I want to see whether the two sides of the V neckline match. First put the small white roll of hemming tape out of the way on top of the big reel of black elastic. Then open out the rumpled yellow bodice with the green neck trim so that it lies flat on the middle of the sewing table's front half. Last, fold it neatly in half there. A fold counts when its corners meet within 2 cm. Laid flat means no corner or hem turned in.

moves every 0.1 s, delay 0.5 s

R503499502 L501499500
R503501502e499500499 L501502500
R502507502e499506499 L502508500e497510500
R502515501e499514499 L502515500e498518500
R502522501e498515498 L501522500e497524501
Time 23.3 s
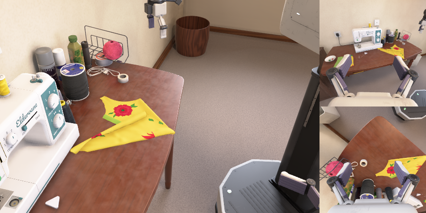C538 R499640552500600500545500411096e551562606 L547608329419507559559505581096e627542330

R502526501e495509496 L501527500e495527501
R502526501e495508495 L501527500e495527501
R502524501e496514497 L501525500e496526501
R502521501e499519499 L502522501e497524501
R503521502e500521500 L502522501e497524500
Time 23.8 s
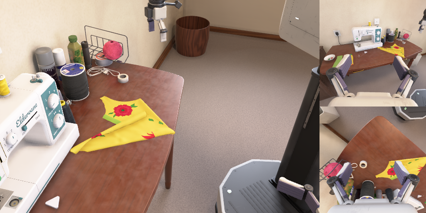C538 R499645552500600500545500411096e551566606 L547613329419507559559505581096e627546330

R503519502e500521500 L501519501e498522501
R502514502e504533504 L501514500e501518501
hold
hold
hold
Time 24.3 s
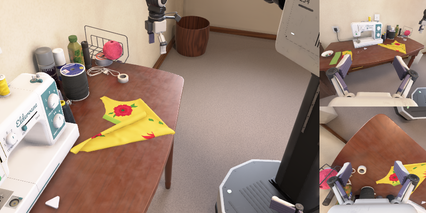C538 R499658552500600500545500411096e550575605 L547627329419507559559505581096e626559330

hold
hold
R497498504506495502484
R493497506512490504500
R488495505517484505500
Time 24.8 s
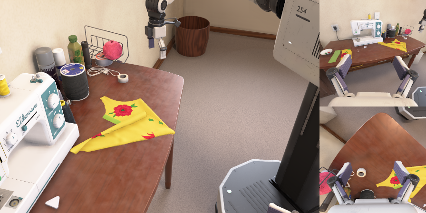C538 R499663552500600500545500411096e551586606 L547631329419507559559505581096e628566330

R484493505520480506500
R482494505522476505500
R481496505523474503500
R481498504522472502500
R481499502521472501500
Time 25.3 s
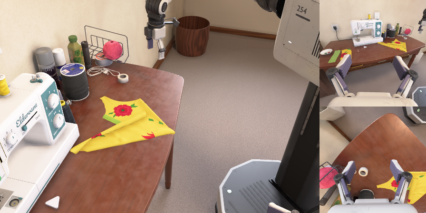C538 R497663554496599511553511416080e545570600 L547631329419507559559505581096e627566330

R481502501520471499500
R481504500520471498500
R481507499519470497500
R482509497519470496500
R483512496518470494500
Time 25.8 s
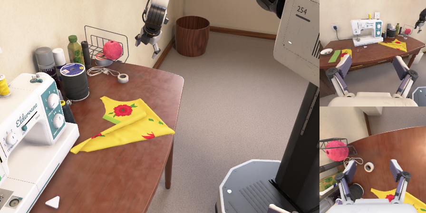C538 R486662556478587543582541459080e529551572 L547631329419507559559505581096e627566330

R483514495517470494500
R484516495516470493500
R485518494516470492500
R486519494515471492500
R488518494513473492500
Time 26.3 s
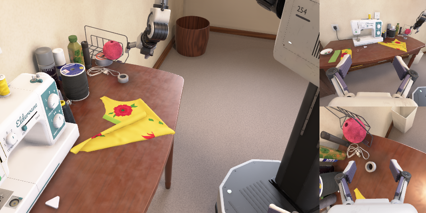C538 R476666554456572554590538522080e519554554 L547631329419507559559505581096e628566330

R491515495510478493500
R494512496507482495500
R496507498504489497500
hold
hold
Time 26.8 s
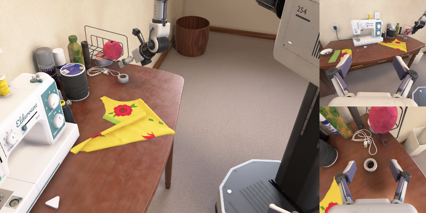C538 R468676551439565545567512573080e513564546 L547631329419507559559505581096e628566330

hold
hold
hold
R501499501
R502498501
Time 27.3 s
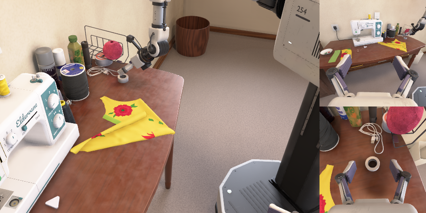C538 R465680549435566538550500587080e512568546 L547631329419507559559505581096e628566330

hold
R501499501
hold
R500500501
R498507502
R495515502
R493521502
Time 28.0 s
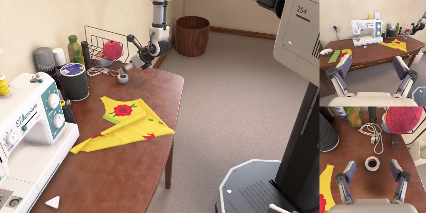C538 R465680549435566537550500587080e512568547 L547631329419507559559505581096e628566330

R492522502
R494520502
R496515502
R498508502
hold
hold
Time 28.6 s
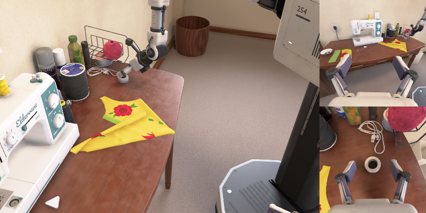C538 R463685550435566538550500587080e510573543 L547631329419507559559505581096e628566330

R501499500500500500460
R501499500500500500460
R501499500500500500460
R501499501500500500471
hold
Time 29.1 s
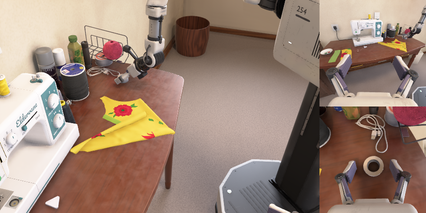C538 R460693551435566538550500587080e509579539 L547631329419507559559505581096e628566330

hold
R500498500
R498489499
R495478497
R492467496500499500500
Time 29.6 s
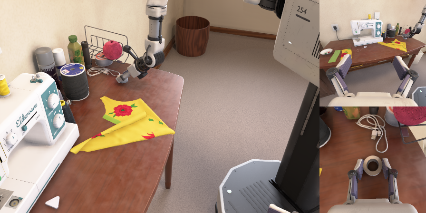C538 R461692550435566538550500587044e509579539 L547631329419507559559505581096e628566330

R488458495
R484456492
R479456489500499500500
R474457485500498500500
R471461484
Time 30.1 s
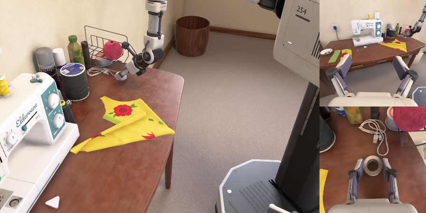C538 R459686549435566537550500587044e510576541 L547631329419507559559505581096e628566330

R467466481500498501500
R464472479500497501500
R460482478500497501500
R457490477500497500500
R459498477500497500500
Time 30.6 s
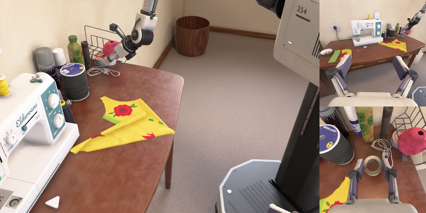C538 R448664544434566536548500588044e514559544 L547631329419507559559505581096e628566330

R464502479500497501500
R470503483
R477502487500498501500
R487501493
R496501498
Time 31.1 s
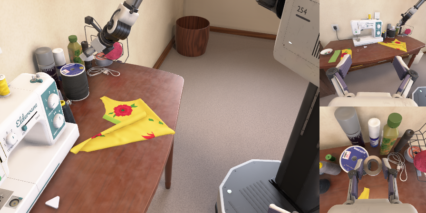C538 R427654532433566533544499590044e513557531 L547631329419507559559505581096e628566330

hold
hold
hold
hold
R503500502
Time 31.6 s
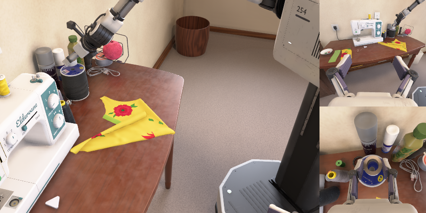C538 R413655525431566531541500591044e510568521 L547631329419507559559505581096e628565330

hold
hold
hold
R502500501
R502502500
R502504499
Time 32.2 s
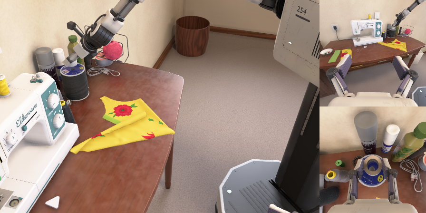C538 R414656525431566531541500591044e510568521 L547631329419507559559505581096e628565330

R501505498
R501505498
R501505498
R502504498
R502504499
R502505500
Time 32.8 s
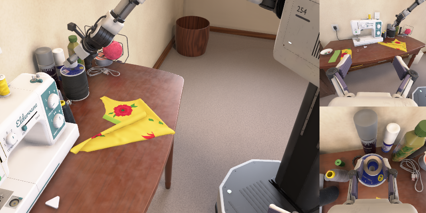C538 R414657524431566531541500591044e510569520 L547631329419507559559505581096e628565330

R501505501
R502505501
R502505501
R502499501
hold
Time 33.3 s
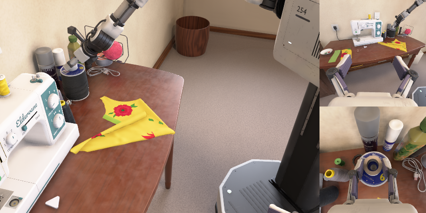C538 R414660523431566531541500591044e510571519 L547631329419507559559505581096e628565330

hold
hold
hold
hold
R502499501500500500522
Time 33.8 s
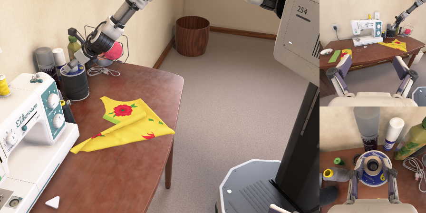C538 R414661523431565531541500591044e509573518 L547631329419507559559505581096e628566330

hold
hold
hold
R503498500499500500500
R509490497498500499500
R518481494496500497500
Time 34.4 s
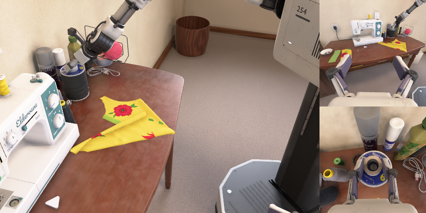C538 R414661523431566531541500591048e509573518 L547631329419507559559505581096e628565330

R528478490491505495500
R535482488487511494500
R526490491490509495500
hold
R503500501499501499500
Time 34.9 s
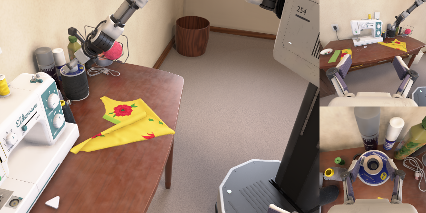C538 R415660523432566531541500591066e510570519 L547632329419507559559505581096e628565330

hold
hold
R502499501
hold
hold
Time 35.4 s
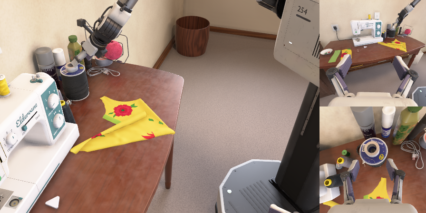C538 R426652518439575527551510586066e514557520 L547631329419507559559505581096e628566330

R501499500
R501499500
hold
hold
R513499497491513498460
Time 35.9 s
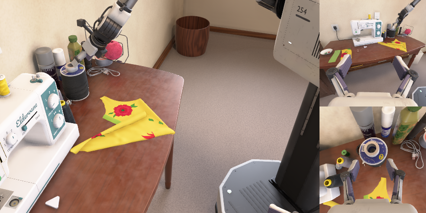C538 R426653518440575527551510585066e514557520 L547631329419507559559505581096e628565330

R525499492481527496460
R529498490477533495460
R527499490477533495460
R524501491477533494500
R522501492477534493500
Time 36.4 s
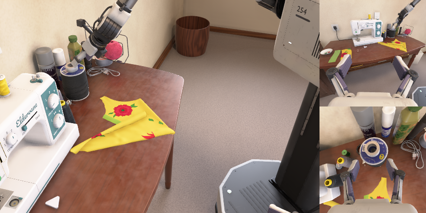C538 R427653517440576527553511584065e514556520 L547631329419507559559505581096e628565330

R521501493477533492500
R520501493477533492500
R519501493477532491500
R518500493477532490500
R517500493476532489500
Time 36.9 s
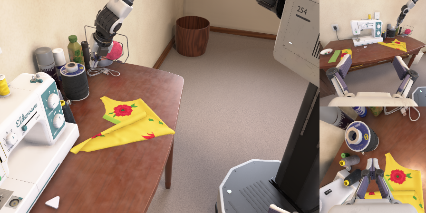C538 R439653512462590522590530532000e516551519 L547631329419507559559505581096e628566330

R516500493476531488500
R516500493476531487500
R515500494476531486500
R515501494477530485500
R514501493477530484500
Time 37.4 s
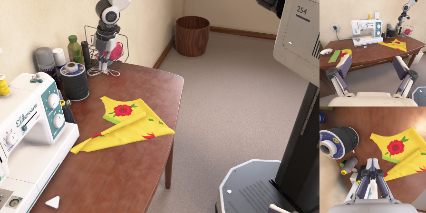C538 R449653507483599499593515466000e517549526 L547631329419507559559505581096e628566330

R514501493477529483500
R514501493477529482500
R514501493477529481500
R513501493477528480500
R513502493478528478500
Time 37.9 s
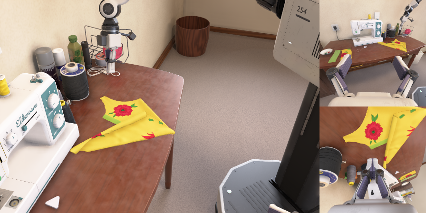C538 R456654503496593464559473424000e517551538 L547631329419507559559505581096e628566330

R512503494479527478500
R512503493480527478500
R512503493480527477500
R512504493481526476500
R512505493481526475500
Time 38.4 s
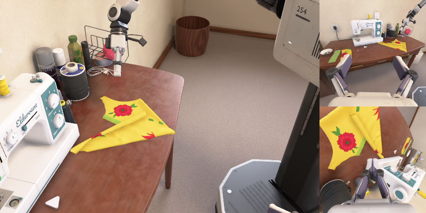C538 R463655499496573431501431427000e517557550 L547631329419507559559505581096e628566330

R511506493482526474500
R512507493484527474500
R512508493485527474500
R512510492486527473500
R512512491488527473500
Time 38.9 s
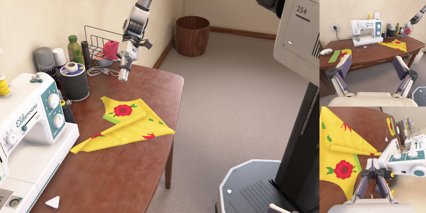C538 R468657495484549414442425468000e517563557 L547631329419507559559505581096e628566330

R513514490491527473500
R514517489494528474500
R515520487497529475500
R518525484502529478500
R520527482507526482500
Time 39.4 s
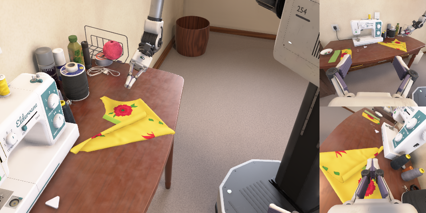C538 R474662490461538416411461523000e515567556 L547631329419507559559505581096e628566330

R519525484508517488500
R516520487507508494500
R510511493504502498500
hold
hold
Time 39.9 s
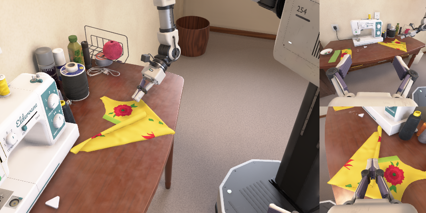C538 R482674483443555439427501568000e511566535 L547631329419507559559505581096e628566330

hold
hold
hold
R499499501
hold
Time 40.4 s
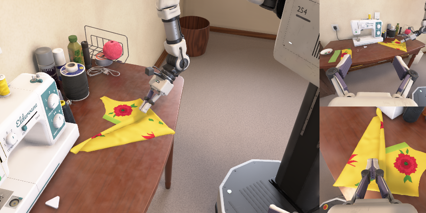C538 R487681478442564450435500576000e511568513 L547631329419507559559505581096e628565330

hold
R500500501
hold
hold
R502508501
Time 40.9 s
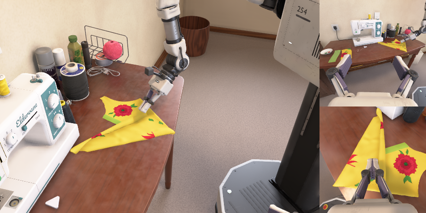C538 R487681478442564450435500576000e511568513 L547632328419507559559505581096e628566330

R504517501
R504523501
R503522501
R502519501
R502514501
R501508501
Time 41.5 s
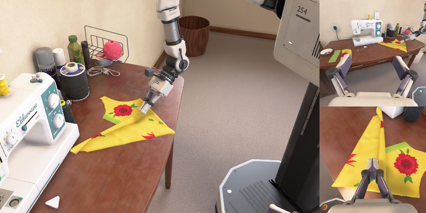C538 R487683478442564450435500576000e511569512 L547631329419507559559505581096e628566330

hold
hold
hold
hold
hold
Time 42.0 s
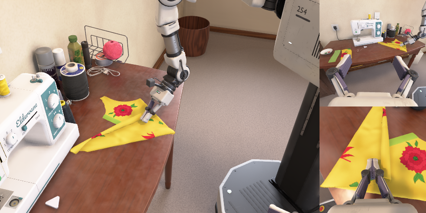C538 R488693478442564450435500576000e510580508 L547632329419507559559505581096e628566330

R490501514502500501540
R481502524503500502540
R483503521502500502540
R492504511501500500540
R498504504501500500533
R500502502
R500495501
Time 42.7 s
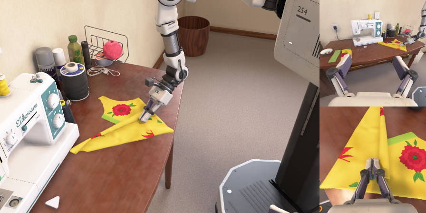C538 R486693481441564451435498576010e509580510 L547632328419507559559505581096e628566330

R500488501501500500497
R500479501500500500490
R501475501
R501483500500500500510
hold
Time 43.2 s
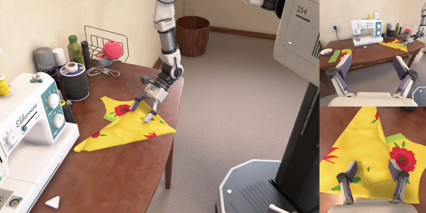C538 R482694485441564451435497576075e508581517 L547632329419507559559505581096e627566330

hold
hold
hold
hold
hold
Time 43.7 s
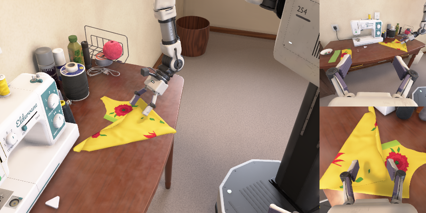C538 R482685485441565452435497576074e509572520 L547631329419507559559505581096e628566330

hold
hold
R501499502
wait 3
R498499499500495500460
R496499497500490500460
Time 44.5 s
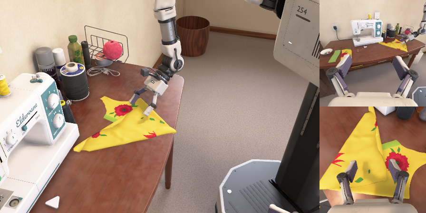C538 R482685485441565452435497576075e509572520 L547631329419507559559505581096e628566330

R495498496499486499460
R494497495499484499460
R493497494499482499460
R493497494499481499500
R494497495500481499500
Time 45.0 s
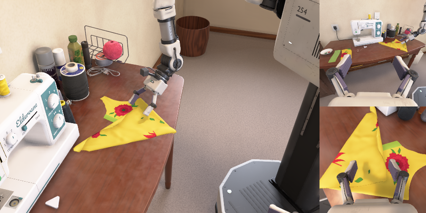C538 R482685485443565449431497573072e509572521 L547632329419507559559505581096e628566330

R495497496500481499500
R495498496499481499500
R496501496499481499500
R494510497500484500500
R493519497500487500500
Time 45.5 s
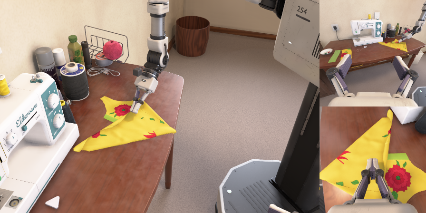C538 R478684481463565433412499548000e509572529 L547631329419507559559505581096e628566330

R496522498
R499520500500498500500
R501511501
R501503501
R501501501500500500500
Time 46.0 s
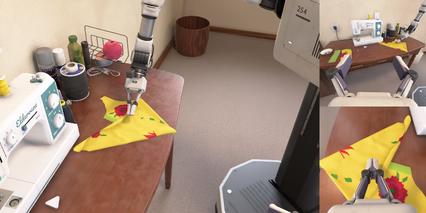C538 R474687479486565425402500519000e508576529 L547631329419507559559505581096e628566330

R501501501
hold
R499501501500500500540
R490501502500500502540
R480502504501500503540
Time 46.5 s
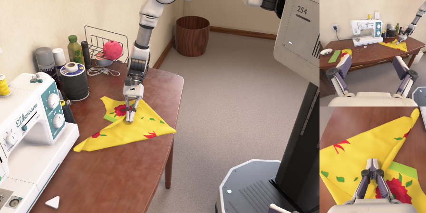C538 R473693479489564424401500515000e508585526 L547631329419507559559505581096e628565330

R478504504501501502540
R482505504501501501540
R489505503
R495502502500500501500
hold
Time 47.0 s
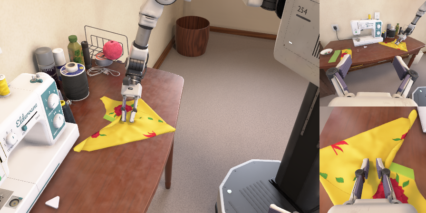C538 R470693479489564424401499514033e508585526 L547631329419507559559505581096e628566330

R500500501
R500495501
R500488501
R501480501
R501475501
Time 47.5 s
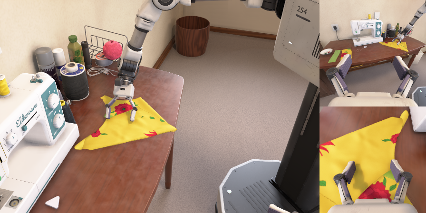C538 R464694480488564424401498514082e507590525 L547631329419507559559505581096e628566330

R501482500
hold
hold
hold
R501499501
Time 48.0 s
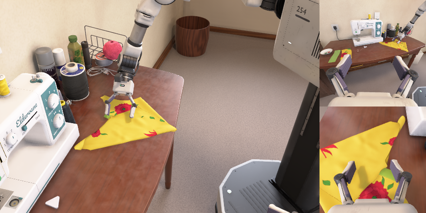C538 R463689480487564425401497514082e507585527 L547631329419507559559505581096e628566330

hold
hold
hold
hold
R501499501500500500460
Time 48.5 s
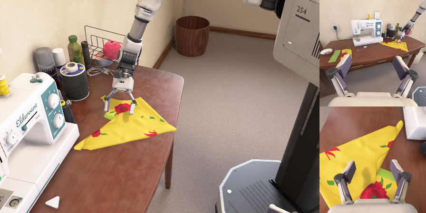C538 R463686480487565425401497514082e508581528 L547632329419507559559505581096e628566330

R501499501500500500460
R501499501500500500460
R501500500500500500464
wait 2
R501500502
R499506507500500498500
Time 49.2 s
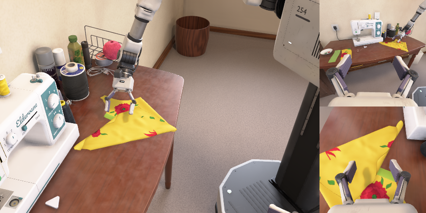C538 R463686480488565425401497514071e508581528 L547631329419507559559505581096e628566330

R497514511499500496500
R497517509499500497500
R499517505
R501511501
hold
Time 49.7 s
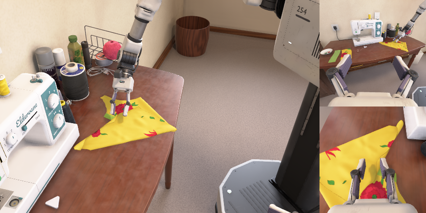C538 R463686481488565425401498514036e508581528 L547631329419507559559505581096e628566330

hold
hold
R513502504500504499500
R524502508500509499500
R531502510501511500500
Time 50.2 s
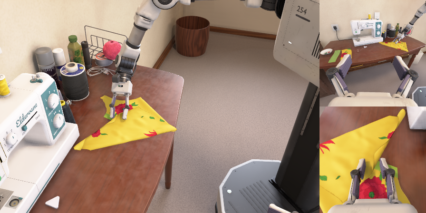C538 R462693483490564424401501514036e507590528 L547631329419507559559505581096e628565330

R532502510501510500500
R532502510501510499500
R532502510500511499500
R532502510500511499500
R532502511501511500500
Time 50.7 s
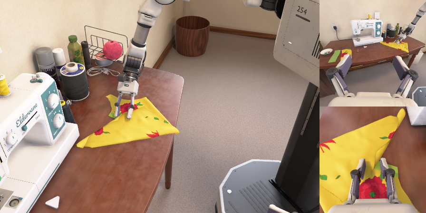C538 R468693485483564425403501523036e507587530 L547632329419507559559505581096e627566330

R532502510501512500500
R532502510501513499500
R532502510500514499500
R533502510500514499500
R533502511500513499500
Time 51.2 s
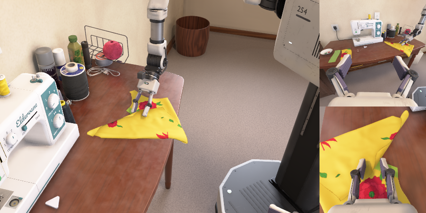C538 R484693490468564430409500541036e508581536 L547631329419507559559505581096e627566330

R532502510501513499500
R530502509501512499500
R526502508500511499500
R516502506500507499500
hold
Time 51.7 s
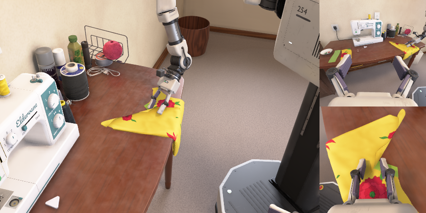C538 R500693495452564440422500562036e508582538 L547631329419507559559505581096e627566330

R502502501
hold
hold
hold
hold
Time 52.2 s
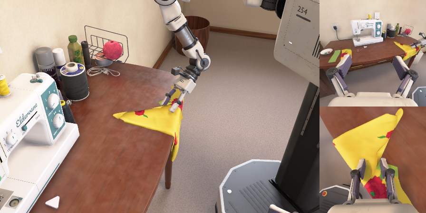C538 R511693498443564449434500575036e508589533 L547632328419507559559505581096e627566330

hold
hold
hold
hold
hold
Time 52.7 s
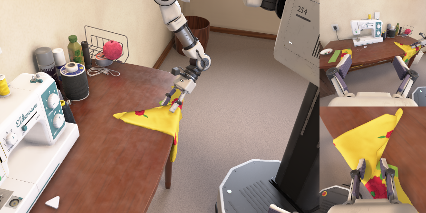C538 R511693498443564449434500575036e508589532 L547631329419507559559505581096e627566330

hold
hold
hold
hold
hold
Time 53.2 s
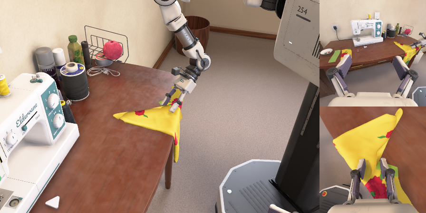C538 R511693498443564449434500575036e508589532 L547631329419507559559505581096e627566330

hold
hold
hold
hold
hold
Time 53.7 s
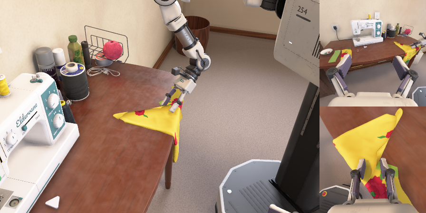C538 R511693498443564449434500575036e508589532 L547631329419507559559505581096e627566330

hold
hold
hold
R491502504500499499500
R481502507500497499500
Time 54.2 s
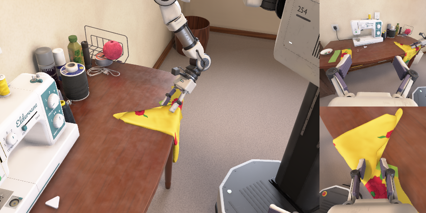C538 R511693498443564449434500575036e508589532 L547631329419507559559505581096e627566330

R474502508
R473502508501497499500
R472502508501497500500
R472502509501497500500
R473502508500496500500
R474502508500495500500
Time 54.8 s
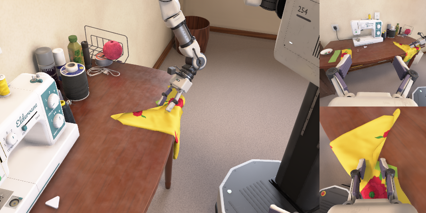C538 R506693499444564447432501573035e508587537 L547631328419507559559505581096e627566330

R473502509501493500500
R473502509501491499500
R473502509501489499500
R474502509501488500500
R476502509501488500500
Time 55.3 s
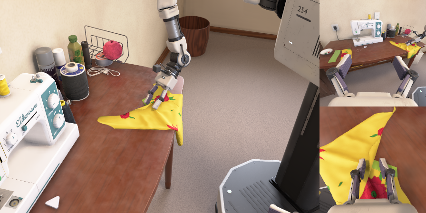C538 R493693503448564444427501569035e510582547 L547631329419507559559505581096e627566330

R479502508501489500500
R486502506501493500500
hold
hold
hold
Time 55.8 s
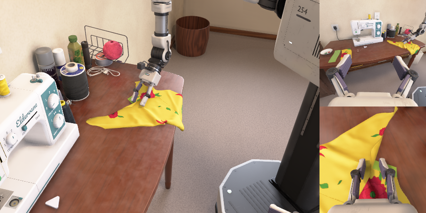C538 R479693507459564435416501554035e512581553 L547631329419507559559505581096e627566330

hold
hold
hold
hold
hold
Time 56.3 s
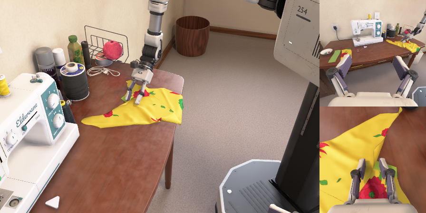C538 R474693509465564432412501547035e512582554 L547631329419507559559505581096e627566330

R501500501
R501489500
R500478498
R499475493500505500500
R500481486500511500500
R500488480500515500500
R499494478500517500500
R498498478500517500500
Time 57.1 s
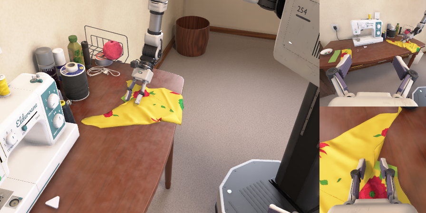C538 R474692509465565432412501547036e512581555 L547632329419507559559505581096e627566330

R499499481500516501500
R500498485500513501500
R500498489500510500500
hold
R500499499
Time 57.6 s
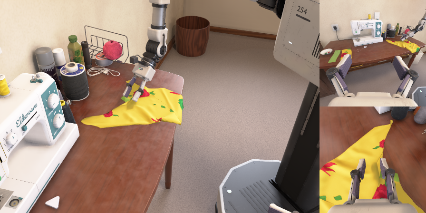C538 R473684501452565441423501563036e512572549 L547631329419507559559505581096e628566330

hold
hold
R501499501500501501464
hold
R501500501500500500500
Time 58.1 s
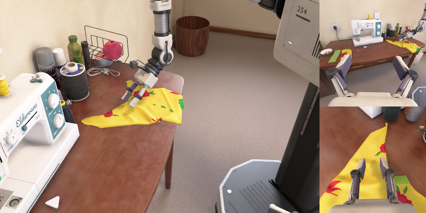C538 R473683494441565452437501578036e510570533 L547631329419507559559505581096e628565330

hold
hold
hold
R500505500
R499517498
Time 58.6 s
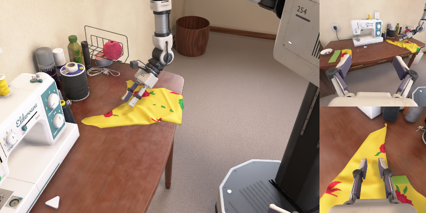C538 R473683494440564452438500578018e510570533 L547631329419507559559505581096e628566330

R498524498
R499523499
R501516501
R501507501
hold
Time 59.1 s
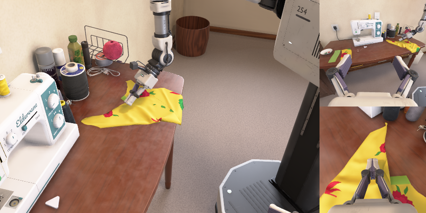C538 R472685494440565452438500578000e509571533 L547631329419507559559505581096e628566330

hold
hold
R492502512501500500540
R485503521502500501540
R487504518501500501540
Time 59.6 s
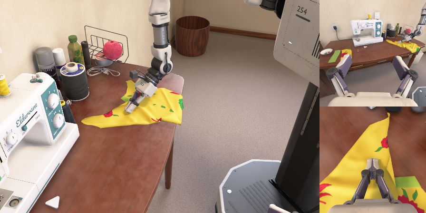C538 R472693493440564452438500578000e508580527 L547631329419507559559505581096e628565330

R493505510501500500540
R498505504501500499535
R501503501
R502495500
R502488501
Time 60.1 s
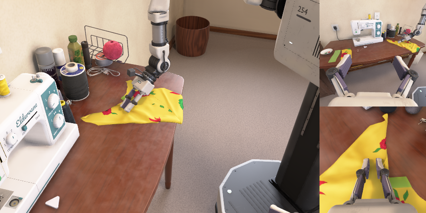C538 R468693498439564453438498578029e508580531 L547631328419507559559505581096e628566330

R500479501
R501476501
R501483501
hold
hold
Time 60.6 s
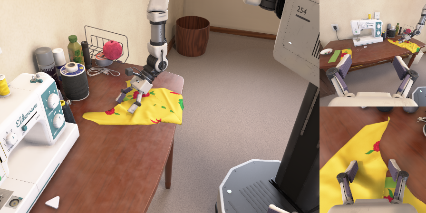C538 R467693499440565453437498578075e508581533 L547632329419507559559505581096e627566330

hold
hold
hold
hold
hold
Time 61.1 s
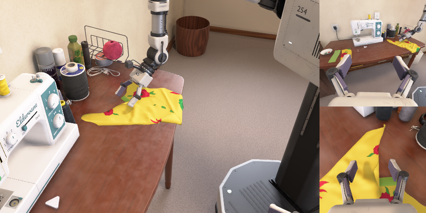C538 R467686499440565453437498578075e509573537 L547631329419507559559505581096e628566330

R491497492500498500460
R481495483499496500460
R473493475499494500460
R469493472499493499460
R465496470500492500467
R465501470501492501500
R471511476503494503500
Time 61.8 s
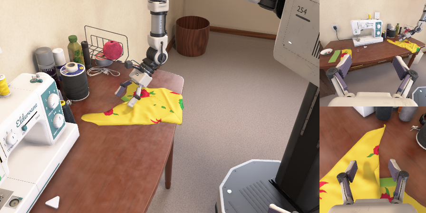C538 R466686498440565453437498577073e509573536 L547631329419507559559505581096e628566330

R479520485504497504500
R489523493502498504500
R496520499
R500511502
hold
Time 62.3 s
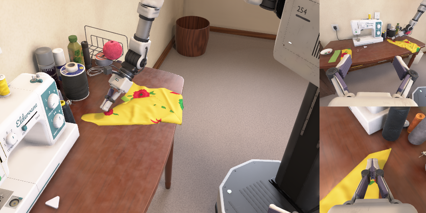C538 R448684483447565445427499568000e508577523 L547631329419507559559505581096e628565330

hold
hold
R489503511499500498540
R478504521497500496540
R482505520498501497540
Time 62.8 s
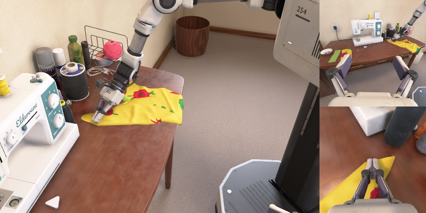C538 R442693479447564445425494565000e508589516 L547631329419507559559505581096e628565330

R491506512500501498540
R498506505501500499536
R501503502
R502497501
R502489501
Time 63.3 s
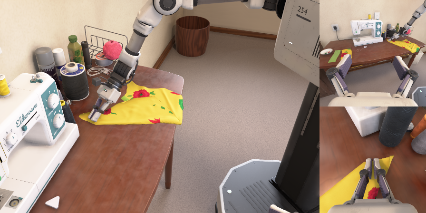C538 R437693482448564443425497566014e508592519 L547631328419507559559505581096e628566330

R502479501
R503474502
R513478507500503500500
R523485513499505499500
R531488517499506499500
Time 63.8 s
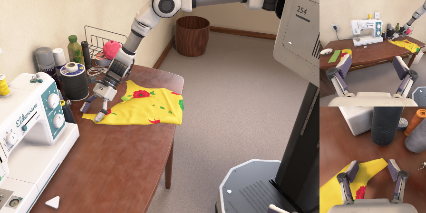C538 R435694485449565443425498566074e508594520 L547632329419507559559505581096e628566330

R535488519499507499500
R532489517499507499500
R526491514499505499500
R515495508
hold
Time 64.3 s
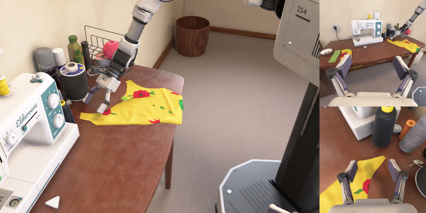C538 R440684488447565445428498569074e508581525 L547631329419507559559505581096e628566330

R501500500500500500500
hold
hold
R501499501
hold
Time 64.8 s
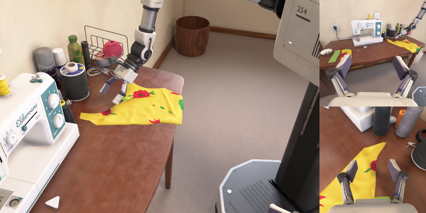C538 R454679495442564450435500576074e510570534 L547631329419507559559505581096e628566330

R506500505500501500460
R517503512500503500500
R528505520499505500500
R537507526500506500500
R537511526500505500500
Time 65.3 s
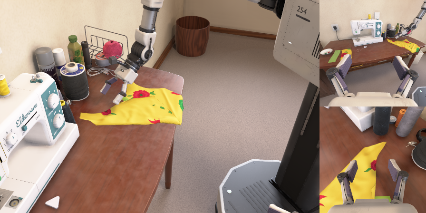C538 R454679495442565450435500576074e510570534 L547631329419507559559505581096e628566330

R529518521500504500500
R519523514500503500500
R510524507
R504517502
R502507500
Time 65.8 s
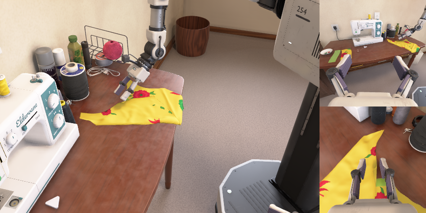C538 R466682503439565454440500580034e511570542 L547631329419507559559505581096e628566330

hold
R501499501
hold
R500499501500500500466
hold
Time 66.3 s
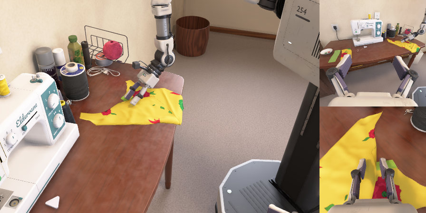C538 R473692508437564456443500582034e510579544 L547632329419507559559505581096e627566330

R501499501
hold
hold
hold
R500495498
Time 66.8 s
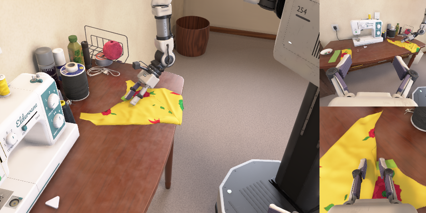C538 R473692508437565456443500582021e510579544 L547631329419507559559505581096e628566330

R499488494500499500500
R498481489
R499478484500498500500
R500478482500498500500
R500481483500498500500
R500487488499498500500
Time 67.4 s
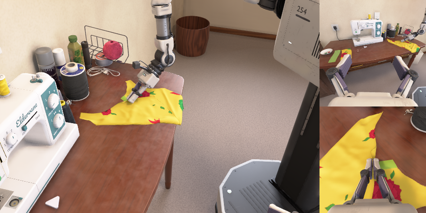C538 R473691508437564456443500582001e510579544 L547631329419507559559505581096e628566330

R500494494
R501498499
hold
hold
hold
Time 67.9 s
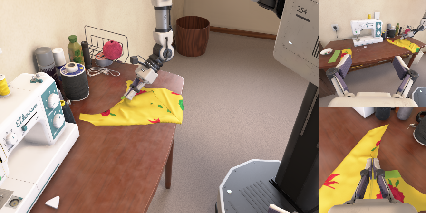C538 R472681499439565455441500580001e511569541 L547631329419507559559505581096e628566330

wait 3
R501493490500499500500
R501487478500498500500
R502483468500497500500
R502482463500496500500
R503484461500495500500
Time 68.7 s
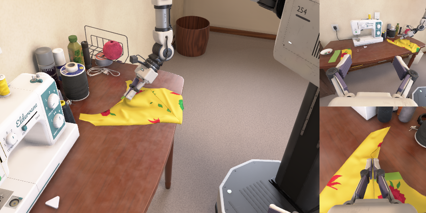C538 R472680498439564454440501580001e511568540 L547631329419507559559505581096e628566330

R503487460500495501500
R503491459500495501500
R504494459499495500500
R504499458499495500500
R504503459499495500500
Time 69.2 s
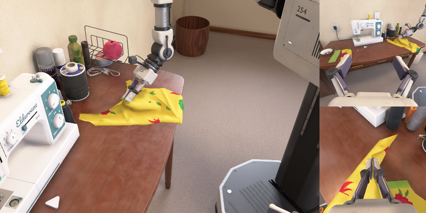C538 R472674486441565452437501578001e512562528 L547631329419507559559505581096e628566330

R505508459500495500500
R505513462500496500500
R505519465499496500500
R505524468499496500500
R505528474
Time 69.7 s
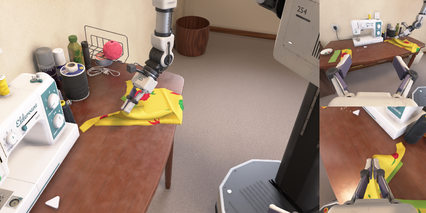C538 R473671464445565447431500572001e516558504 L547632329419507559559505581096e628566330

R505530480500498500500
R505528487
R504523492
R502513497499499501500
R501504500
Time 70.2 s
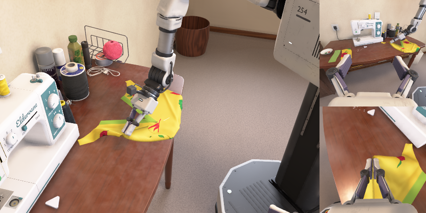C538 R475679443450565443425501566001e521567484 L547632328419507559559505581096e628565330

R501500502500500500500
hold
hold
hold
R503500503
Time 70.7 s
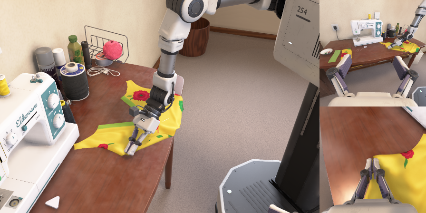C538 R477692436451564442424500565001e522580477 L547632328419507559559505581096e628565330

R505501504
R507501505
R507501504
R504500503
hold
hold
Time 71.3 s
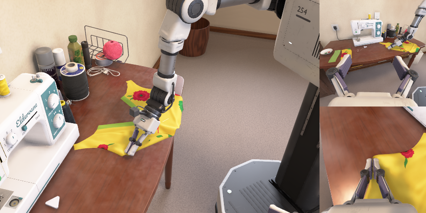C538 R478692436451565442424500565001e522580477 L547632328419507559559505581096e628565330

hold
R501499501500500500528
hold
hold
hold
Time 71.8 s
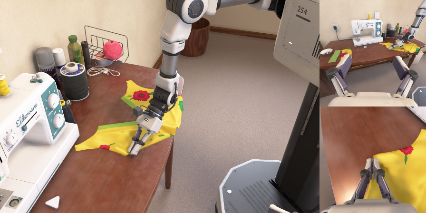C538 R480693437451565442424500565001e522581477 L547632329419507559559505581096e628565330

hold
hold
R501493501
R501481502
R501474511500501500500
R502475526500503500500
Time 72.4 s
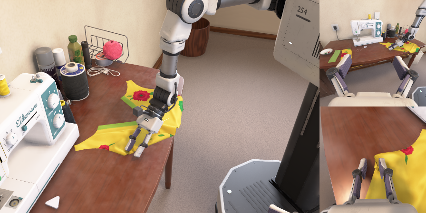C538 R480693437451565442424500565029e522580477 L547632329419507559559505581096e628565330

R502481538500505500500
R502489543499506500500
R502495540500505500500
R502498532500504500500
R502498522500503500500
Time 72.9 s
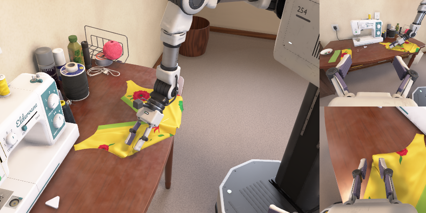C538 R480685440450565442425500566029e522574478 L547632328419507559559505581096e628565330

hold
hold
R500500501
hold
hold
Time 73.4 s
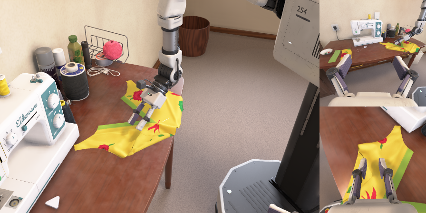C538 R482681459445564447430501572029e517567492 L547631329419507559559505581096e628565330

R500499501500500500470
R501499501
hold
hold
R499501501
R496508498498497499500
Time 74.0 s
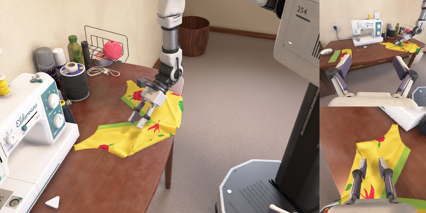C538 R482681460445565447431500572029e516567494 L547632329419507559559505581096e628566330

R494516495497494497500
R494522495498494497500
R495523497498495498500
R498521499
R500516500
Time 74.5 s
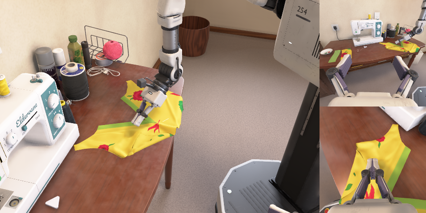C538 R482681460445565447431500572000e516567493 L547631329419507559559505581096e628565330

R501509501
hold
hold
hold
R511503493502500501540
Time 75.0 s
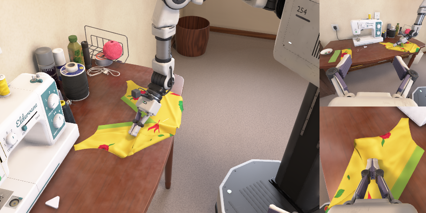C538 R479692457452565440425506566000e514578495 L547632329419507559559505581096e628565330

R521504485503500502540
R523506483502500502540
R518509486501500500540
R512508493501500499540
R507508498500500498533
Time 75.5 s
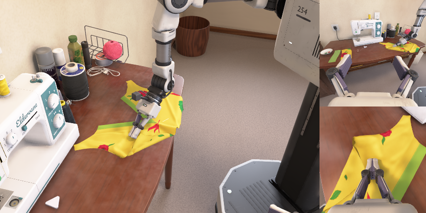C538 R479693457452564440425505566000e513580495 L547631329419507559559505581096e628566330

R503505500
R502501501
R504496499500500499497
R506491497500499499500
R511488491499497499490
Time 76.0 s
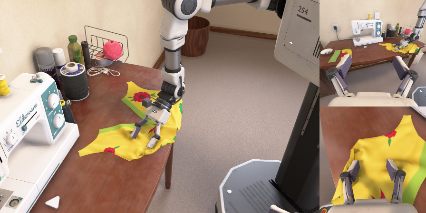C538 R487694450449564442425500566078e518581484 L547632328419507559559505581096e627566330

R516487487499495499500
R516483489500495500510
R510480494500496500500
R505486498
hold
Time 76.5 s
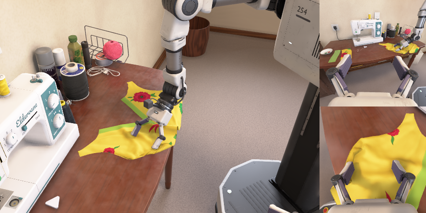C538 R488694449450565442425501566088e519580482 L547632328419507559559505581096e628566330

hold
R500499501
hold
hold
R500499501
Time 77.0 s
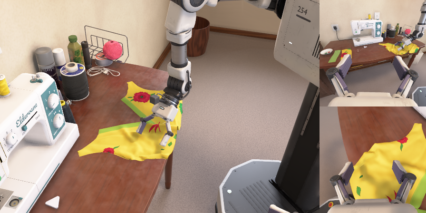C538 R494686444455565439420502561090e523572478 L547631328419507559559505581096e628565330

hold
hold
R502497505500494500460
R503494510500487501460
R504491515500481501460
R505490517500477500474
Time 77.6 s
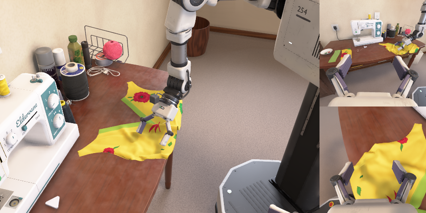C538 R494686444455565439420502560090e523572478 L547631328419507559559505581096e628565330

R506490519501475500500
R506490519501474500500
R507491520501473499500
R507492520501473500500
R507494519501473500500
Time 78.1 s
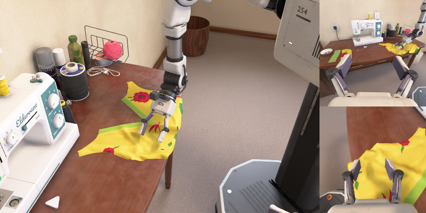C538 R495684447464564432412501547049e519570487 L547632328419507559559505581096e628565330

R508496518501473500500
R508499517501473500500
R509501516501473500500
R509502516501473500500
R509502515501473500500
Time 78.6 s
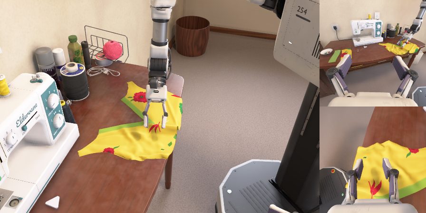C538 R498679456498565424400500503048e512566507 L547631329419507559559505581096e628566330

R509503515502473500500
R509504515502473500500
R508504514501475501500
R507504513501478501500
R506503510501482500500
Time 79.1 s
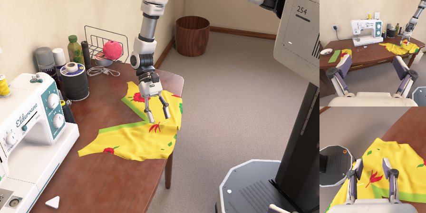C538 R502678464533566433410500456048e511569513 L547632329419507559559505581096e628566330

R505502508501486500500
R504501505500492500500
R502499503500497500500
hold
hold
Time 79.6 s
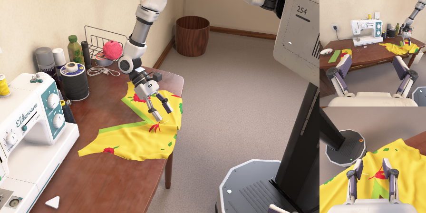C538 R506680471558568455438500421048e511574509 L547632329419507559559505581096e628565330

R500509496
R499518492
R498523493
R498524495
R500521498
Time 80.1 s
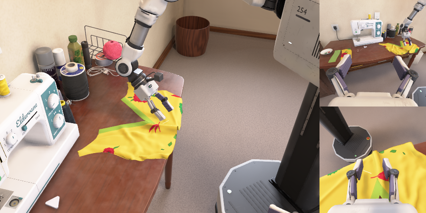C538 R507681473563568463449500414048e511576507 L547631329419507559559505581096e628565330

R501516500
R501509501
R501504502
hold
hold
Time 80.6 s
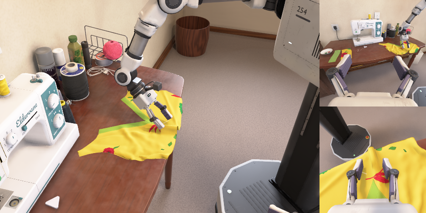C538 R506690470563568464450501414048e511585503 L547632328419507559559505581096e628565330

hold
R501505502501500500529
R501506501
R501506501
R501503501500500501500
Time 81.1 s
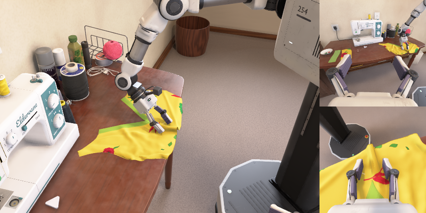C538 R506693470563568463449500414048e511589502 L547631328419507559559505581096e628566330

hold
hold
hold
hold
hold
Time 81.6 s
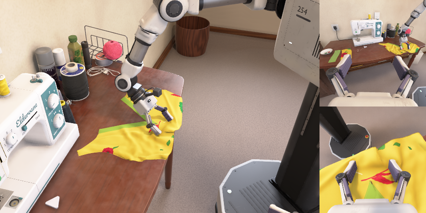C538 R506695470564568463450501414078e511590502 L547632329419507559559505581096e627566330

R500490501
R500478500500501500500
R498472495500504500500
R496473489499509500500
R492482482499515499500
R489491477499520499500
R487497473499522499500
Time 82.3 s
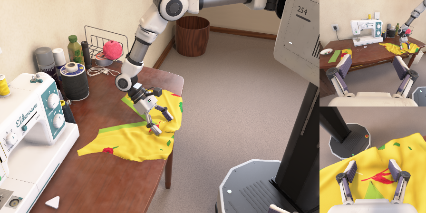C538 R506693470563568463449500414077e511588502 L547632329419507559559505581096e628566330

R487498472498523499500
R487498472498524500500
R487498472498524500500
R487499472498523500500
R486499473498523500500
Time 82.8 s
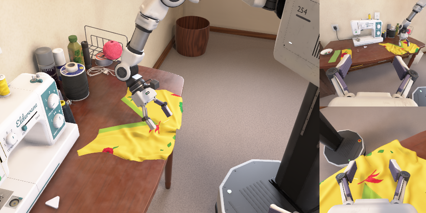C538 R503683462555568451433500426078e511578503 L547631329419507559559505581096e628566330

R487499475498522500500
R489498478498520500500
R491498482499516500500
R493499487499512500500
R497499493499507500500
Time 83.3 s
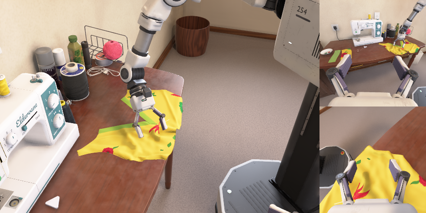C538 R495682447531566432409500459078e513576498 L547631329419507559559505581096e628565330

hold
R500499501
hold
R501501501
R504508501
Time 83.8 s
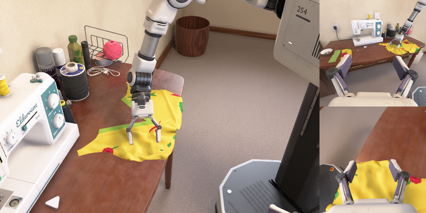C538 R489682436508565424401501490078e515575492 L547632328419507559559505581096e628565330

R507517501
R507523501
R504523501500500501500
R502520501
R502515502
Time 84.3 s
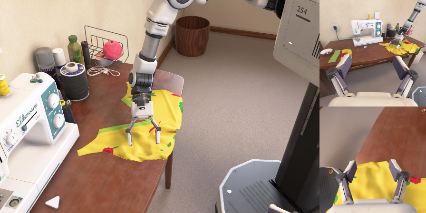C538 R489682435506564424400501492078e516575491 L547631329419507559559505581096e628565330

R501508502
hold
hold
hold
R497502492
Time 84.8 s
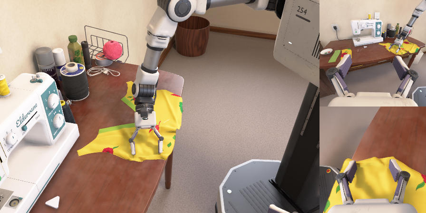C538 R491694435506564424400500492078e515585489 L547632329419507559559505581096e628565330

R493502482
R491502477
R491502476
R491502476
R491502477
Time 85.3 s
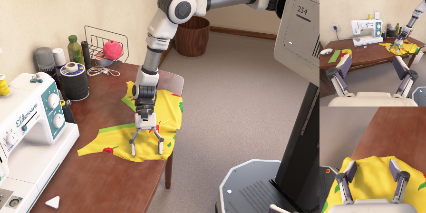C538 R491694435506564424400500492078e515586489 L547631329419507559559505581096e628566330

R491502477
R491502477
R491502476
R491502477
R492502478
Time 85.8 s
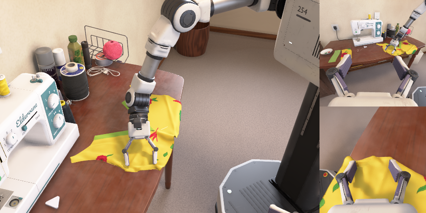C538 R486694423507564424400500491078e518591484 L547631329419507559559505581096e628566330

R493502481
R496501488
hold
hold
hold
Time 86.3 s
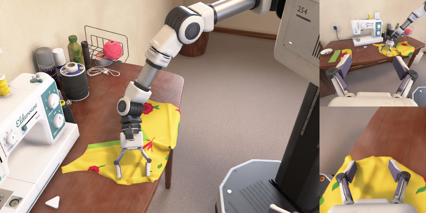C538 R481694410507564424400500491078e521598479 L547631329419507559559505581096e628565330

R501488501
R501475504500501500500
R504468518500503500500
R509473534500506500500
R512483548500508500500
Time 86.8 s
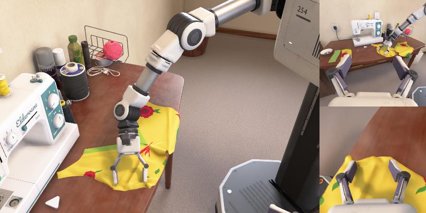C538 R479694406506564424400500492078e522603477 L547631329419507559559505581096e628565330

R514493554500508499500
R514498556500509499500
R514499556500509499500
R514499556500509499500
R514499556500509500500
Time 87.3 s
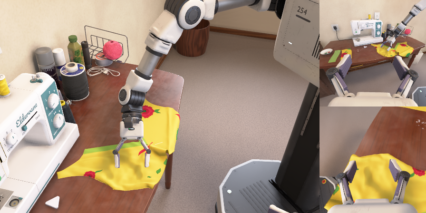C538 R481683415501564423400500499078e521586479 L547631328419507559559505581096e628565330

R514499557500509500500
R514499556500509499500
R514500556501510499500
R513499556501510500500
R513499554500509500500
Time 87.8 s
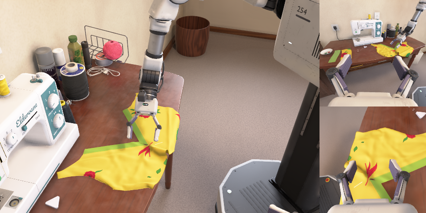C538 R488682444488564424401500516078e515572493 L547632328419507559559505581096e628565330

R512499549500508499500
R510500540500507499500
R508500531500505500500
R504500517
R501499507
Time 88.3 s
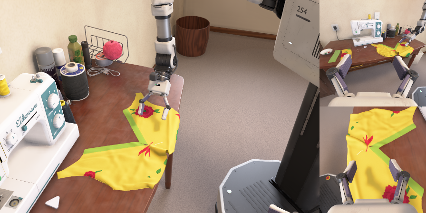C538 R496682473475564428405500533078e510569520 L547632329419507559559505581096e628566330

hold
hold
R500508504
R500517508
R500523508
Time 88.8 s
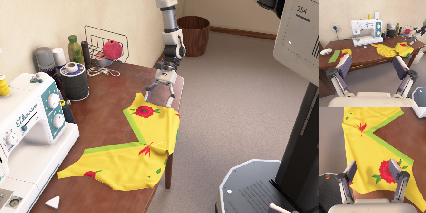C538 R499682488469564430409500541078e511571544 L547631329419507559559505581096e628566330

R500524505
R500521502
R501515501
R501507501
R501502501
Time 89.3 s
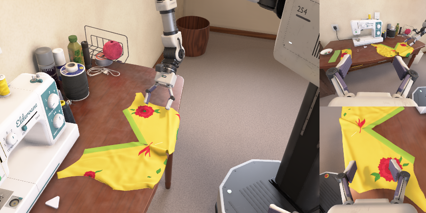C538 R499687490469564430409500541078e511574544 L547631329419507559559505581096e628566330

hold
hold
R493501502501496500500
R485501504501491500500
R480501505500488500500
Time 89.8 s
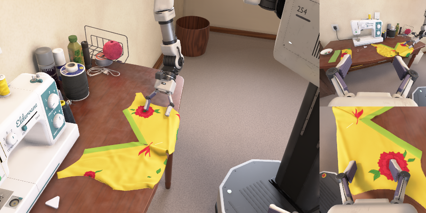C538 R499694491469564430409500541078e509582540 L547631329419507559559505581096e628566330

R480501506500488500500
R480501505501489500500
R480501504501489500500
R480501504501489500500
R480501504500489500500
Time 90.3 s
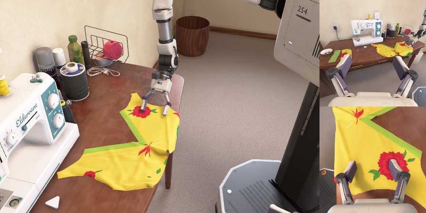C538 R495694492475564428406500533078e509582541 L547631329419507559559505581096e627566330

R480501503500489501500
R480501503501490501500
R480501503501491500500
R480501503500491500500
R480501502500491501500
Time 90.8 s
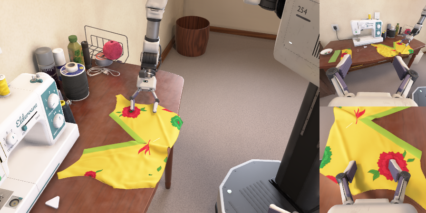C538 R485694494490564424401501513078e509583541 L547631329419507559559505581096e627566330

R482501502501492501500
R489501502501495500500
R497501501500498500500
hold
hold
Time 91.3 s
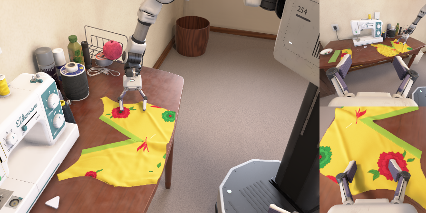C538 R474694495504564423400501495078e508589538 L547631329419507559559505581096e628566330

R500489501
R500476499
R500468489500503500500
R501469476500506500500
R500480463500509500500
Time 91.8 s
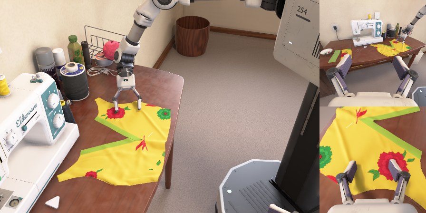C538 R470694495509564424401501488078e508593535 L547631329419507559559505581096e628566330

R499492453500511500500
R499498449499512500500
R499499449499512501500
R500499449499513501500
R500499449499513500500
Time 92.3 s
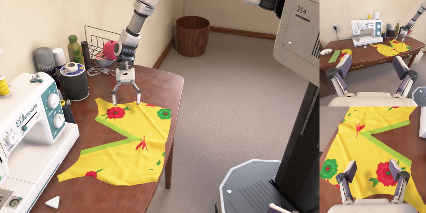C538 R470683488504564424400500495078e508581536 L547631329419507559559505581096e628566330

R499499450499513500500
R499499449499513501500
R499499449500513501500
R499499449499513501500
R500499449499513501500
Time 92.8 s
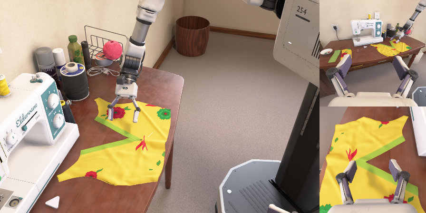C538 R469682462488564424401501516078e509576516 L547631329419507559559505581096e628565330

R500499450499512501500
R500499454499512501500
R499499458499511501500
R499499466499509500500
R500499474499507500500
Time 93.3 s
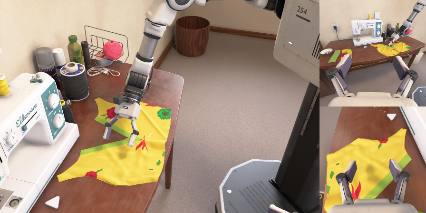C538 R468682435471564429408501538078e515576491 L547632328419507559559505581096e628565330

R500498486
hold
R501499501
hold
R501499501500500501460
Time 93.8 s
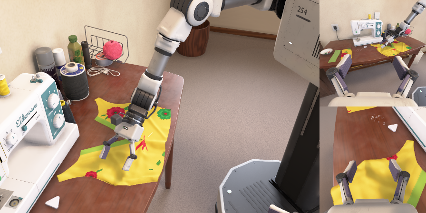C538 R467682413458564435416501555078e525581473 L547632328419507559559505581096e628565330

R501499501500500500460
R501499501500500500460
R500499502500500500460
R501499502500500500462
R501499501
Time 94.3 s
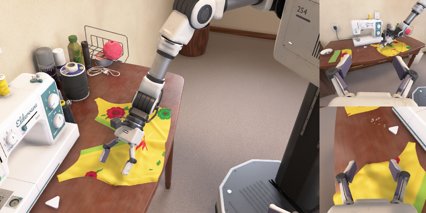C538 R467682410457563436417501556078e527582470 L547631329419507559559505581096e628565330

hold
hold
hold
hold
R501500501
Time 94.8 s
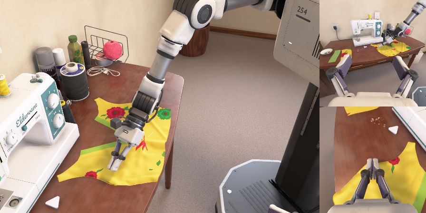C538 R467682410457563436417501556000e527581470 L547632329419507559559505581096e628565330

R504507499
R506515497500499500500
R507520497
R505520498500499501500
R503518500
R502513502
R503506505
R505502507
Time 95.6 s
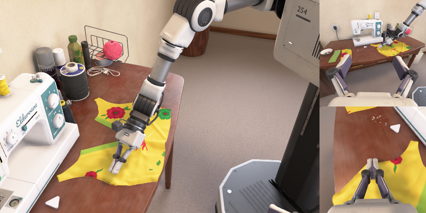C538 R468685409457564436417501556000e527585469 L547631329419507559559505581096e628565330

R504500506
hold
R501500502
hold
hold
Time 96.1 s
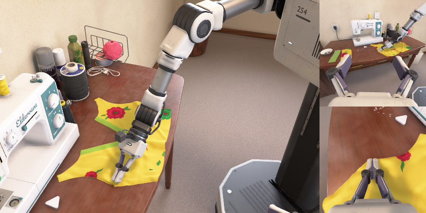C538 R469693408457563435417500555000e527592469 L547632329419507559559505581096e628565330

R501496502
R501492501
R501487500
R501484500
R500482500
R500481500
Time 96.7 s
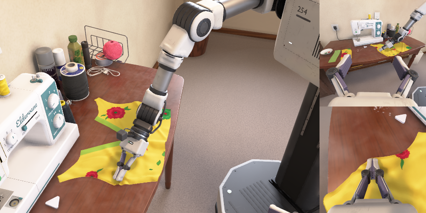C538 R470693410457563435417500555000e527591470 L547632328419507559559505581096e628565330

R499480500
R499482500
R500489500
hold
hold
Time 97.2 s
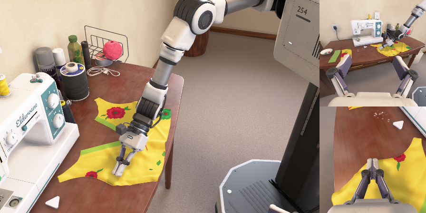C538 R470686409457563435417500555000e527585469 L547631329419507559559505581096e628565330

hold
R501500514499497499540
R502500528500495499540
R503500541500493500540
R503500548500492500540
R503501552500491500540
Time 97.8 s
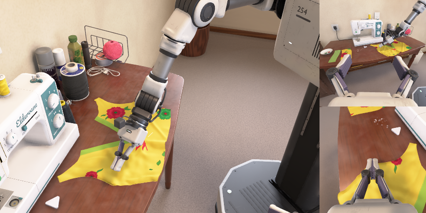C538 R469681409457563435417500555000e528579469 L547632328419507559559505581096e628565330

R503501553500490500532
R503501554500490499500
R503501555500490499500
R504502555500490499500
R504502554501490500500
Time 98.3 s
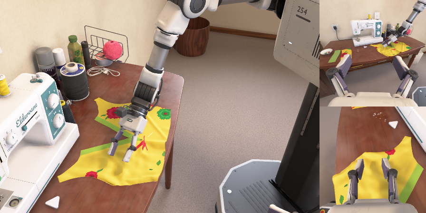C538 R470681424463563432412500547052e522576479 L547631329419507559559505581096e628565330

R503501555501490500500
R503501555500490499500
R503501555500490499500
R503502554501490500500
R503503554501490500500
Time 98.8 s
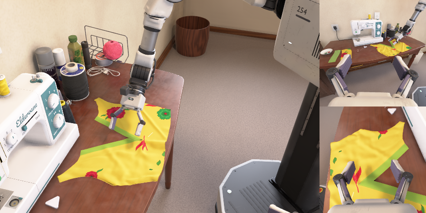C538 R472682451476563427405500531084e512574503 L547631329419507559559505581096e628565330

R504507552501490500500
R503516540501492500500
R503525527501495500500
R502527513
R501521504500499500500
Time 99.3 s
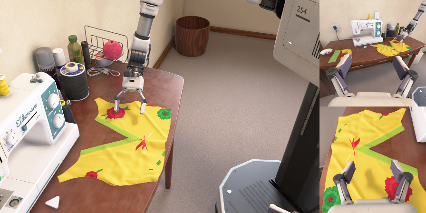C538 R474683479489564424401500514084e509575530 L547631329419507559559505581096e628566330

R501512501
R501503501
hold
hold
R496501500500497500500
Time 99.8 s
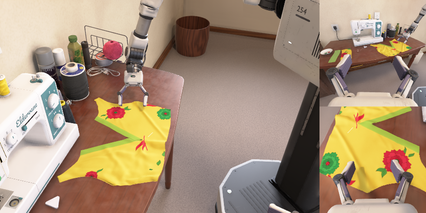C538 R475692497498564424400500503084e509585541 L547631329419507559559505581096e628566330

R492501499500494500500
R489501498501493500500
R489501497501493500500
R490501497500493500500
R491501497500493500500
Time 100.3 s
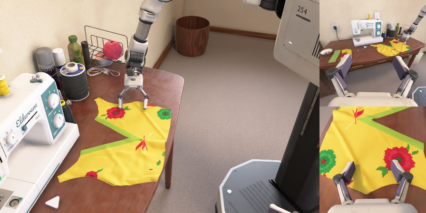C538 R475695497498564423400500502084e508588540 L547631329419507559559505581096e628566330

R495501498500495501500
hold
R500501500
hold
hold
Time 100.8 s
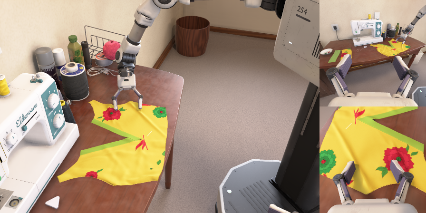C538 R470695496508564424400501490084e508593536 L547631329419507559559505581096e628566330

R500489501
R501477501500500500500
R502470504500497500500
R504472507500493500500
R505480509500488500500
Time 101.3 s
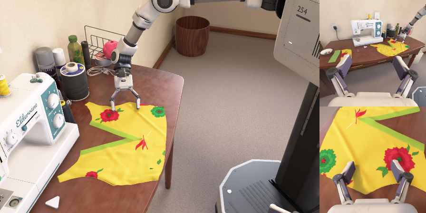C538 R468695495511564424401500485085e508596534 L547631329419507559559505581096e628566330

R505490510500484500500
R505495511500481499500
R506496512500481499500
R507496512500483500500
R507496510500485500500
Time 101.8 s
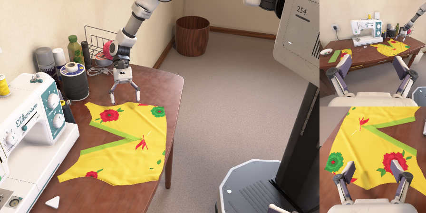C538 R469685496514564425402500481084e508586538 L547631329419507559559505581096e628566330

R505497508500488500500
R504498506500491500500
R503499504500495500500
R502499502500498500500
hold
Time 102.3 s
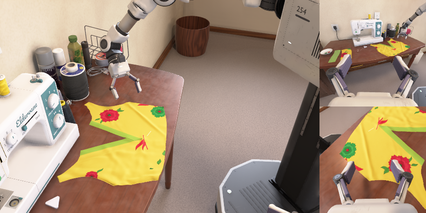C538 R471681502537564433412500452084e508591536 L547632329419507559559505581096e628566330

hold
hold
hold
R501499500
hold
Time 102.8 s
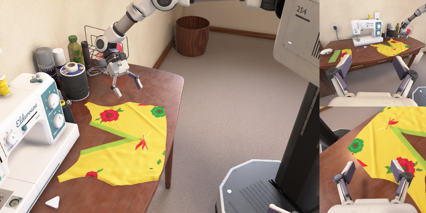C538 R473681505546564439420500440084e508594535 L547631329419507559559505581096e628566330

R502499500
R502499500
hold
hold
R501499500500500500460
R501499500500500500460
R501499501500500500460
R502499501500500500460
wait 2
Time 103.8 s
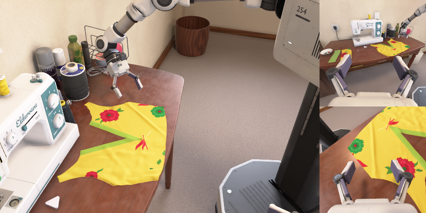C538 R473681504546564439420500440084e508594535 L547631329419507559559505581096e628566330

R500504501
R500512502
R500520502
R500524502
R500522501
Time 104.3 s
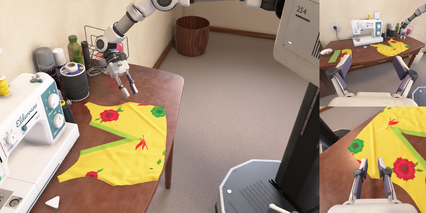C538 R473681504546564439420501440025e508594534 L547631329419507559559505581096e628566330

R501517501
R502511501
hold
R502501500
hold
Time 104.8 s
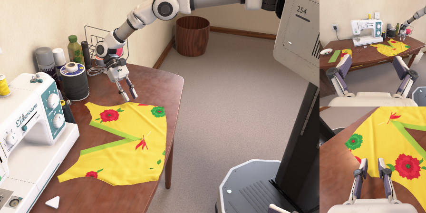C538 R472688505546564439420501440025e509604533 L547631329419507559559505581096e628566330

hold
R502501500500500500490
R502501500500500500490
R502501500500500500490
R502501501500500501492
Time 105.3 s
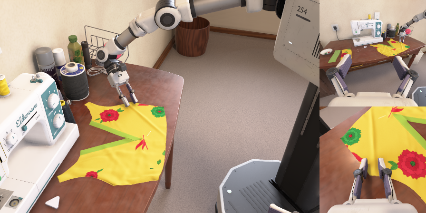C538 R472693505546564439420500440025e510611533 L547631329419507559559505581096e628566330

R502501501501500501493
R501501501501500500495
R501501501500500500500
hold
hold
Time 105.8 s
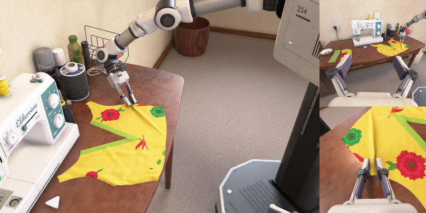C538 R472693505546564439420501440014e510612532 L547631329419507559559505581096e628566330

hold
R499496496
R494489489501502500500
R489483480500504500500
R488482474500506500500
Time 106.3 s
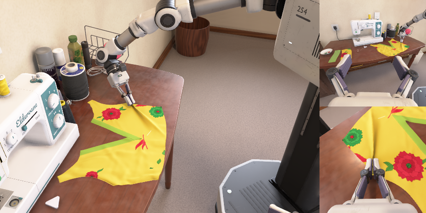C538 R472693505546564439420500440002e510612532 L547631329419507559559505581096e628566330

R487485470500508501500
R487487468500509501500
R488491467500509500500
R489493466499509500500
R491494466499508501500
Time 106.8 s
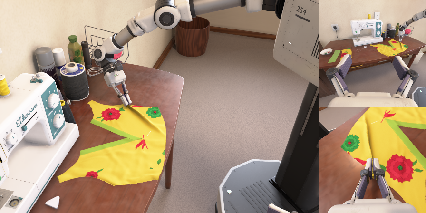C538 R468689499544564437418501443002e509609530 L547631329419507559559505581096e628566330

R493494469500508501500
R495496478500506500500
R498498490
hold
hold
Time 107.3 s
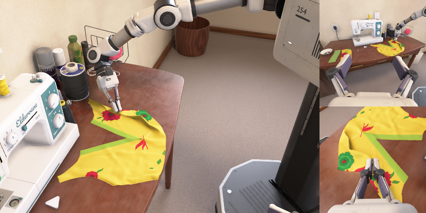C538 R461684482534564432410501456001e509606523 L547631329419507559559505581096e628565330

hold
hold
hold
R503498501
hold
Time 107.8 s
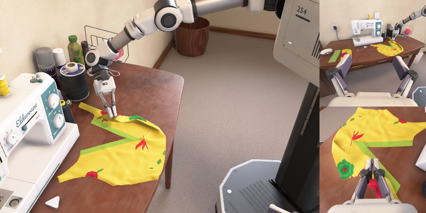C538 R458683474530564430408501462001e509606518 L547631329419507559559505581096e628565330

R503498502
hold
R502499501
hold
hold
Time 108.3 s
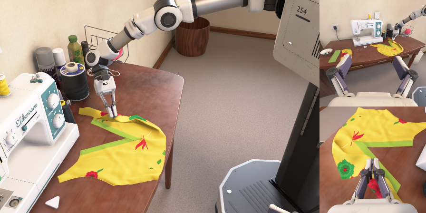C538 R459683474530564429408501462001e509605518 L547631329419507559559505581096e628565330

hold
hold
hold
hold
hold
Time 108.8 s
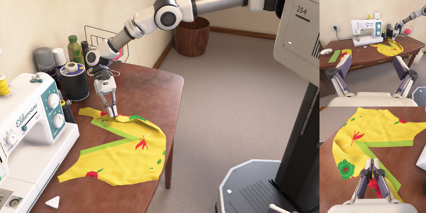C538 R459683474530564430408501462001e509605518 L547631329419507559559505581096e628565330

hold
hold
hold
hold
hold
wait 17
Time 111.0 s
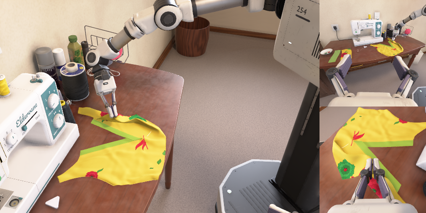C538 R459683474530564430408501462001e509605518 L547631329419507559559505581096e628565330

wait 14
R507497489500503500500
R514495477500506500500
R517493468500507501500
R517493467500508501500
R514494465500508500500
R509494465500508500500
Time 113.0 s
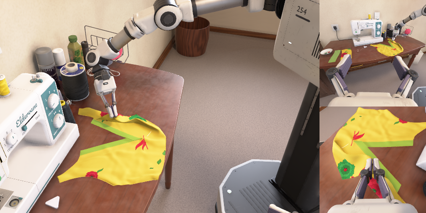C538 R459683474529564429407501462001e509605518 L547631329419507559559505581096e628565330

R504495466500508500500
R501496470500508500500
R500498482
hold
hold
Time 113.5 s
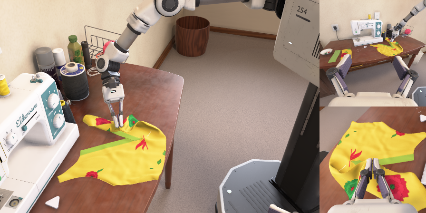C538 R466681456519565426403500476001e509589510 L547631329419507559559505581096e628565330

R501499502
hold
hold
R500499501
hold
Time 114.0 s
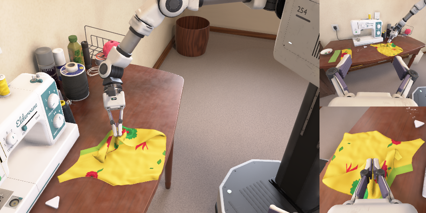C538 R466680445513565425401501484001e511586502 L547632328419507559559505581096e628565330

hold
hold
hold
R505498492500503500500
R510498482500505500500
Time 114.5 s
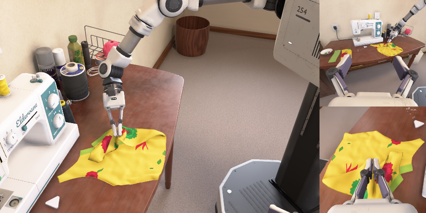C538 R466680445513565425401501484001e511586502 L547632328419507559559505581096e628565330

R512497477500506500500
R511497476500505500500
R510498476500505501500
R508501476499506500500
R506502476499506500500
R504503476500505500500
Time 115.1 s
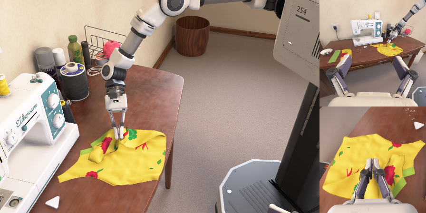C538 R468680440510565424401501488001e512584500 L547631329419507559559505581096e628565330

R502505476500506500500
R500507476500506500500
R498508477499506501500
R497509479499506501500
R496512482500505501500
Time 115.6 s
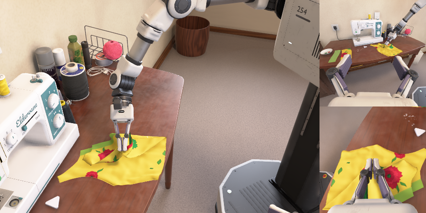C538 R472680427502565424400501498001e515582490 L547632329419507559559505581096e628565330

R495512486500504500500
R496507493499503500500
hold
hold
hold
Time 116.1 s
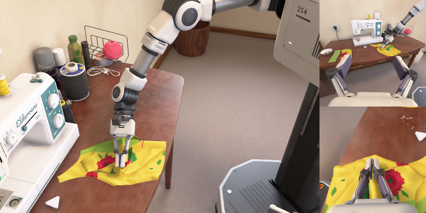C538 R471685414495565424400501508001e519588481 L547632328419507559559505581096e628565330

hold
hold
hold
R501499502
hold
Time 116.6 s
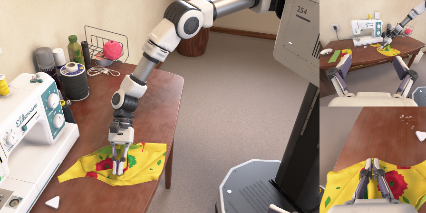C538 R470688411492564424401501511001e520594479 L547631329419507559559505581096e628565330

hold
R501499502
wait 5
R502496507
R503493512
R502493515
R502497515
R501502514
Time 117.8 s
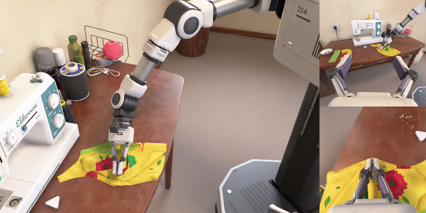C538 R469688411492564424401501511001e520594480 L547632329419507559559505581096e628565330

R500505512
R500505508
hold
hold
hold
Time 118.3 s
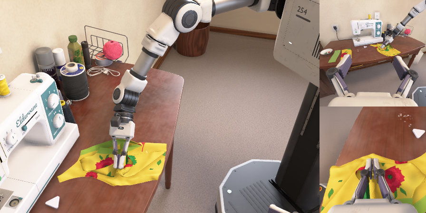C538 R470686416492564424401501511001e519590482 L547631329419507559559505581096e628565330

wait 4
R502497494508500499500
R502496487515500499500
R501496484518500499500
R500500485518500499500
R499504487518500499500
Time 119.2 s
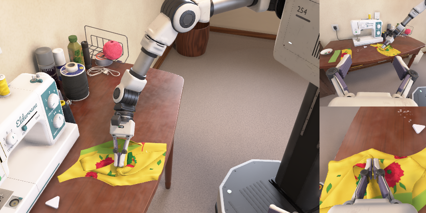C538 R470688419492564424401501511001e518591483 L547632329419507559559505581096e628565330

R499506490516501499500
R500504496
R501501500503501500500
hold
hold
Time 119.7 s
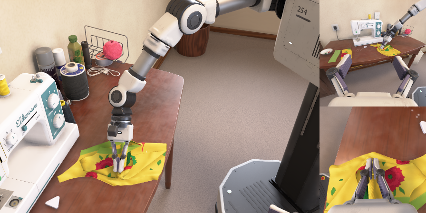C538 R470687412495580441401501510001e522590476 L547632328419507559559505581096e628565330

hold
hold
R502498502
hold
R502498502
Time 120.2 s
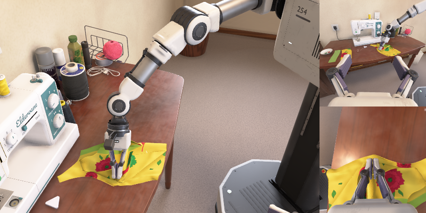C538 R469689409495588453401500511001e525596472 L547631329419507559559505581096e628565330

hold
hold
hold
R502499502500500500540
R502499502500500500540
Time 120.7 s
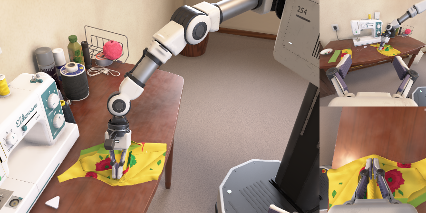C538 R469689409495588453401500511001e525595472 L547632328419507559559505581096e628565330

R501499502500500500540
R501499502500500500528
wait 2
R502496502
R502485502
R502474502500499500500
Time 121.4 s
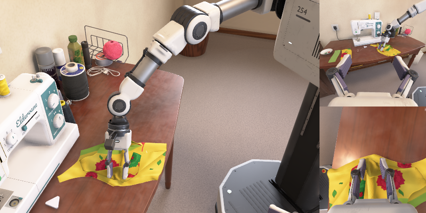C538 R469689409495588453401501511044e525595472 L547632329419507559559505581096e628565330

R507470506499495500500
R512474511498489500500
R514481514497482499500
R516488516497477498500
R517493518496475498500
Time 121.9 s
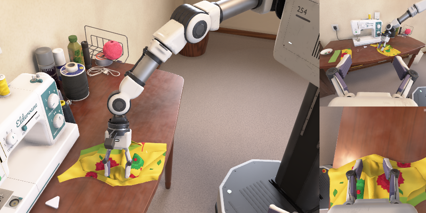C538 R469687409495588454401501511050e525593472 L547632328419507559559505581096e628565330

R519494518496475498500
R519495519496475499500
R520497519496475499500
R519499518497475498500
R519501518498475497500
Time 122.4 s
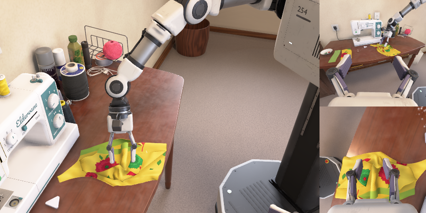C538 R475676414507587451401501488050e524579475 L547631329419507559559505581096e628565330

R519504518499475498500
R519506518499475498500
R519506517499474498500
R519506517499475498500
R518506516500477498500
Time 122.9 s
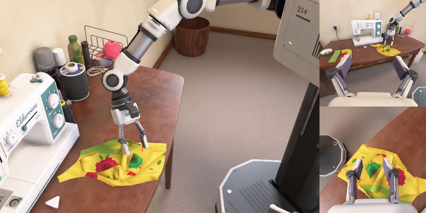C538 R484674423530583453416500446050e521578479 L547631329419507559559505581096e628565330

R516506514500479499500
R513505512500482499500
R510503510500487499500
R506501506500493499500
hold
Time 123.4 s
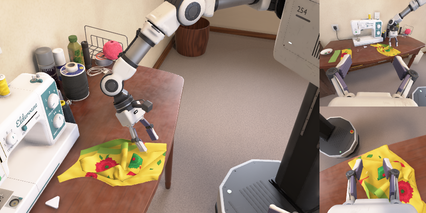C538 R493677431550581470448500415050e521584479 L547632329419507559559505581096e628565330

hold
hold
hold
R501505499500497502505
R500511497501494503500
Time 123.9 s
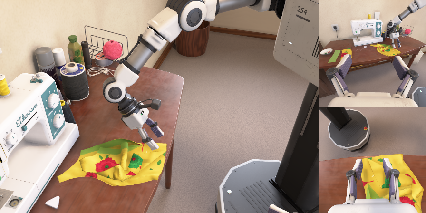C538 R499679436558580484473501404050e521587477 L547632328419507559559505581096e628565330

R500515496501491505500
R500517496501490505500
R500520497501493504500
R501521498501496503500
R501519500
R501515501500499501500
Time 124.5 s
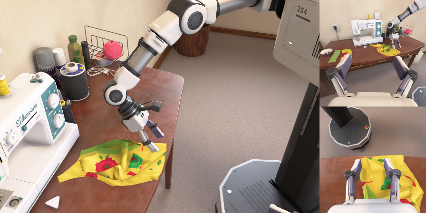C538 R499681435557581488478501403055e522590476 L547631329419507559559505581096e628565330

R501508502
R502502502
hold
hold
R503502505500500500512
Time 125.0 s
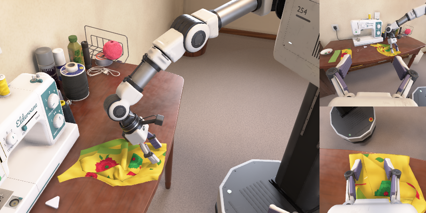C538 R498692432553585496489502401055e525604474 L547632329419507559559505581096e628565330

R504503508
R504503508
hold
R503501503501500500497
hold
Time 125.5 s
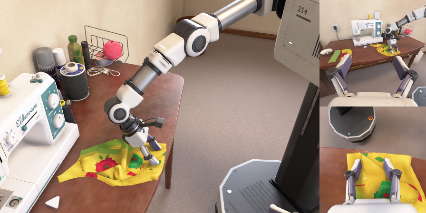C538 R498694432553585495489501401055e525607474 L547631329419507559559505581096e628565330

R503501502501500500490
R503501502501500500505
R503503503501500499509
hold
hold
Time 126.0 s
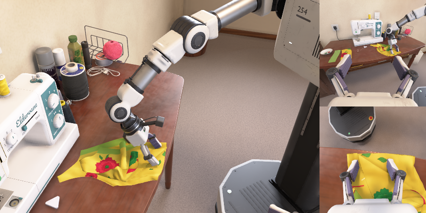C538 R499694434553585495489501401067e525604474 L547631329419507559559505581096e628565330

R503501503501501500497
hold
hold
hold
hold
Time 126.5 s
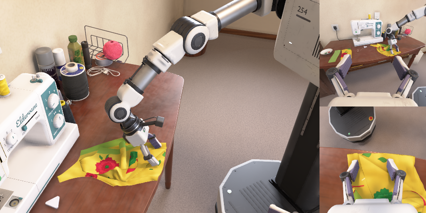C538 R499694434553585495489501401068e525605474 L547631329419507559559505581096e628565330

R503503505501500500512
R504504507
R504504507
R503501504501500500500
hold
hold
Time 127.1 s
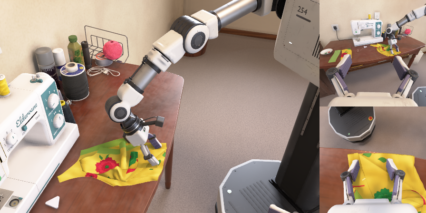C538 R499694434553585494489501401065e524604474 L547631329419507559559505581096e628565330

hold
hold
hold
R504503505501500500510
R505504507
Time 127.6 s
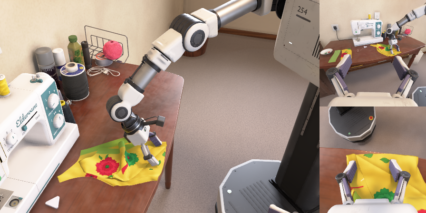C538 R499695435552585495489501401078e524602475 L547632328419507559559505581096e628565330

hold
hold
R502501503501500499497
hold
hold
hold
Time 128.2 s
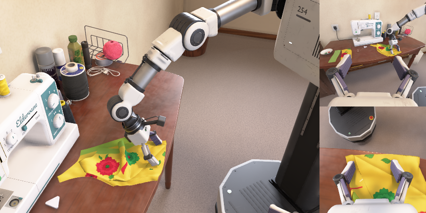C538 R500696436552585495489501401088e524601475 L547631329419507559559505581096e628565330

R503488503501499500500
R502474503
R497462501500501500500
R492459501499504499500
R492470501498508498500
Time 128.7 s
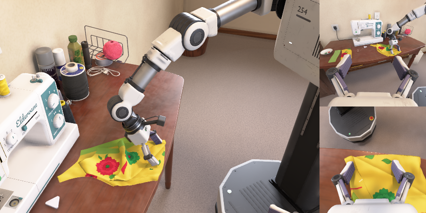C538 R500695436553585494489500401087e524602475 L547631328419507559559505581096e628565330

R496488501
R499498502500503499503
hold
hold
R497496501499507499471
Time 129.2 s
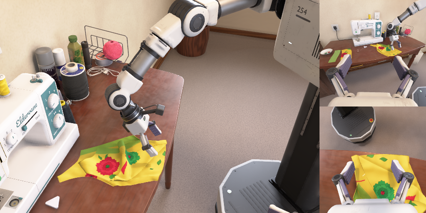C538 R498683436553585493487500401086e523588475 L547631328419507559559505581096e628565330

R492492501498514498500
R488489501497519497500
R486488500496523496500
R484487499496525495500
R483486499496526495500
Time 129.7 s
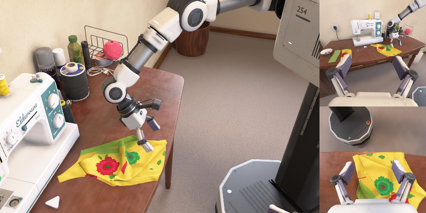C538 R497680436553584489481500402089e522586476 L547632328419507559559505581096e628565330

R483487500496526496500
R483487500496526496500
R482487499496527496500
R482489498496527496500
R481491498496527496500
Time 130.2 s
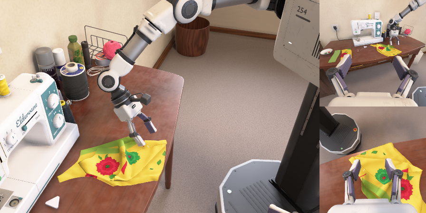C538 R490675436551580467448497415060e518582483 L547631329419507559559505581096e628565330

R481492497496526497500
R480493497495526499500
R479495496495527501500
R478497495496527502500
R478498495496527502500
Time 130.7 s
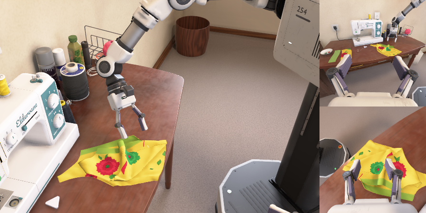C538 R480668434534573441414498449060e516575491 L547631329419507559559505581096e628565330

R478498495495527502500
R477499494495527501500
R477500495496527501500
R478500495496526502500
R480499495496525502500
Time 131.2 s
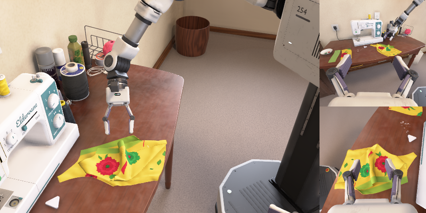C538 R469666432502567426400498496060e516569493 L547631329419507559559505581096e628565330

R482499496496523502500
R485499497497520501500
R489499498498515501500
R494499499499508501500
R498499500500503501500
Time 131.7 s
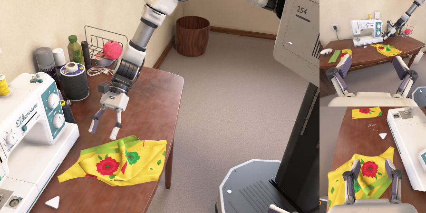C538 R456666429465561429410499543060e518569489 L547632329419507559559505581096e628565330

R500499500
R501499500500500501500
hold
hold
hold
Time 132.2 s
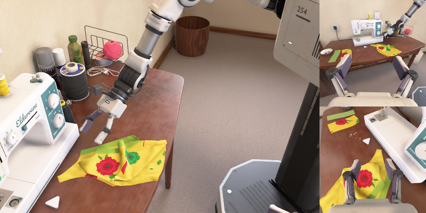C538 R449666428445558440427501568060e521570482 L547632328419507559559505581096e628565330

hold
hold
R500499501
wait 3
R501501502 L501501502
R501508501e499513500 L501507502e496511501
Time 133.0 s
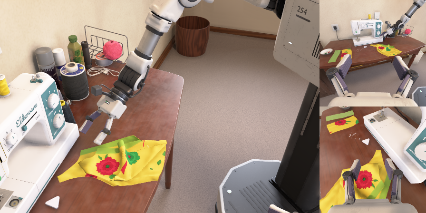C538 R449666427444558441427500569060e521570482 L547632328419507559559505581096e628565330

R501517501e499522499 L500516501e496520501
R501523501e499527499 L500522501e496526501
R500522501e499527500 L500522501e496526501
R500519501e500524500 L501518502e497523501
R501512502e500517500 L501512502e497516501
hold
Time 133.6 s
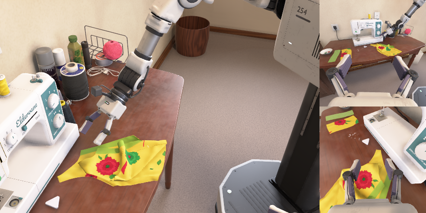C538 R449667427444558441427500569060e521572482 L547633329419507559559505581096e628567330

hold
hold
hold
hold
R495507499502498498472
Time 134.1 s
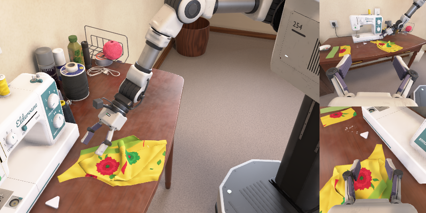C538 R449678427444558441427500569060e521583482 L547644329419507559559505581096e628578330

R489515497504497496500
R487521498504498496500
R491524500503499497500
R496521501
R499516501
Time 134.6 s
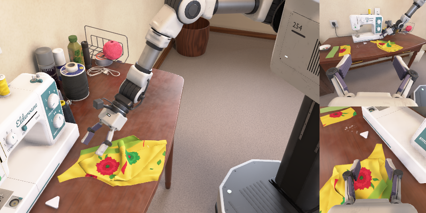C538 R449679427444558441427500568060e521583482 L547644329419507559559505581096e628578330

R501509501
hold
R502500501500500500500
hold
hold
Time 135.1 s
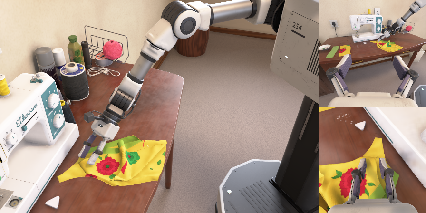C538 R443690426449564442425500566032e519595483 L547644329419507559559505581096e628578330

hold
hold
R502499502
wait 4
R502499502500500500468
hold
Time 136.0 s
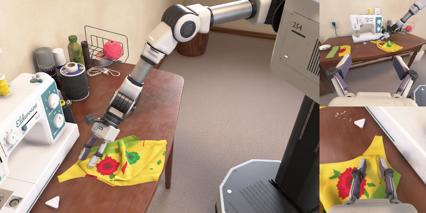C538 R443692426449564442425500566032e519598482 L547644329419507559559505581096e628578330

hold
R502499501
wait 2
R500494501
R498486501499501501500
R496479500498502502500
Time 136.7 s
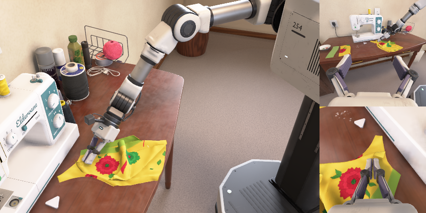C538 R444692426449564442425500566001e518598483 L547644329419507559559505581096e628578330

R495477499497503502500
R494478499497503502500
R493480500497503503500
R495485500
hold
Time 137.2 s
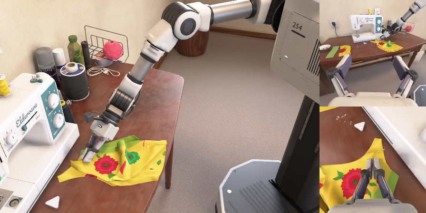C538 R443688426448563442426500567001e519596483 L547644329419507559559505581096e628578330

hold
hold
hold
hold
hold
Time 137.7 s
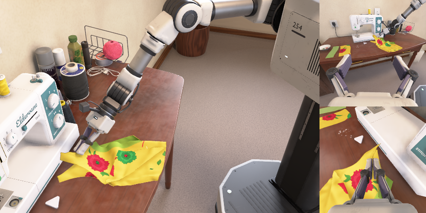C538 R439679425444559442428500570001e519590483 L547644329419507559559505581096e628578330

hold
hold
hold
hold
hold
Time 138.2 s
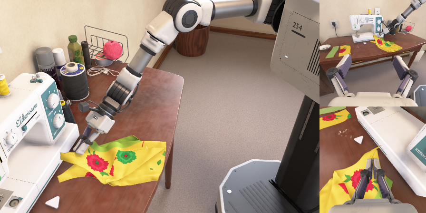C538 R439679424444559442428500570001e519590483 L547644329419507559559505581096e628578330

hold
hold
hold
hold
hold
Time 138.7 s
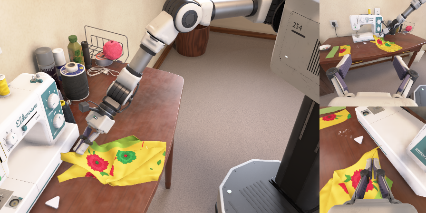C538 R439679424444559442428500570001e519590483 L547644329419507559559505581096e628578330

hold
hold
hold
hold
hold
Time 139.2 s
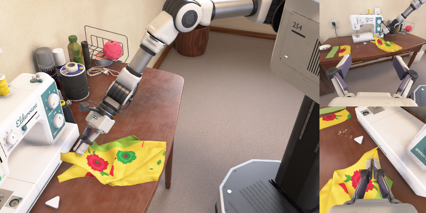C538 R439679424444559442428500570001e519590483 L547644329419507559559505581096e628578330

hold
hold
hold
hold
hold
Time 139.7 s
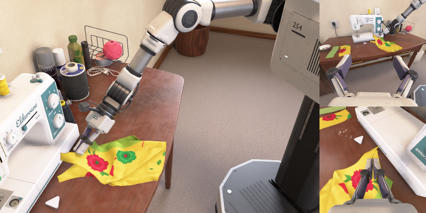C538 R439679424444559442428500570001e519590483 L547644329419507559559505581096e628578330

hold
hold
hold
hold
hold
hold
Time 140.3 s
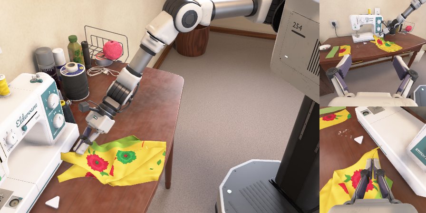C538 R439679424444559442428500570001e519590483 L547644329419507559559505581096e628578330

hold
hold
hold
hold
hold
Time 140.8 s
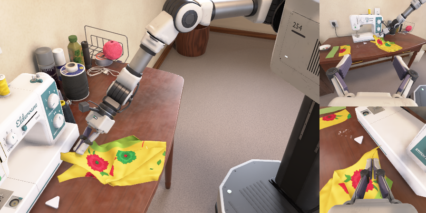C538 R439679424444559442428500570001e519590483 L547644329419507559559505581096e628578330

hold
hold
hold
hold
hold
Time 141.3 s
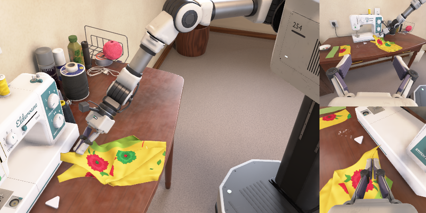C538 R439679424444559442428500570001e519590483 L547644329419507559559505581096e628578330

hold
hold
hold
hold
hold
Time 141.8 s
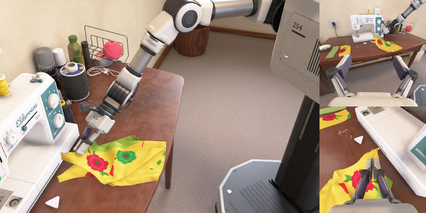C538 R439679424444559442428500570001e519590483 L547644329419507559559505581096e628578330

hold
hold
hold
hold
hold
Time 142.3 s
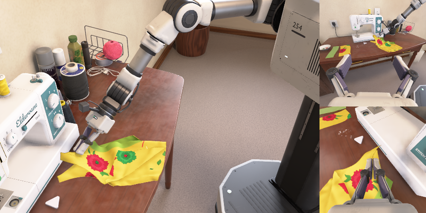C538 R439679424444559442428500570001e519590483 L547644329419507559559505581096e628578330

hold
hold
R497503499499499501500
R493508496499498501500
R491512496499498501500
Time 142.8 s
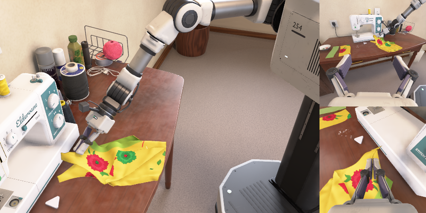C538 R439679424444559442428500570001e519590483 L547644329419507559559505581096e628578330

R491512496499498501500
R493512497499498501500
R494512497498499501500
R495513498498499501500
R497512499
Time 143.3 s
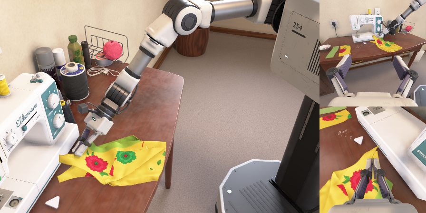C538 R437680423444558441427500569001e519594483 L547644329419507559559505581096e628578330

R499507501
R501502501500500501500
hold
hold
hold
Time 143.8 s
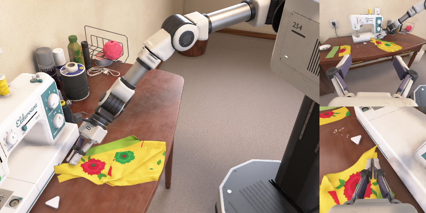C538 R433688421446557438425500566001e518608483 L547644329419507559559505581096e628578330

hold
R504499503
hold
hold
hold
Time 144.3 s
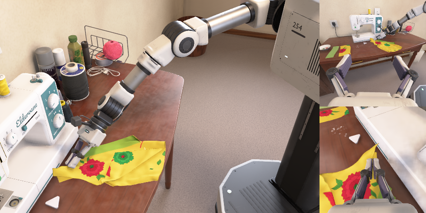C538 R432690420445556438425500566001e518612484 L547644329419507559559505581096e628578330

hold
R503498502499500500500
hold
hold
hold
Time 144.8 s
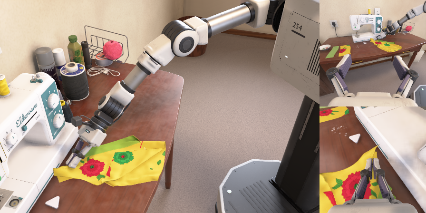C538 R432690420445556438425500566001e518612484 L547644329419507559559505581096e628578330

hold
hold
hold
hold
hold
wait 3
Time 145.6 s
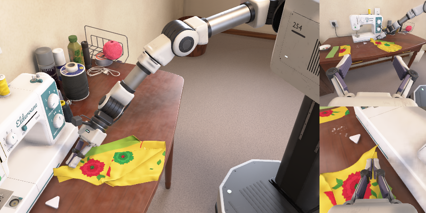C538 R432690420445556438425500566001e518611484 L547644329419507559559505581096e628578330

hold
hold
hold
hold
hold
hold
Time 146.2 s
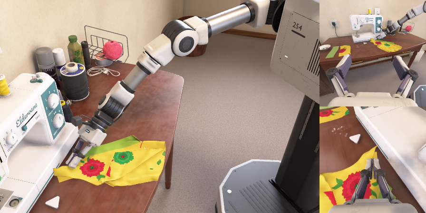C538 R432690420445556438425500566001e518611484 L547644329419507559559505581096e628578330

hold
hold
hold
hold
hold
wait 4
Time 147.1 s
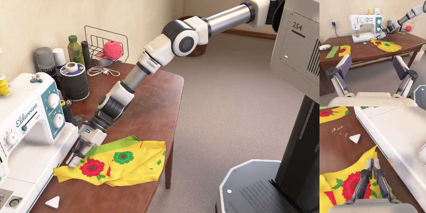C538 R432690420445556438425500566001e518611484 L547644329419507559559505581096e628578330

hold
hold
hold
hold
hold
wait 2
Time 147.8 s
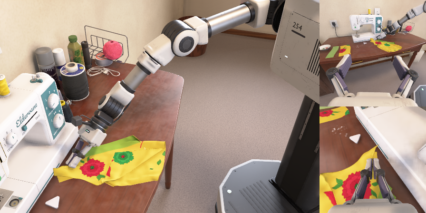C538 R432690420445556438425500566001e518611484 L547644329419507559559505581096e628578330

hold
hold
hold
hold
hold
hold
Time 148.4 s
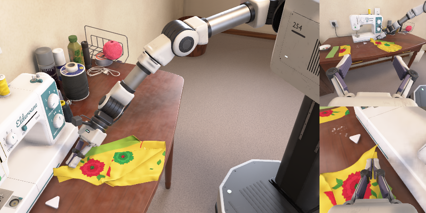C538 R432690420445556438425500566001e518611484 L547644329419507559559505581096e628578330

hold
hold
hold
hold
hold
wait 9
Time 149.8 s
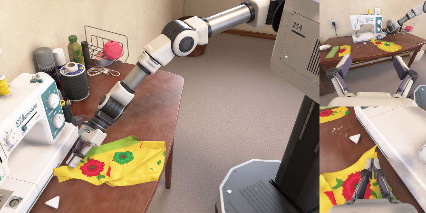C538 R432690420445556438425500566001e518611484 L547644329419507559559505581096e628578330

hold
hold
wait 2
R504501505
R506504509501501500500
R507505510501501499500
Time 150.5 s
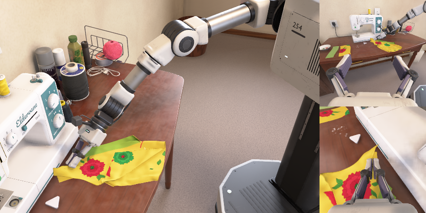C538 R432690420445556438425500566001e518611484 L547644329419507559559505581096e628578330

R507504509501501499500
R506502506
hold
hold
hold
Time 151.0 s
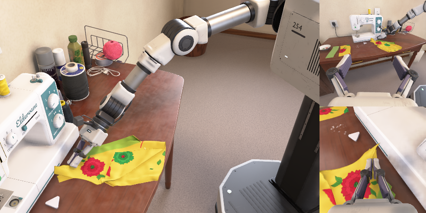C538 R433691422445556439426500567001e518611484 L547644329419507559559505581096e628578330

hold
R502499502
R502499502500500500526
hold
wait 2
R503495502
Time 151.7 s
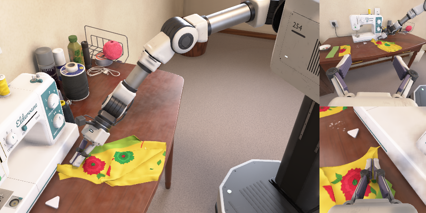C538 R434692424445557439426500567001e518609484 L547644329419507559559505581096e628578330

R503484502
R508475503
R521473507500499499500
R534478512501499499500
R543485516502498499500
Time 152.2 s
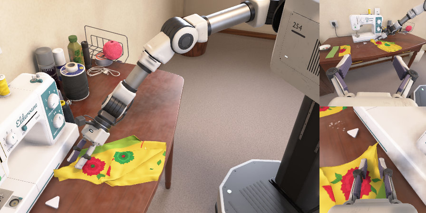C538 R434692424445558439426500567028e518609484 L547644329419507559559505581096e628578330

R547491517502497498500
R544494516
R539496514501498498500
R532497511502498498500
R524497508501498498500
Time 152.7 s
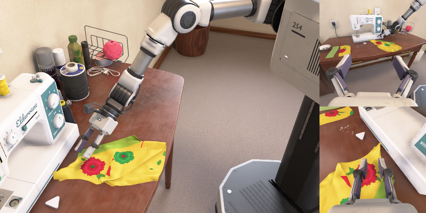C538 R444681427445558440426500567028e518591484 L547644329419507559559505581096e628578330

R513498504
hold
hold
hold
hold
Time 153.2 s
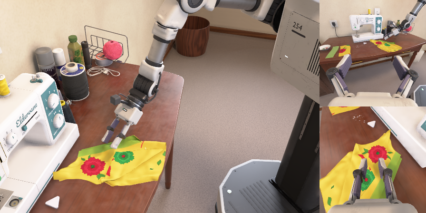C538 R463678433449561440423499564028e523575483 L547644329419507559559505581096e627578330

hold
R499499501
R499499500
hold
hold
R505499501501493500522
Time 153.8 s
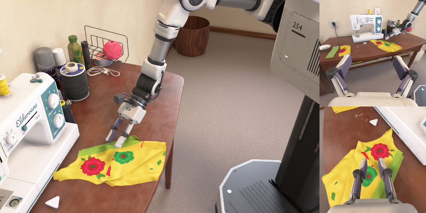C538 R465678434450561439423500564028e523574483 L547644329419507559559505581096e628578330

R509498501503485500500
R513497502504478500500
R516497502504474499500
R517497502504472499500
R518497502505471499500
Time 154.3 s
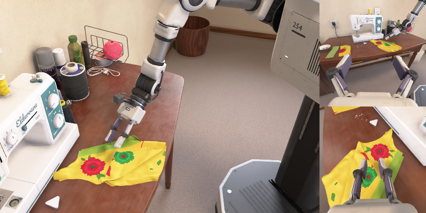C538 R465678433451562439422500563028e523574483 L547644329419507559559505581096e628578330

R519497502505470499500
R518498503505470499500
R518499503505470498500
R518500503505471499500
R518501504505471500500
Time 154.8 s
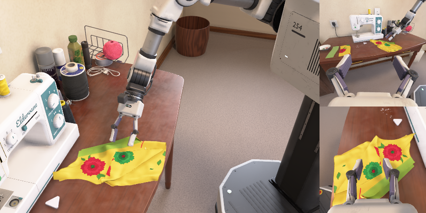C538 R472677433479567428403497525050e520573490 L547644329419507559559505581096e628578330

R518501503505470501500
R517502503504470502500
R517503503504471503500
R517503503503471504500
R517504502503471504500
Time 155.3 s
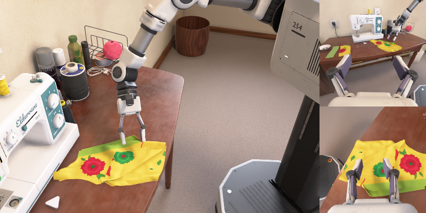C538 R481677434517573434404498473050e518576492 L547644329419507559559505581096e628578330

R516505502503471503500
R515506502504471503500
R515505502503473504500
R514504502503476504500
R512503502502480503500
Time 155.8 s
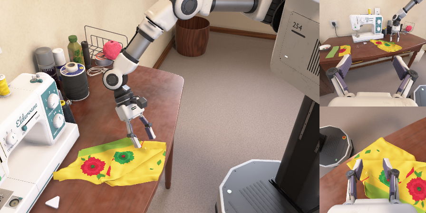C538 R490678435543579456431497428050e519582486 L547644329419507559559505581096e628578330

R508503502502485502500
R505501502501491501500
R502500502
hold
hold
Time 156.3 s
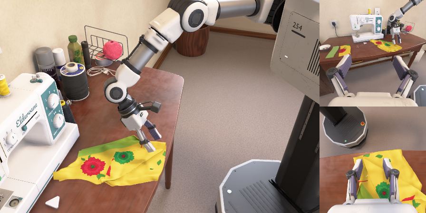C538 R497681435552584485473499404050e523587477 L547644329419507559559505581096e628578330

R500508502
R499517503501500500500
R499522503
R499522502
R500519502
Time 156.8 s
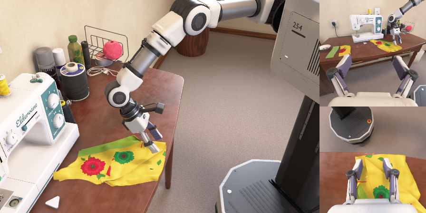C538 R499682435552585492484500401050e524589475 L547644329419507559559505581096e628578330

R500514502
R501507502
hold
L500499501
hold
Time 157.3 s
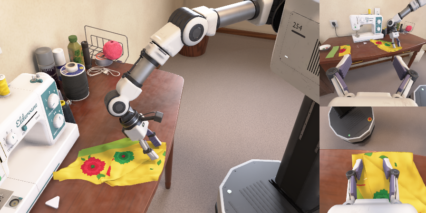C538 R498692436553585493484501401050e523597475 L547644329419507559559505581096e628578330

R502503502501500500514
R503504505
R503505507
R503503506
R503503505500500499497
hold
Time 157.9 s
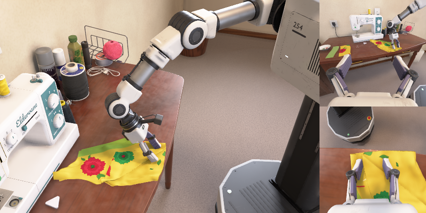C538 R498693436552585492484501401050e523601475 L547644329419507559559505581096e627578330

hold
hold
hold
hold
R503504505501501500513
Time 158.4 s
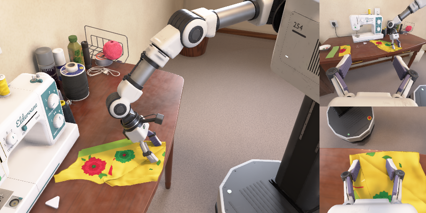C538 R498694437552585492484500401063e523599476 L547644329419507559559505581096e628578330

R504505508
R504505507501500500500
hold
hold
hold
hold
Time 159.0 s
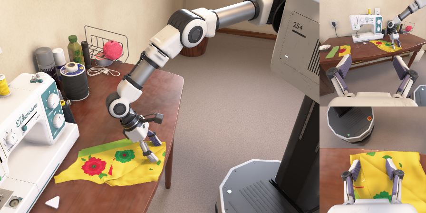C538 R498694437553585492484500401067e522599476 L547644329419507559559505581096e628578330

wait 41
R502495502
R502487502500499500500
R502480502
R502478502500499500500
R501486502500499500500
hold
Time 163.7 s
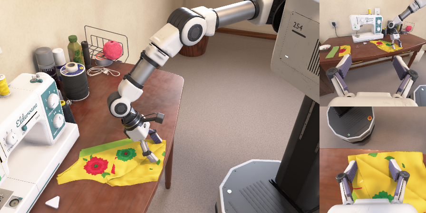C538 R499695439552585491484500401076e522598476 L547644329419507559559505581096e628578330

R500499501
hold
hold
hold
R497491502500502499460
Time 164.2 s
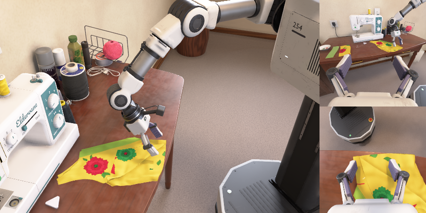C538 R499687439552585492485500401076e523591476 L547644329419507559559505581096e628578330

R492484501499505499460
R491486501498513498460
R492491501498521497460
R491494501497526496466
R489494500496528497500
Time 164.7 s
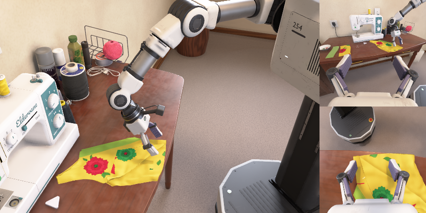C538 R499687439553585492485500401076e523591476 L547644329419507559559505581096e628578330

R487494500497528497500
R486494501497528496500
R485494501496528496500
R486496502496527496500
R485496502497528497500
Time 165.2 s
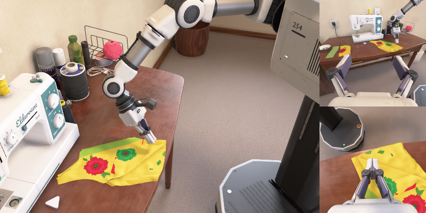C538 R494681439551582472453498411000e520586482 L547644329419507559559505581096e628578330

R486498502497528497500
R486499503496528498500
R486500503496528500500
R486501504496528501500
R486501505496528501500
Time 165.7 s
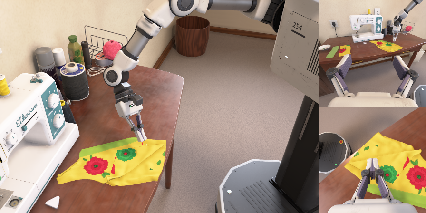C538 R486679438535576445416499446000e517581491 L547644329419507559559505581096e628578330

R486503506496528501500
R486504506496528501500
R486505506497528501500
R487505506497528501500
R488504506497526502500
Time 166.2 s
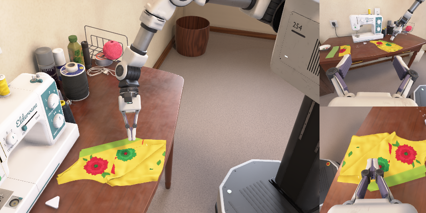C538 R478679440503571430400499494000e517575496 L547644329419507559559505581096e628578330

R488504506497524502500
R490503505497520501500
R493502503498515501500
R497501502499508501500
R499500501500503501500
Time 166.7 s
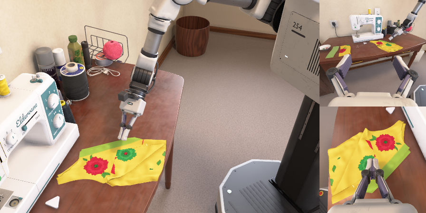C538 R470682443467567433410500544000e518574495 L547644329419507559559505581096e628578330

hold
hold
hold
R501499501
R498502497499499499500
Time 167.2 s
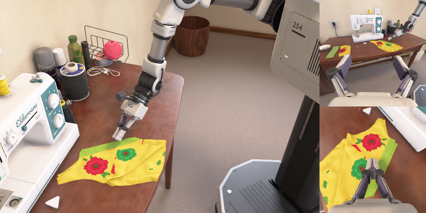C538 R467683444450564442425500566000e520575489 L547644328419507559559505581096e628578330

R493507490498497498500
R491513487498495497500
R491517488498495498500
R493518492498497499500
R498516497
R501511500
hold
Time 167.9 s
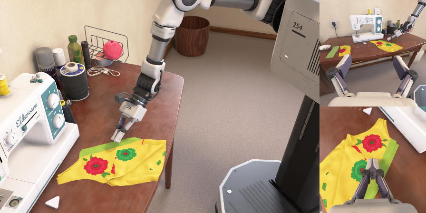C538 R465685442452564441424502565000e519577489 L547644329419507559559505581096e628578330

hold
hold
R500502501500500499500
hold
hold
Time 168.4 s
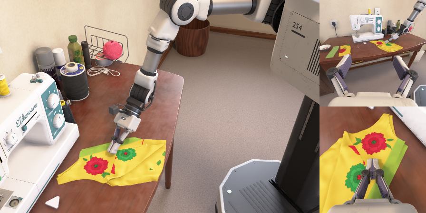C538 R462693438456564437421505561000e517587488 L547644329419507559559505581096e628578330

hold
hold
R511502493501500501540
R521503486502500503540
R523505485502500502540
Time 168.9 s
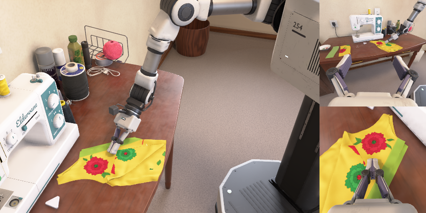C538 R462693438456564437421505561000e517587488 L547644329419507559559505581096e628578330

R519508488502500500540
R512509493501500499540
R507508498500499499538
hold
R501503501500500499500
R502501502500500499497
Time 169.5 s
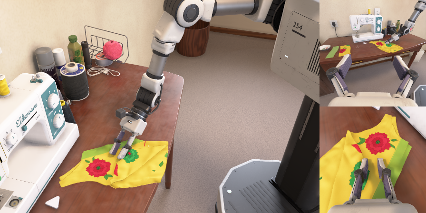C538 R468693433454563438421501561036e520586482 L547644329419507559559505581096e627578330

hold
hold
hold
hold
hold
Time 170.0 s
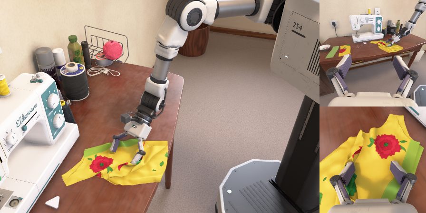C538 R471695431454564438420501560089e522587479 L547644329419507559559505581096e627578330

R500501499
R498501497
R497501496
R496501496
R498499497
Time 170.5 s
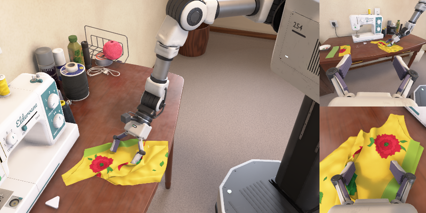C538 R471695431454564438420501560087e522587479 L547644329419507559559505581096e628578330

R499496499
R500489500
R500481501
R501475501500500500503
R501474501
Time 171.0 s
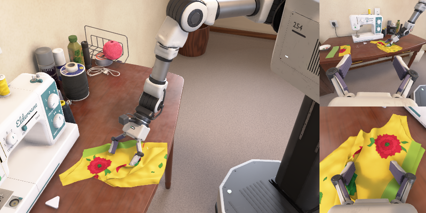C538 R470695429454564438420501560087e522588478 L547644329419507559559505581096e628578330

R501483501
hold
R500500501500500500500
hold
hold
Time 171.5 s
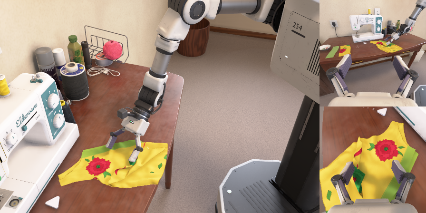C538 R469687429454564438420501560091e523582478 L547644329419507559559505581096e628578330

hold
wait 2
R500499502500500500460
R501499502500500500460
R501499501500500500460
R501499501500500500460
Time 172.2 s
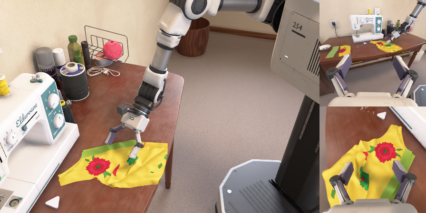C538 R469684429454564438420501561091e524578478 L547644329419507559559505581096e628578330

R500499501500500500460
R500500501500500500463
hold
R501499501
hold
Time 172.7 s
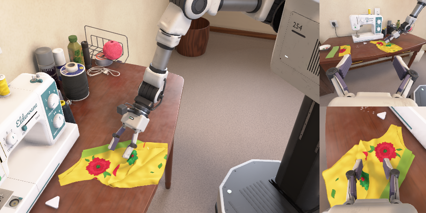C538 R469684429454564439420501561046e524578479 L547644329419507559559505581096e628578330

hold
R501500501500499499500
R502500499502497497500
R504503497503495495500
R505511496503495495500
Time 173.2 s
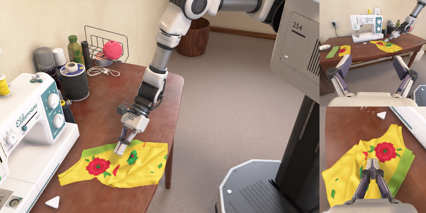C538 R469684429454565439420501561000e524578478 L547644329419507559559505581096e628578330

R506519497502497496500
R505520498501498498500
R504516499
R503509500
hold
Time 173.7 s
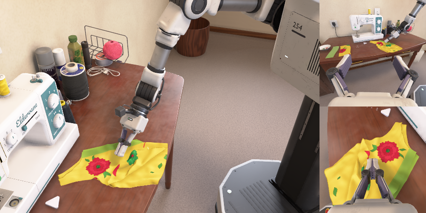C538 R470686427461568439418504557000e524578479 L547644329419507559559505581096e628578330

hold
hold
hold
hold
R512502493501500501540
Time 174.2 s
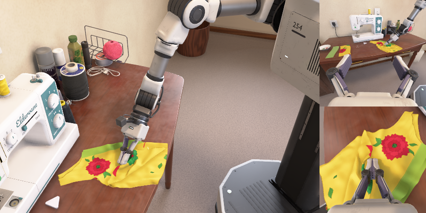C538 R472693426464570439416505555000e523585477 L547644329419507559559505581096e628578330

R523504485502500502540
R524506482502500502540
R518510483501500500540
R510510489501500499540
R505510494500500499540
R502506499500500499519 L499499502
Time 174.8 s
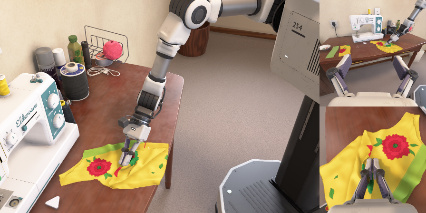C538 R474693424463570439416503555009e524584476 L547644329419507559559505581096e628578330

hold
R502500501500500499497
hold
R501501501
hold
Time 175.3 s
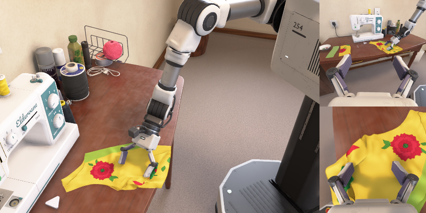C538 R480696417461570440416501555094e530586468 L547644328419507559559505581096e627578330

hold
hold
hold
hold
R505501500
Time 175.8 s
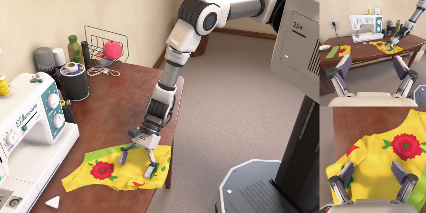C538 R481696417462571441416501555092e530586468 L547644329419507559559505581096e628578330

R509501499
R512501499
R513502499
R512502499
R511502499499500499500
R509500500497500495500
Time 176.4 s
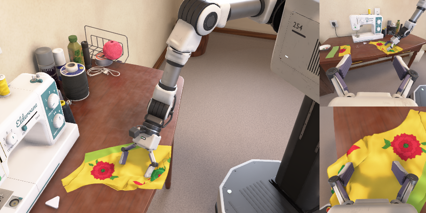C538 R482696417462571441416501555093e530585468 L547644329419507559559505581096e628578330

R507497500494500491500
R506496501493500488500
R505495502492500487500
R504495502492500488500
R502496502494500490500
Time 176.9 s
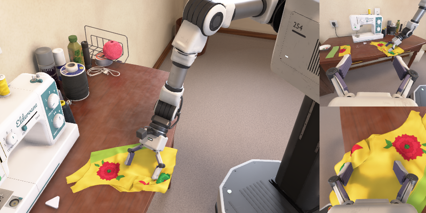C538 R487695416462570440416501555094e533584464 L547644329419507559559505581096e628578330

R502498501496500493500
hold
hold
hold
hold
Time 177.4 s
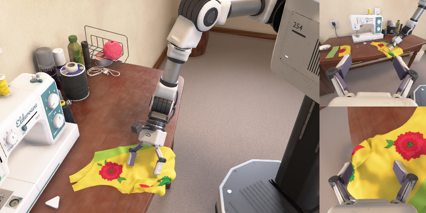C538 R489693416474569432419522554093e530583468 L547644329419507559559505581096e628578330

hold
hold
hold
R499503503501500501500
R497504504503500504500
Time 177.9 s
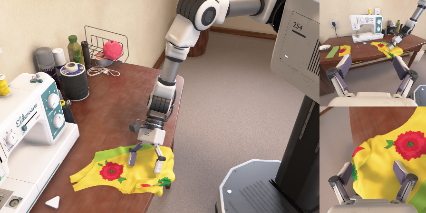C538 R489692416476568431420526553093e529583470 L547644329419507559559505581096e628578330

R494505505504500507500
R491506507505500509500
R488507509507500511500
R487507511508500512500
R486504513505496508500
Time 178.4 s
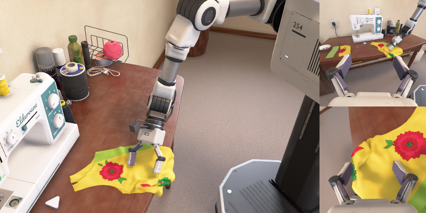C538 R488693416475569432419524553093e529583470 L547644329419507559559505581096e628578330

R485502515502492503500
R484501516500491501500
R484501517500490500500
R486501516500490500500
R488501514500492500500
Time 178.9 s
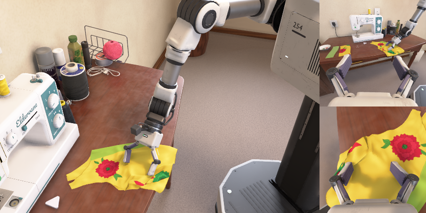C538 R483696420464571439416503554092e530584469 L547644329419507559559505581096e628578330

R491501511500494500500
R493501509500495500500
hold
hold
R500501502
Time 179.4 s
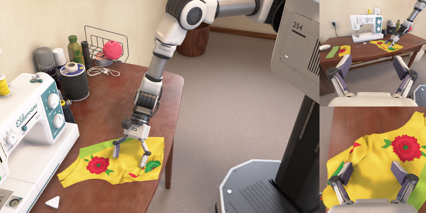C538 R475696427474570434408502539093e522587479 L547644329419507559559505581096e628578330

hold
R500500502
R501495503501500501500
R503490504
R509489505500502501500
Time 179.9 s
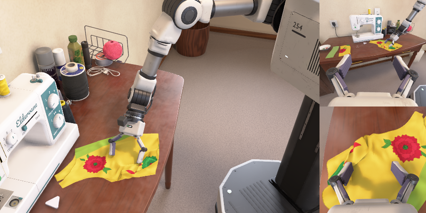C538 R473696429477570433406502533092e519588484 L547644329419507559559505581096e628578330

R516493505500504501500
R520496498500505501500
R521499489501504502500
R521500483501504503500
R520501482501504504500
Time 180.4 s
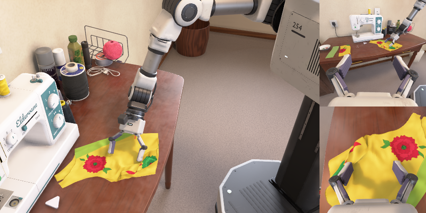C538 R473693430477571433406500534093e519586484 L547644329419507559559505581096e628578330

R519501483501504503500
R516500484501503502500
R512496488
R506490493499500499500
R497482498498500498500
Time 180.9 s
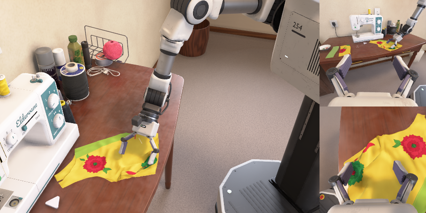C538 R483692426468570436409496541093e525581476 L547644328419507559559505581096e628578330

R488475501497500498500
R478475503496500498500
R470477504496500498500
R472483505497500499500
R477487504497500500500
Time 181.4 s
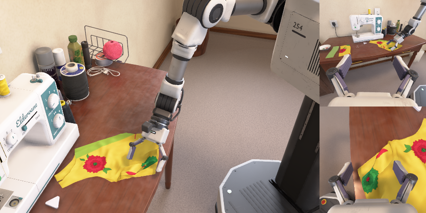C538 R489690419465570438411495544093e533579466 L547644329419507559559505581096e628578330

R488493502
hold
hold
hold
R506504510500503498460
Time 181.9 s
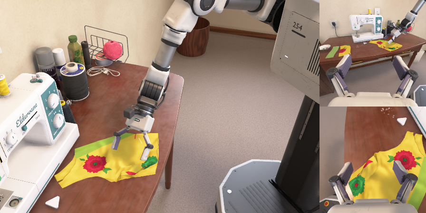C538 R476679420467568434411500545093e529573474 L547644329419507559559505581096e628578330

R511511518500507496460
R515516524499511494460
R516519526499512493460
R514520522500510494460
R511521517500507496464
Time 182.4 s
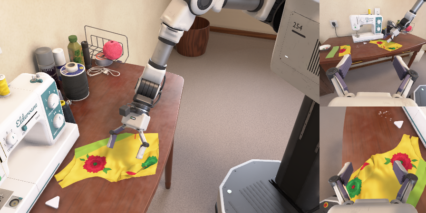C538 R474678420467567434411500545093e527574476 L547644329419507559559505581096e628578330

R506520510500504498500
R502517504
R501510501
R501503501
hold
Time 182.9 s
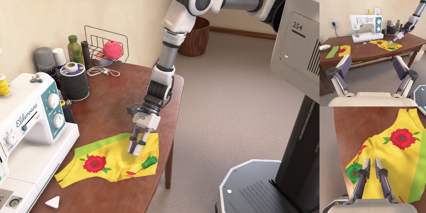C538 R481688431462570439421510560004e526575477 L547644329419507559559505581096e628578330

hold
R510502493502500502540
R519503486504500505540
R521505482504500504540
R516508483503500502540
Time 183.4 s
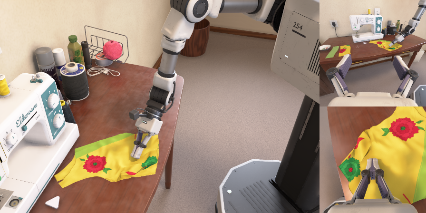C538 R482693433461570440422510562000e525580477 L547644329419507559559505581096e628578330

R510509488501500500540
R505509492500499499537
R502505496
hold
hold
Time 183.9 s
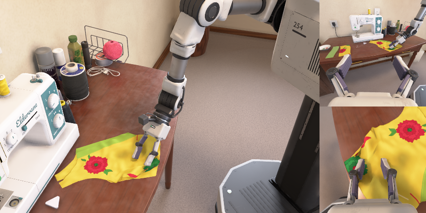C538 R488693427457570443422503562046e531579469 L547644329419507559559505581096e627578330

hold
hold
hold
R500489501
R497477500
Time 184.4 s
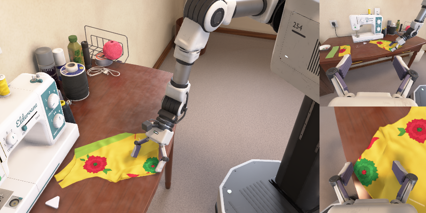C538 R490695424457570444422502562092e534581465 L547644329419507559559505581096e627578330

R482473499499501501500
R470478499499502502500
R477488500499502501500
R491495501499501500500
R500499501
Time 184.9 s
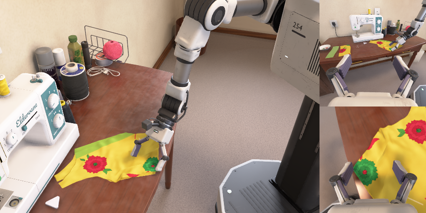C538 R490693424457571444422502562092e534580465 L547644329419507559559505581096e628578330

hold
R500499501500500500478
R485497500499501501500
R464494499498503502500
R451492498498504503500
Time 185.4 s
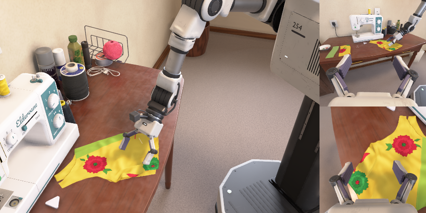C538 R481685423455569444423502564092e533575468 L547644329419507559559505581096e628578330

R448492497498504504500
R449496496498504504500
R449500494498504503500
R452505492498504503500
R457509492498504502500
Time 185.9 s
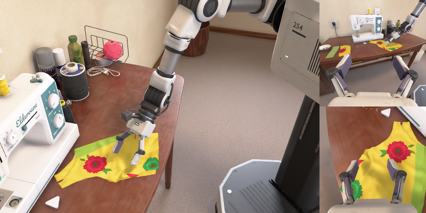C538 R471684422452568444425502566070e530577471 L547644329419507559559505581096e628578330

R465509493498503502500
R473507495498503502500
R484504498 L501498502
R494501500
hold
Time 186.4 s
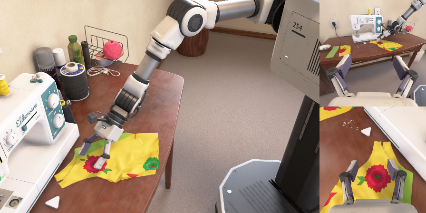C538 R445685419446564445429500570070e522591477 L547644329419507558559505581096e628578330

hold
hold
hold
R503505502
R503511502
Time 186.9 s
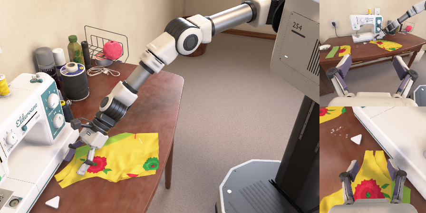C538 R434688417444562446431500572070e520607479 L547644329419507559559505581096e628578330

R504513503
R503511503
R503508503
R503505502
hold
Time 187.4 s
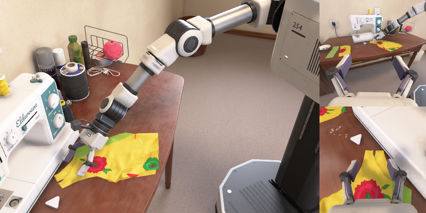C538 R434690416443562446431500572070e521609479 L547644329419507559559505581096e628578330

R504502503
R504502503500500500500
hold
hold
R506501504500498500490
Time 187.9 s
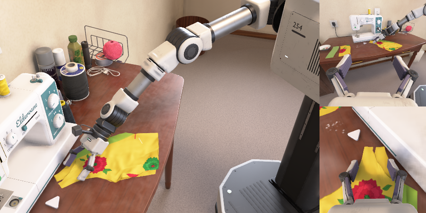C538 R434694416443562446431500572070e521616479 L547644329419507559559505581096e628578330

R507500506500496500490
R506500506500497499490
R505501504500499499490
hold
R504502503500500500497
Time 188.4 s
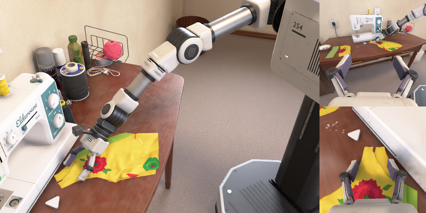C538 R434694416443561445431500572070e521616479 L547644329419507559559505581096e628578330

hold
hold
R503502504500502499492
R502502505500504499500
hold
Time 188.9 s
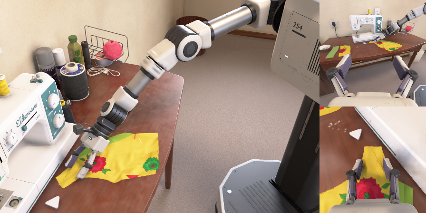C538 R435694417444561444429500570048e521614480 L547644329419507559559505581096e628578330

R503502504
R503497504
R504491504
R505482504
R510477504
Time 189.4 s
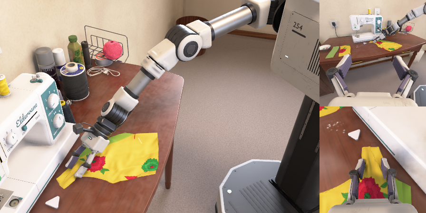C538 R434693417443561445431500572040e521614480 L547644329419507559559505581096e628578330

R519477503500499500503
R526481503500498500500
R526487504500498500500
R522494505500498500500
R514498504
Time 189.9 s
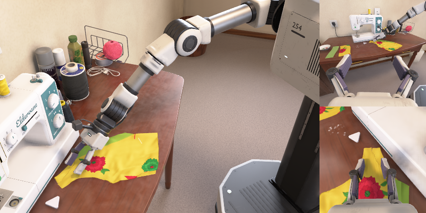C538 R434689418443561446431500572040e520609480 L547644329419507559559505581096e628578330

hold
R502499501500499499500
hold
hold
R501501500502499502460
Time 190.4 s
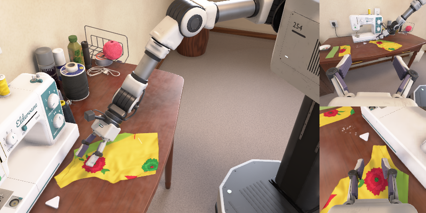C538 R445682419444561444429500571043e522591478 L547644329419507559559505581096e628578330

R501504497503497504460
R502507495504496506460
R502508494505495507468
R501509494506495507500
R500508494506495507500
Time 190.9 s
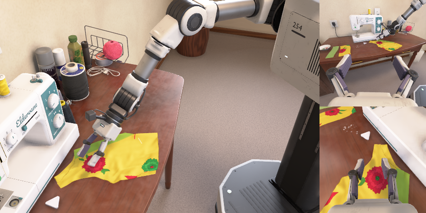C538 R445682419445562444428500570043e522590478 L547644329419507559559505581096e628578330

R501511496504496505500
R501512497503497504500
R502514499
R502513500
R502508501
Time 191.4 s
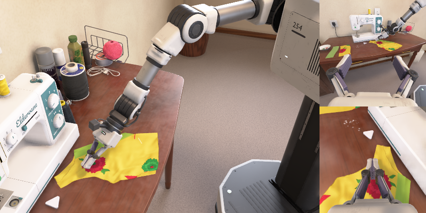C538 R445687415443561445424485563000e523595475 L547644329419507559559505581096e628578330

R501502502
R500501504
R498501506
R497501508
R496501509
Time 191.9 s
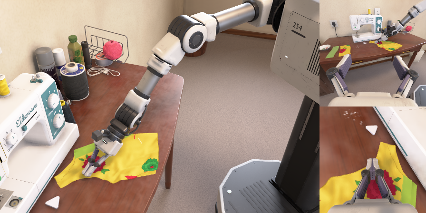C538 R445693414442560445422479559000e523603474 L547644329419507559559505581096e628578330

R496501509
R497501508
R499501506
hold
hold
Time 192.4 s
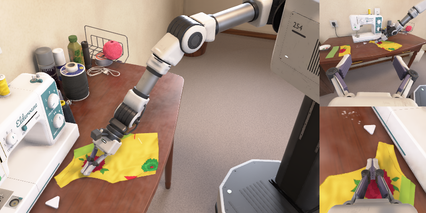C538 R444693415442560445422479559000e523604475 L547644329419507559559505581096e628578330

hold
hold
R494500509496504495540
R486500516492508490540
R485501517492509490540
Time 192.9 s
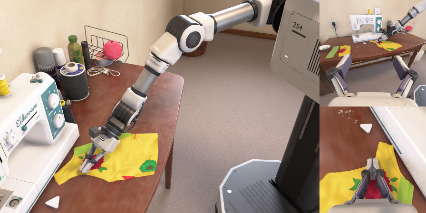C538 R442693417442560445422479559000e522604477 L547644329419507559559505581096e628578330

R490503513494509493540
R496504507497506496527
hold
hold
R502501502
hold
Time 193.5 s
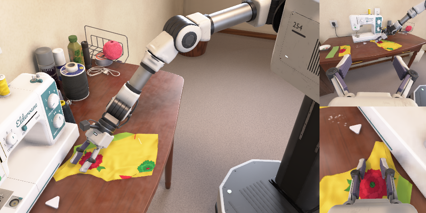C538 R437693422443561445427494568048e519606481 L547644329419507559559505581096e628578330

hold
R502495501
R502489501
R503480502500499500500
R506476503499498499500
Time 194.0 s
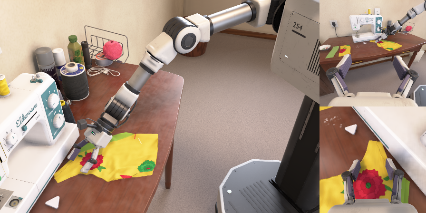C538 R436694423443561446430497571062e519608482 L547644329419507559559505581096e628578330

R507477502498498498500
R508483501498497498500
R506490501
hold
hold
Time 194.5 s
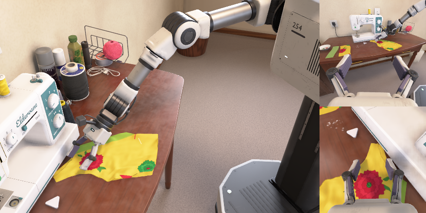C538 R436688423443561445429497571062e519603481 L547644329419507559559505581096e628578330

hold
hold
hold
R503499502
hold
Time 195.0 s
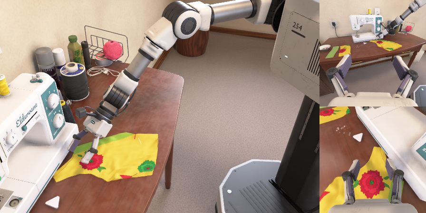C538 R438683423446562443427500569062e519596482 L547644329419507559559505581096e628578330

R503499502
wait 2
R515499501501499500486
R528499499501498499500
R539497498501496499500
R547497497502495498500
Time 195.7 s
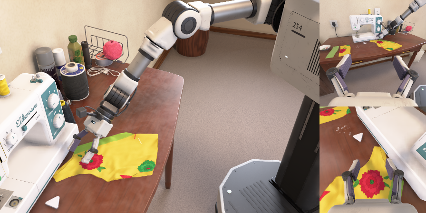C538 R438683423446562443427500569062e519595482 L547644329419507559559505581096e628578330

R552497497502495498500
R553498496502494498500
R554499496503494497500
R553499496503494497500
R549501497502494498500
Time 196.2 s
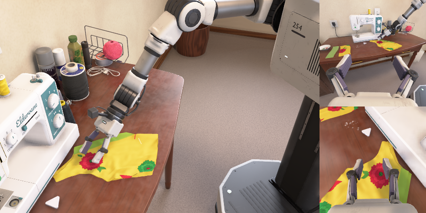C538 R450682422449563442425500566048e521588480 L547644329419507559559505581096e628578330

R544504498501495498500
R535507499500495499500
R526508500500496499500
R514506501
hold
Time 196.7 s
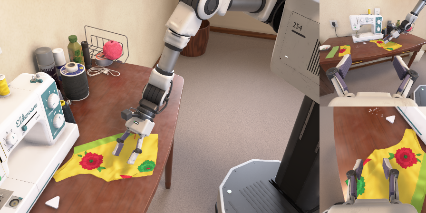C538 R477681420456567440419499558048e531575471 L547644329419507559559505581096e628578330

hold
hold
hold
R501499501
hold
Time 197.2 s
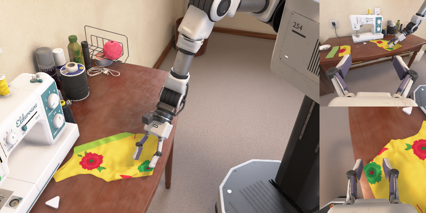C538 R490684419460568439416500554048e537573464 L547644329419507559559505581096e628578330

R500500500
hold
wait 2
R500505501
R500511501
R501515501
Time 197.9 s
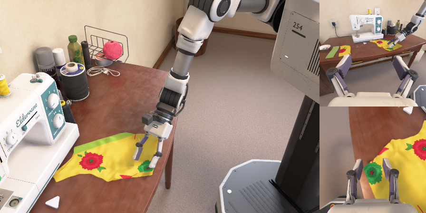C538 R490685418461568438416500554048e537573464 L547644329419507559559505581096e628578330

R503514500
R503512500
R503509500
R502507501
R501505501
hold
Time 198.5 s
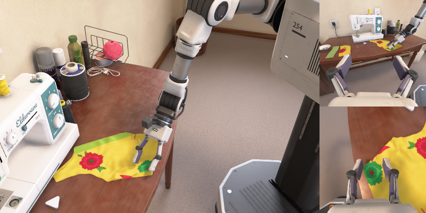C538 R490689418461568438416500554048e536577464 L547644329419507559559505581096e628578330

hold
hold
hold
hold
hold
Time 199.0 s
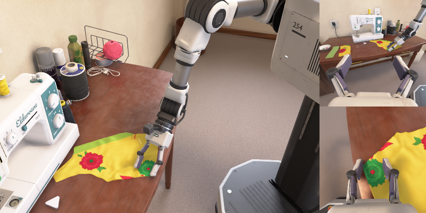C538 R491693418461568438416500554048e535582464 L547644329419507559559505581096e628578330

hold
R500502502500500500490
R498501503501500501500
hold
R500502502
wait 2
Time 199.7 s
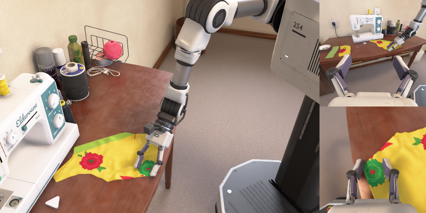C538 R491693418460568438416499554048e535582463 L547644329419507559559505581096e628578330

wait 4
R500499502
R501496502
R501491502
R501485501
R500480501
R501478501
R500479501
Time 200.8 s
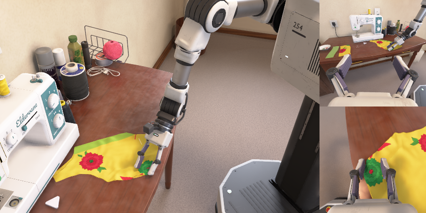C538 R490693418460568439416498554039e535581464 L547644329419507559559505581096e628578330

R500482501
R500490501
R500496501
hold
hold
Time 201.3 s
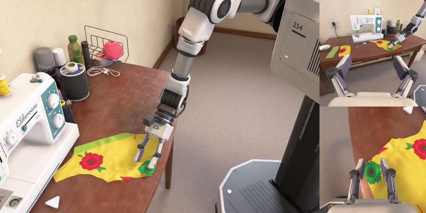C538 R490684419460568439416498554039e537574464 L547644329419507559559505581096e628578330

R501499501
hold
R502498502500500500540
R505492506499500499540
R509484511499499499540
R515475516499497499540
R520469520500495499540
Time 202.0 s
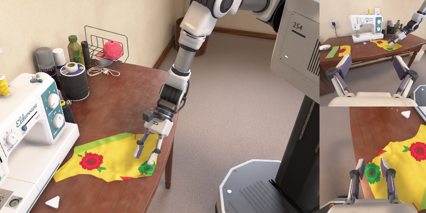C538 R490681418460568439416498554039e539570464 L547644329419507559559505581096e628578330

R522466522500494499540
R523465523500493500540
R521467522499493500519
R519470520499494499500
R516477516500495499500
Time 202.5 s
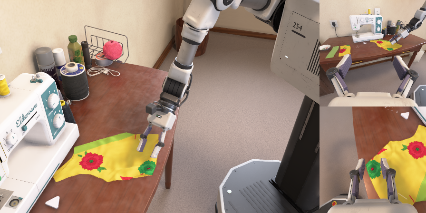C538 R494675422461568438415499552039e541564465 L547644329419507559559505581096e628578330

R513482512500496499500
R507490507
R502496503500499500500
hold
hold
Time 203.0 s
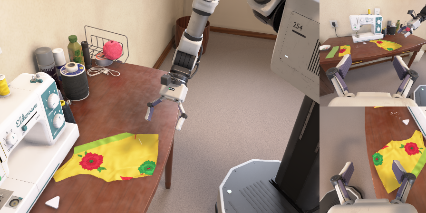C538 R505658433468568434410500543090e548547473 L547644329419507559559505581096e628578330

hold
hold
R501499502
hold
R500499502
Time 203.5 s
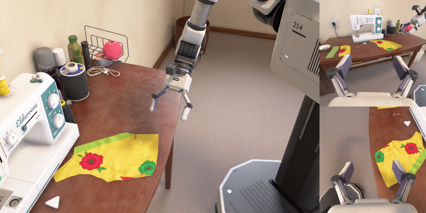C538 R508653436471568433408500540090e550542476 L547644329419507559559505581096e628578330

hold
hold
hold
hold
hold
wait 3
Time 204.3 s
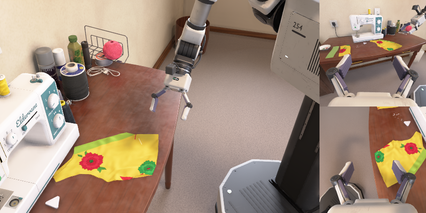C538 R508653436471568433408500540090e550541477 L547644329419507559559505581096e628578330

hold
hold
hold
hold
hold
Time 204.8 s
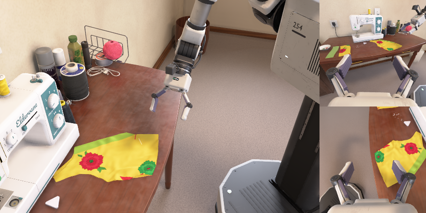C538 R508653436471568433408500540090e550542477 L547644329419507559559505581096e628578330

done
